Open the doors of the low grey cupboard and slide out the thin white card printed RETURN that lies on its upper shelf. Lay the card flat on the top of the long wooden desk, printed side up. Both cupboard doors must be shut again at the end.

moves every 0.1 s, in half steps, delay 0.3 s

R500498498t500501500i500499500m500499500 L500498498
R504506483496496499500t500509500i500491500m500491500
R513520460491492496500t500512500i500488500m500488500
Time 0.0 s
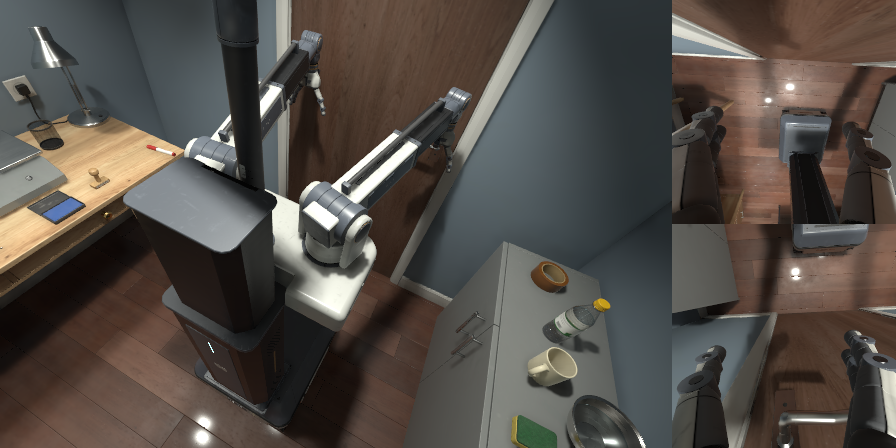C548 R613665485500600500410500544126t500425646i512574647m488574647e597608467 L493658551500600499590500456126t500575645i512426647m488426647e483603529

R525534432484486492500t500511500i500489500m500489500
R532546410477480491500t500508499i500490499m500490499
R533550398473478490500t500506500i500489500m500489500
R534550393473476490500t500506500i500489500m500489500
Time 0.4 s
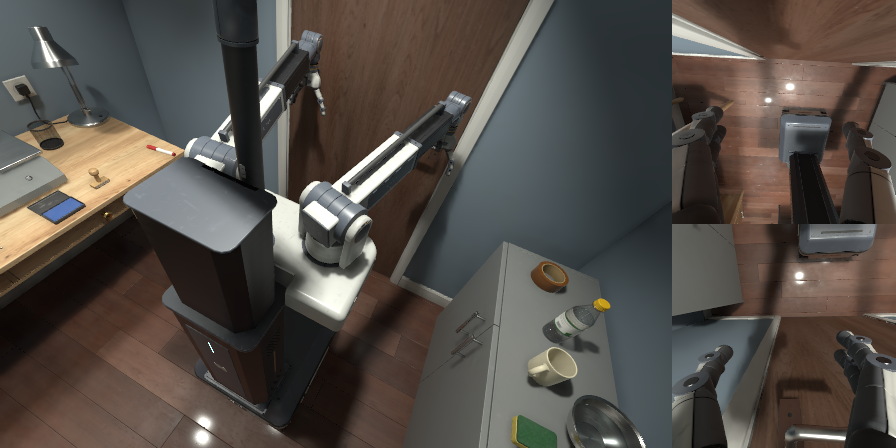C548 R615668480502600496409503540111t500435646i512563647m488563647e597610465 L493658551500600499590500456126t500575645i512426647m488426647e484603529

R534546393471476490500t500506500i500488500m500488500
R536544391470476493500t500507500i500489500m500489500
R534542391470476493500t500508500i500489500m500489500
R531540390468476493500t500508500i500488500m500488500
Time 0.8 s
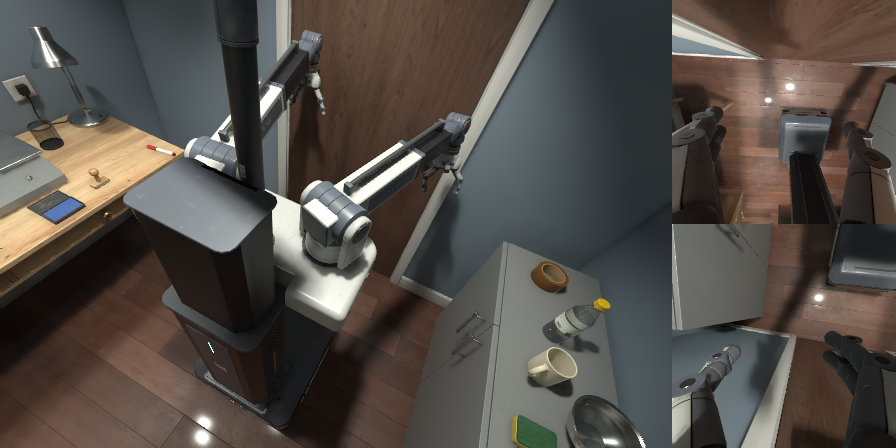C548 R623679458511597478404516523090t500443646i512551647m488551647e598620456 L493658551500600499590500456126t500575645i512426647m488426647e484603529

R531538388466476494500t500509500i500488500m500488500
R530534386466474496500t500509500i500488500m500488500
R528532384465474498500t500509500i500488500m500488500
R526528385463474499500t500511500i500494500m500494500
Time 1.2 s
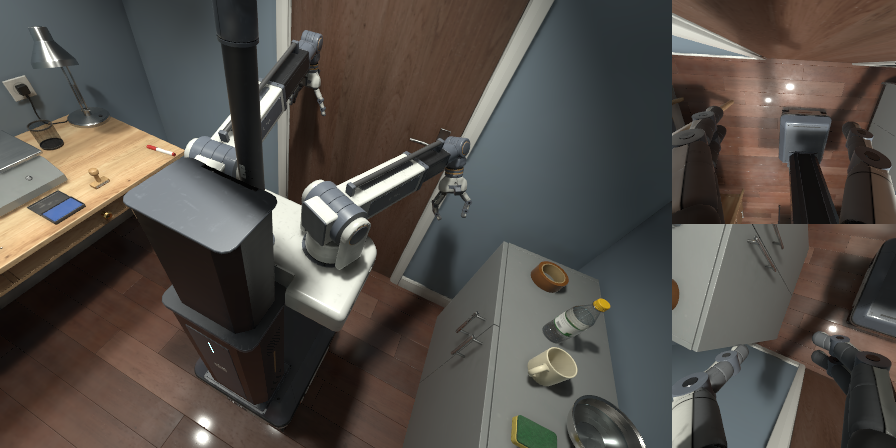C548 R630687435520589460403523502068t500452646i512537647m488537647e599631445 L493658551500600499590500456126t500575645i512426647m488426647e484603529

R526526383461472499500t500512500i500494500m500494500
R525524381461472501500t500512500
R523520379459472501500t500502499i500498499m500498499
R523518379456470504500t500507498i500493498m500493498
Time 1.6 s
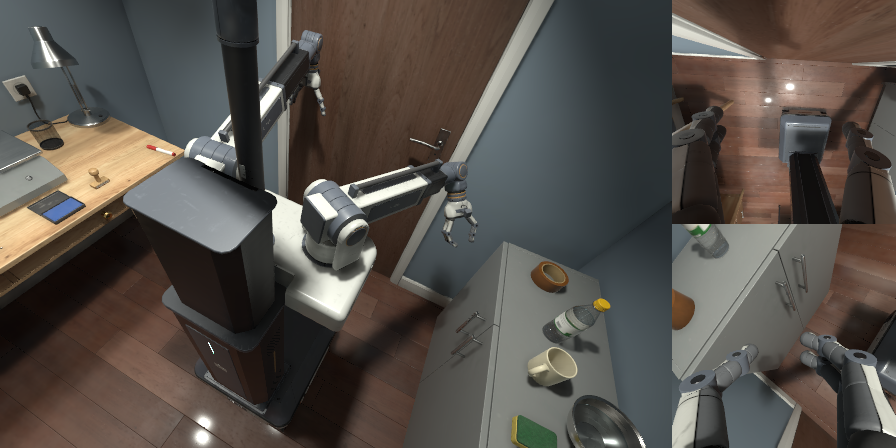C548 R637694411531577444405522477044t500464646i512525647m488525647e598642433 L493658551500600499590500456126t500575645i512426647m488426647e484603529

R516514395460472505500t500505500i500499500m500499500
R512508419468478505500t500506499i500497499m500497499
R506502447478486503500t500512497i500492498m500492498
R503502470488492501500t500502500i500499500m500499500
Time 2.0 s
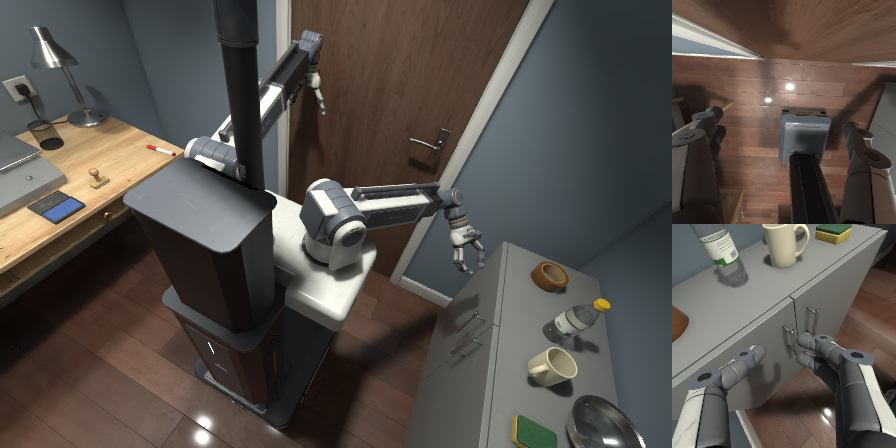C548 R643698386542559431412509453030t500473645i512520646m488520646e596654419 L493658551500600499590500456126t500575645i512426647m488426647e484603529

R501500487t500498501i500504501m500504501
Rt500495502
R500498498500500500500i500504501m500504501
hold
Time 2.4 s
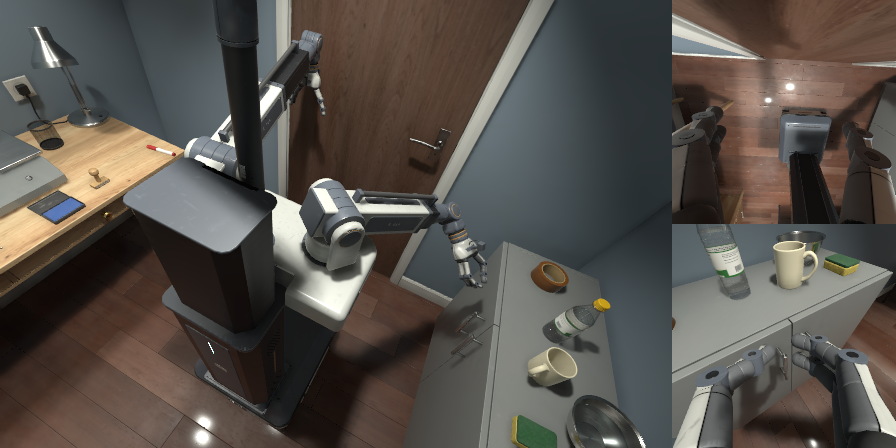C548 R644699377548550428417500445019t500481644i512517645m488517645e594660411 L493658551500600499590500456126t500575645i512426647m488426647e484603529

hold
R498498500
hold
R496496501
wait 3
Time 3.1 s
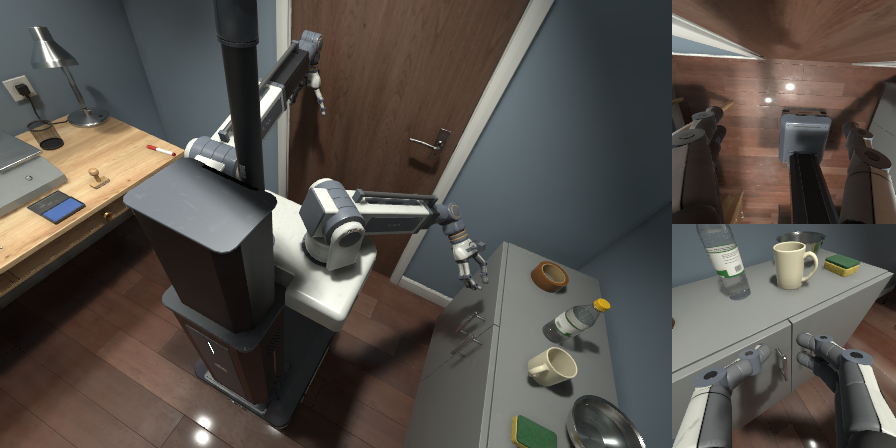C548 R644699376548550428417500444028t500477645i512522646m488522646e594660411 L493658551500600499590500456126t500575645i512426647m488426647e484603529

R500498498
R500504498e500508500 L498504499e500506500
R500516498e500520500 L498516499e500518500
R500530500e500532500 L500530498e498532499
R500540500e500542500 L500540500e500542500
R498550499e500552500 L500550500e500552500
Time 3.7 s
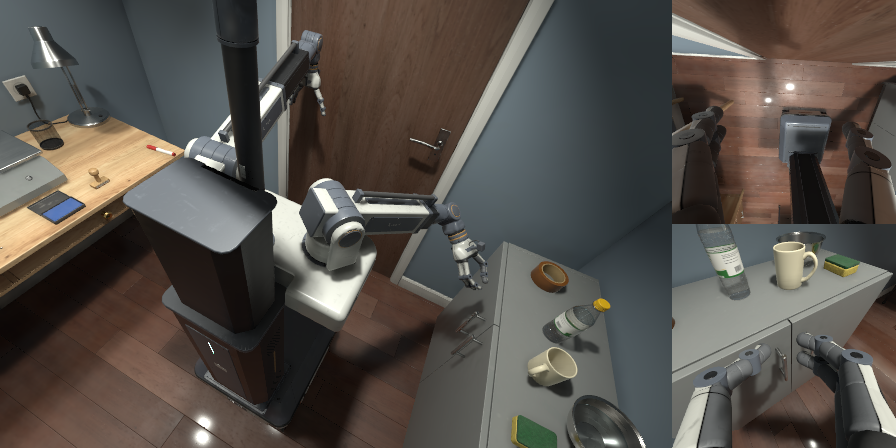C548 R644699376548550428417500444028t500477645i512522646m488522646e593661411 L493659551500600499590500456126t500575645i512426647m488426647e484604529

R498552499e500554500 L498552499e500554500
R498550499e500552500 L498550499e500550498
R500548500e500550502 L498548499e500550500
R500540500e500544500 L500542498e500544500
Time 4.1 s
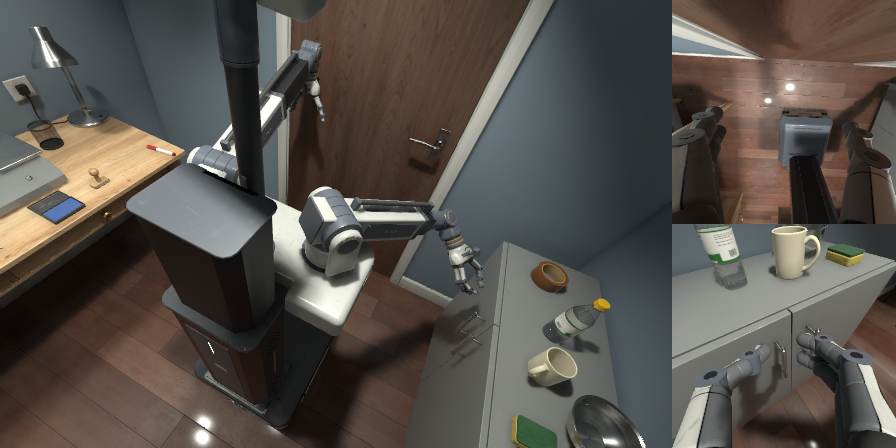C548 R644708376548550428417500444028t500477645i512522646m488522646e593669411 L493668551500600499590500456126t500575645i512426647m488426647e484612529

R500538500e500542500 L500538498e500542500
R498542499e500546500 L500542500e500544500
R500546498e500550500 L498546500e500548500
R500546498e500548500 L498546499e500548500
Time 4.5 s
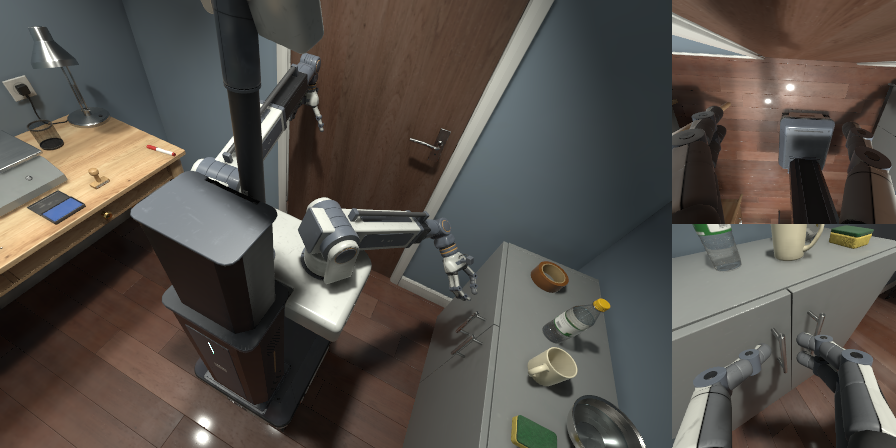C548 R644719376548550428417500444028t500477645i512522646m488522646e594679411 L493678551500600499590500456126t500575645i512426647m488426647e483623528

R500542500e500544500 L500540498e500544498
R498540500e500544500 L500540498e500544500
R498542500e500546500 L500544500e500546500
R500540498e500544500 L498542499e500544500
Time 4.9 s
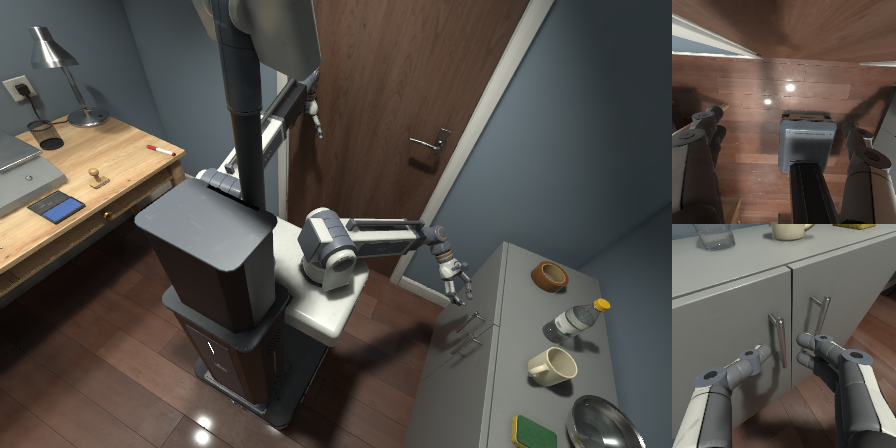C548 R644728376548550428417500444028t500477645i512522646m488522646e594689411 L493688551500600499590500456126t500575645i512426647m488426647e483632529

R500532498e500538500 L498532499e500536500
R500520498 L498518499
L500506500
hold
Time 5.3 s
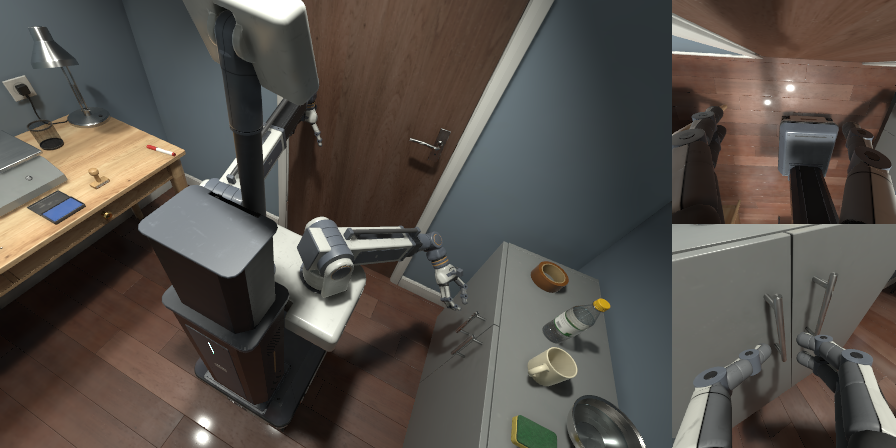C548 R644738376548550428417500444028t500477645i512522646m488522646e593698411 L493697551500600499590500456126t500575645i512426647m488426647e484642529

hold
hold
R500500498
R509506487
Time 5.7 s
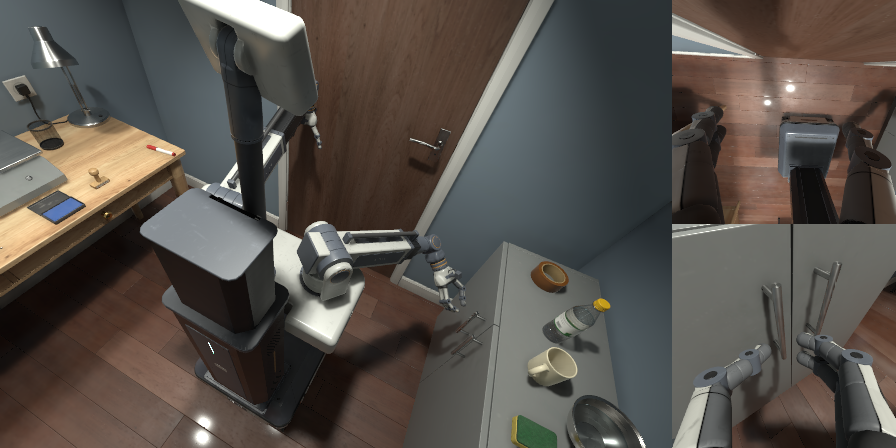C548 R644740376548550428417500444028t500477645i512522646m488522646e593701411 L493699551500600499590500456126t500575645i512426647m488426647e484644529

R520514473
R528520462
R528522461
R524520463
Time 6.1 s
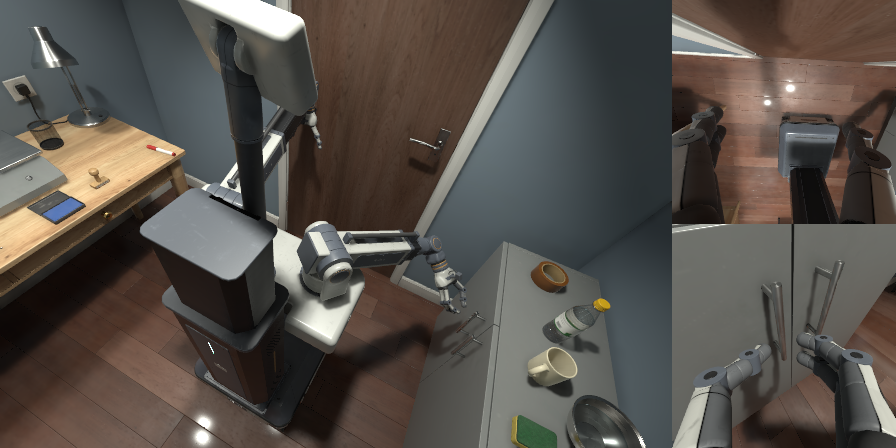C548 R646741375548550428417500444028t500477645i512522646m488522646e594702410 L493700551500600499590500456126t500575645i512426647m488426647e484644529

R519518469
R514514474
R510510481
R506504490
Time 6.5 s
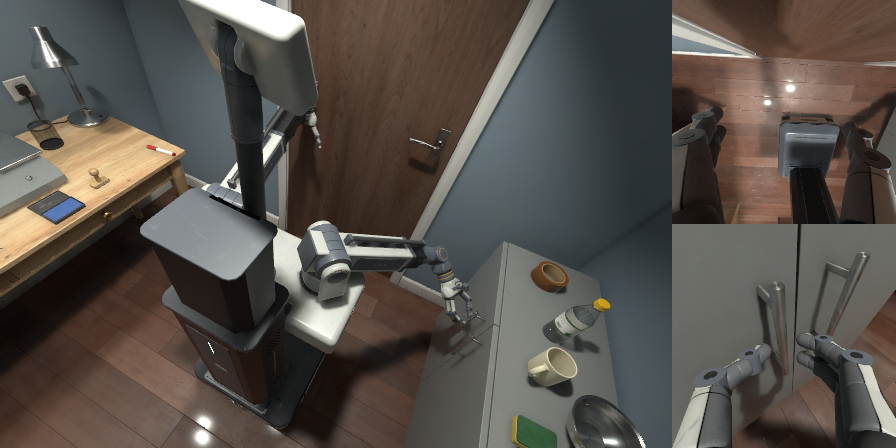C548 R651746367548550428417500445028t500477645i512522646m488522646e600706405 L493700551500600499590500456126t500575645i512426647m488426647e484644529

R501500496
hold
hold
R500498498t500504500i500496500m500496500
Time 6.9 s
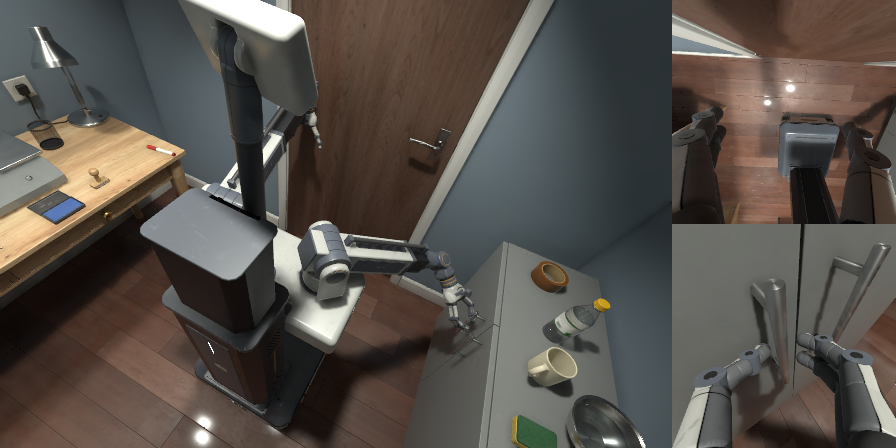C548 R653748364548550428417500444028t500477645i512522646m488522646e602708402 L493700551500600499590500456126t500575645i512426647m488426647e484644529

R501500496t500505500i500495500m500495500
R503500495
R503500495t500505500i500495500m500495500
R503500495t500505500i500495500m500495500
R501500496t500505500i500495500m500495500
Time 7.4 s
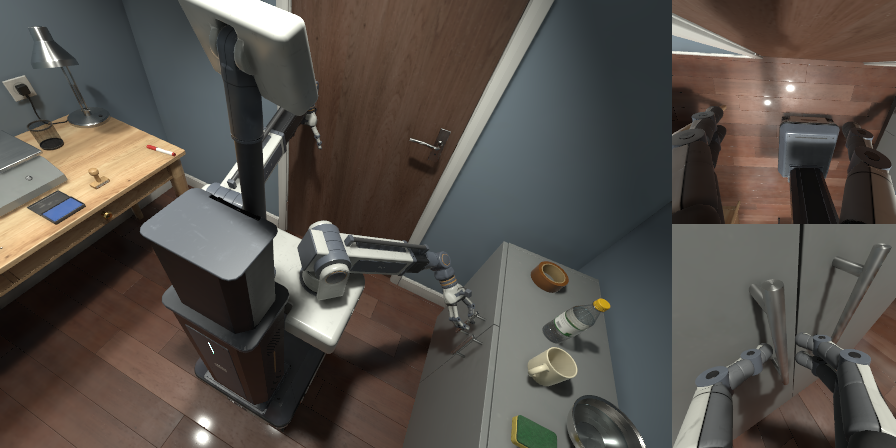C548 R653748364548550428417500444022t500480645i512519647m488519647e602708401 L493700551500600499590500456126t500575645i512426647m488426647e484644529

Rt500505500i500495500m500495500
R500498498t500502499i500498499m500498499
Rt500509496i500493497m500493497
Rt500503499i500498499m500498499
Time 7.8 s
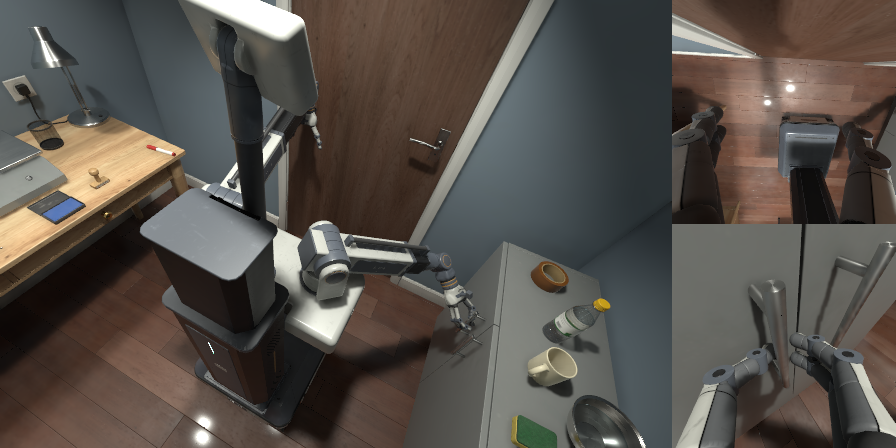C548 R654749363548550428417500444011t500486645i512514647m488514647e603708401 L493700551500600499590500456126t500575645i512426647m488426647e484644529

Rt500507497i500494498m500494498
R498498500t500511495i500491497m500491497
R493498504t500512495
R484498510500502500500t500509496i500495498
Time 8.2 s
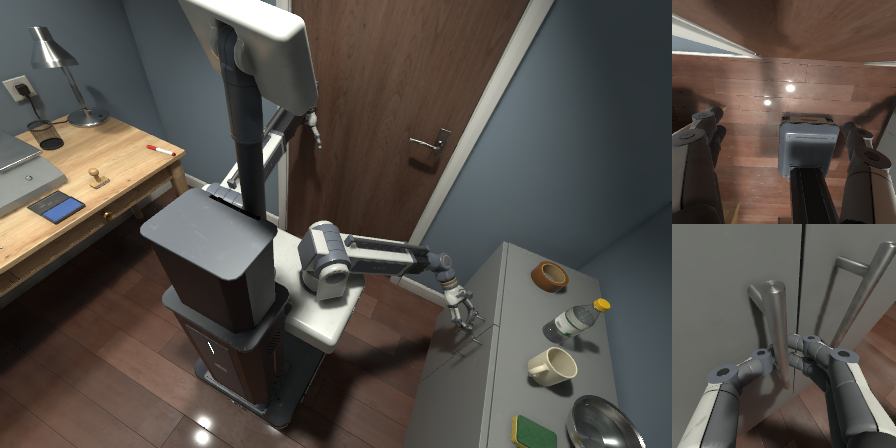C548 R654749363548550428417500444000t500491644i512508645m488509645e603708400 L493700551500600499590500456126t500575645i512426647m488426647e484644529

R471498517500506500500t500507497i500498499
R459498528500510500500t500506498i500500501m500495498
R441498547500512500500t500505498i500501501m500496499
R425498563500516500500t500503499i500502501m500498499
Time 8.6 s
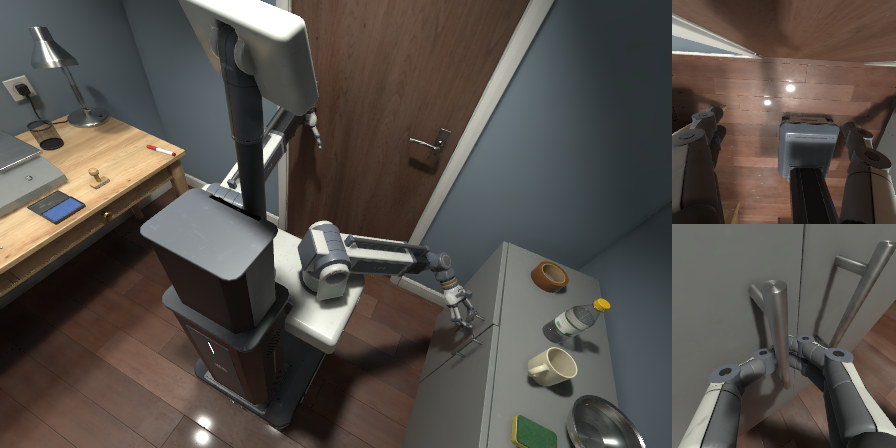C548 R654749363548550428417500445000t500493643i512502643m488507645e602708401 L493700551500600499590500456126t500575645i512426647m488426647e484644529

R419498575500518500500t500502499i500503501m500498499
R424498580500518500500t500501500
R431498582502516500500t500499501i500502501m500501501
R436498585502516500500t500495502i500504502m500503502
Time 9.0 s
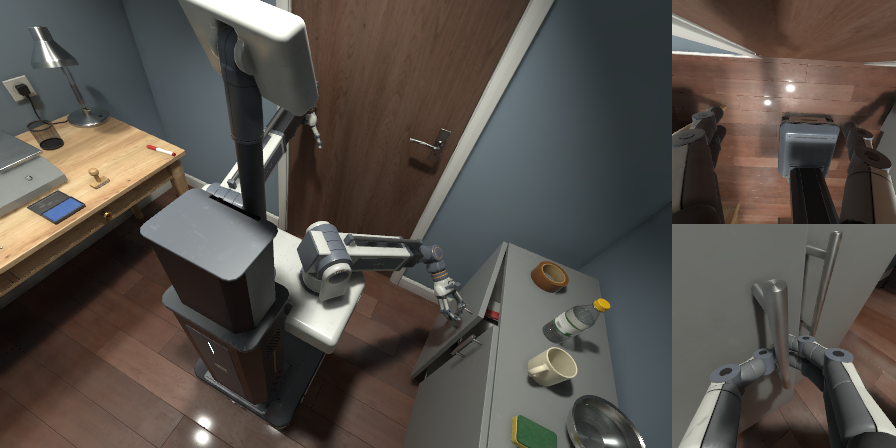C548 R643749371541550424412500452000t500493644i512504644m488508646e596708409 L493700551500600499590500456126t500575645i512426647m488426647e484644529

R443498590500516502500
R448498594500516502500t500497501
R455498597500514500500m500501500
R460498600500512500500
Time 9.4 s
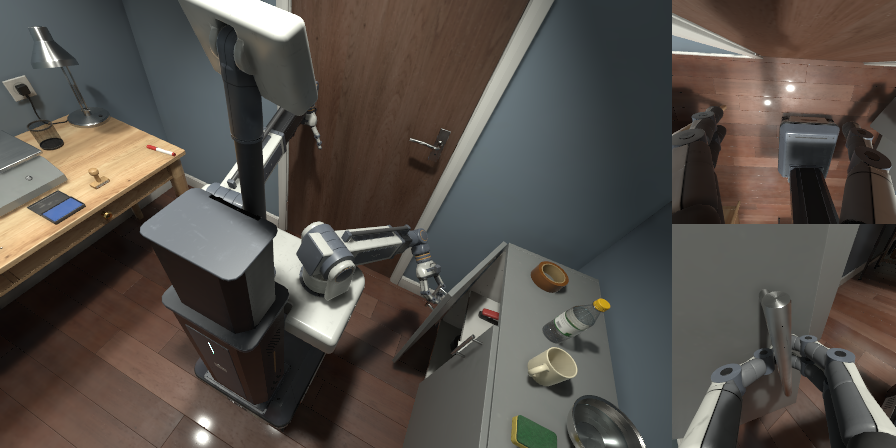C548 R628749388533550420407501462000t500492644i512507646m488507646e589708424 L493700551500600499590500456126t500575645i512426647m488426647e484644529

R467500602502510500500
R473498603502508500500
R479498604
R486498604
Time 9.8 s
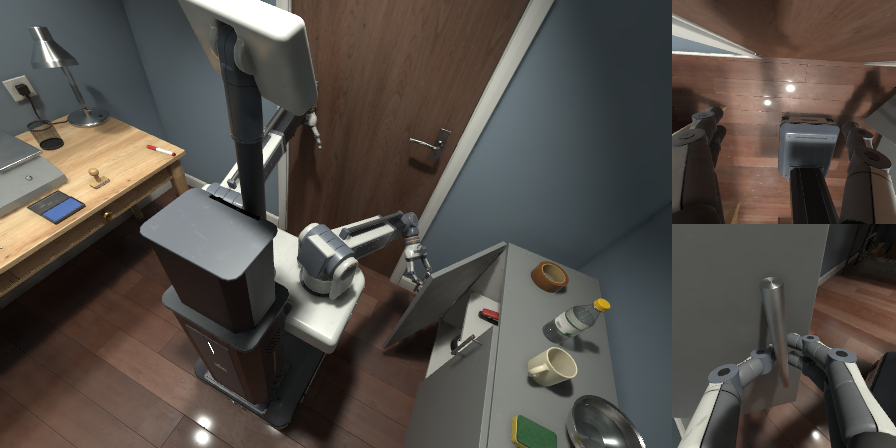C548 R618749408525549417404500471003t500489646i512509647m488510647e586709442 L493700551500600499590500456126t500575645i512426647m488426647e484644529

R494498604500498502500
R500498605500496502500
R506498603500492500500
R511498600500490500500
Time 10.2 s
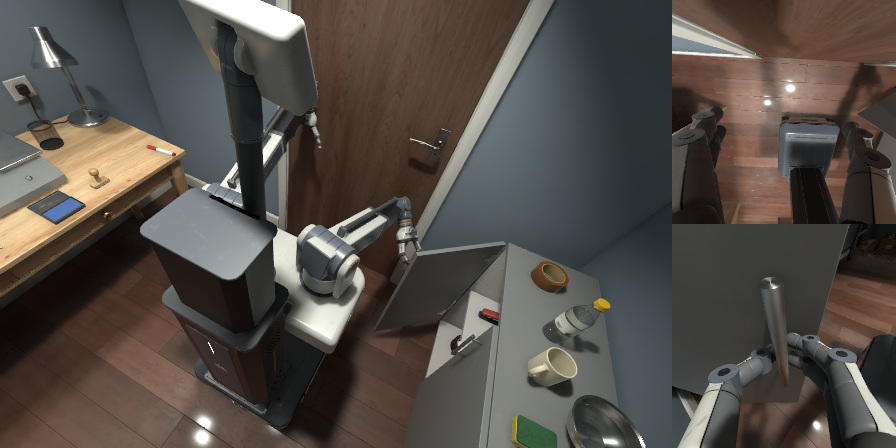C548 R613749429522550416403501474003t500489646i512509647m488509647e585710462 L493700551500600499590500456126t500575645i512426647m488426647e484644529

R514496585502490500500
R514496569502492500500
R512498551500494500500
R509498537500496500500
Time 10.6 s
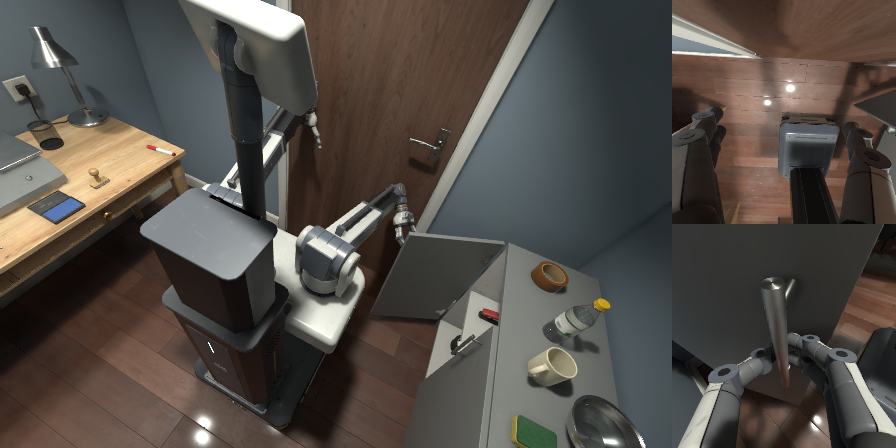C548 R614749451526550417405500470003t500489646i512509647m488510647e585711482 L493700551500600499590500456126t500575645i512426647m488426647e484644529

R506498517
hold
R500498498
hold
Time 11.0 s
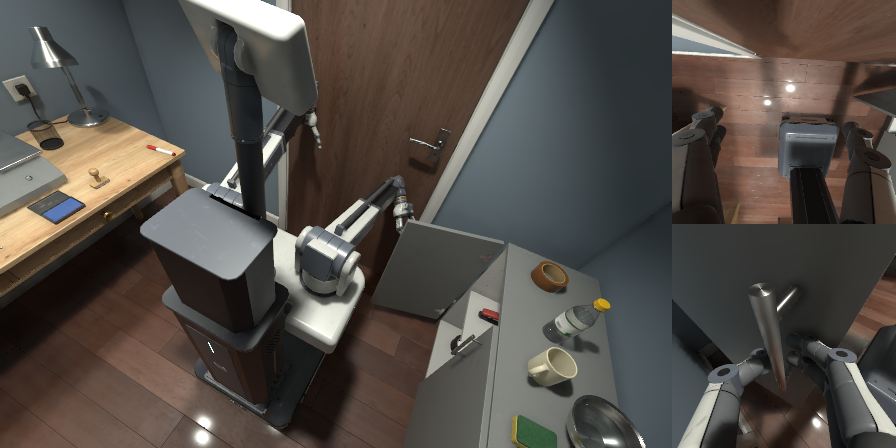C548 R616749463530550419406500466004t500489646i512509647m488510647e586711492 L493700551500600499590500456126t500575645i512426647m488426647e484644529

Rt500502499
hold
R500496498
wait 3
Rt500492500i500509500m500509500
Rt500486500i500513500m500512500
Rt500486500i500514500m500511500
Rt500493500
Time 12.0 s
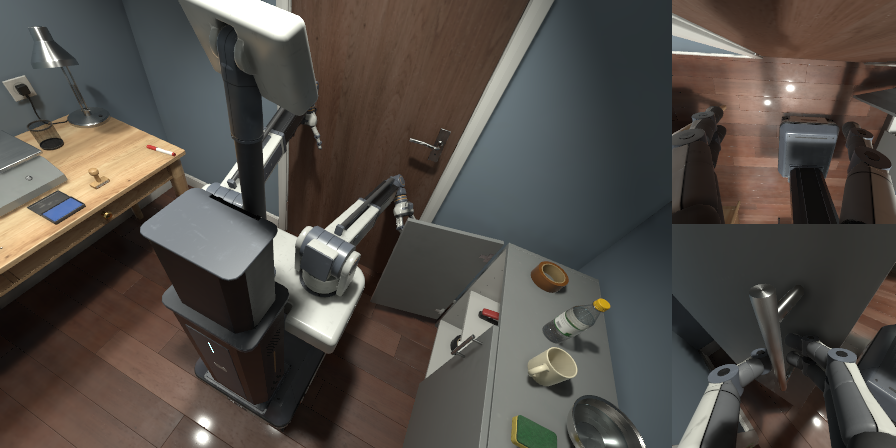C548 R617749464530550419406500465003t500489645i512509647m488510647e586711493 L493700551500600499590500456126t500575645i512426647m488426647e484644529

Rt500499500i500503500
hold
R497494503502498500500i500499500
R493490514502496500500
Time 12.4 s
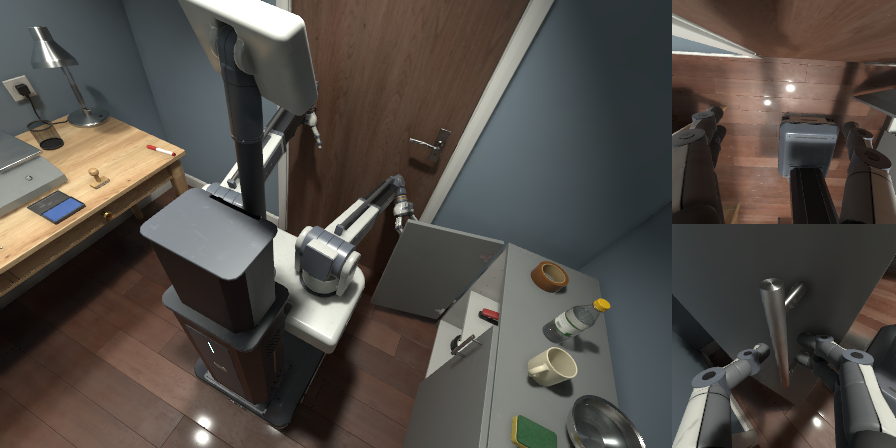C548 R617749464530550419406500465029t500476645i512523646m488521647e586711493 L493700551500600499590500456126t500575645i512426647m488426647e484644529

R487470530505494497500
R479440542509488487500
R475410541515484476500
R477388532518484465500
R485378514519486459500
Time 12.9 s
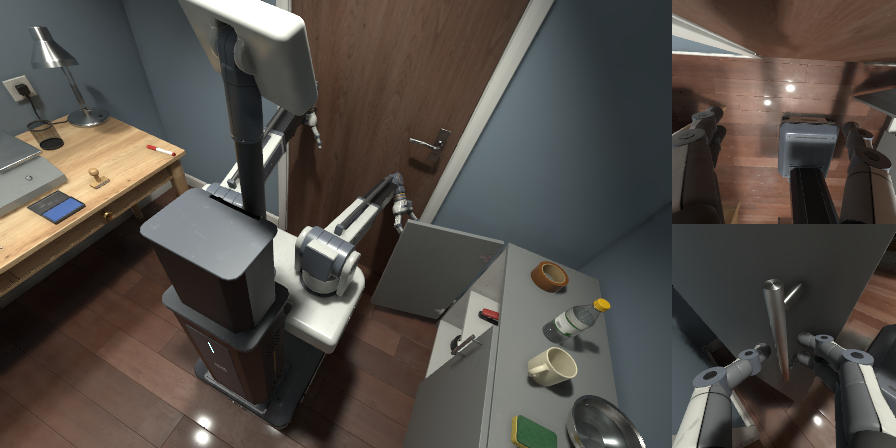C548 R616747467533551420407501463028t500477645i512522646m488522647e584708495 L493700551500600499590500456126t500575645i512426647m488426647e484644529

R496374493520488454500
R513382468522494454500
R532396443524502455500
R549418422525510459500
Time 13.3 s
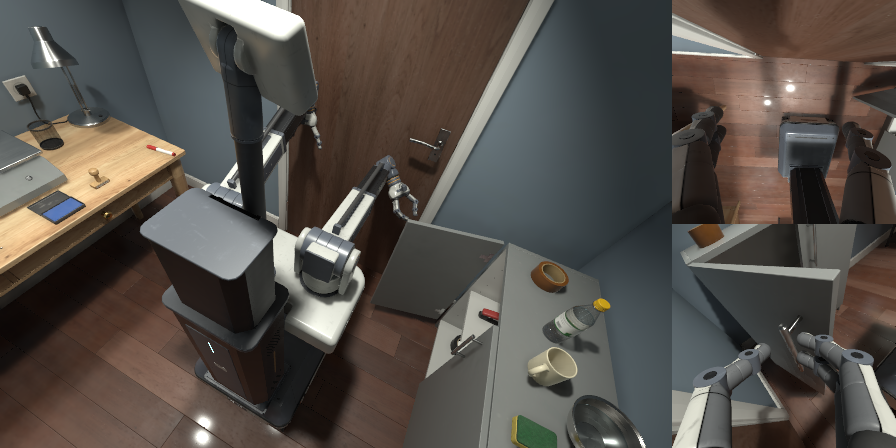C548 R612726474552551431415527455028t500477645i512522646m488522647e570690494 L493700551500600499590500456126t500575645i512426647m488426647e484644529

R562444407525516465500
R569470399522522470500
R572490395521526475500
R569508393520526479500
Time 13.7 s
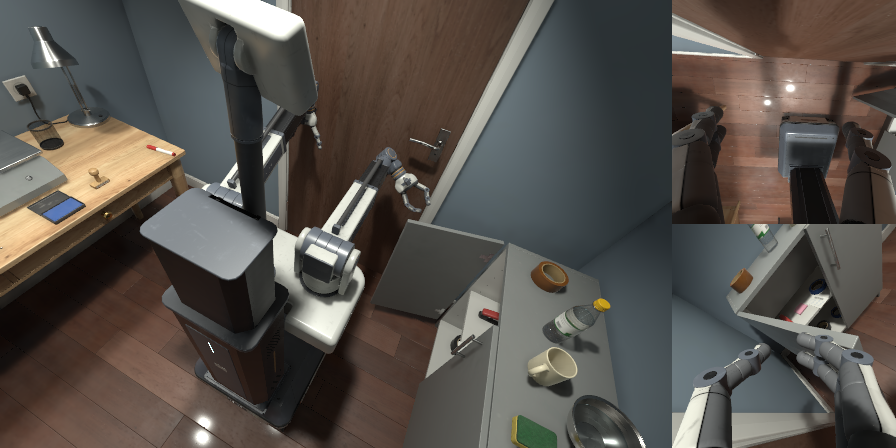C548 R618704464567544440428559463028t500477645i512522646m488522647e567676479 L493700551500600499590500456126t500575645i512426647m488426647e484644529

R567522394521526483500
R563534395519526485500
R560542397519528485500
R556550398517528486500
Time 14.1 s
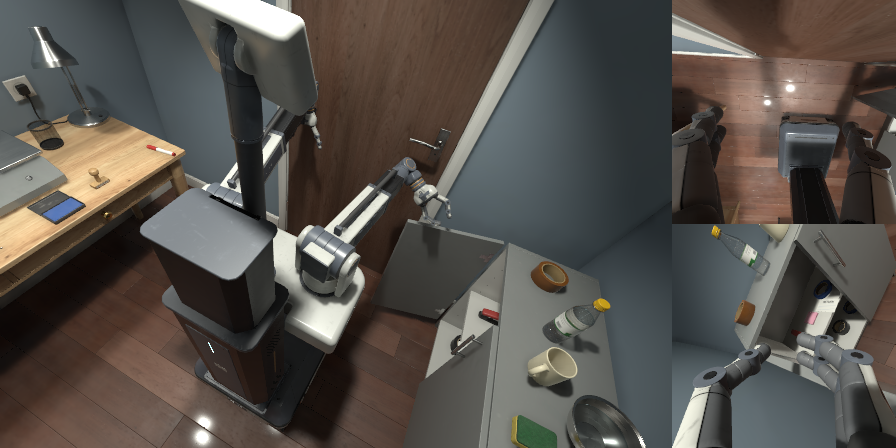C548 R633701443564542435436575485028t500477645i512522646m488522647e579675463 L493700551500600499590500456126t500575645i512426647m488426647e484644529

R554554399516528488500
R550558398516528488500
R548560400516528488500
R546562401513528487500
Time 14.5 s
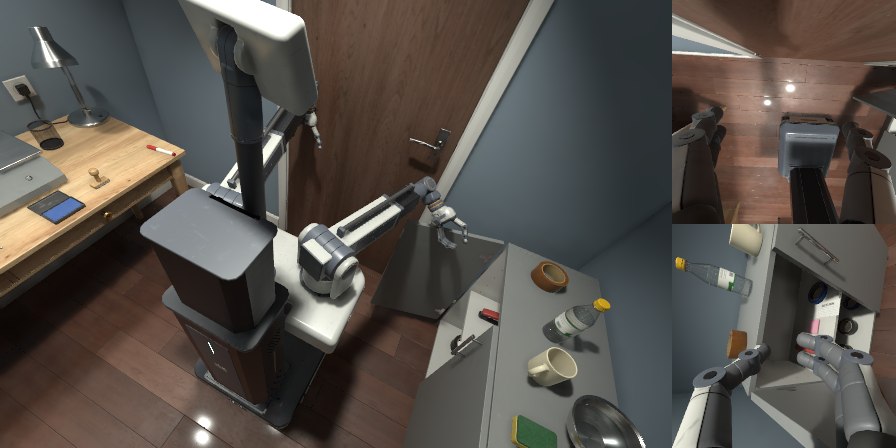C548 R646710422555545429444582508028t500477645i512522646m488522647e594681448 L493700551500600499590500456126t500575645i512426647m488426647e484644529

R544562399511528487500
R540564400509528487500
R538568401507530488500
R536568401505532486500
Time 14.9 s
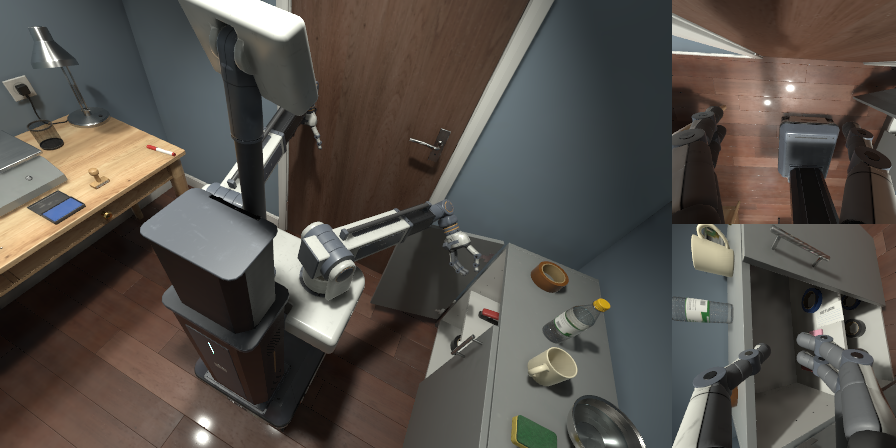C548 R656723401543548424455585528028t500477645i512522646m488522647e609690435 L493700551500600499590500456126t500575645i512426647m488426647e484644529

R536568401501532485500
R531566398497534486500
R528562395494536485500
R519548389490540484500
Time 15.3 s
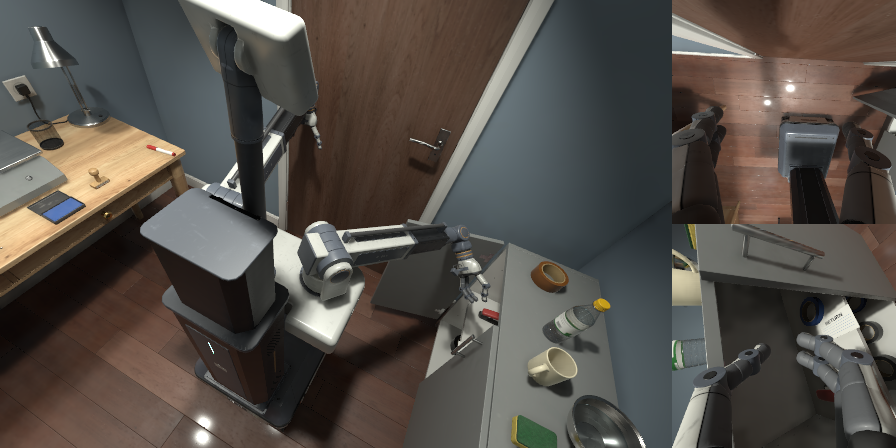C548 R665738380530549418470586541028t500477645i512522646m488522647e624701421 L493700551500600499590500456126t500575645i512426647m488426647e484644529

R503532384486542485500
R489518392487538489500
R479506412487532491500
R477500436490524494500
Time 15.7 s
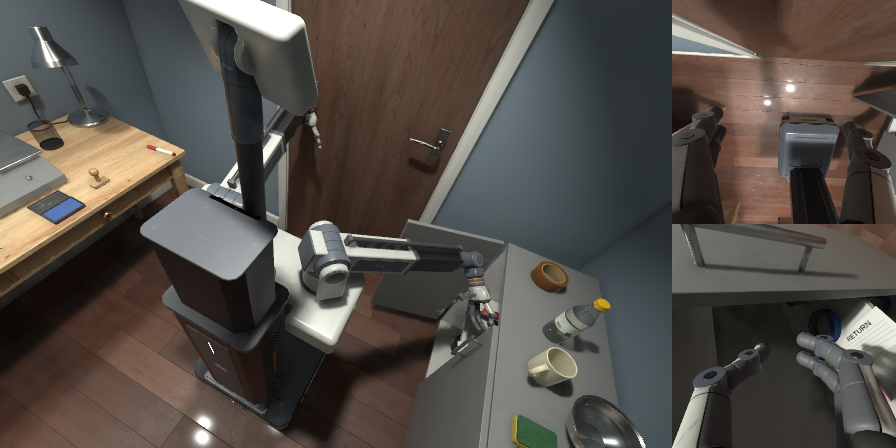C548 R670751358513543411491590542028t500477645i512522646m488522647e640716407 L493700551500600499590500456126t500575645i512426647m488426647e484644529

R481498455493516496500
R487496472495510497500
hold
hold
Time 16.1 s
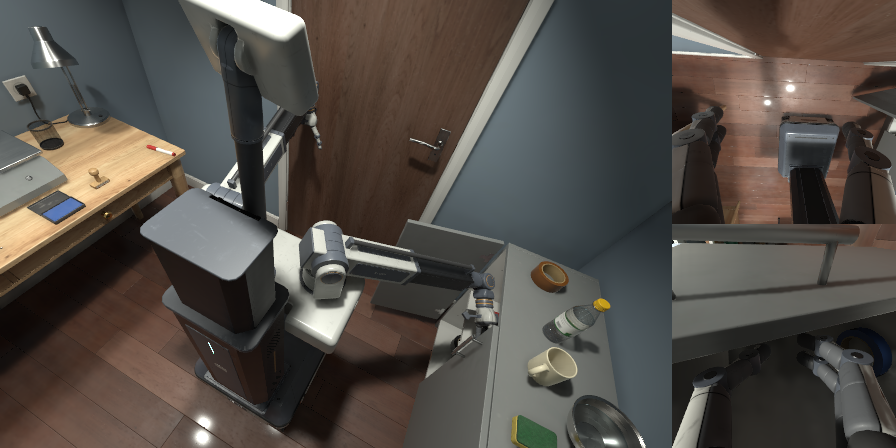C548 R667754339494535406507594534028t500477645i512522646m488522647e648723394 L493700551500600499590500456126t500575645i512426647m488426647e484644529

R500498500
hold
R494498501
R485496508502502501500
R469496516502504501500
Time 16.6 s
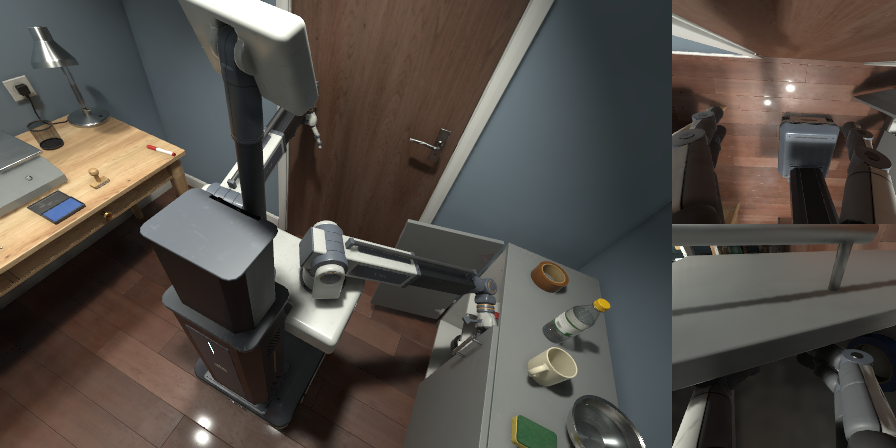C548 R666753336490533406510594532028t500477645i512522646m488522647e649724391 L493700551500600499590500456126t500575645i512426647m488426647e484644529

R452496522504506501500
R430496527505510503500
R416494528507512504500
R408494526508514506500
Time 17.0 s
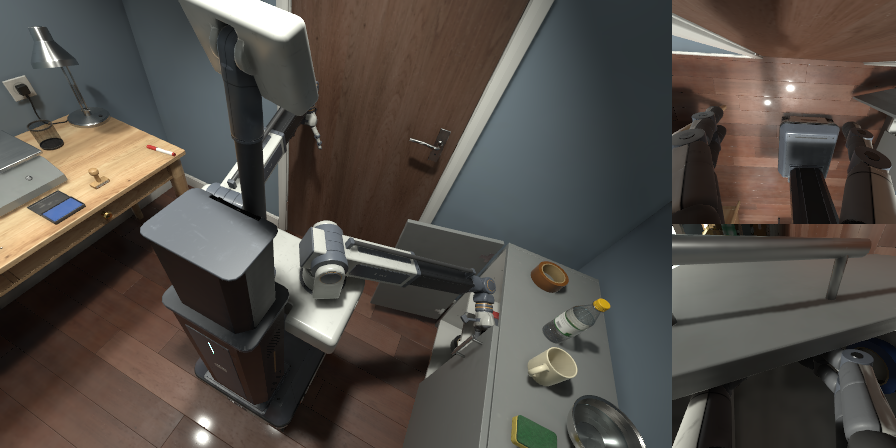C548 R663753337489534407509594533028t500477645i512522646m488522647e647723392 L493700551500600499590500456126t500575645i512426647m488426647e484644529

R405494523510514506500
R404494519510514506500
R404494512508516506500
R403494509508516506500
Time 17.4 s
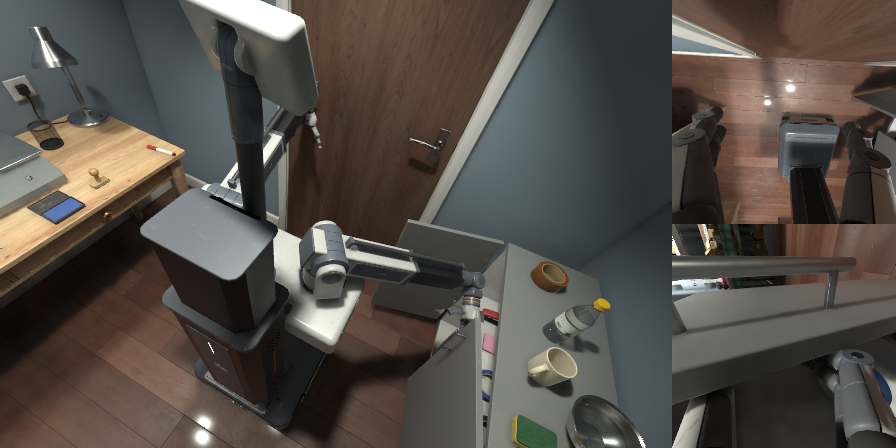C548 R647753343480537409510593536028t500477645i512523646m488522647e636720395 L493700551500600499590500456126t500575645i512426647m488426647e484644529

R404494504508516506500
R403494498506514507500
R404494494506514507500
R407492491506514507500
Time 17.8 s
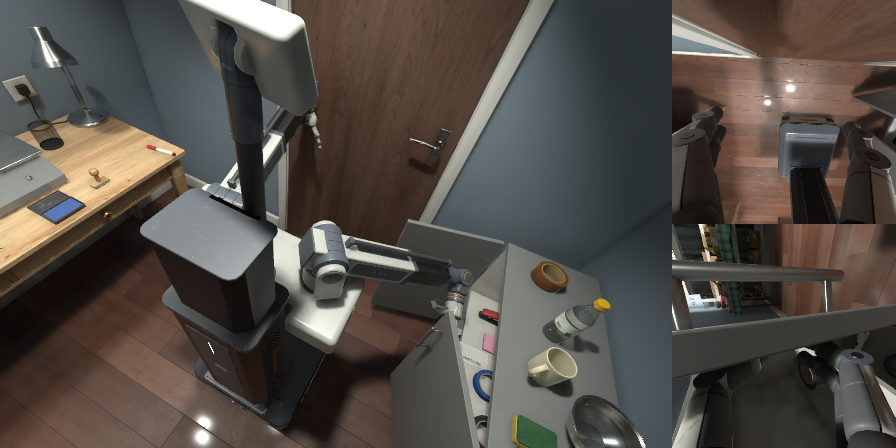C548 R627752346470541414510591540028t500477645i512522647m488522647e623717394 L493700551500600499590500456126t500575645i512426647m488426647e484644529

R415492489506514507500
R423494485504512507500
R433494485503512505500
R441494485503510503500
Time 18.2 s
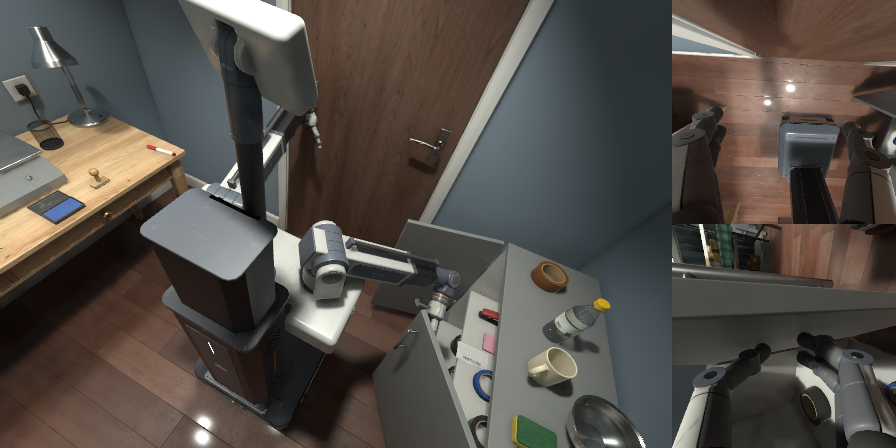C548 R607751345460543419510590543028t500477645i512522647m488522647e609714391 L493700551500600499590500456126t500575645i512426647m488426647e484644529

R450496487503508503500
R458496489502506501500
R467496489502506501500
R493494497
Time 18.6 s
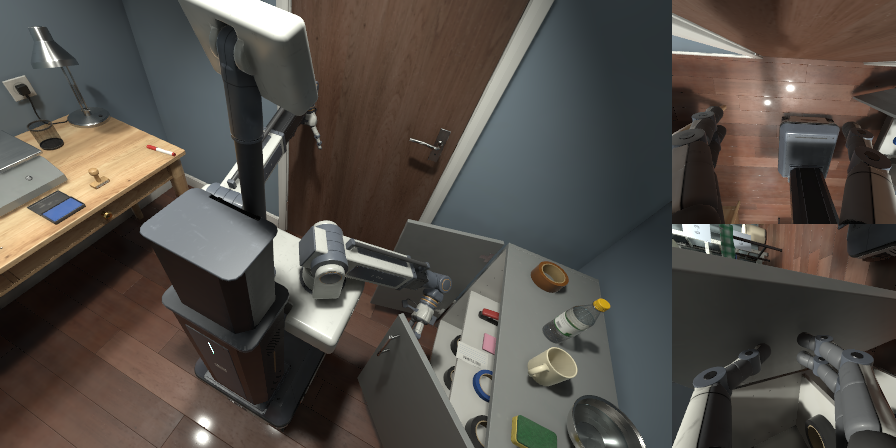C548 R592750342452544424510589545028t500477645i512522647m488522647e599712386 L493700551500600499590500456126t500575645i512426647m488426647e484644529

R529492510502496500500
R566484519503486497500
R591472521507472494500
R604458521510462491500
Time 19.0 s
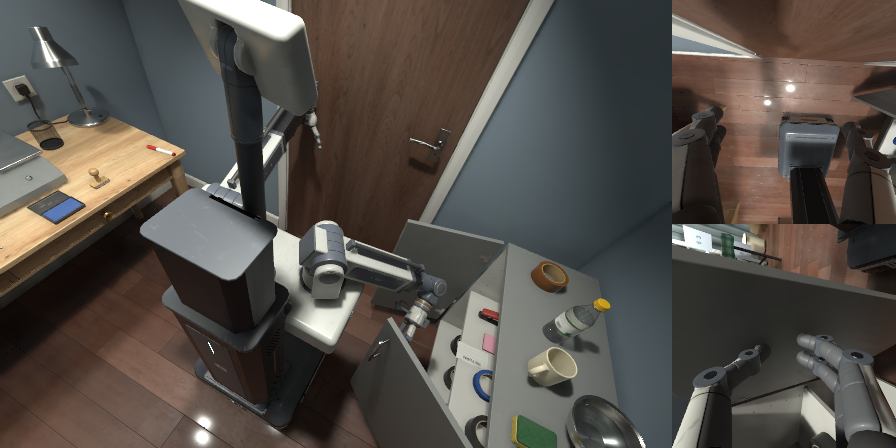C548 R586750340448544427510588546028t500477645i512522647m488522647e595711383 L493700551500600499590500456126t500575645i512426647m488426647e484644529

R603450519510458489500
R601446519510454489500
R600444522508452490500
R598440524506452490500
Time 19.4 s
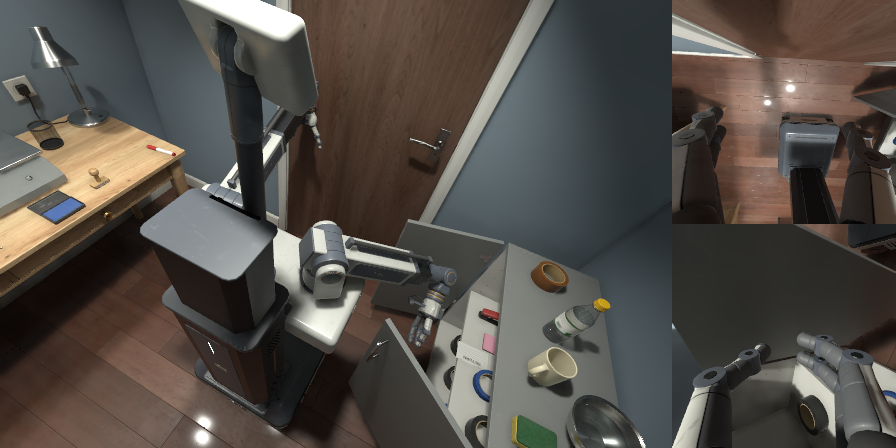C548 R603745344463549421505586551028t500477645i512522647m488522647e603706389 L493700551500600499590500456126t500575645i512426647m488426647e484644529

R595436527505454488500
R591434530505454488500
R589434530504452489500
R579440529502456491500
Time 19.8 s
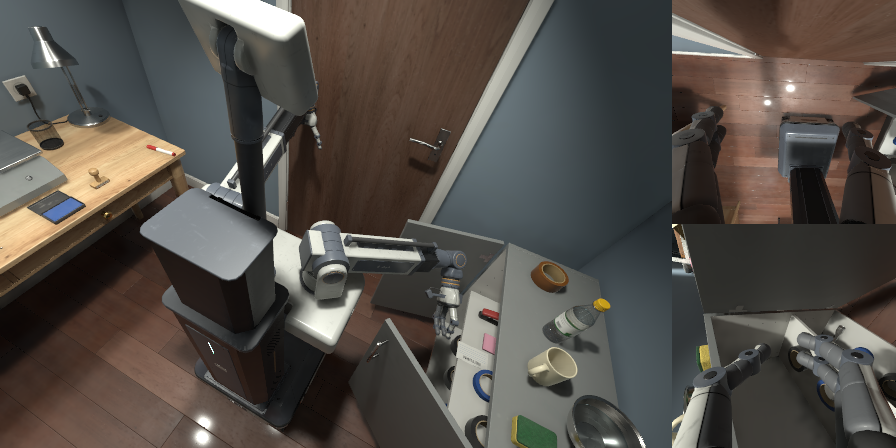C548 R625734349493556417493582556028t500477645i512522647m488522647e606694395 L493700551500600499590500456126t500575645i512426647m488426647e484644529

R559450525501466494500
R537466518499478494500
R521480509499488496500
R509490502500494498500
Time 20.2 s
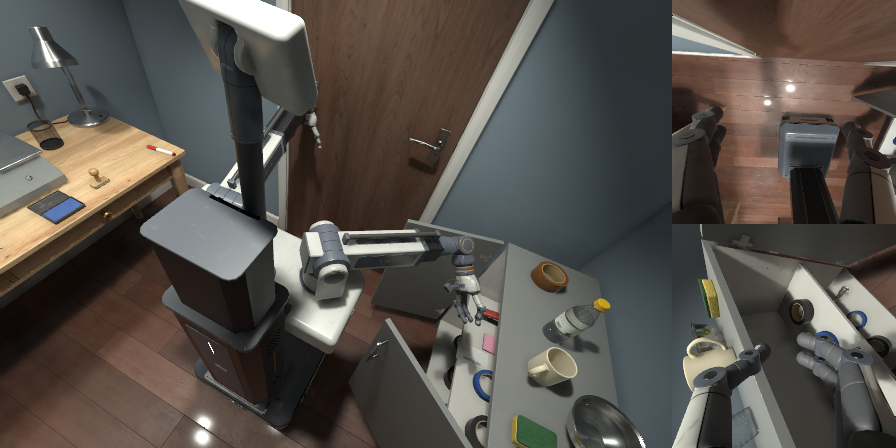C548 R644721356523558422481581555028t500477645i512522647m488522647e606682398 L493700551500600499590500456126t500575645i512426647m488426647e484644529

hold
hold
hold
R498500500e500504500 L498500499e500502500
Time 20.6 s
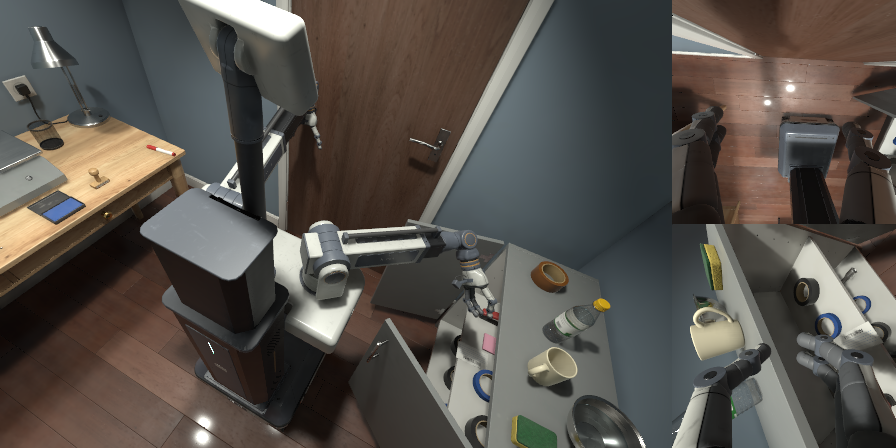C548 R650716359533557425477582552028t500477645i512522647m488522647e606679399 L493700551500600499590500456126t500575645i512426647m488426647e484644529

R498506500e500508500 L498506499e498510500
R500514500e500516500 L498514499e500518498
R500522498e500524498 L500522500e500524500
R500528498e500532498 L500528500e500532500
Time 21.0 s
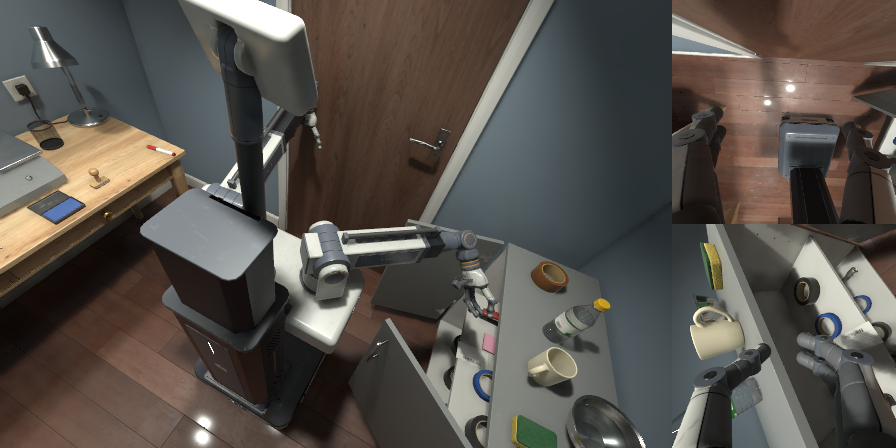C548 R650717359533557425477582552028t500477645i512522647m488522647e606679399 L493700551500600499590500456126t500575645i512426647m488426647e484645529

R498536499e498540500 L500536500e500540500
R498546500e500548500 L498546499e500548498
R498552500e500552500 L498552499e500552498
R500552500e500550500 L500552498e500552498
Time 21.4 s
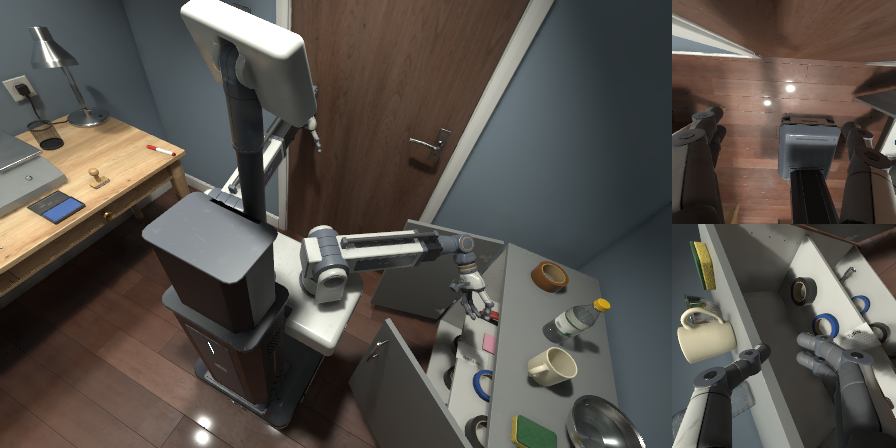C548 R650722359533557425477582552028t500477645i512522647m488522647e606684399 L493706551500600499590500456126t500575645i512426647m488426647e484649529

R500540498e500540500 L500540500e500542500
R500538498e500540498 L500538500e500540500
R498540499e500542498 L498540500e500542500
R498542500e500544500 L498542499e500544498
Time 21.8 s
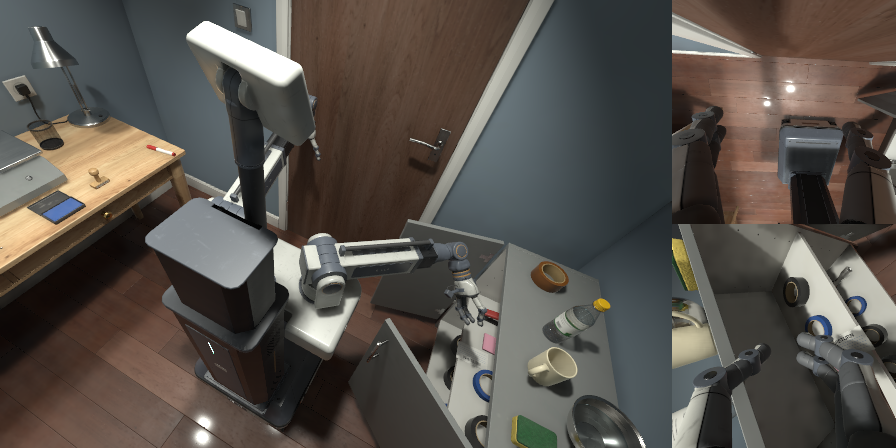C548 R650733359533557425477582552028t500477645i512522647m488522647e606695399 L493716551500600499590500456126t500575645i512426647m488426647e483660528

R500542500e500544500 L498542499e500544498
R500540500e500542500 L500540498e500542500
R500534498e500536500 L500534500e500538500
R498536499e498540499 L500538500e500540500
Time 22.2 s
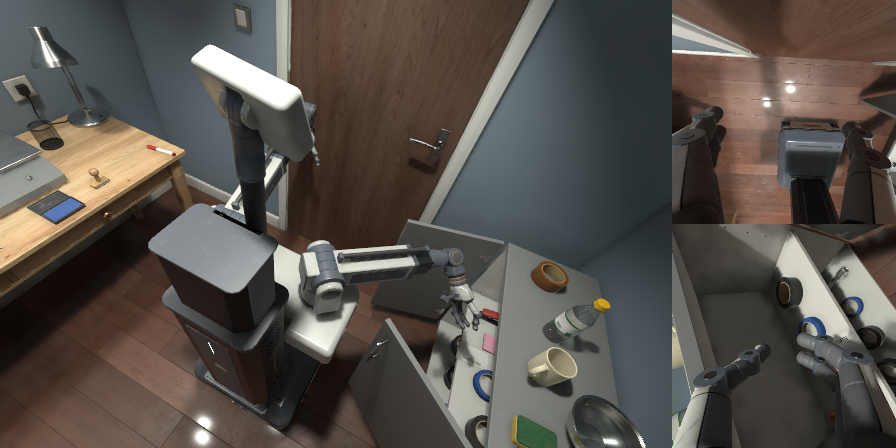C548 R650742359533557425477582552028t500477645i512522647m488522647e606704399 L493725551500600499590500456126t500575645i512426647m488426647e484669529

R498542500e500544500 L498544500e500546500
R500542500e500544500 L498542499e500544498
R500540500e500542500 L500538498e500540498
R500538498e500540498 L500536498e500540500
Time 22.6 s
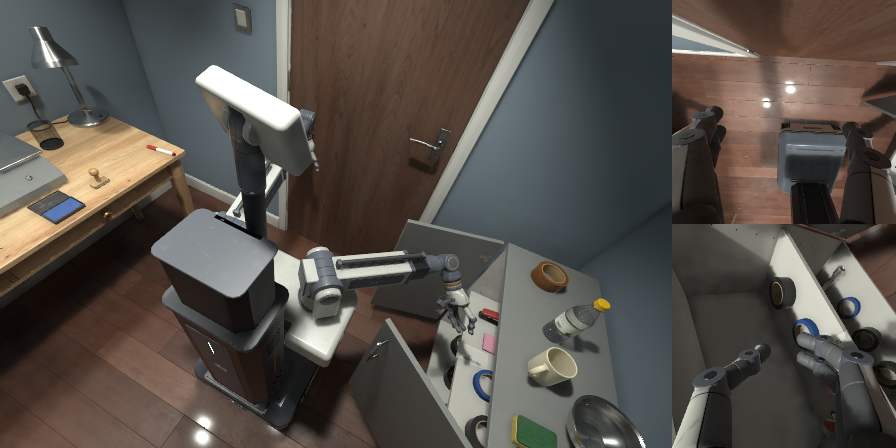C548 R650751359533557425477582552028t500477645i512522647m488522647e606712399 L493734551500600499590500456126t500575645i512426647m488426647e484677529

R498538499e498540499 L500538500e500540500
R498540499e500542500 L498540500e500542500
R500542500e500544500 L498544500e500546500
R500540500e500542500 L500540498e498544500
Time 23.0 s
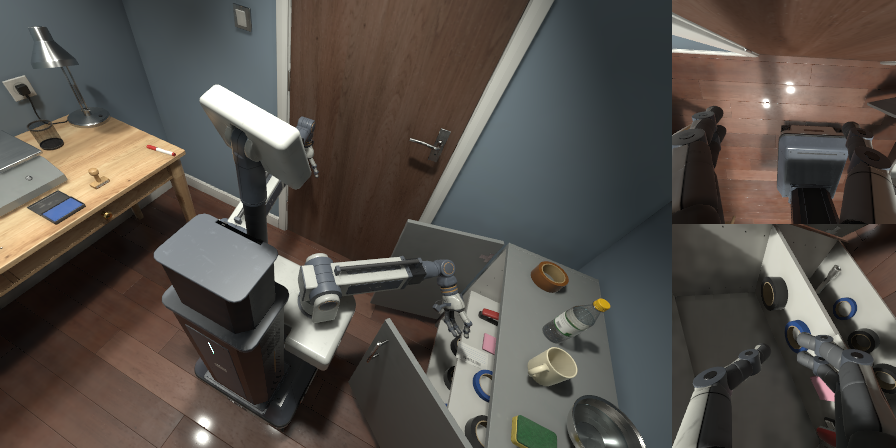C548 R650759359533557425477582552028t500477645i512522647m488522647e606721399 L493743551500600499590500456126t500575645i512426647m488426647e484686528

R500540500e500542500 L500540498e500542498
R498540500e500542500 L500540498e500542500
R500538500e500538500 L500538500e500540500
R500532500e500536500 L500532500e500536500
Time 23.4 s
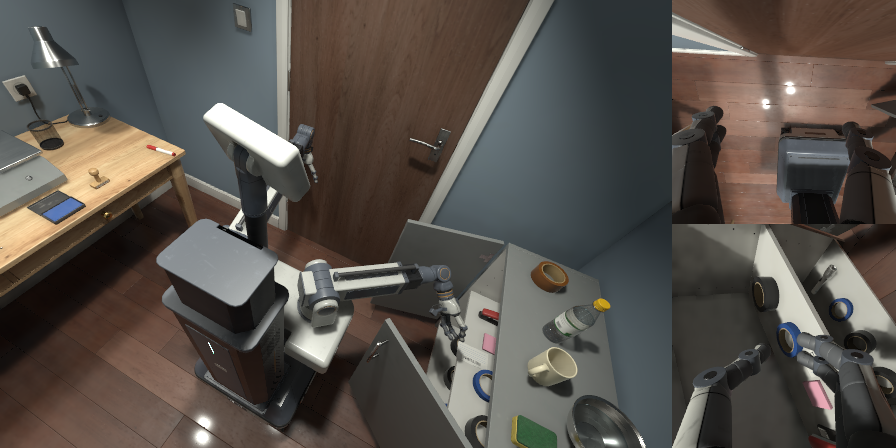C548 R650768359533557425477582552028t500477645i512522647m488522647e606730399 L493752551500600499590500456126t500575645i512426647m488426647e483695529

R500536498e500538498 L498536500e500538500
R498534499e498536499 L498534499e498538500
R498534499e498536499 L498534499e498538500
R500534500e500536500 L500534500e500538500
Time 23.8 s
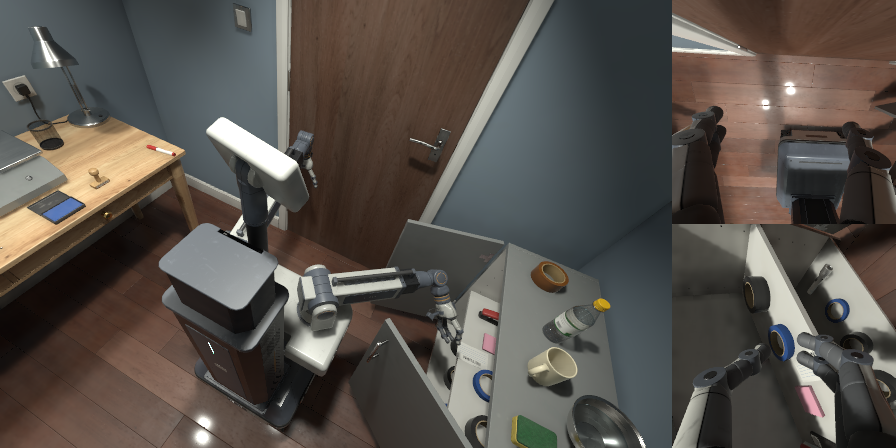C548 R650776359533557425477582552028t500477645i512522647m488522647e606738399 L493760551500600499590500456126t500575645i512426647m488426647e484703529

R500538500e500540500 L500538500e500542500
R500538500e500542500 L500538500e500542500
R498534500e498538500 L500534498e500538500
R500524500e500528500 L500524498e500528500
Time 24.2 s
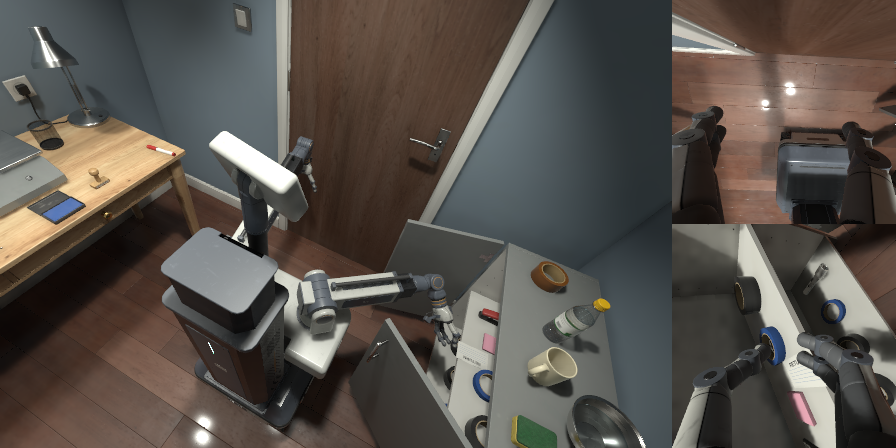C548 R650784359533557425477582552028t500477645i512522647m488522647e606746399 L493768551500600499590500456126t500575645i512426647m488426647e483711529

R500516498e500518500 L500516500e500518500
R500508498e500510498 Le500510500
L498502500
hold
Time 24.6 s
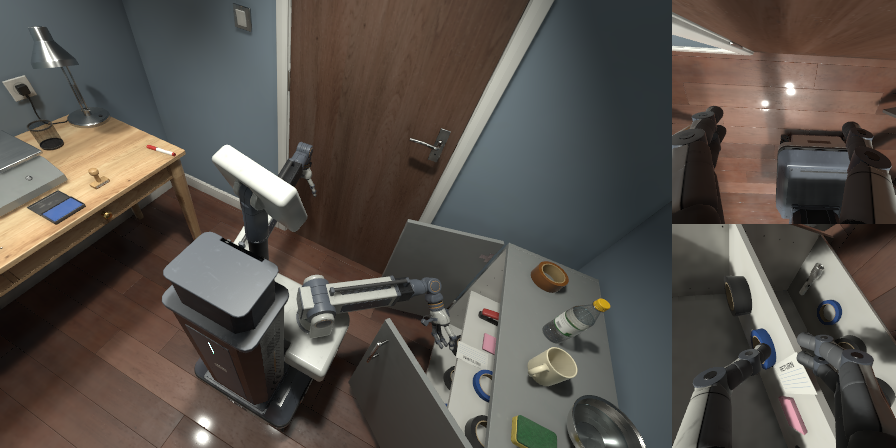C548 R650791359533557425477582552028t500477645i512522647m488522647e606754399 L493774551500600499590500456126t500575645i512426647m488426647e484719528

hold
hold
R500500500t500499500i500501500m500501500
R507508503497492497500t500494500i500506500m500506500
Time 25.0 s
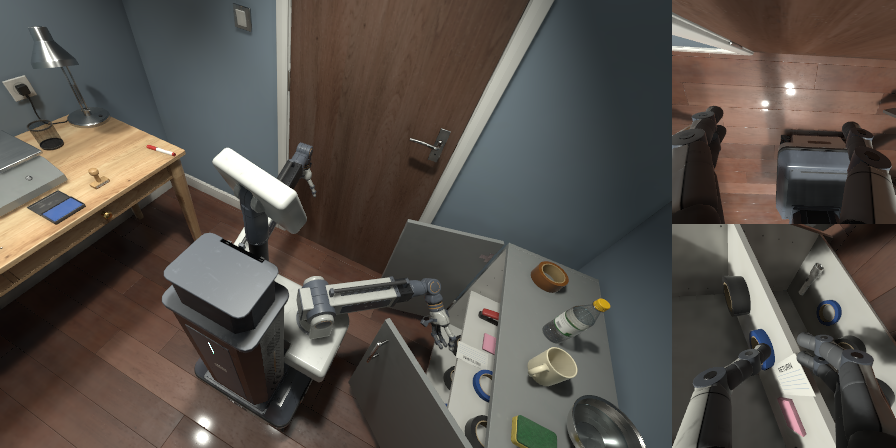C548 R650792359533557425477582552028t500477645i512522647m488522647e606755399 L493775551500600499590500456126t500575645i512426647m488426647e483720529

R517520504495484495500
R524530507492476494500
R531536509490470492500
R531540511490468492500
R534540513490466492500
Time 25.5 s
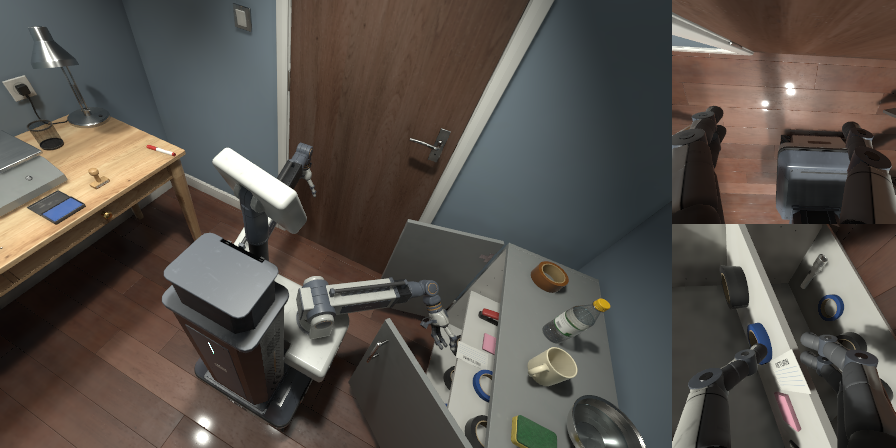C548 R653795359540555426475584548038t500472645i512527647m488527647e605757399 L493775551500600499590500456126t500575645i512426647m488426647e483720529

R536538512490466492500
R538534512490468494500
R541524500495476495500
R545512489498486499500
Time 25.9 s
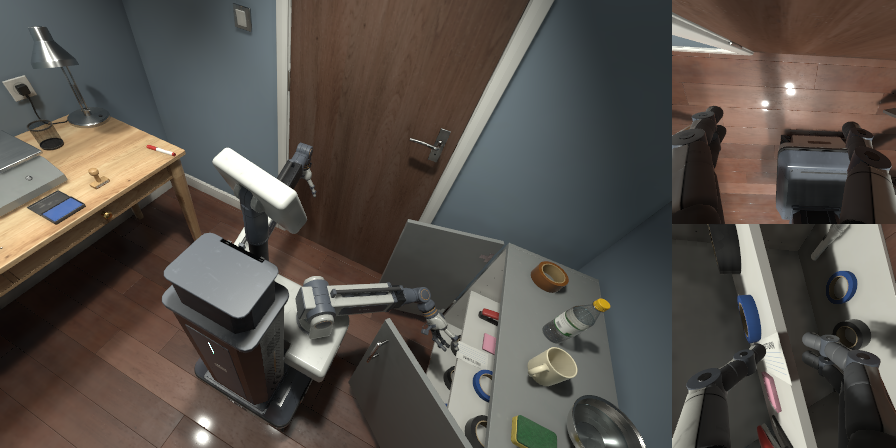C548 R660803362559546434470589535040t500471645i512528647m488528647e601767397 L493775551500600499590500456126t500575645i512426647m488426647e483720529

R545504481
R542498480500498500500
R533496482
R525496486
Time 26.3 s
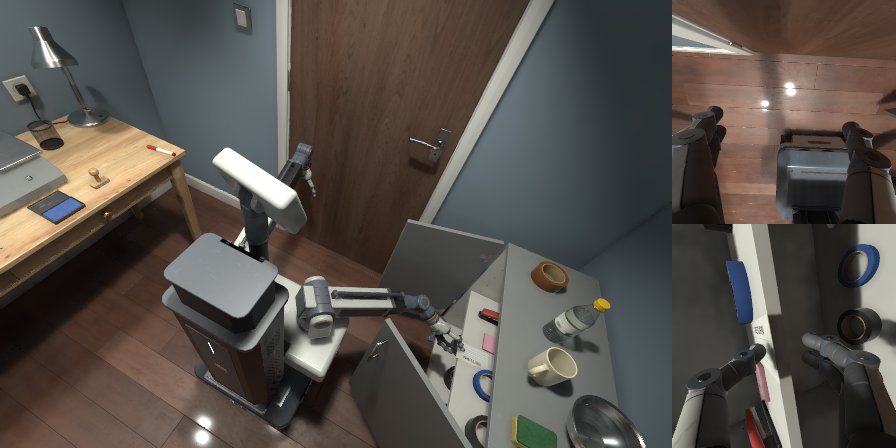C548 R669807362569542441467591527040t500471645i512528647m488528647e603774394 L493775551500600499590500456126t500575645i512426647m488426647e483720529

hold
hold
R500498500
hold
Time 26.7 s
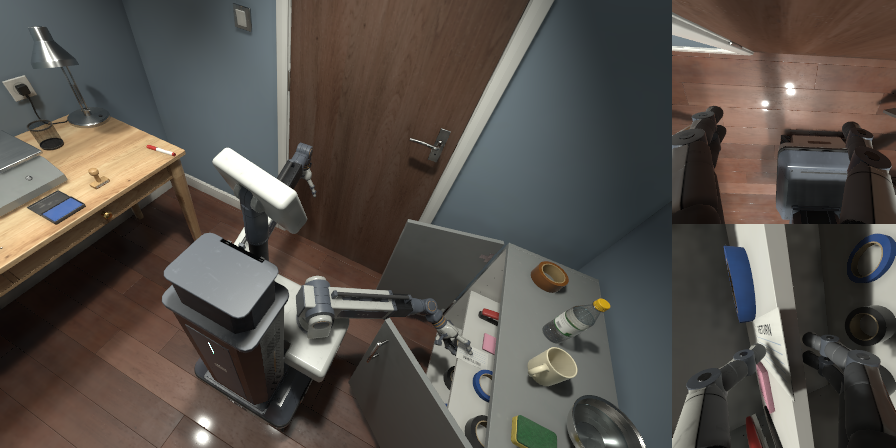C548 R676807359569542442467591527040t500471645i512528647m488528647e610775391 L493775551500600499590500456126t500575645i512426647m488426647e483720529

hold
R498498499
hold
R498498500
R498498500
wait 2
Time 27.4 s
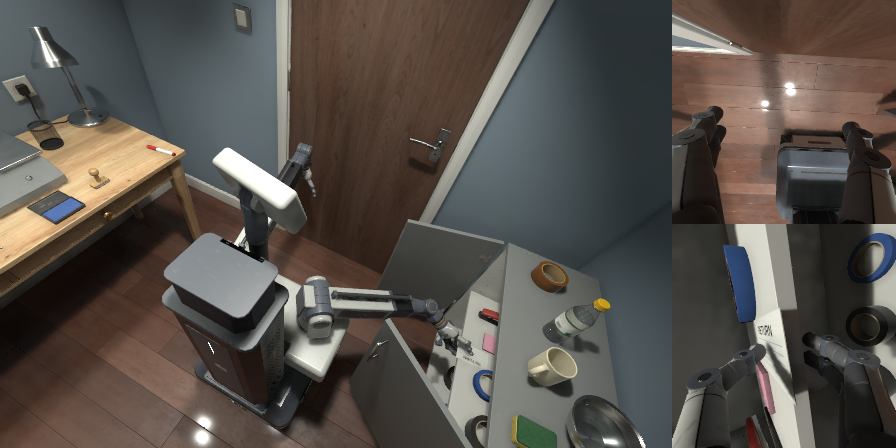C548 R676807359569542442467591527040t500471645i512528647m488528647e610775391 L493775551500600499590500456126t500575645i512426647m488426647e483720529

hold
R500504500
R502512500
R502514500
R500512500
R492508502
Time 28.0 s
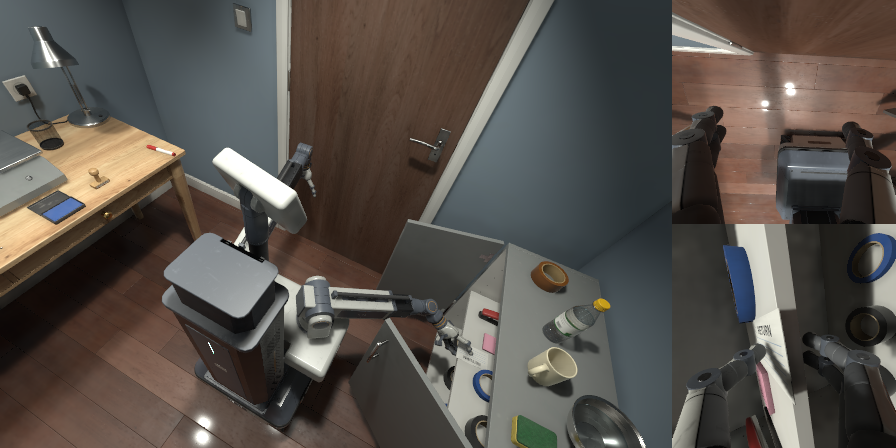C548 R676808359569542442467591527040t500471645i512528647m488528647e610775391 L493775551500600499590500456126t500575645i512426647m488426647e483720529

R485504506t500504500
R478502509t500507499
R472502513t500508499
R474502512t500509499
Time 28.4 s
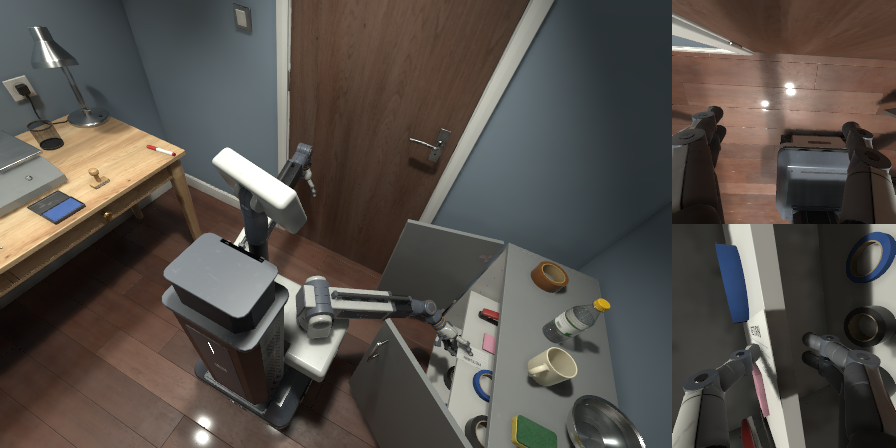C548 R676810359569542442468591527045t500466646i512528647m488528647e610777391 L493775551500600499590500456126t500575645i512426647m488426647e483720529

R480500511t500510499
R489486507t500511498
R492474502500500498500t500511498
R486478503494498491500t500509498
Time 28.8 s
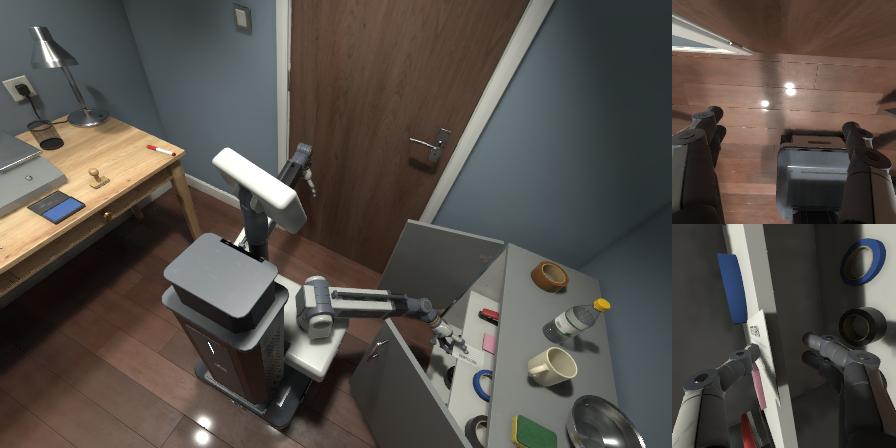C548 R671810361569542442468591527045t500466646i512528647m488528647e606777393 L493775551500600499590500456126t500575645i512426647m488426647e483720529

R477486507486496483500t500502500
R478492509483496479500t500496501
R483494508485496481500t500494501
R491496504491498488500
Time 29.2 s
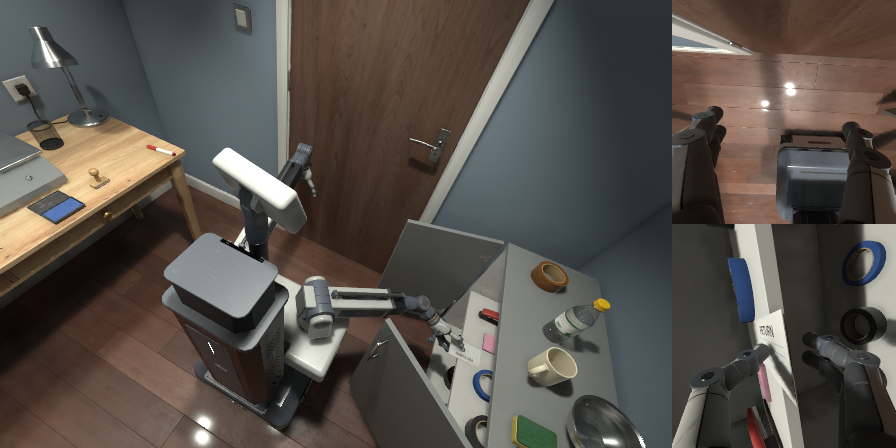C548 R669807362571539441470592525034t500477644i512528647m488528647e602775393 L493775551500600499590500456126t500575645i512426647m488426647e483720529

R494498501494498493500
hold
hold
hold
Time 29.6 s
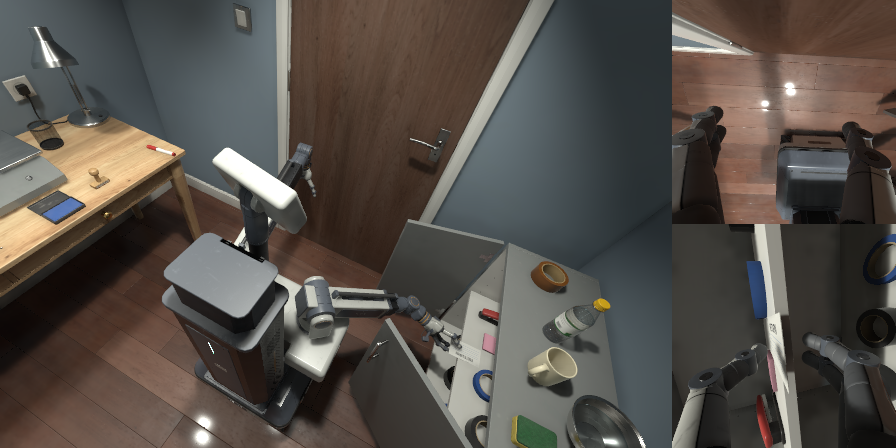C548 R665806364576524440481597515039t500472645i512528647m488528647e596781395 L493775551500600499590500456126t500575645i512426647m488426647e483720529

hold
hold
R502496500
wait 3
R500500498497500495500t500504500i500495500m500495500
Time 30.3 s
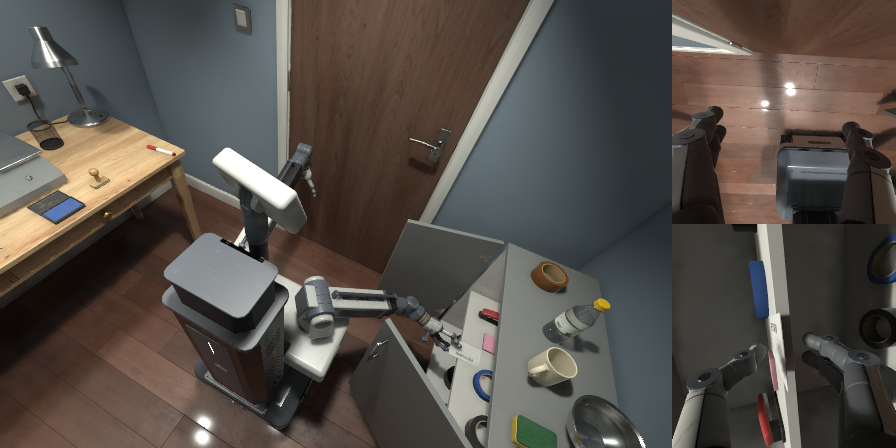C548 R665805364577523440482597514039t500472645i512528647m488528647e596782395 L493775551500600499590500456126t500575645i512426647m488426647e483720529

R500500498491500490500
R500500500489500486500t500504500i500495500m500495500
R500498500490500486500t500504500i500495500m500495500
R500500500494500491500t500504500i500495500m500495500
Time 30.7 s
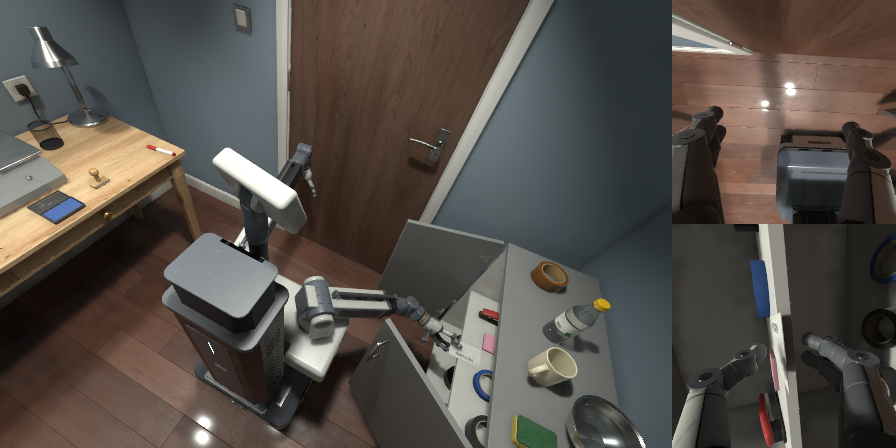C548 R666806363577520440484598512036t500473645i512526647m488526647e596783395 L493775551500600499590500456126t500575645i512426647m488426647e483720529

Rt500504500i500495500m500495500
Rt500504500i500495500m500495500
Rt500504500i500495500m500495500
Rt500504500i500495500m500495500
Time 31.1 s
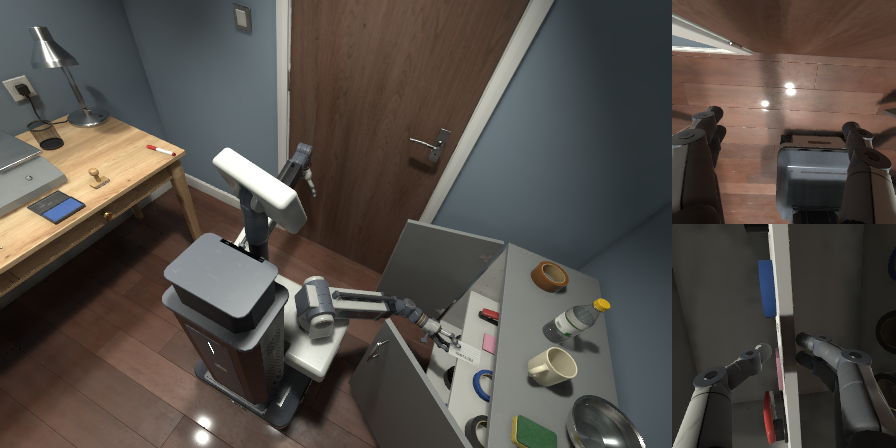C548 R666806363578510439492599507025t500478645i512520647m488520647e596788396 L493775551500600499590500456126t500575645i512426647m488426647e483720529

Rt500504500i500495500m500495500
Rt500504500i500495500m500495500
Rt500504500i500495500m500495500
Rt500504500i500495500m500495500
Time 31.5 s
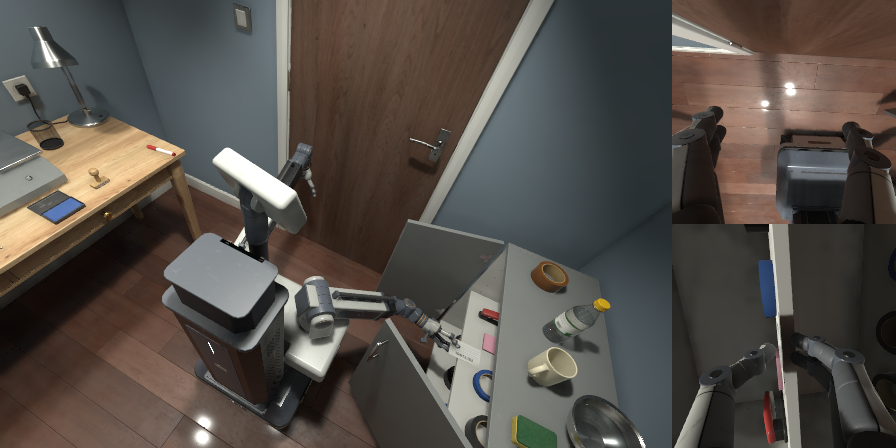C548 R666806363578510439492599506014t500483645i512515647m488514647e596788396 L493775551500600499590500456126t500575645i512426647m488426647e483720529

Rt500504500i500495500m500495500
Rt500504500i500495500m500495500
Rt500504500i500496500
Rt500504498i500496498m500496498
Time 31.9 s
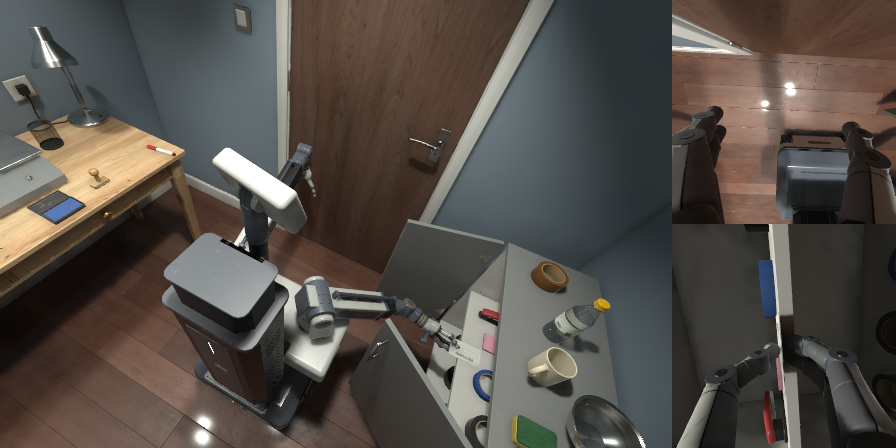C548 R666806363578510439492599507004t500488645i512509647m488508647e596788396 L493775551500600499590500456126t500575645i512426647m488426647e483720529

Rt500512494i500491495m500490495
Rt500520489i500485492m500484492
Rt500521488i500484492m500483491
Ri500484492
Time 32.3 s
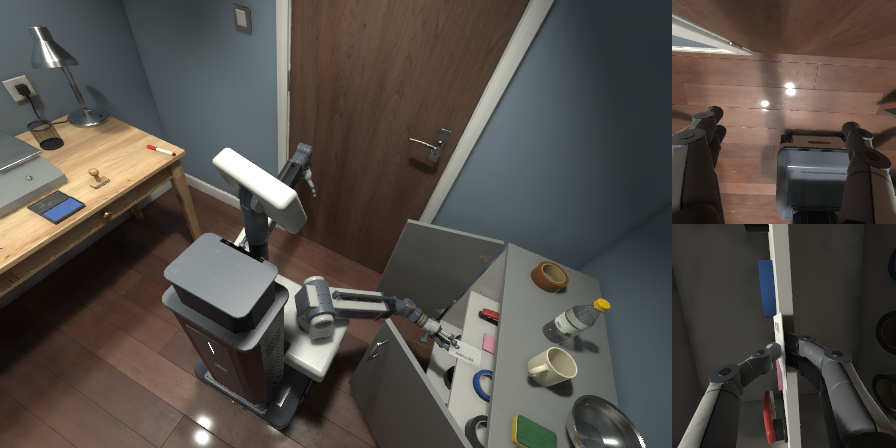C548 R666806363578510439492599507000t500490645i512506647m488506647e596788396 L493775551500600499590500456126t500575645i512426647m488426647e483720529

R498496500
R496490501
R493482504
R490470502
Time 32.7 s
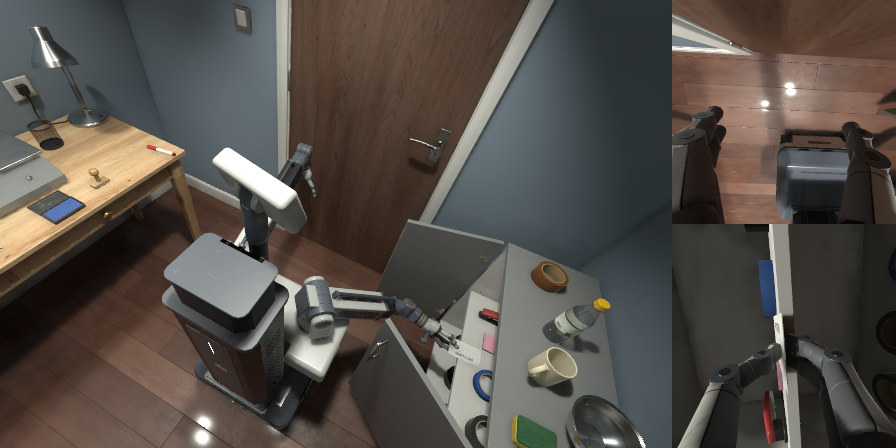C548 R666806363578510439492599506000t500491644i512505646m488505646e596788396 L493775551500600499590500456126t500575645i512426647m488426647e483720529

R489462505
R478468528498502499500
R466484557
R457498578497504495500
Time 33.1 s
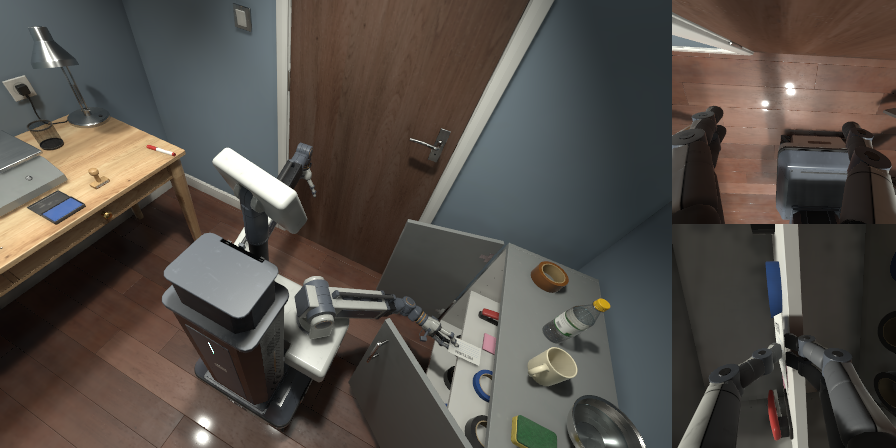C548 R664801364578510439492599507000t500491644i512505646m488505646e595785396 L493775551500600499590500456126t500575645i512426647m488426647e483720529

R454506583496504493500
R449510580494504491500
R445512573496504493500
R450510557496502493500
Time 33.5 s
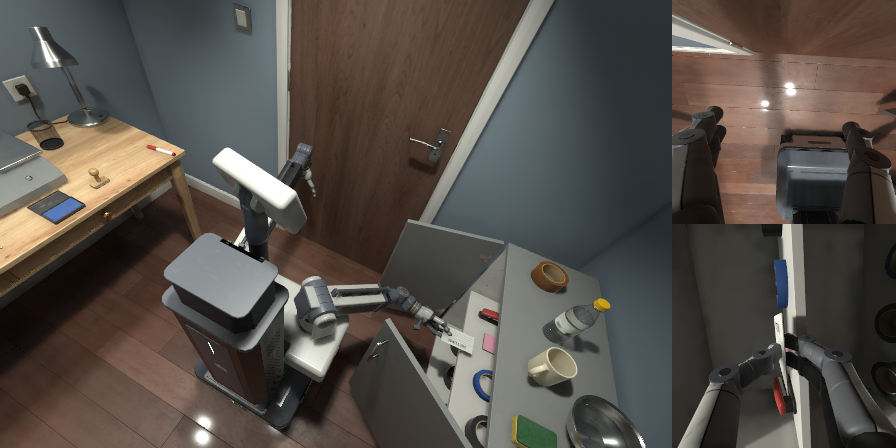C548 R657799376577507437494600505000t500491644i512505646m488505646e589783404 L493775551500600499590500456126t500575645i512426647m488426647e483720529

R460506540
R475502524499500496500
R486500511
R495500503
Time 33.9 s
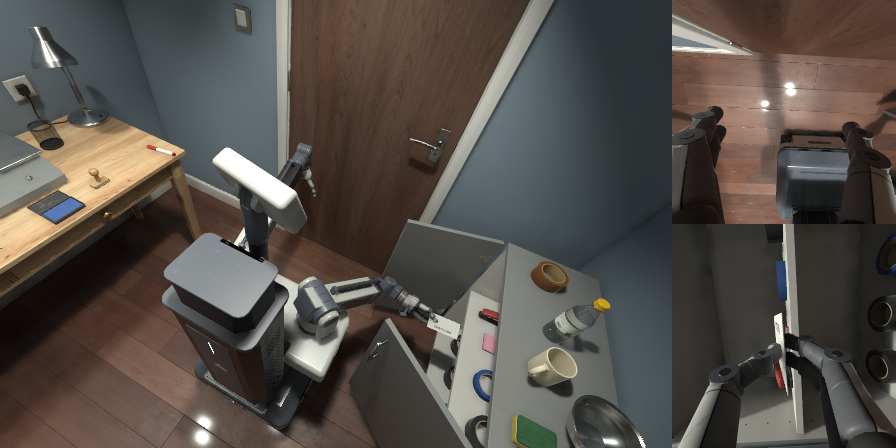C548 R646801390577501436500600502000t500491644i512505646m488505646e582788416 L493775551500600499590500456126t500575645i512426647m488426647e484720529

hold
hold
hold
R500496500 L500496498
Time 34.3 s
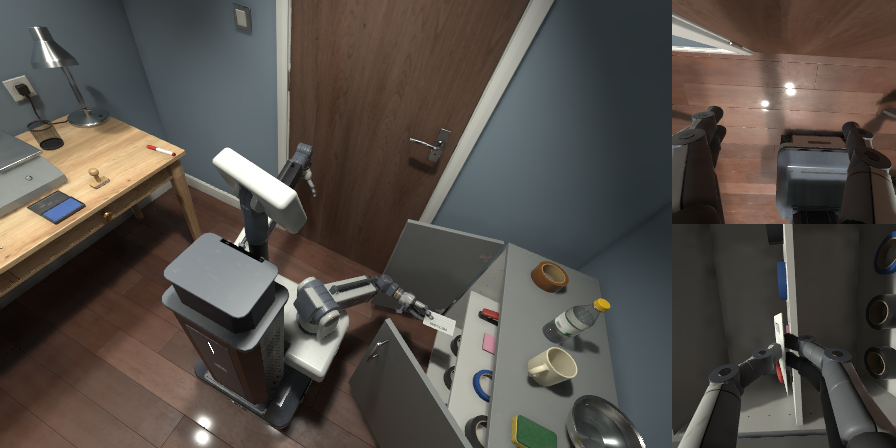C548 R643802392577500436501600501000t500491644i512505646m488505646e579789419 L493775551500600499590500456126t500575645i512426647m488426647e483720529

R500490500e500492500 L500490498e500492498
R500482500e500484500 L500482500e500484500
R500474498e500476498 L500474500e500476500
R500466498e500468498 L500466500e500468500
R498456499e498458499 L500456498e500458498
R498448500e498452500 L500448498e500452500
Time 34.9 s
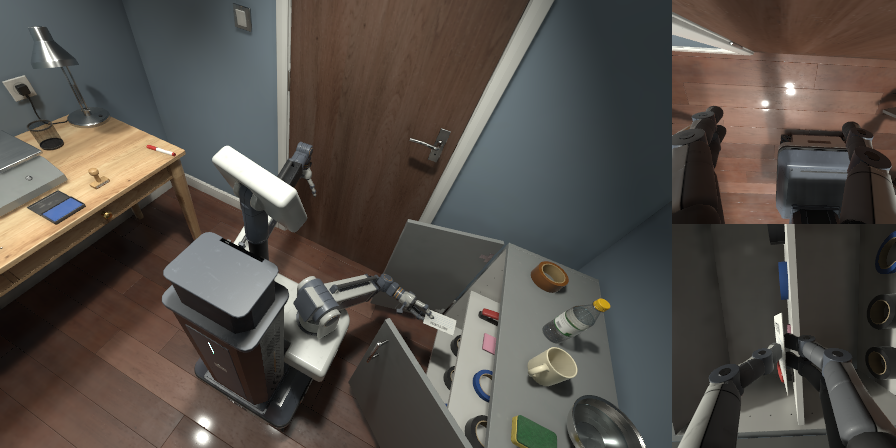C548 R644800392577500436501600501000t500491644i512505646m488505646e579788419 L493773551500600499590500456126t500575645i512426647m488426647e483718529

R500442500e498448500 L500442498e500446500
R500446500e500450500 L500446500e500450500
R500458498e500460498 L500458500e500460500
R500460500e500462500 L498460500e500462500
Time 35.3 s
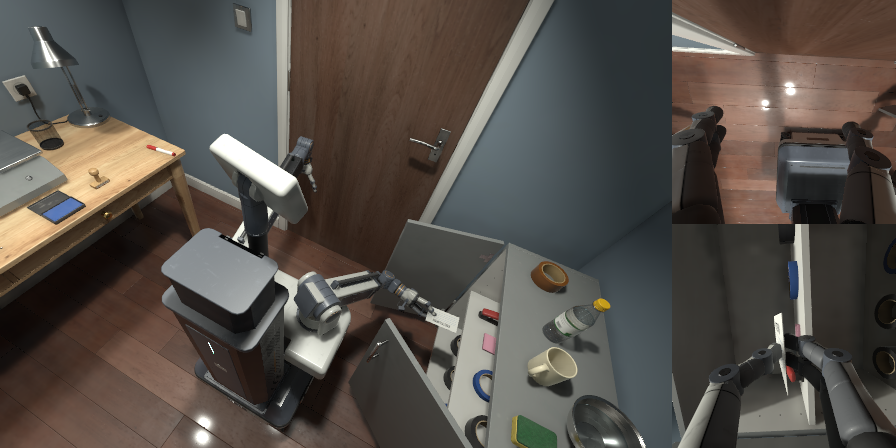C548 R643792392577500436501600501000t500491644i512505646m488505646e579779419 L493765551500600499590500456126t500575645i512426647m488426647e484710529

R500454500e500458500 L498454499e500456500
R500452500e500456500 L498452499e500454500
R500452498e500456498 L500452498e500454500
R500452498e500456498 L500452500e500454502
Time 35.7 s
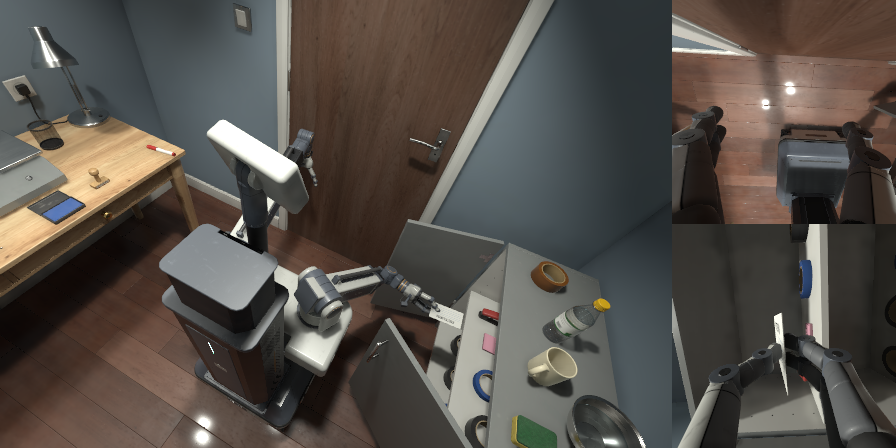C548 R644782392577500436501600502000t500491644i512505646m488505646e579770419 L493755551500600499590500456126t500575645i512426647m488426647e484701529

R498454500e498458500 L500454500e502456501
R498454500e498456500 L500454500e500456500
R500452500e500456500 L500452498e500456500
R500460498e500464498 L500460498e500462500
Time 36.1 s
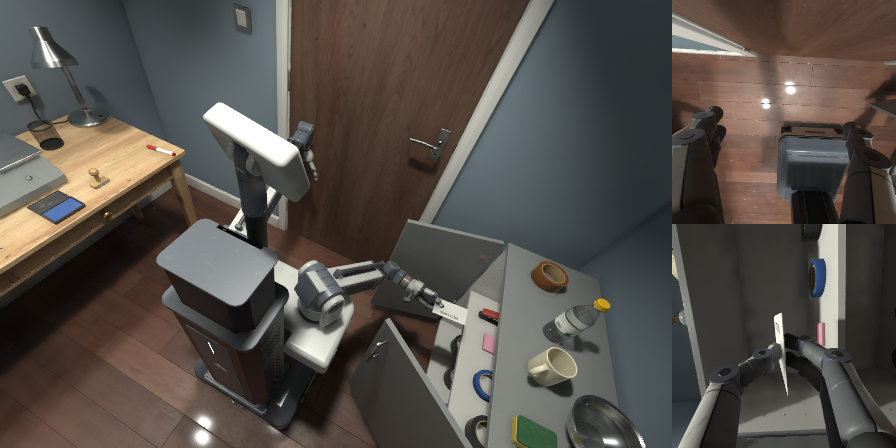C548 R644772392577500436501600501000t500491644i512505646m488505646e579760419 L493746551500600499590500456126t500575645i512426647m488426647e483691529

R500464498e500466500 L500464498e500466500
R500462498e500464500 L500462500e500462500
R500458500e500462500 L498458500e500460500
R500462500e500464500 L498462500e500464500
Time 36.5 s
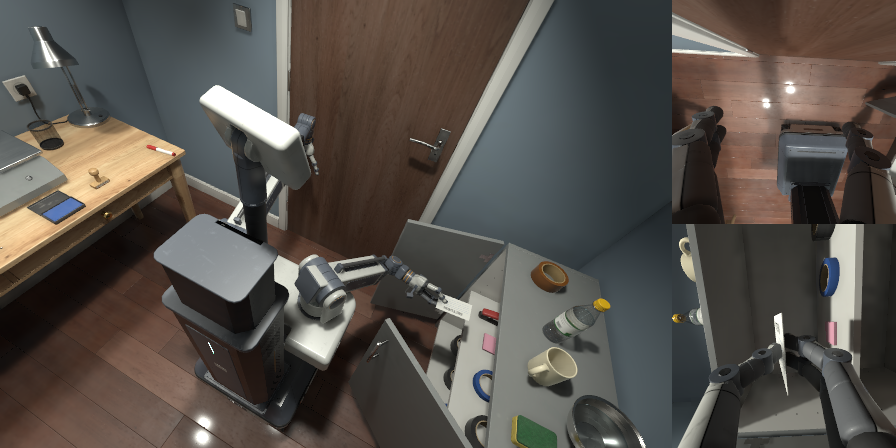C548 R644764392577501436501600501000t500491644i512505646m488505646e579751419 L493737551500600499590500456126t500575645i512426647m488426647e484682529

R498456500e500460500 L498456499e500458500
R498458499e498462499 L500458498e500462500
R500464498e498468500 L500464498e502466500
R500466500e500468500 L500466500e500468500
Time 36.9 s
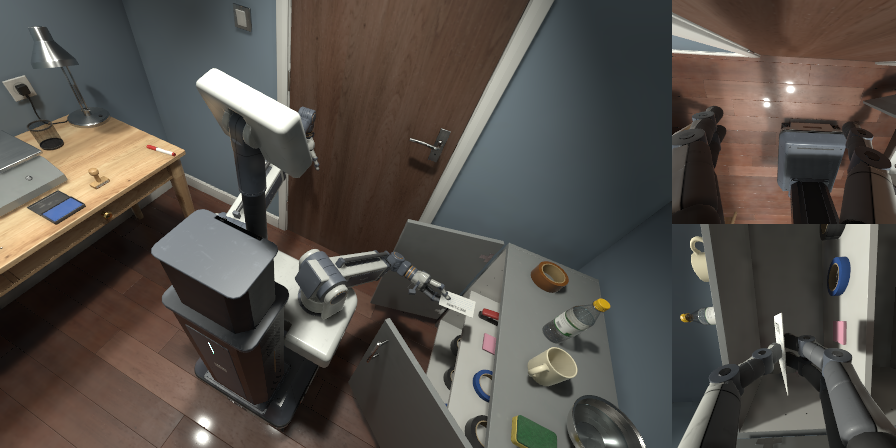C548 R644756392577501436501600501000t500491644i512505646m488505646e579744419 L493729551500600499590500456126t500575645i512426647m488426647e484675529

R500462500e500464500 L500462500e500464500
R500458500e500460500 L500458498e500460500
R500454498e500456498 L500454498e500456498
R498454499e500456498 L500454498e500456500
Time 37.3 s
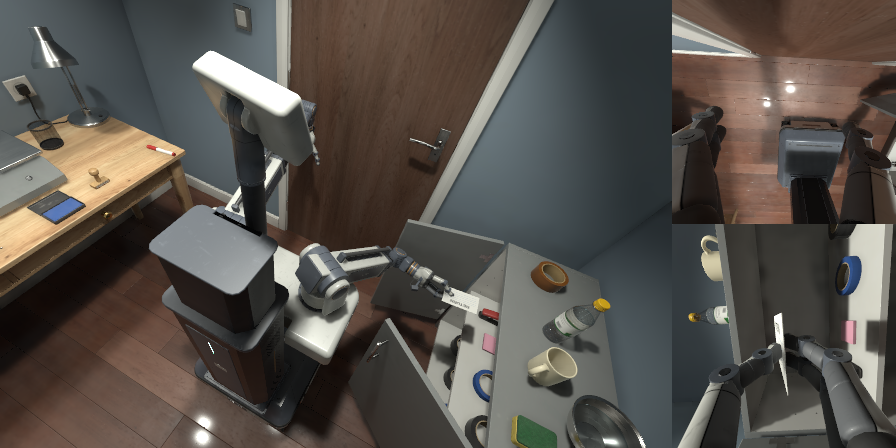C548 R644748392577500436501600501000t500491644i512505646m488505646e579736419 L493722551500600499590500456126t500575645i512426647m488426647e484667529

R498452499t500520489m500482491e500454498 L498452500e500454500
R500454500e500456500 L498454500e500456500
R500460500e500462500 L498460500e500460500
R500470498e500470500 L500470498e500470498
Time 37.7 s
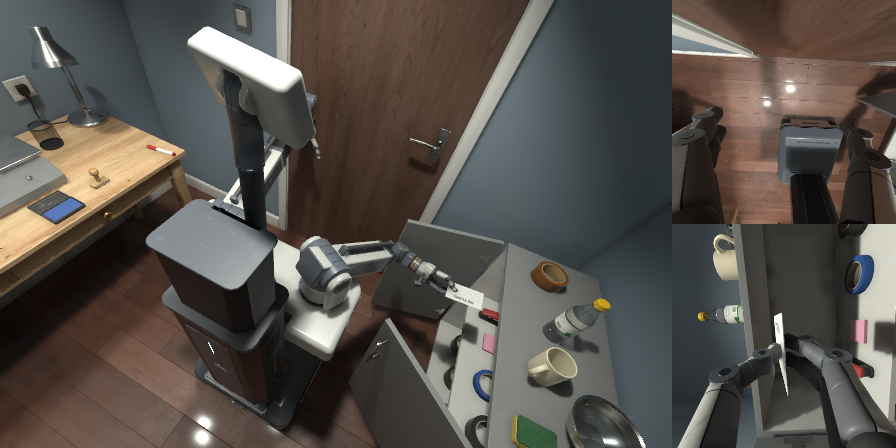C548 R644739392577500436501600501000t500491644i512505646m488505646e579727419 L493713551500600499590500456126t500575645i512426647m488426647e484658529

R500478498 L500478498
L500486498
hold
R498494500
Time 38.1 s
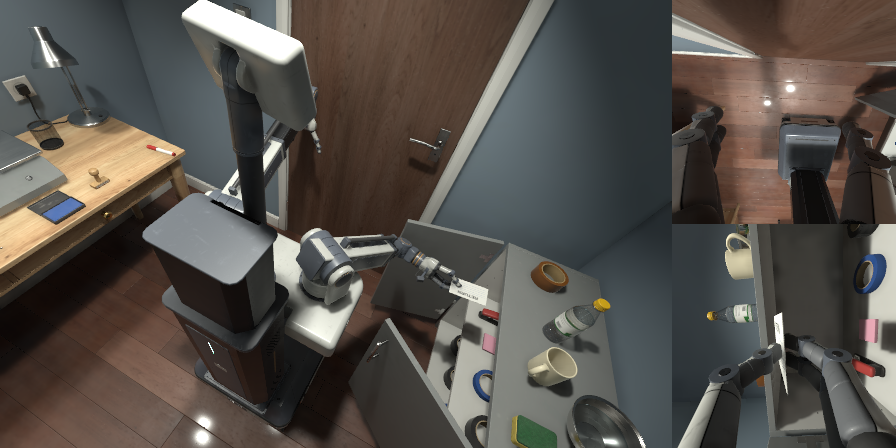C548 R643732392577500436501600501000t500491644i512505646m488505646e579719419 L493705551500600499590500456126t500575645i512426647m488426647e484650529

hold
hold
R500494502500498500500 L498496500502502501500t500499500i500501500m500501500
R511482522496492499500 L487488505512510505500t500491500i500509500m500509500
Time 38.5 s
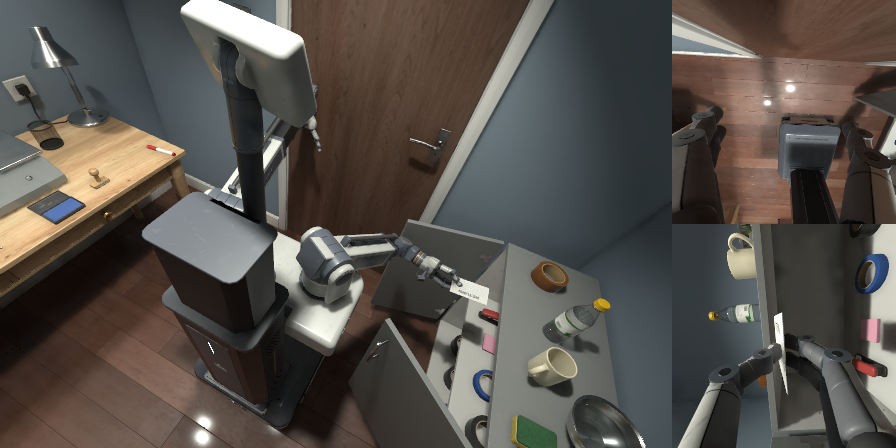C548 R644731392577501436501600501000t500491644i512505646m488505646e579718419 L493704551500600499590500456126t500575645i512426647m488426647e484649529

R523464546489482496500 L474480512521520511500t500488500i500512500m500512500
R537446567485472495500 L462470521531530517500t500489500i500511500m500511500
R548434579481466496500 L455462527536538522500t500492500i500511500m500511500
R561430582480460501500 L451454528539540528500t500493500i500511500m500511500
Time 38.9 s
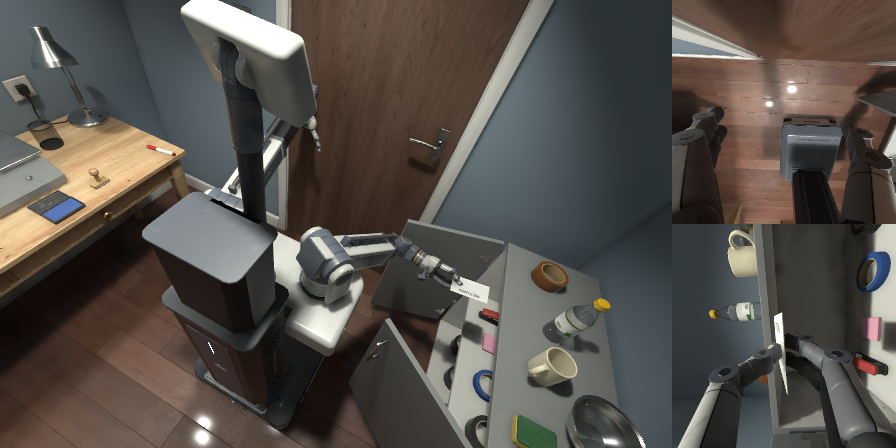C548 R644729394578500437501600501000t500491644i512505646m488505646e579717420 L492703552498600502588503453126t500572646i512429647m488429647e484648527

R568432580481454505500 L453452528540540530500t500494500i500511500m500511500
R571434576481450507500 L455448527538540532500t500494500i500511500m500511500
R569436576482446510500 L457446527539540534500t500494500i500511500m500511500
R564442571483444514500 L459444526537538536500t500493500i500511500m500511500
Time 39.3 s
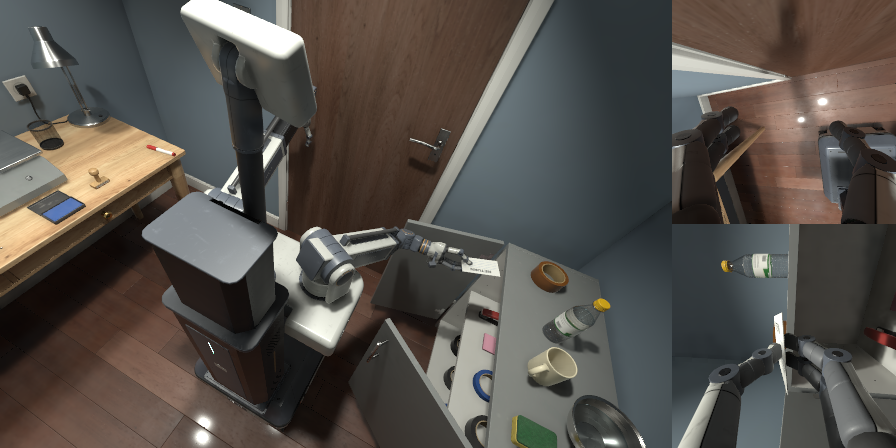C548 R654717410590492457504599489000t500491644i512505646m488505646e581712423 L483696558487595528572528437098t500559646i512444647m488444647e481645518

R555448567485442516500 L463440525535538537500t500492500i500511500m500511500
R538456563485442516500 L467438524536536539500t500491500i500512500m500512500
R520464559485440516500 L468436522536534541500t500491500i500512500m500512500
R500476553486442520500 L472436519534534541500t500491500i500506500m500506500
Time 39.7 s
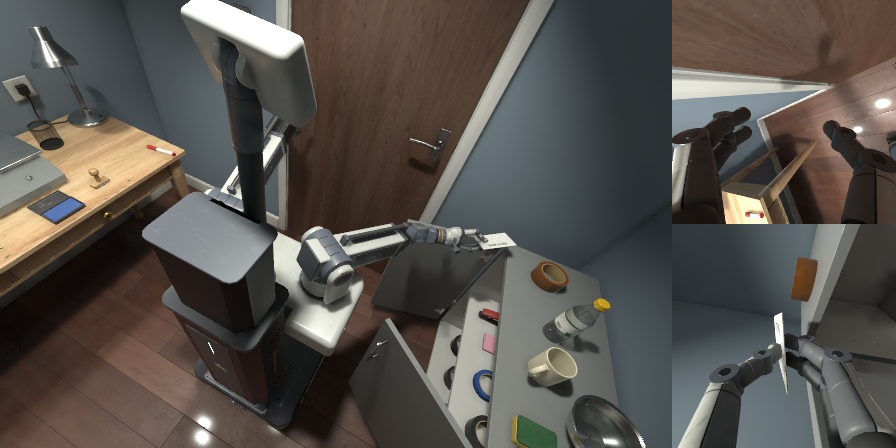C548 R669705427600496493503597477000t500491644i512505646m488505646e588701419 L474685564478579557542560432078t500552646i512457647m488457647e478645507

R485486549489442521500 L475434516533532544500t500490500i500506500m500506500
R464488550491442521500 L479436515533530544500t500489500
R450492549491440521500 L481436515533530546500i500501500m500501500
R435496548492440518500 L483436514533528546500t500494498i500507498m500507498
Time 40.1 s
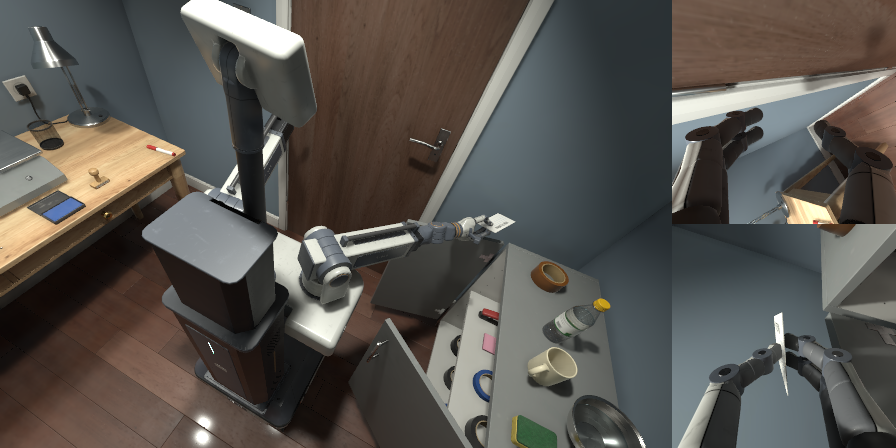C548 R674699441594509533502595468000t500491644i512505646m488505646e594690411 L468672570476556579505582443054t500541646i512470647m488470647e473647499

R423498547492440518500 L487438513534526547500t500496500i500501500m500501500
R409500548494442518500 L491442513534524549500t500494499i500505499m500505499
R399502551496442517500 L493446512534524549500t500488497i500508498m500508498
R394504556498444517500 L497450513534522549500t500499500i500499500m500499500
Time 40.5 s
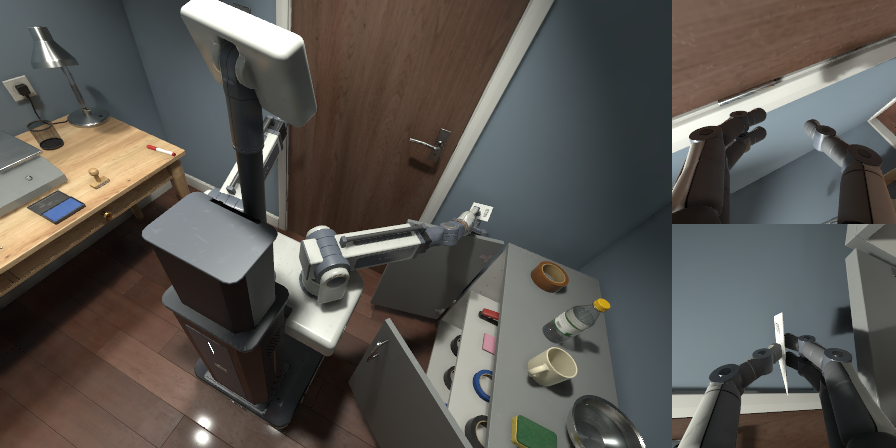C548 R664698452571524566503593463000t500491644i512505646m488505646e597682404 L464658573482529594467588466040t500531646i512473647m488473647e467649493

R393504560499446515500 L497458513532520550500i500496501m500496501
R392504565501450512500 L499468513532520550500
R392506565503454512500 L500476510532520550500
R392510567503458512500 L505488505530522550500
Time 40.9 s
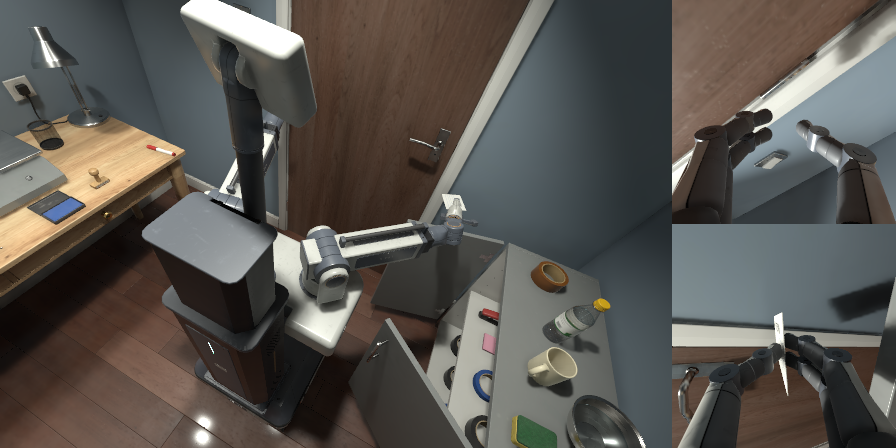C548 R643699463536534587508592461000t500491644i512505646m488505646e597678402 L463647577493501600433574495025t500522644i512480645m488480645e460654492

R394514566504460509500 L508498500531522552500
R392518567504462509500 L512512491531520552500
R392522563504462509500 L517522486530520550500
R391522559504464509500 L522532478532520550500
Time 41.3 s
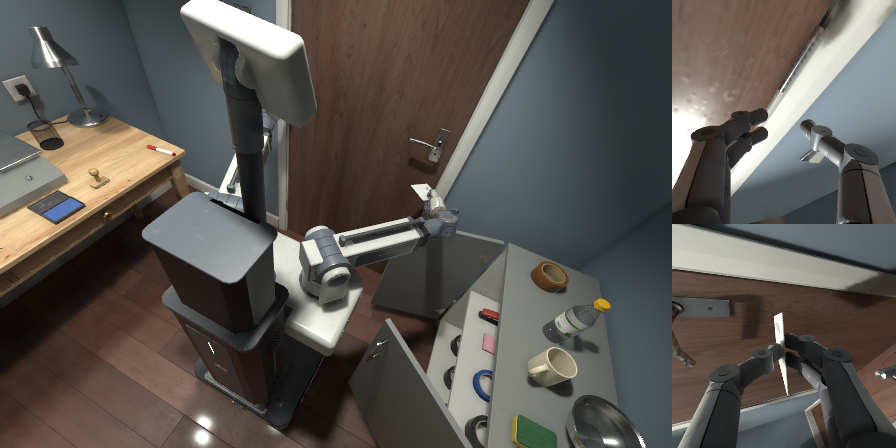C548 R620701476503535594512593465000t500491644i512505646m488505646e595679409 L464641579511479597412544519035t500527645i512474647m488474647e453660495

R390524557504466507500 L527544475531520552500
R389526553504468507500 L529554468531520552500
R388528549504470509500 L533560465531522552500
R387526545506472509500 L535568459531522552500
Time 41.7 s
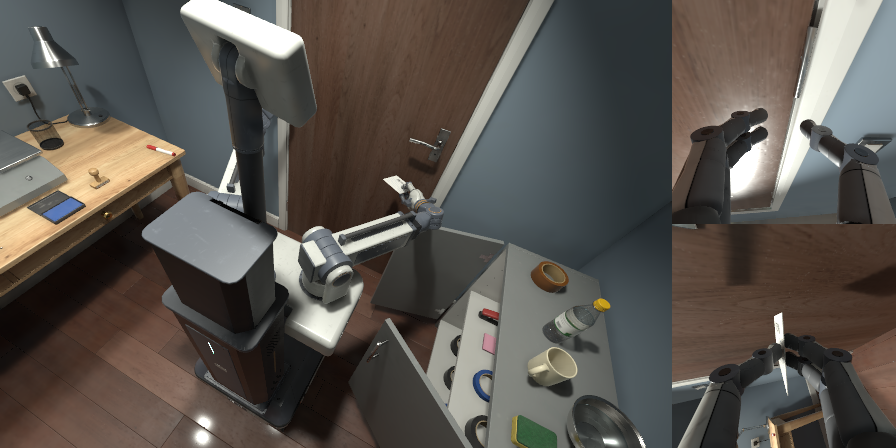C548 R597705489477531592515595472000t500491644i512505646m488505646e590684420 L468646576535468588407503538035t500527645i512474647m488474647e445669497

R385528542506472507500 L536574454530522550500
R383530536506472507500 L539580450532524550500
R382530532504472509500 L539584448532524550500
R383532528504474509500 L536590444534526547500
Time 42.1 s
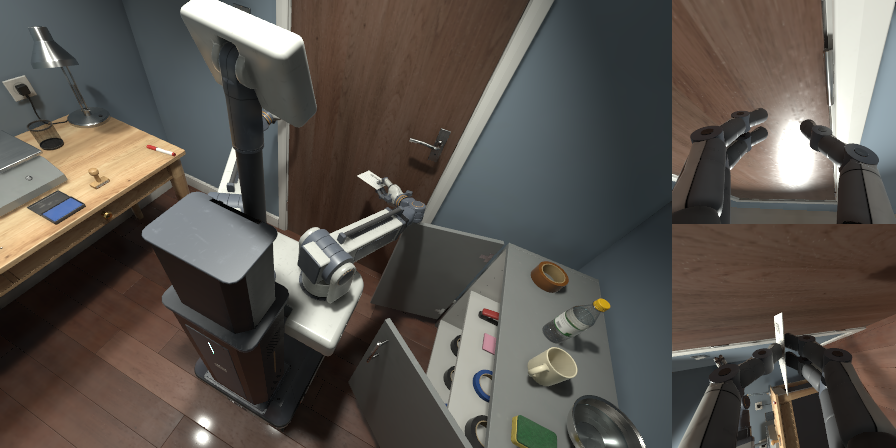C548 R573711499456526586514596478000t500491644i512505646m488505646e581691431 L475659569559467574420461546035t500527645i512474647m488474647e439679498

R386532523504476509500 L535592438533528546500
R405526516504480507500 L534596434535530543500
R429518511503486505500 L535598430537530543500
R458510506503492503500 L534598428536532541500
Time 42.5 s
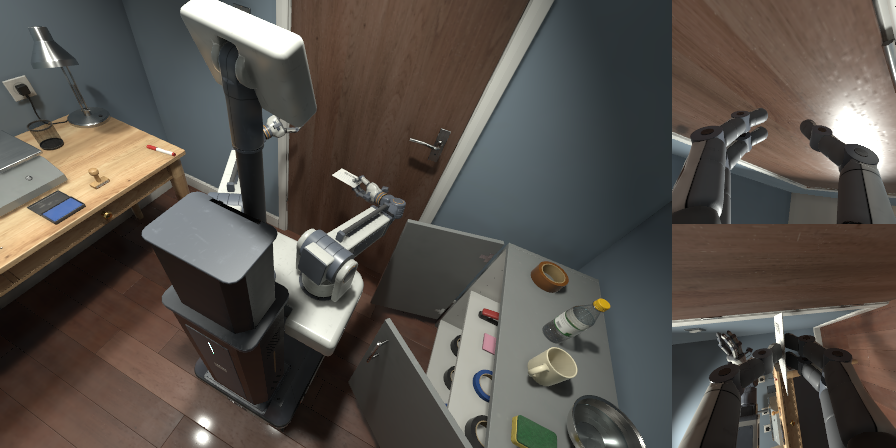C548 R548718506438520576512598484000t500491644i512505646m488505646e570699441 L484677558580477556448426544035t500527645i512474647m488474647e436688498

R480504501 L531596425534534537500
R494500499500498500500 L531596423533538533500
L531590423532538531500
L526572434526532525500
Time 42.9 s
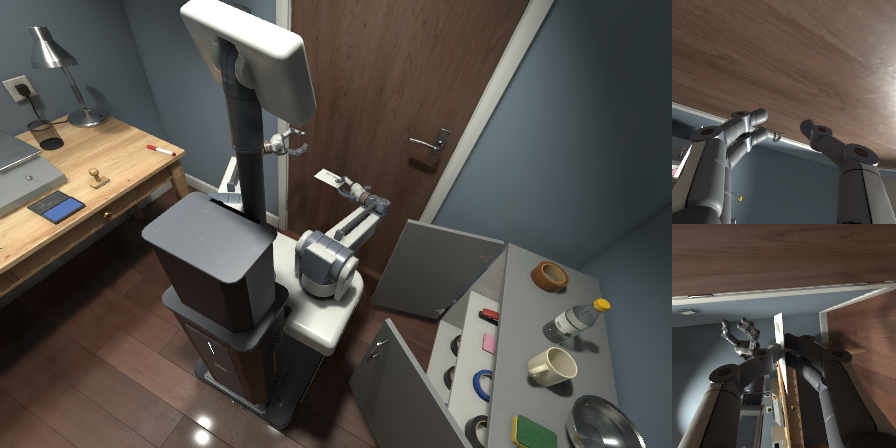C548 R532722508430516570510599487000t500491644i512505646m488505646e562705446 L491698544594492533482406529035t500527645i512474647m488474647e435697498

L519550448518524516500
L511528469511516510500
L505514485505508505500
L501504494
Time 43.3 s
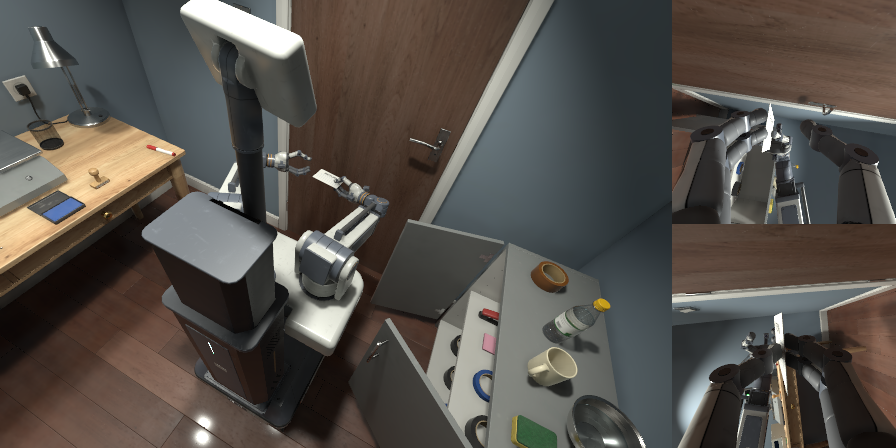C548 R531723508429516569510599488000t500491644i512505646m488505646e561705446 L498717528599509509508401509035t500527645i512474647m488474647e438704497

hold
hold
hold
hold
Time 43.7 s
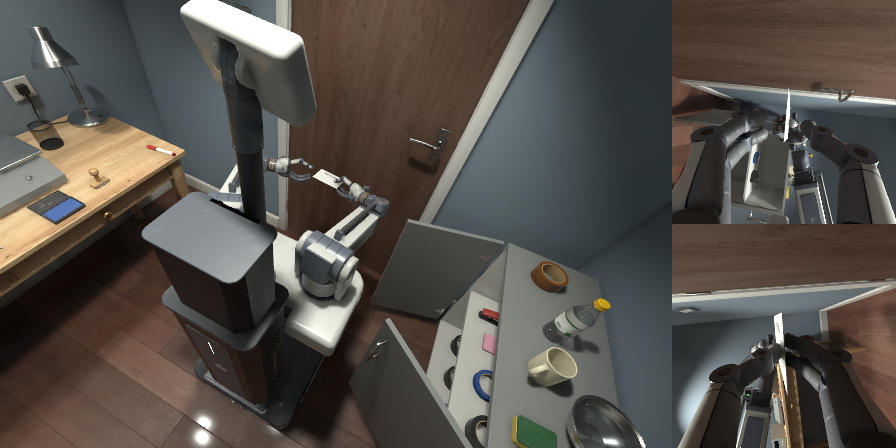C548 R531723508429516569510599487000t500491644i512505646m488505646e561705446 L499722523599513503513401503035t500527645i512474647m488474647e439706497

hold
L500496498
hold
L500496498
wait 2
L510498500t500496500i500504500m500504500
L520498499t500495500i500505500m500505500
L528498497i500505500m500505500
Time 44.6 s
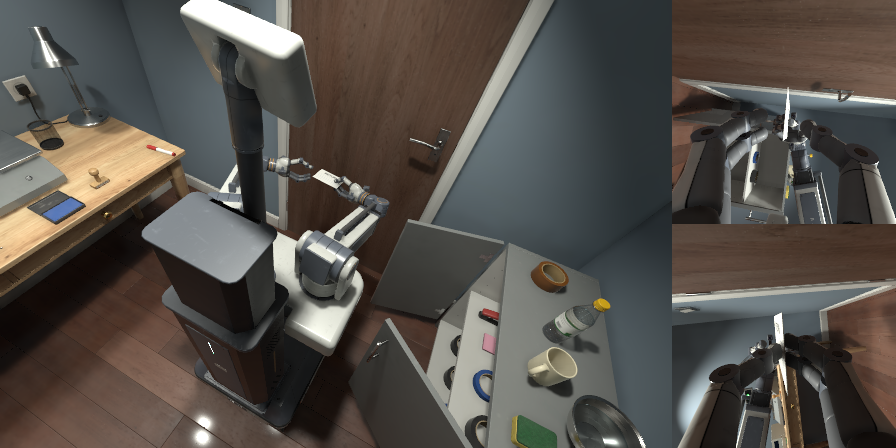C548 R531723508429516569510599487000t500491644i512505646m488505646e561705446 L499721523599513503513401503035t500527645i512474647m488474647e439706497

L532498497498500499500t500495500i500505500m500505500
Rm500482490 L535500494t500495500i500505500m500505500
L535500492t500495500i500505500m500505500
L530500489t500495500i500505500m500505500
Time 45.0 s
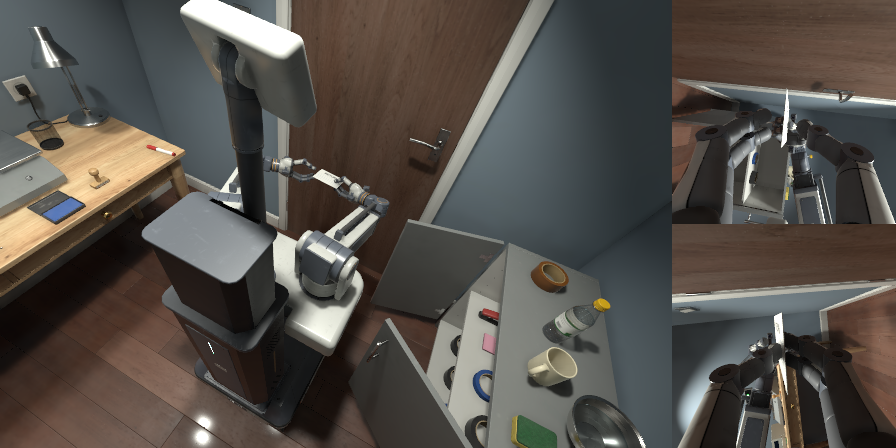C548 R531723508429516569510599487000t500491644i512505646m488505646e561705446 L504721523599513503512401503026t500522645i512479647m488479647e441706497

L522498491t500495500i500505500m500505500
L513498495t500495500i500505500m500505500
Lt500495500i500505500m500505500
Lt500495500i500505500m500505500
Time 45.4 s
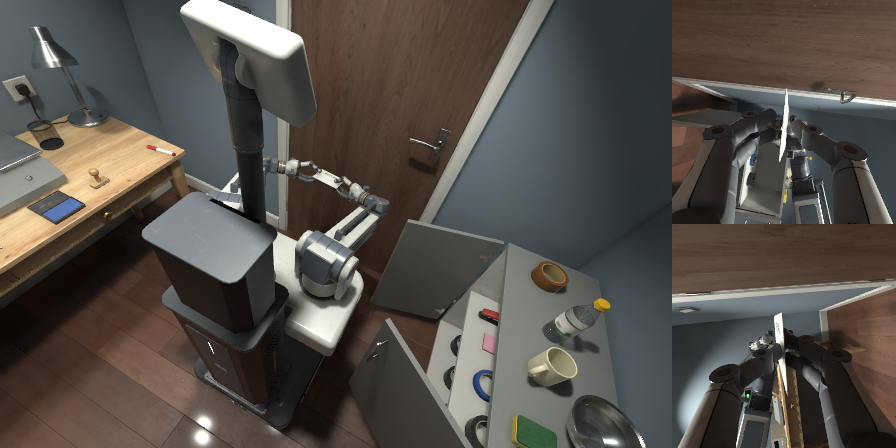C548 R531723508429516569510599487000t500491644i512505646m488505646e561705446 L511722522599512503512401504014t500516645i512485647m488485647e447706496

Lt500495500i500505500m500505500
Lt500495500i500505500m500505500
Lt500499500i500501500m500501500
Lt500492496i500507497m500507497
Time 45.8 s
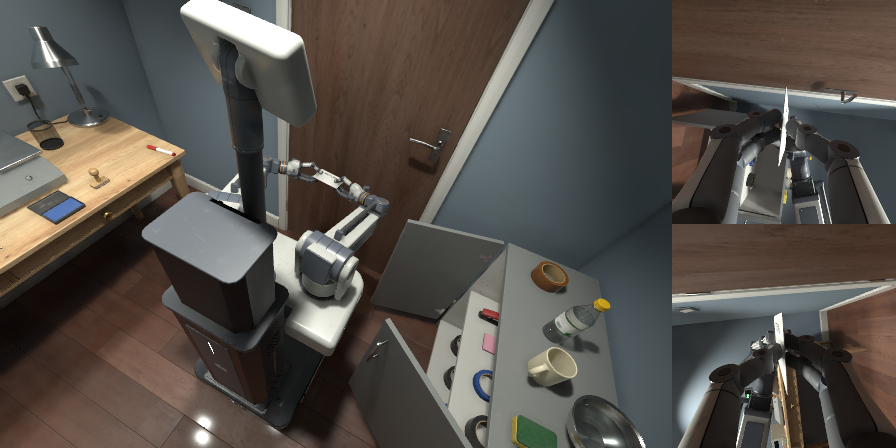C548 R531723508429516569510599487000t500491644i512505646m488505646e561705446 L512722521599512503512401504002t500510645i512490647m488490647e448706495

Lt500484491i500513493m500513493
Lt500479487i500517491m500517491
hold
Rt500515493i500488495m500486493 Lt500479488i500517491m500517491
Rt500505498i500496498m500495498 Li500517492
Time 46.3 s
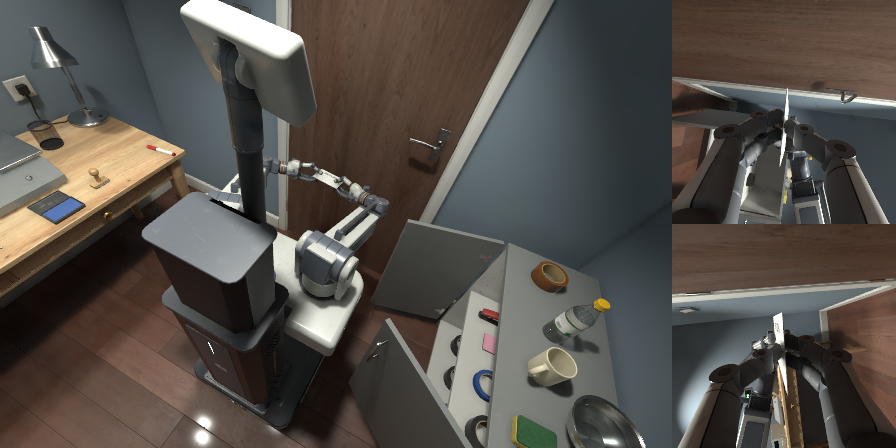C548 R531723508429516569510599488000t500491644i512505646m488504646e561705446 L512722521599512503512401504000t500507645i512493646m488493647e448706496

Rt500499500i500501500m500501500
Rt500498500i500502500m500502500
Rt500497500i500503500m500503500
Rt500497500i500504500m500504500
Rt500491500i500510500m500511500
hold
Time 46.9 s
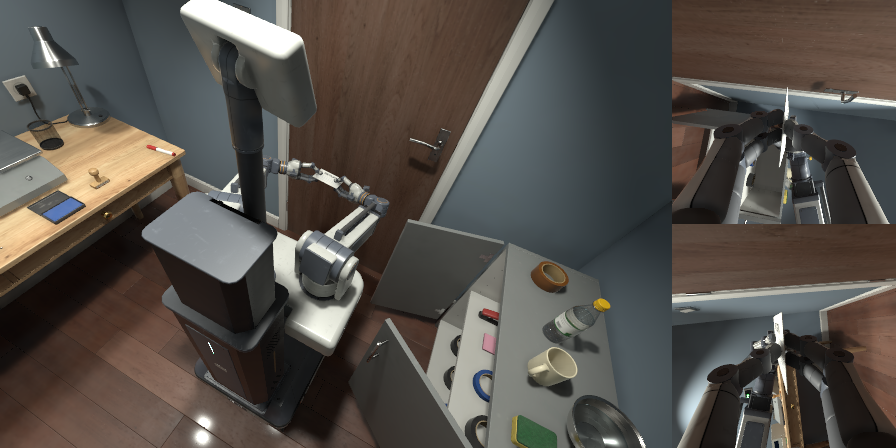C548 R531723508429516569510599488001t500489645i512507646m488507647e561705446 L512722521599512503512401504000t500506644i512493646m488493646e448706495

Rt500496500i500507500
hold
R501498498
R510496489
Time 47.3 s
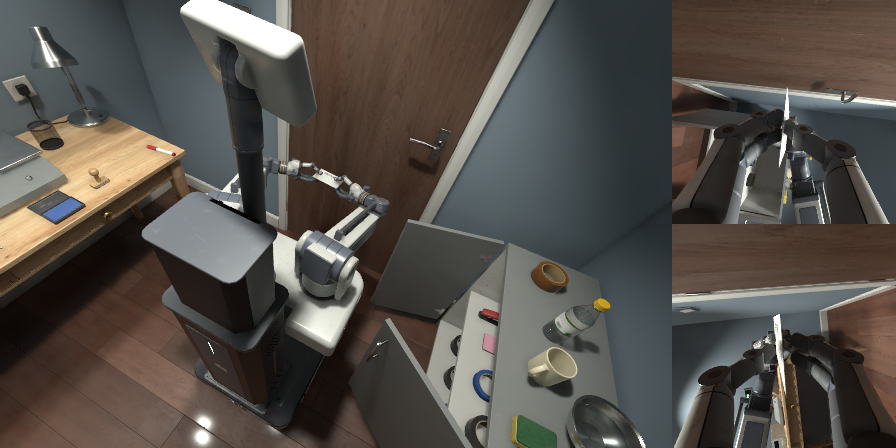C548 R531723508429516569510599487018t500481645i512516646m488516646e561705446 L512722521599512503512401504000t500506644i512493646m488493646e448706496

R523496484500502500500 L496500501500498502500
R549500482500510498500 L481514517499490506500
R573508489497522497500 L463530535496480511500
R592518513497538495500 L444546550494468516500
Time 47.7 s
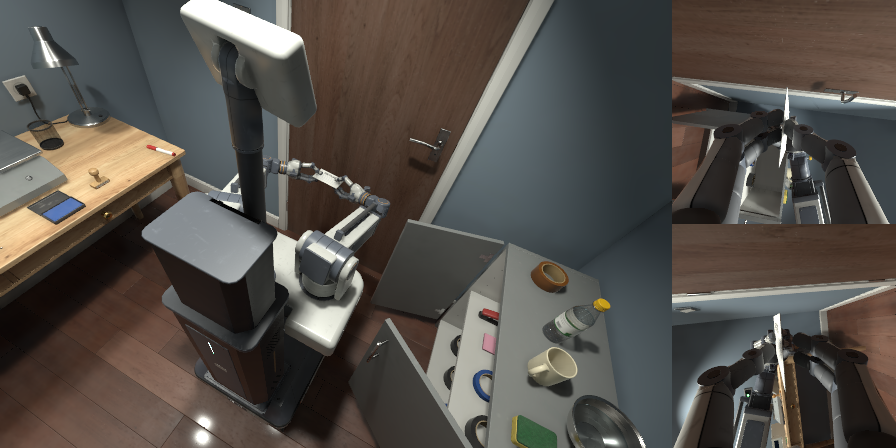C548 R532723507429516569510599487020t500481645i512518646m488518647e562705446 L512722521599512503512401504000t500506644i512493646m488493646e448706496

R597528537494552493500 L428556560494460518500
R599532546492560494500 L419560565494456520500
R599532544492562492500 L416558563492456520500
R597530537492564492500 L413554560492456520500
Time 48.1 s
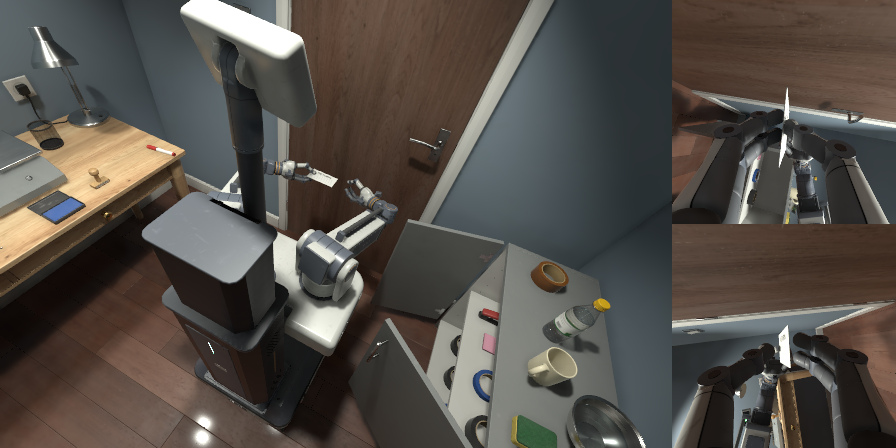C548 R548725508445519581510598484020t500481645i512518646m488518647e567705441 L503730530596521519519402510000t500506644i512493646m488493646e444708495

R595528527492564492500 L409554557494456520500
R590526516492562492500 L404550554497456521500
R588522508490562492500 L401546552496456519500
R583518495490562492500 L399540549496454519500
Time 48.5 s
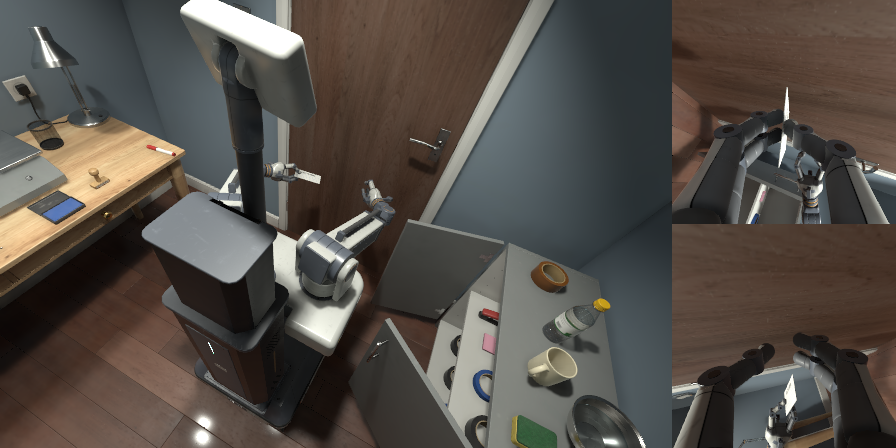C548 R570733517485526595506597475020t500481645i512518646m488518647e566708441 L484742543582535545527406522000t500506644i512493646m488493646e436711492

R581512485490564494500 L394534546498452519500
R576508474488564495500 L391524542500448518500
R574502466486562495500 L389516543504446518500
R575498462489562496500 L388504539506446517500
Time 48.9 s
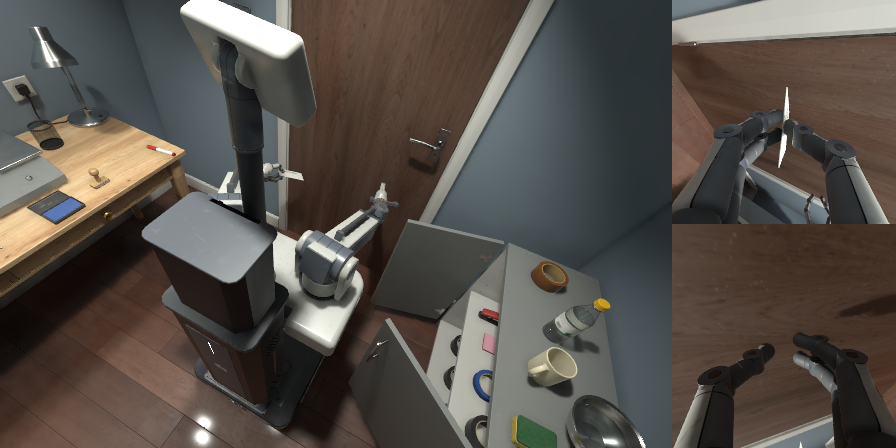C548 R589738518527532591498595467020t500481645i512518646m488518647e561709443 L463752554559546567531411534000t500506644i512493646m488493646e430714491

R575496460489562498500 L387494537508444517500
R577490459489564498500 L388480531512442516500
R572486458488562501500 L393470523514442515500
R561486463490554502500 L409466513513450511500
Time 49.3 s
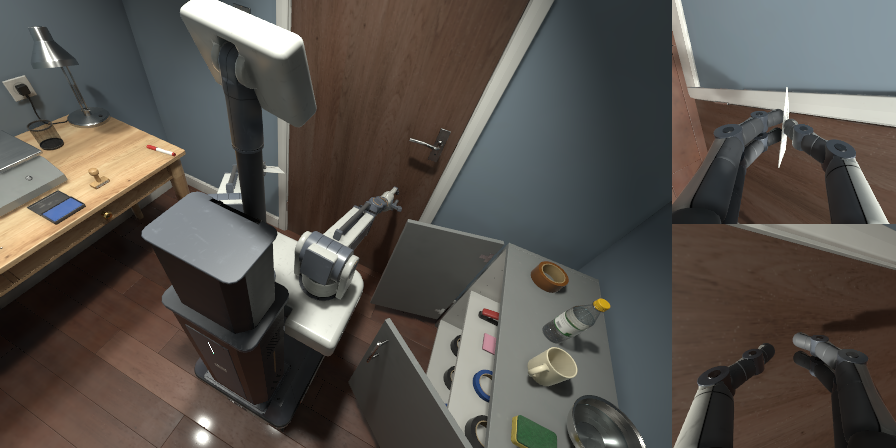C548 R606739511563537568486592463020t500481645i512518646m488518647e556708448 L438756563525549584527414543000t500506644i512493646m488493646e427715489

R548488468493544504500 L427468505511458510500
R543488471493540504500 L434468501513462509500
R549484464491546504500 L425456495515458511500
R557482456489554507500 L409444489519450510500
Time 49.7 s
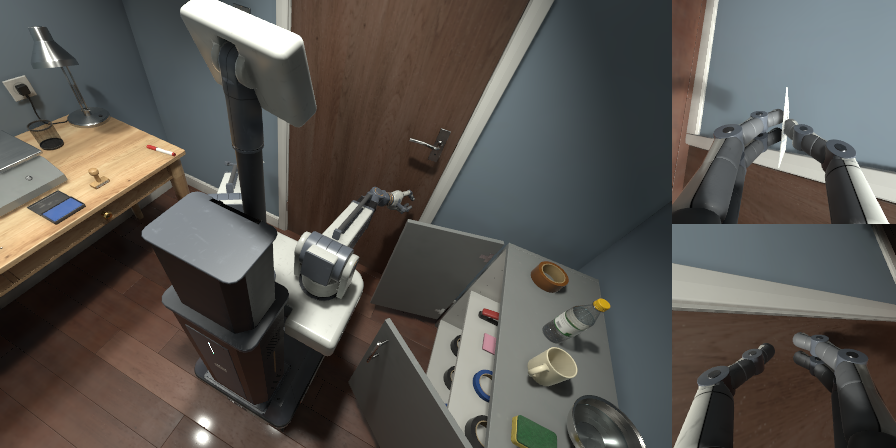C548 R621737502584542535470589465020t500481645i512518646m488518647e558705458 L416750567488542590519412544000t500506644i512493646m488493646e427714489

R557480447490560509500 L402436478521446509500
R552480442488560511500 L404432469521446509500
R545478438489560513500 L408430458523446509500t500480489i500518491
R540476435487560513500 L410430451522448507500
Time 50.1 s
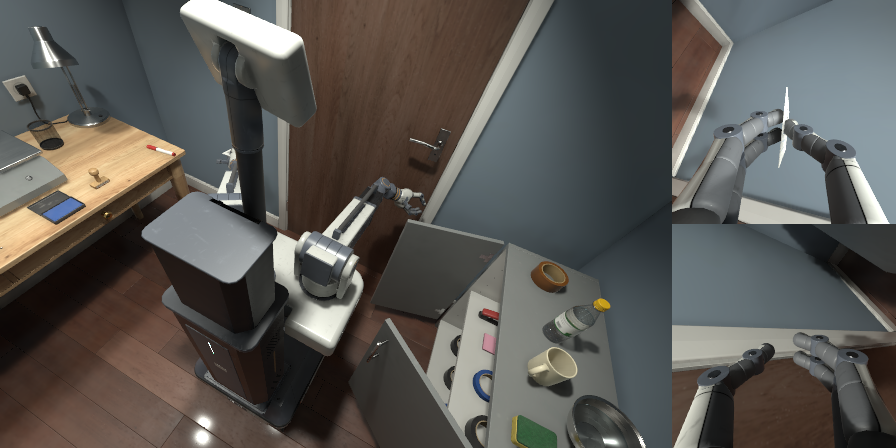C548 R631734494588547502456585472020t500481645i512518646m488518647e565701469 L399741565457531585511409539000t500506644i512493646m488493646e428712490

R530476429487560515500 L414432442522450507500
R522476427487558515500 L417434435524450507500
R513476433487550515500 L421438426524448505500
R506480445489540513500 L425446419522448505500
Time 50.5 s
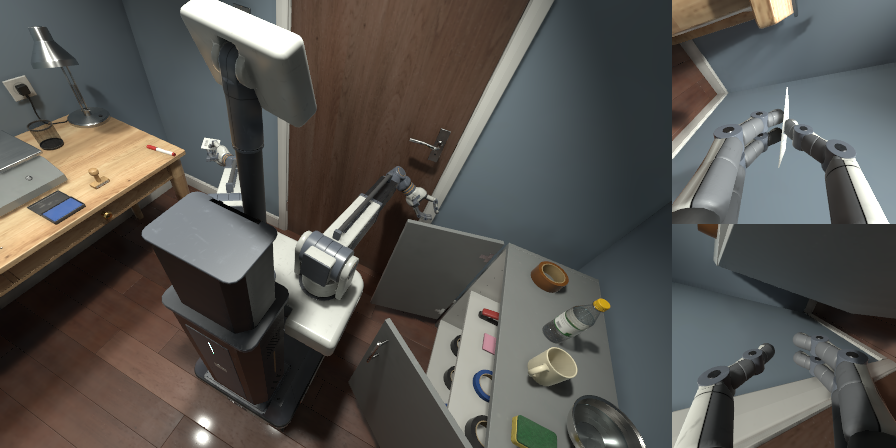C548 R640730480576553462440579488020t500481645i512518646m488518647e579695481 L379727556427516567504404528000t500507644i512493646m488493646e427709491

R500488465494526508500 L430456412519448504500
L432466405519448502500
R499496496 L437484398518448496500
L444504394513450495500
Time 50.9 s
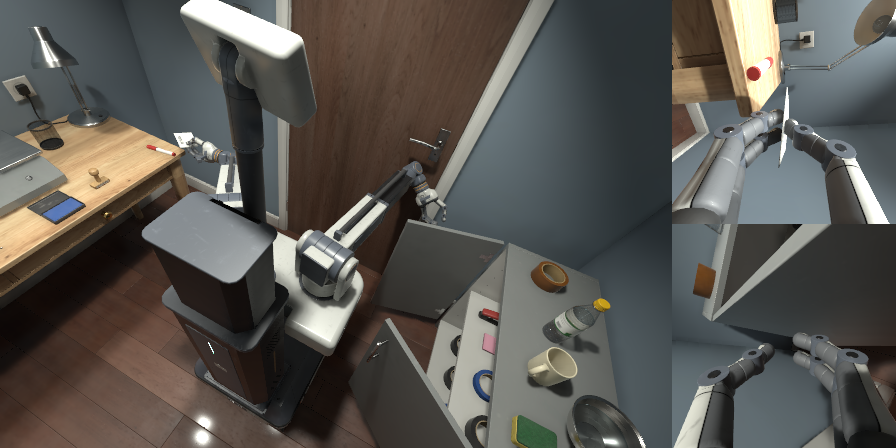C548 R642726467554555436430572503020t500481645i512518646m488518647e594690486 L363715540408504538501401513000t500507644i512493646m488493646e424705492

L453522406508458492500
R500498500 L464534426504466491500
L475532448502474491500
L484524467500482492500
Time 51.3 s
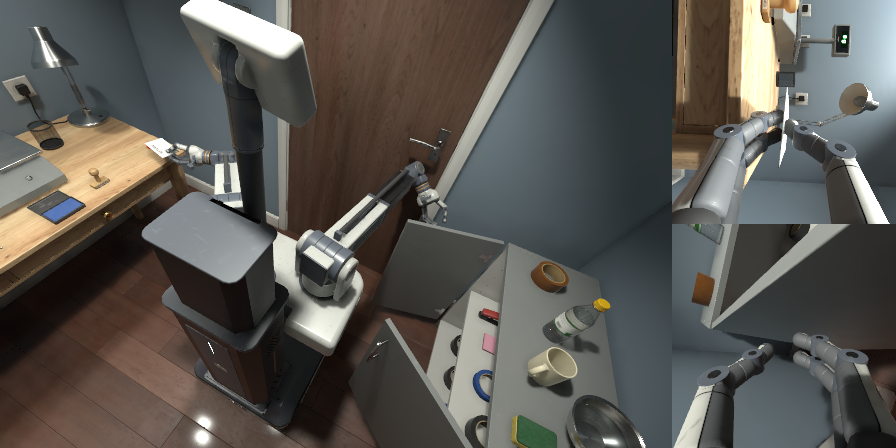C548 R642726466552555435430571504020t500481645i512518646m488518647e596690486 L351713518400504504496400502000t500507644i512493646m488493646e419703491

L491514481
L496508491501496498500
hold
hold
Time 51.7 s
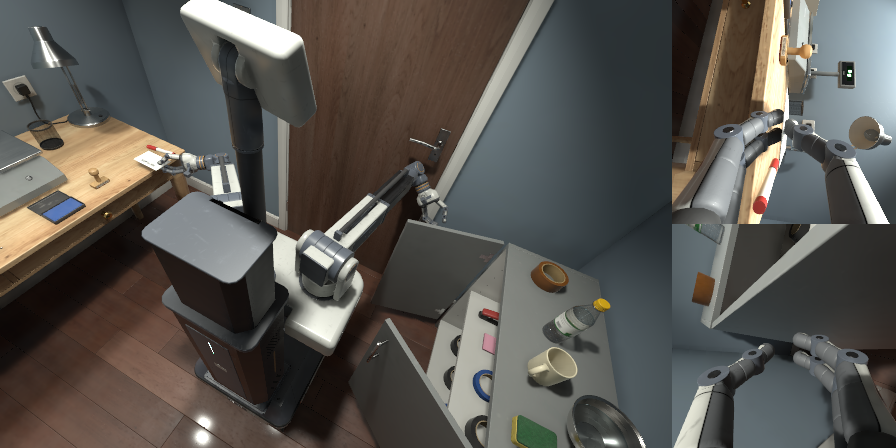C548 R642726466552555435430572504020t500481645i512518646m488518647e596690486 L346719508401510488490400499000t500507644i512493646m488493646e414705491

hold
L500504502
L499514506500498500500
L496522509500496500500
L496524509500496500500
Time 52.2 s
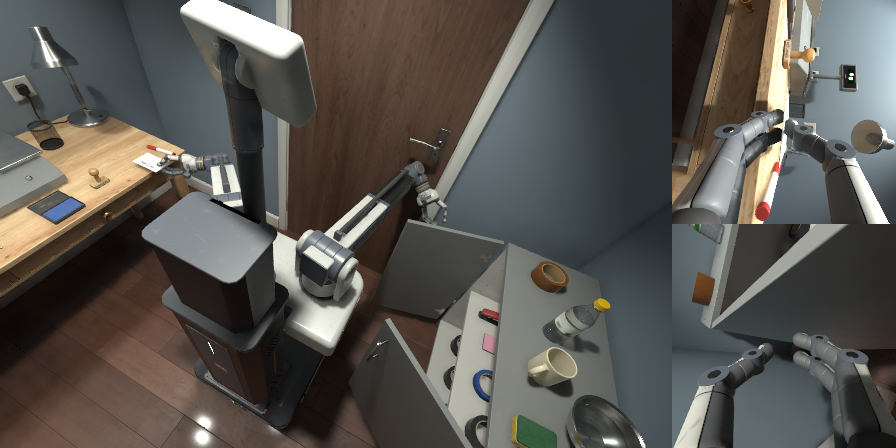C548 R642726466552555435430572504020t500481645i512518646m488518647e596690486 L346720507401510487490401498000t500507644i512493646m488493646e413706491

L497520507
L499516502
L500510500
L500506498
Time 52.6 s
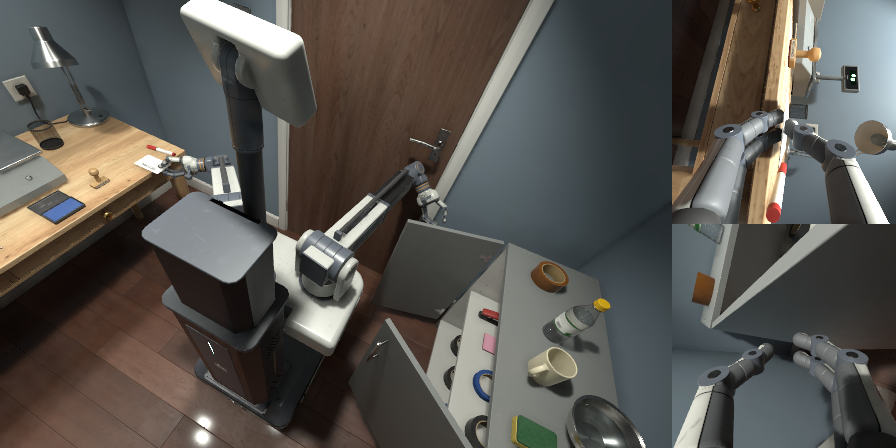C548 R642726466552555435430572504020t500481645i512518646m488518647e596690486 L345724509402510485490401498000t500507644i512493646m488493646e413709495

L500504498
hold
hold
hold
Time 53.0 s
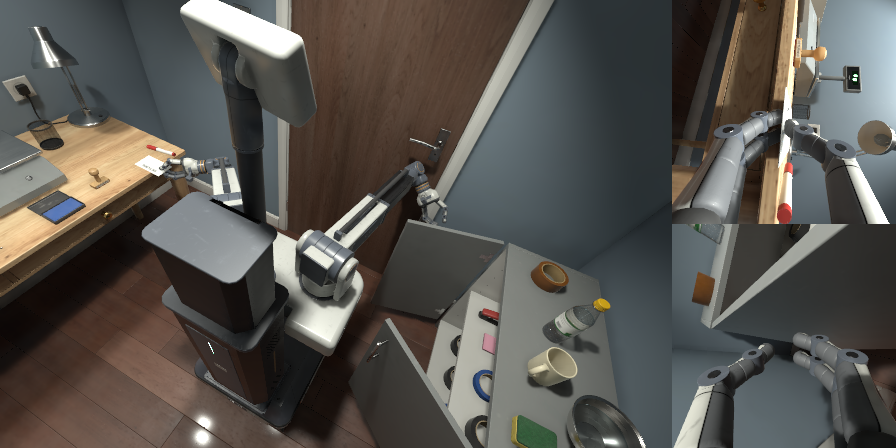C548 R642726466552555435430572504020t500481645i512518646m488518647e596690486 L345727509402510485490401498000t500507645i512493646m488494646e412712495

R497498486498502500500t500495500i500505500m500505500 Lt500490495i500510496m500508497
R492498473496504501500 Lt500500501i500501500m500501500
R488498460495504503500 Lt500501500i500499500m500499500
R484498450495506503500 Lt500502500i500498500m500497500
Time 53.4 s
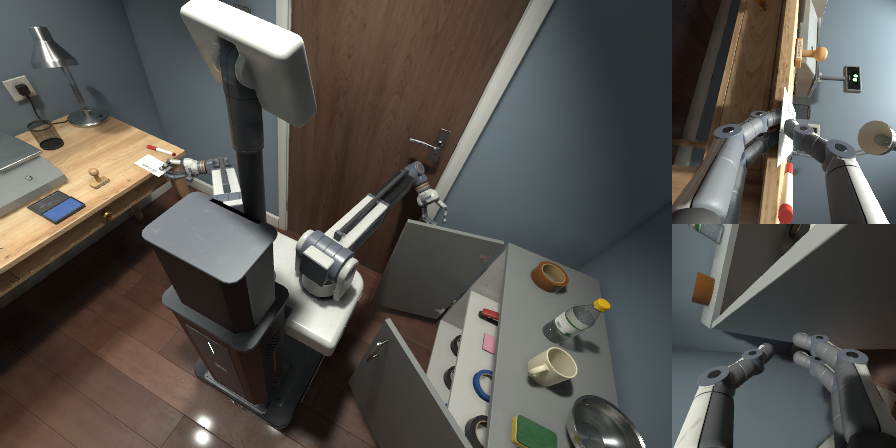C548 R642726466552555435430572504020t500481645i512518646m488518647e596690486 L345727509402510485490400498000t500507645i512493647m488494646e412712495

R483500438493508504500 L498498500501502494500t500503499i500497499m500496499
R486500431493508504500 L498500500502502489500t500508500i500492499m500492500
R489498418491510504500 L498500500502504489500t500519499i500484499m500484500
R492498414488510503500 L498500500502504489500t500524500i500479500m500478501
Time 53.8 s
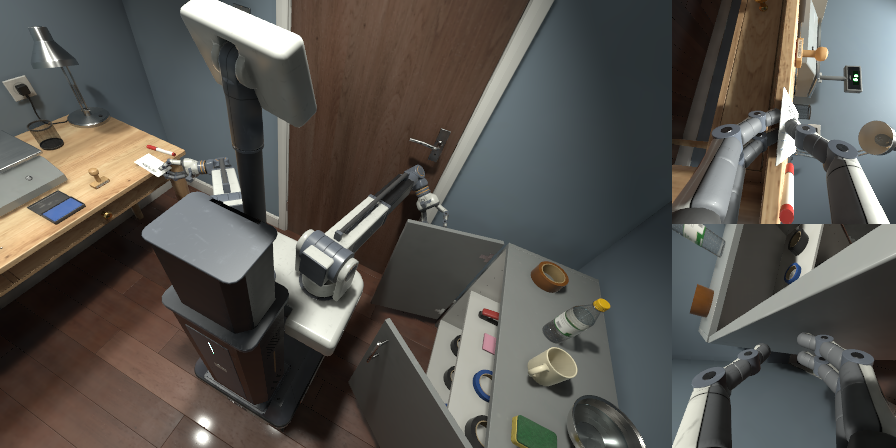C548 R640726457549553431429571504029t500476645i512522646m488523647e595691481 L345728509402511485490401498002t500510645i512490647m488492646e412712495

R497498410488510503500 L498500500501504487500t500526500i500476500m500473500
R502498411491510504500 L498500500501504487500t500526500i500473500m500471500
R510498411491510504500 L500498500501504487500t500523500i500471500m500471500
R516498412490510502500 L500498500501504487500t500522500i500476500m500477500
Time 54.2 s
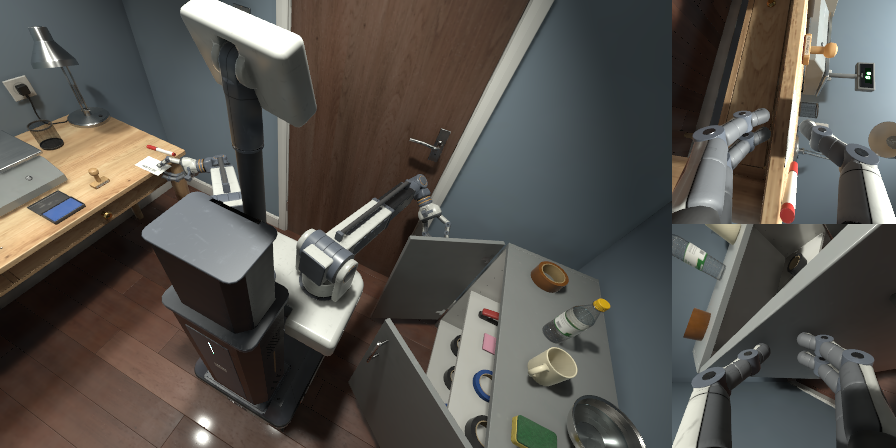C548 R638726441543549424428569504029t500476645i512522646m488523647e595693470 L345728510402519488481402498040t500530645i512473647m488474647e412709494

R522500412490510502500 L500500500501504487500t500515500i500484499m500485499
R527500415492510502500 L500500500501504487500t500509500
R536498417492508500500 L500498502501504487500t500504500
R541498420492508500500 L500498500501504487500t500502500m500498500
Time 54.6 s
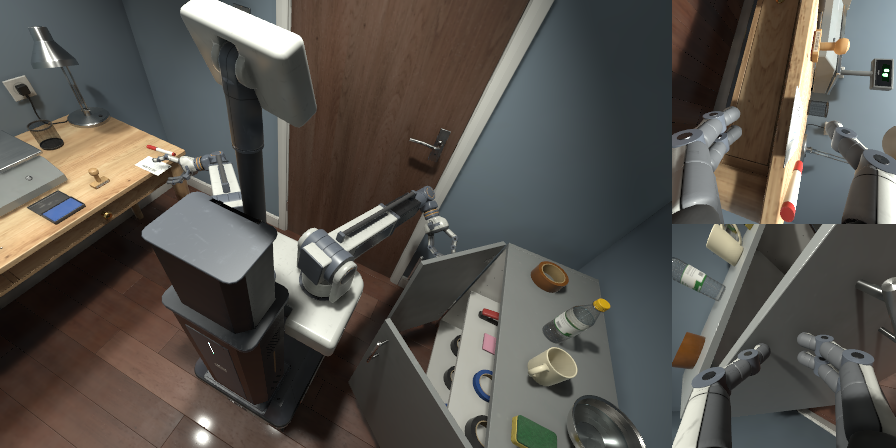C548 R640726422536545418427568505029t500476645i512523646m488523647e600695457 L345729510404528491472404498101t500559646i512441647m488441647e411705492

R546498423494506499500 L500500500501504487500i500499500
R547498429496504501500 L500502500501504487500
R545496440496502499500 L500502500501504487500
R544498451496502499500 L500500502501504487500
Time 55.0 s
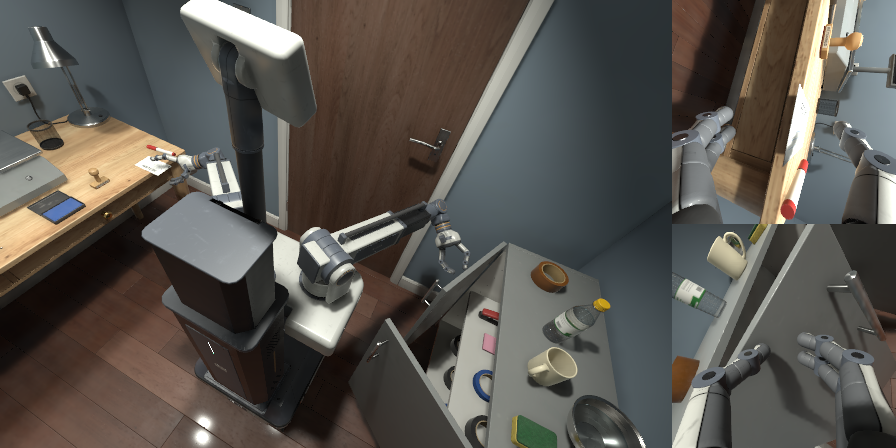C548 R648726405530540413426567505029t500476645i512523646m488523647e608697445 L345729510407536494464407498112t500565645i512436646m488436646e410701491

R540498460 L500500502501504487500
R537498466498500499500 L500502500501504487500
R530496472 L502502500499504488500
R520496479 L502500500499504488500
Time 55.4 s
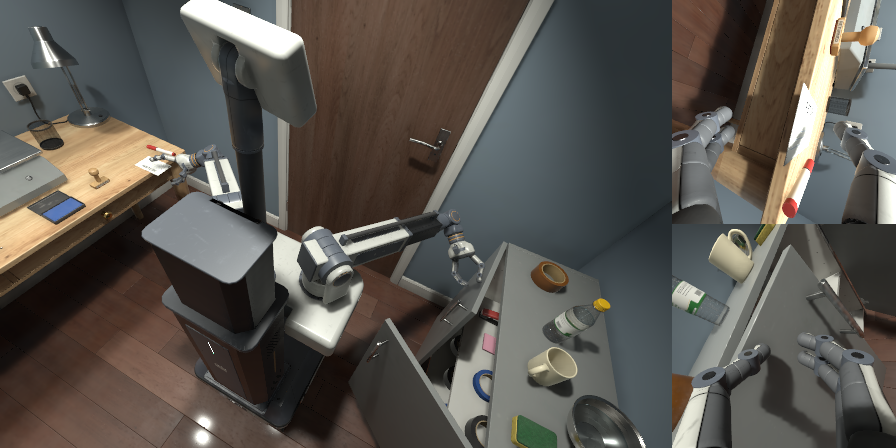C548 R657726394529537412427568505029t500476645i512523646m488523647e618698436 L345730511411545497455411498113t500565645i512436646m488436646e409698490

R491482490500502500500 L502500500501504487500
R461466491502504501500 L500500500501504487500
R441458460510512506500 L500500500499504488500
R436458423516518508500 L502498500499504488500
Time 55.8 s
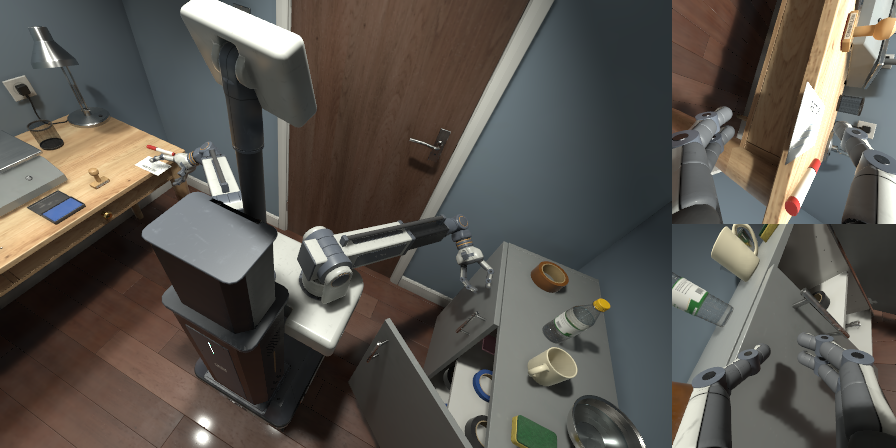C548 R663726389529537412427568504029t500476645i512523646m488523647e624699432 L345731511415553499447415500113t500565645i512436646m488436646e407695489

R441462397519522510500 L504498499499504488500
R446466392519522512500 L502500500501504487500
R447470389519522510500 L502500500501504487500
R445472390518522508500 L502498500499504488500
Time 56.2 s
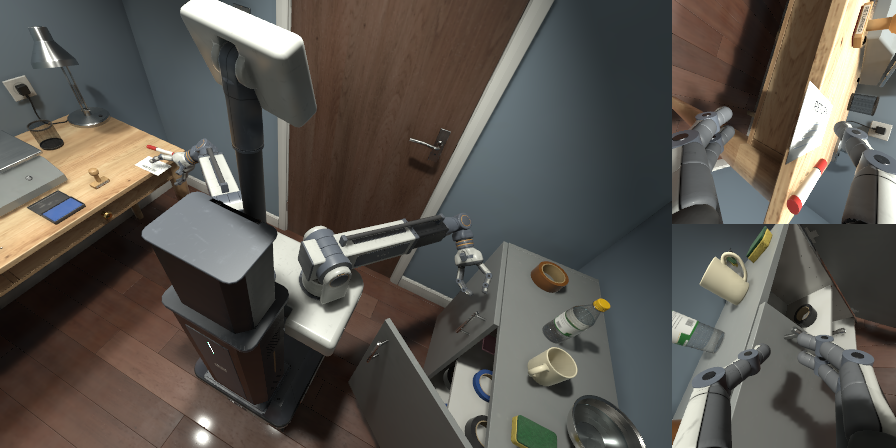C548 R651718378519545413425564517029t500476645i512523646m488523647e618690424 L346731511420560502440420501113t500565645i512436646m488436646e406691487

R443474388520522508500 L502498500499504488500
R441476391520522508500 L502498500499504488500
R439478391518520506500 L504498499499504488500
R438478394518520506500 L504498499499504488500
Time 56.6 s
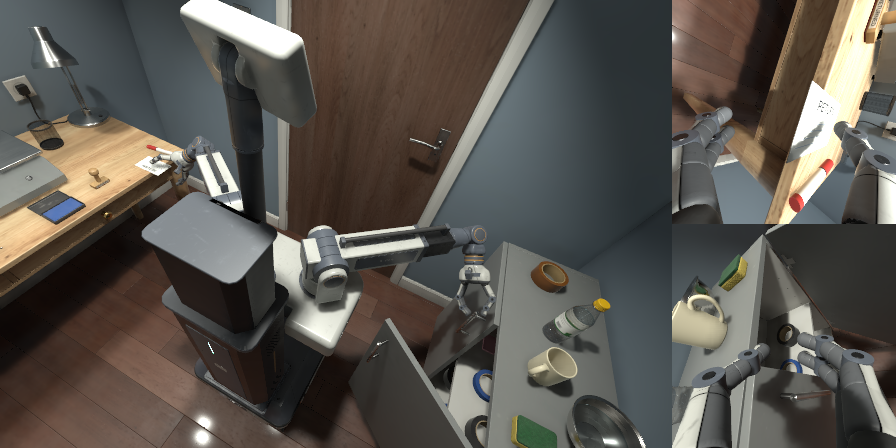C548 R640712355502557418425555537029t500476645i512523646m488523647e615678402 L347732511426567504433426503113t500565645i512436646m488436646e404688486

R434480394519518504500 L502498500500502490500
R430480395519518504500 L500500500499500494500
R427482398517518502500
R425484401516518500500 L500504502
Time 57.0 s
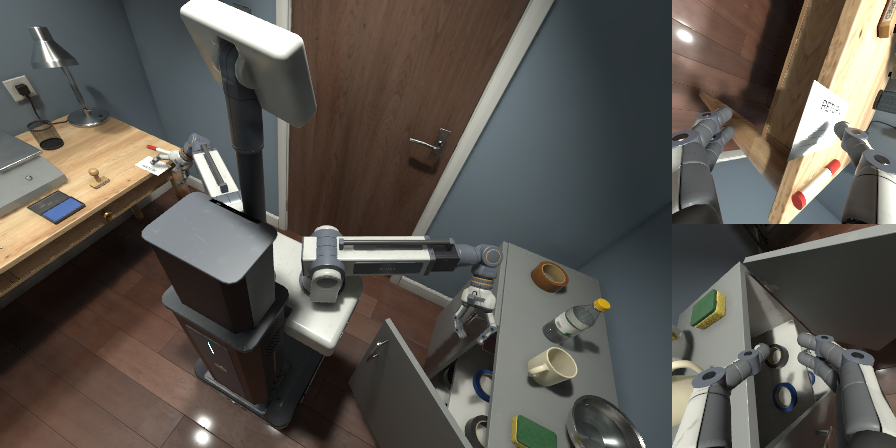C548 R627708333488568428429545555029t500476645i512523646m488523647e611670380 L348732511432573506427432505113t500565645i512436646m488436646e401686485

R421486402518516500500 L502508501
R419488402518516498500 L502512500
R416496407518514496500 L500512500
R415506411518514496500 L500512500
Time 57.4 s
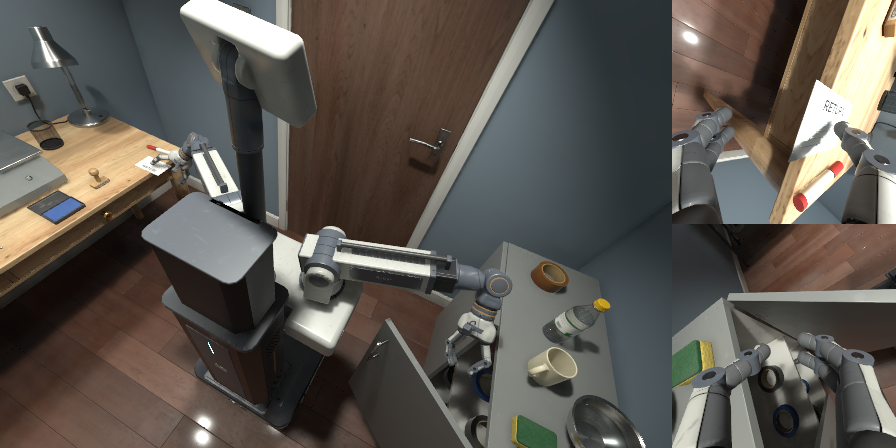C548 R612705312479577440437536569029t500476645i512523646m488523647e603663357 L348733512433574505426433506113t500565645i512436646m488436646e400685486

R422528424517512494500 L500512500
R438550439515510492500 L498510500
R461556466 L489508505t500497501
R483550488502502500500 L480506509t500495501
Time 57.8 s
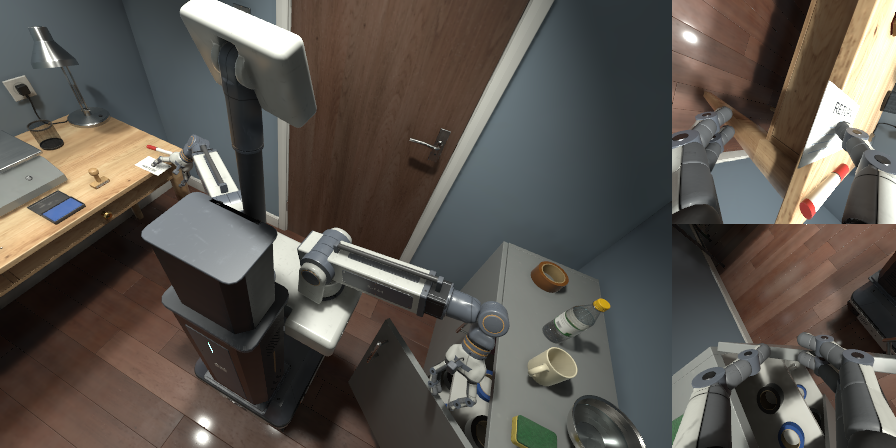C548 R595706292475585454445527579029t500476645i512523646m488523647e591659336 L348735511433574505426433506114t500567645i512436646m488436646e401687486

R493538497 L470504513t500493502
R498528499 L465502517t500492502
R498514500 L461502517t500491502
L461504517
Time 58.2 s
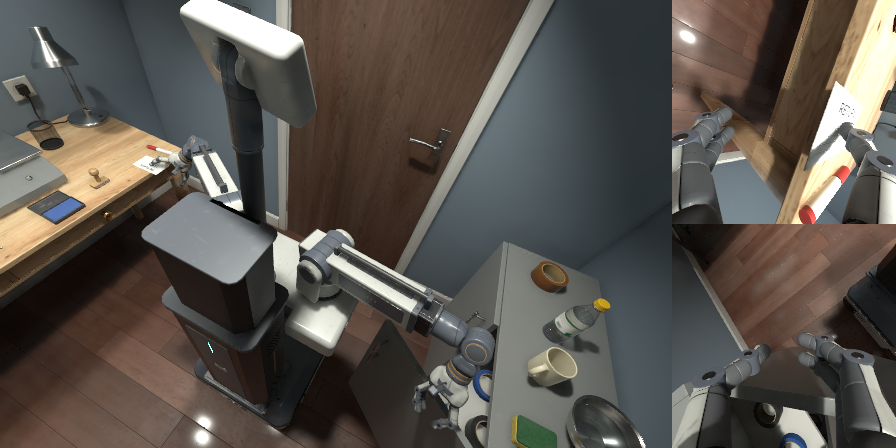C548 R588717286476588460449524583029t500476645i512523646m488523647e583666326 L345736513432573505427432506117t500570644i512436646m488436646e399688487

L461504519t500490503
R500498500 L461504519t500490503
L464504515t500489503
L472502511t500489503
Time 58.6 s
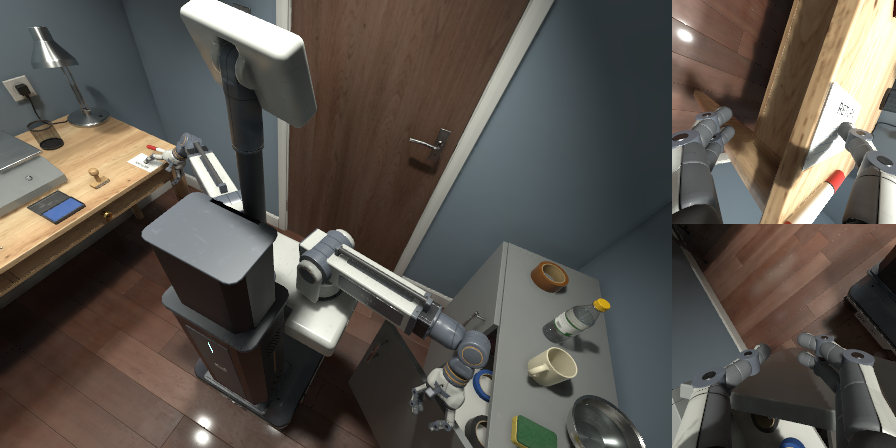C548 R587720286476588459449524582029t500476645i512523646m488523647e583669326 L338736516432573505427432506116t500569644i512436646m488436646e393689491

L485490506t500489503
L495480503t500489502
L498482500t500491502
Lt500495501
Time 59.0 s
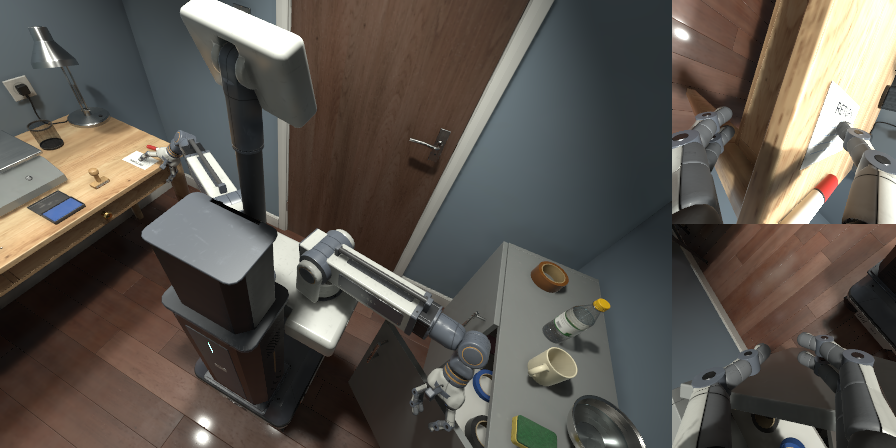C548 R588720286476588459449524582029t500476645i512523646m488523647e583669326 L332735519432573505427432506113t500566645i512436646m488436646e387688494

Lt500503499
Lt500507498
Lt500507498
L500498500t500505499
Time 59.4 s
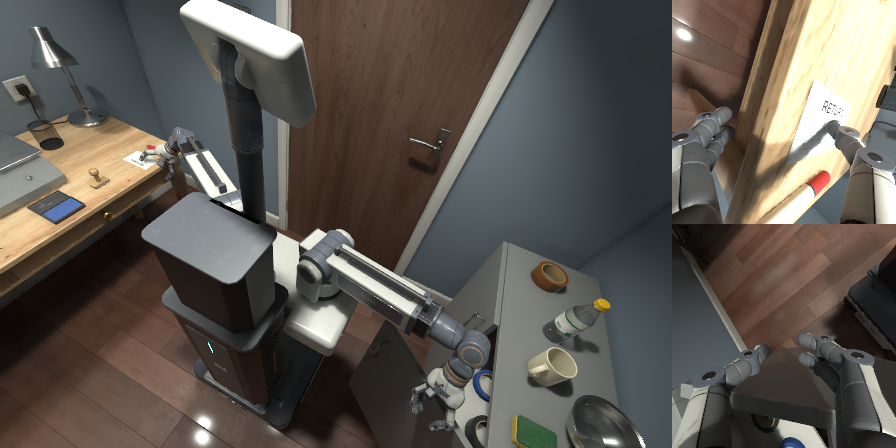C548 R587720286476588459449524582029t500476645i512523646m488523647e583669326 L331733519433574505426433506104t500557647i512436646m488436646e386686494

R503498503 L505496497
R510498508501500498500 L513492493
R518498514501500496500 L524484490
R525498517501498496500 L533478490498500499500
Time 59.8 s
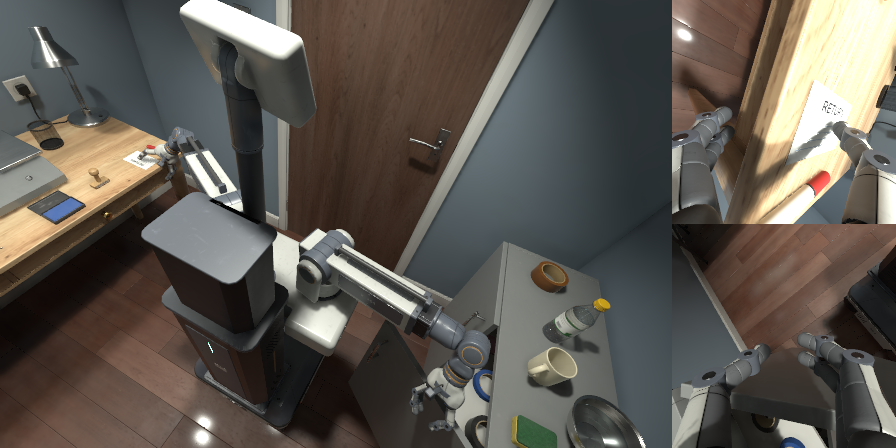C548 R587720286476588459449524582029t500476645i512523646m488523647e583669326 L331733519433574505426433506112t500564646i512436646m488436646e386686494

R532498521501498494500 L545470489497498497500
R538498522502498491500 L557462489495496497500
R549500523502498489500 L567456486493494497500
R555498524502498489500 L571452485493494497500
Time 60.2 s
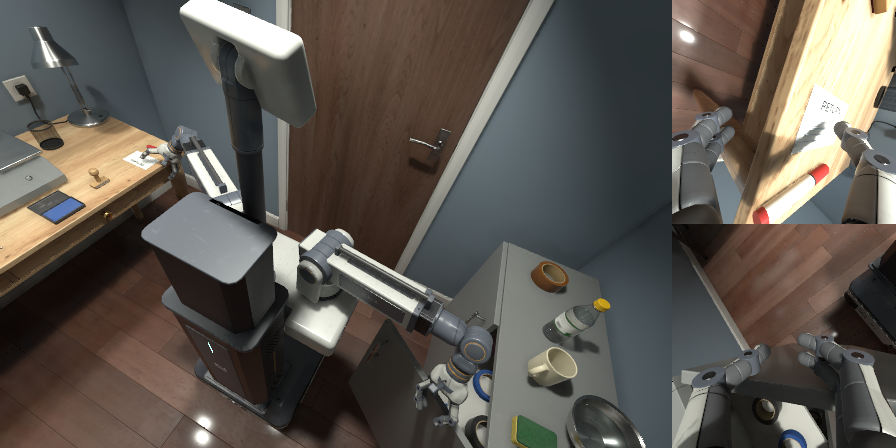C548 R591720289479589460449525582029t500476645i512523646m488523647e584668328 L337729517434575504426433506112t500565645i512436646m488436646e390683493

R558498521502498489500m500501500 L572452483493494496500
R561498516502498489500 L572452483493494496500
R562500512500496492500 L566456484493494496500
R556502509501494494500 L554464487493494497500
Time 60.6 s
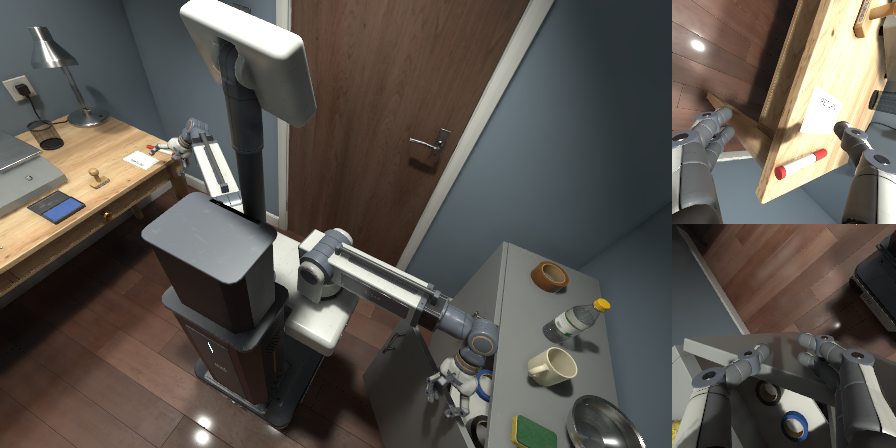C548 R601720294485591461450528582029t500476645i512523646m488523647e589668331 L351720514435576499424435506112t500565645i512436646m488436646e400676492

R546502503501494494500t500500501 L535476490
R539502499501496496500 L516488496
R532504497501496498500
R526504496501496498500
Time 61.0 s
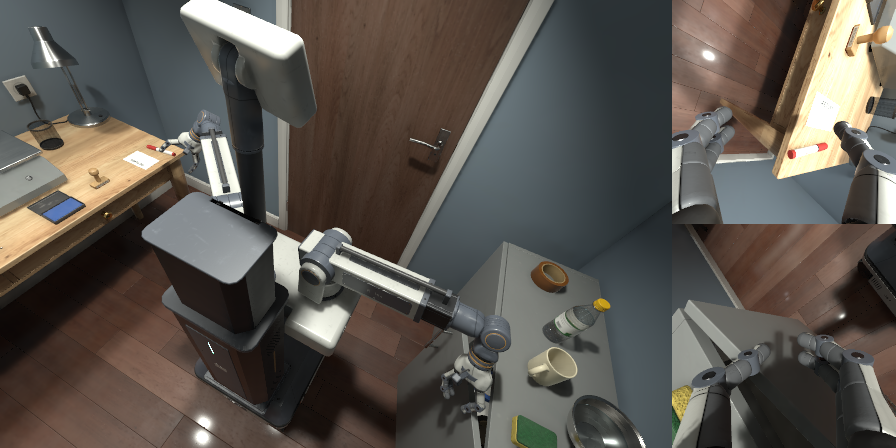C548 R613721296491592461449530581030t500476645i512523646m488523647e596667332 L364712511437577493422437506112t500565645i512436646m488436646e410669491

R516502498
hold
R502500500
hold
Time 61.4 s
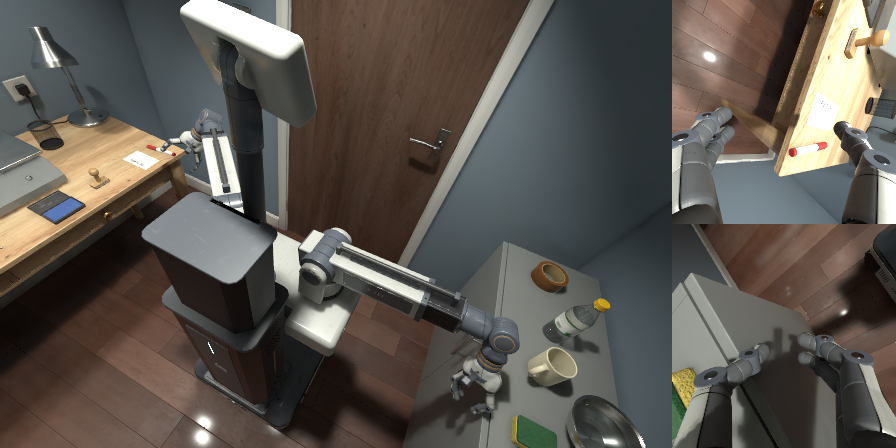C548 R619722296494592461448530580030t500476646i512523646m488523647e601668331 L365711510437577493422437506112t500565645i512436646m488436646e412668491

hold
hold
hold
L500500500
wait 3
R485478508t500492499i500508500m500507500
R469456516t500490499i500510500m500510500
R454436521i500509500
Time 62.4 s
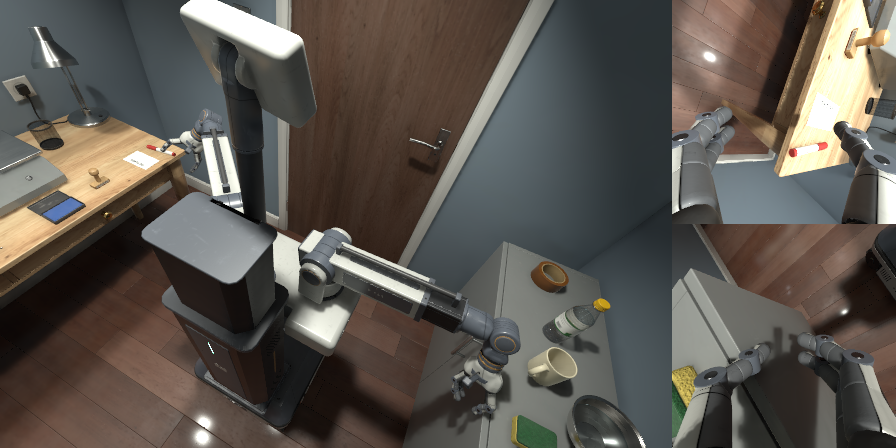C548 R620722296494592461448530580030t500476646i512523646m488523647e602668331 L365711510437577493422437506112t500565645i512436646m488436646e412668491

R448426525502500501500
R443420528
R443420528500502502500
R450432524
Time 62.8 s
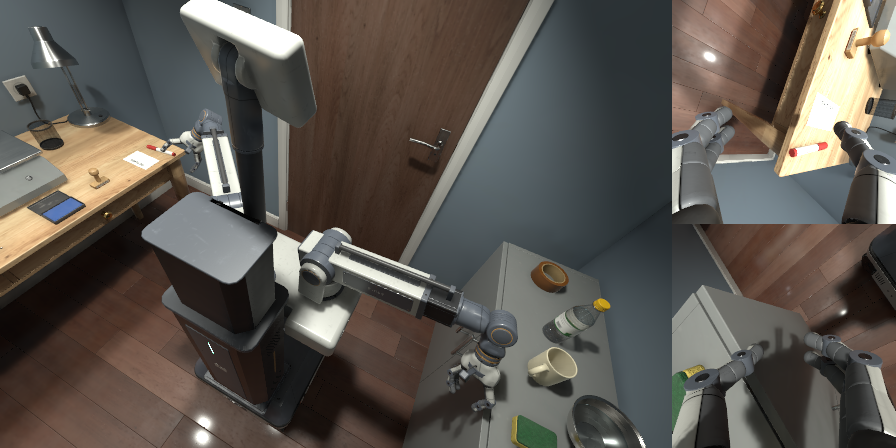C548 R615714298495592461448530580046t500468645i512531646m488531647e596662333 L365711510437577493422437506112t500565645i512436646m488436646e412668491

R461448517
R478472509
hold
hold
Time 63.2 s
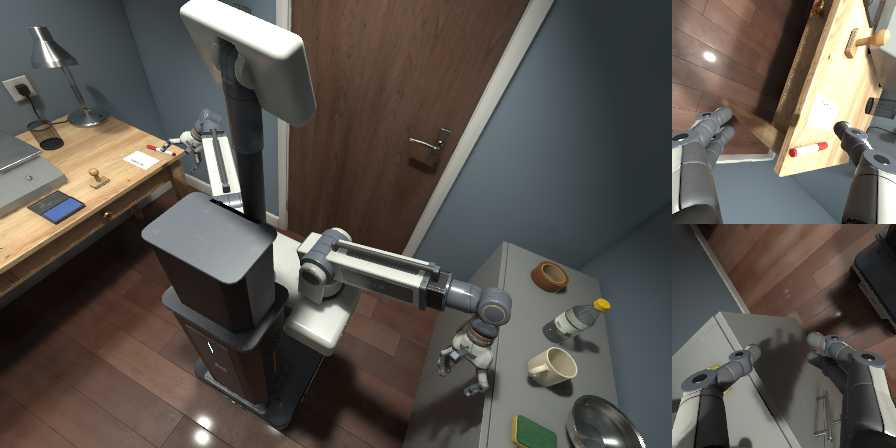C548 R603699304494592462448530580050t500466645i512533646m488533647e587650338 L365711510437577493422437506112t500565645i512436646m488436646e412668491

R502498500
hold
hold
hold
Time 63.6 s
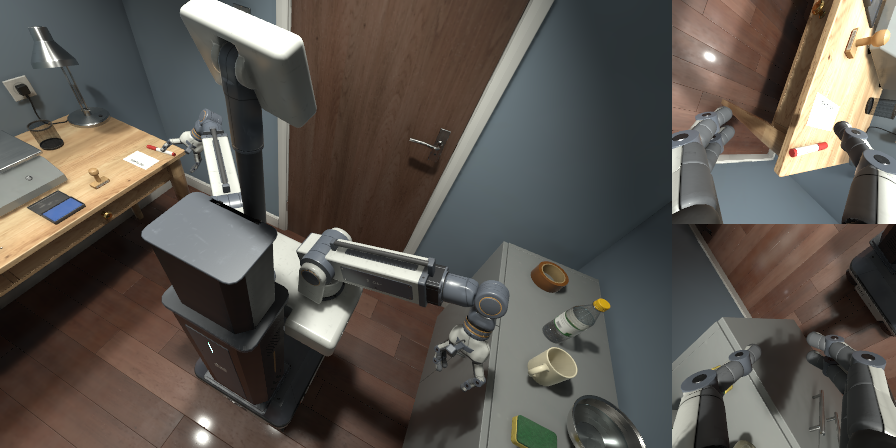C548 R600695305494592462448529580050t500466645i512533646m488533647e584648339 L365711510437577493422437506112t500565645i512436646m488436646e412668491

hold
hold
hold
hold
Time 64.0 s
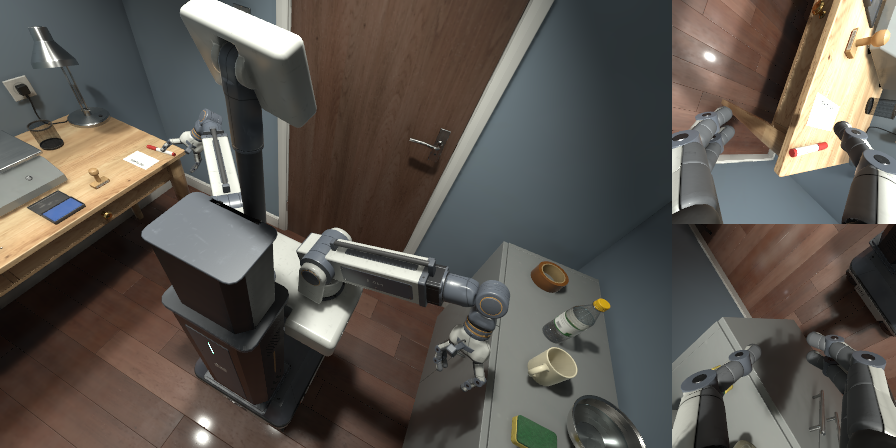C548 R601695305493592462448529580050t500466645i512533646m488533647e585648339 L365711510437577493422437506112t500565645i512436646m488436646e412668491

hold
hold
hold
hold
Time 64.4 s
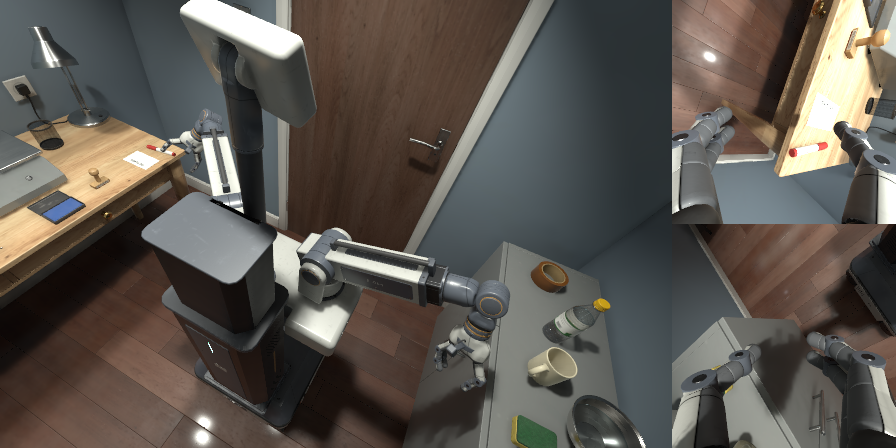C548 R601695305493592462448529580050t500466645i512533646m488533647e585648339 L365711510437577493422437506112t500565645i512436646m488436646e412668491

done
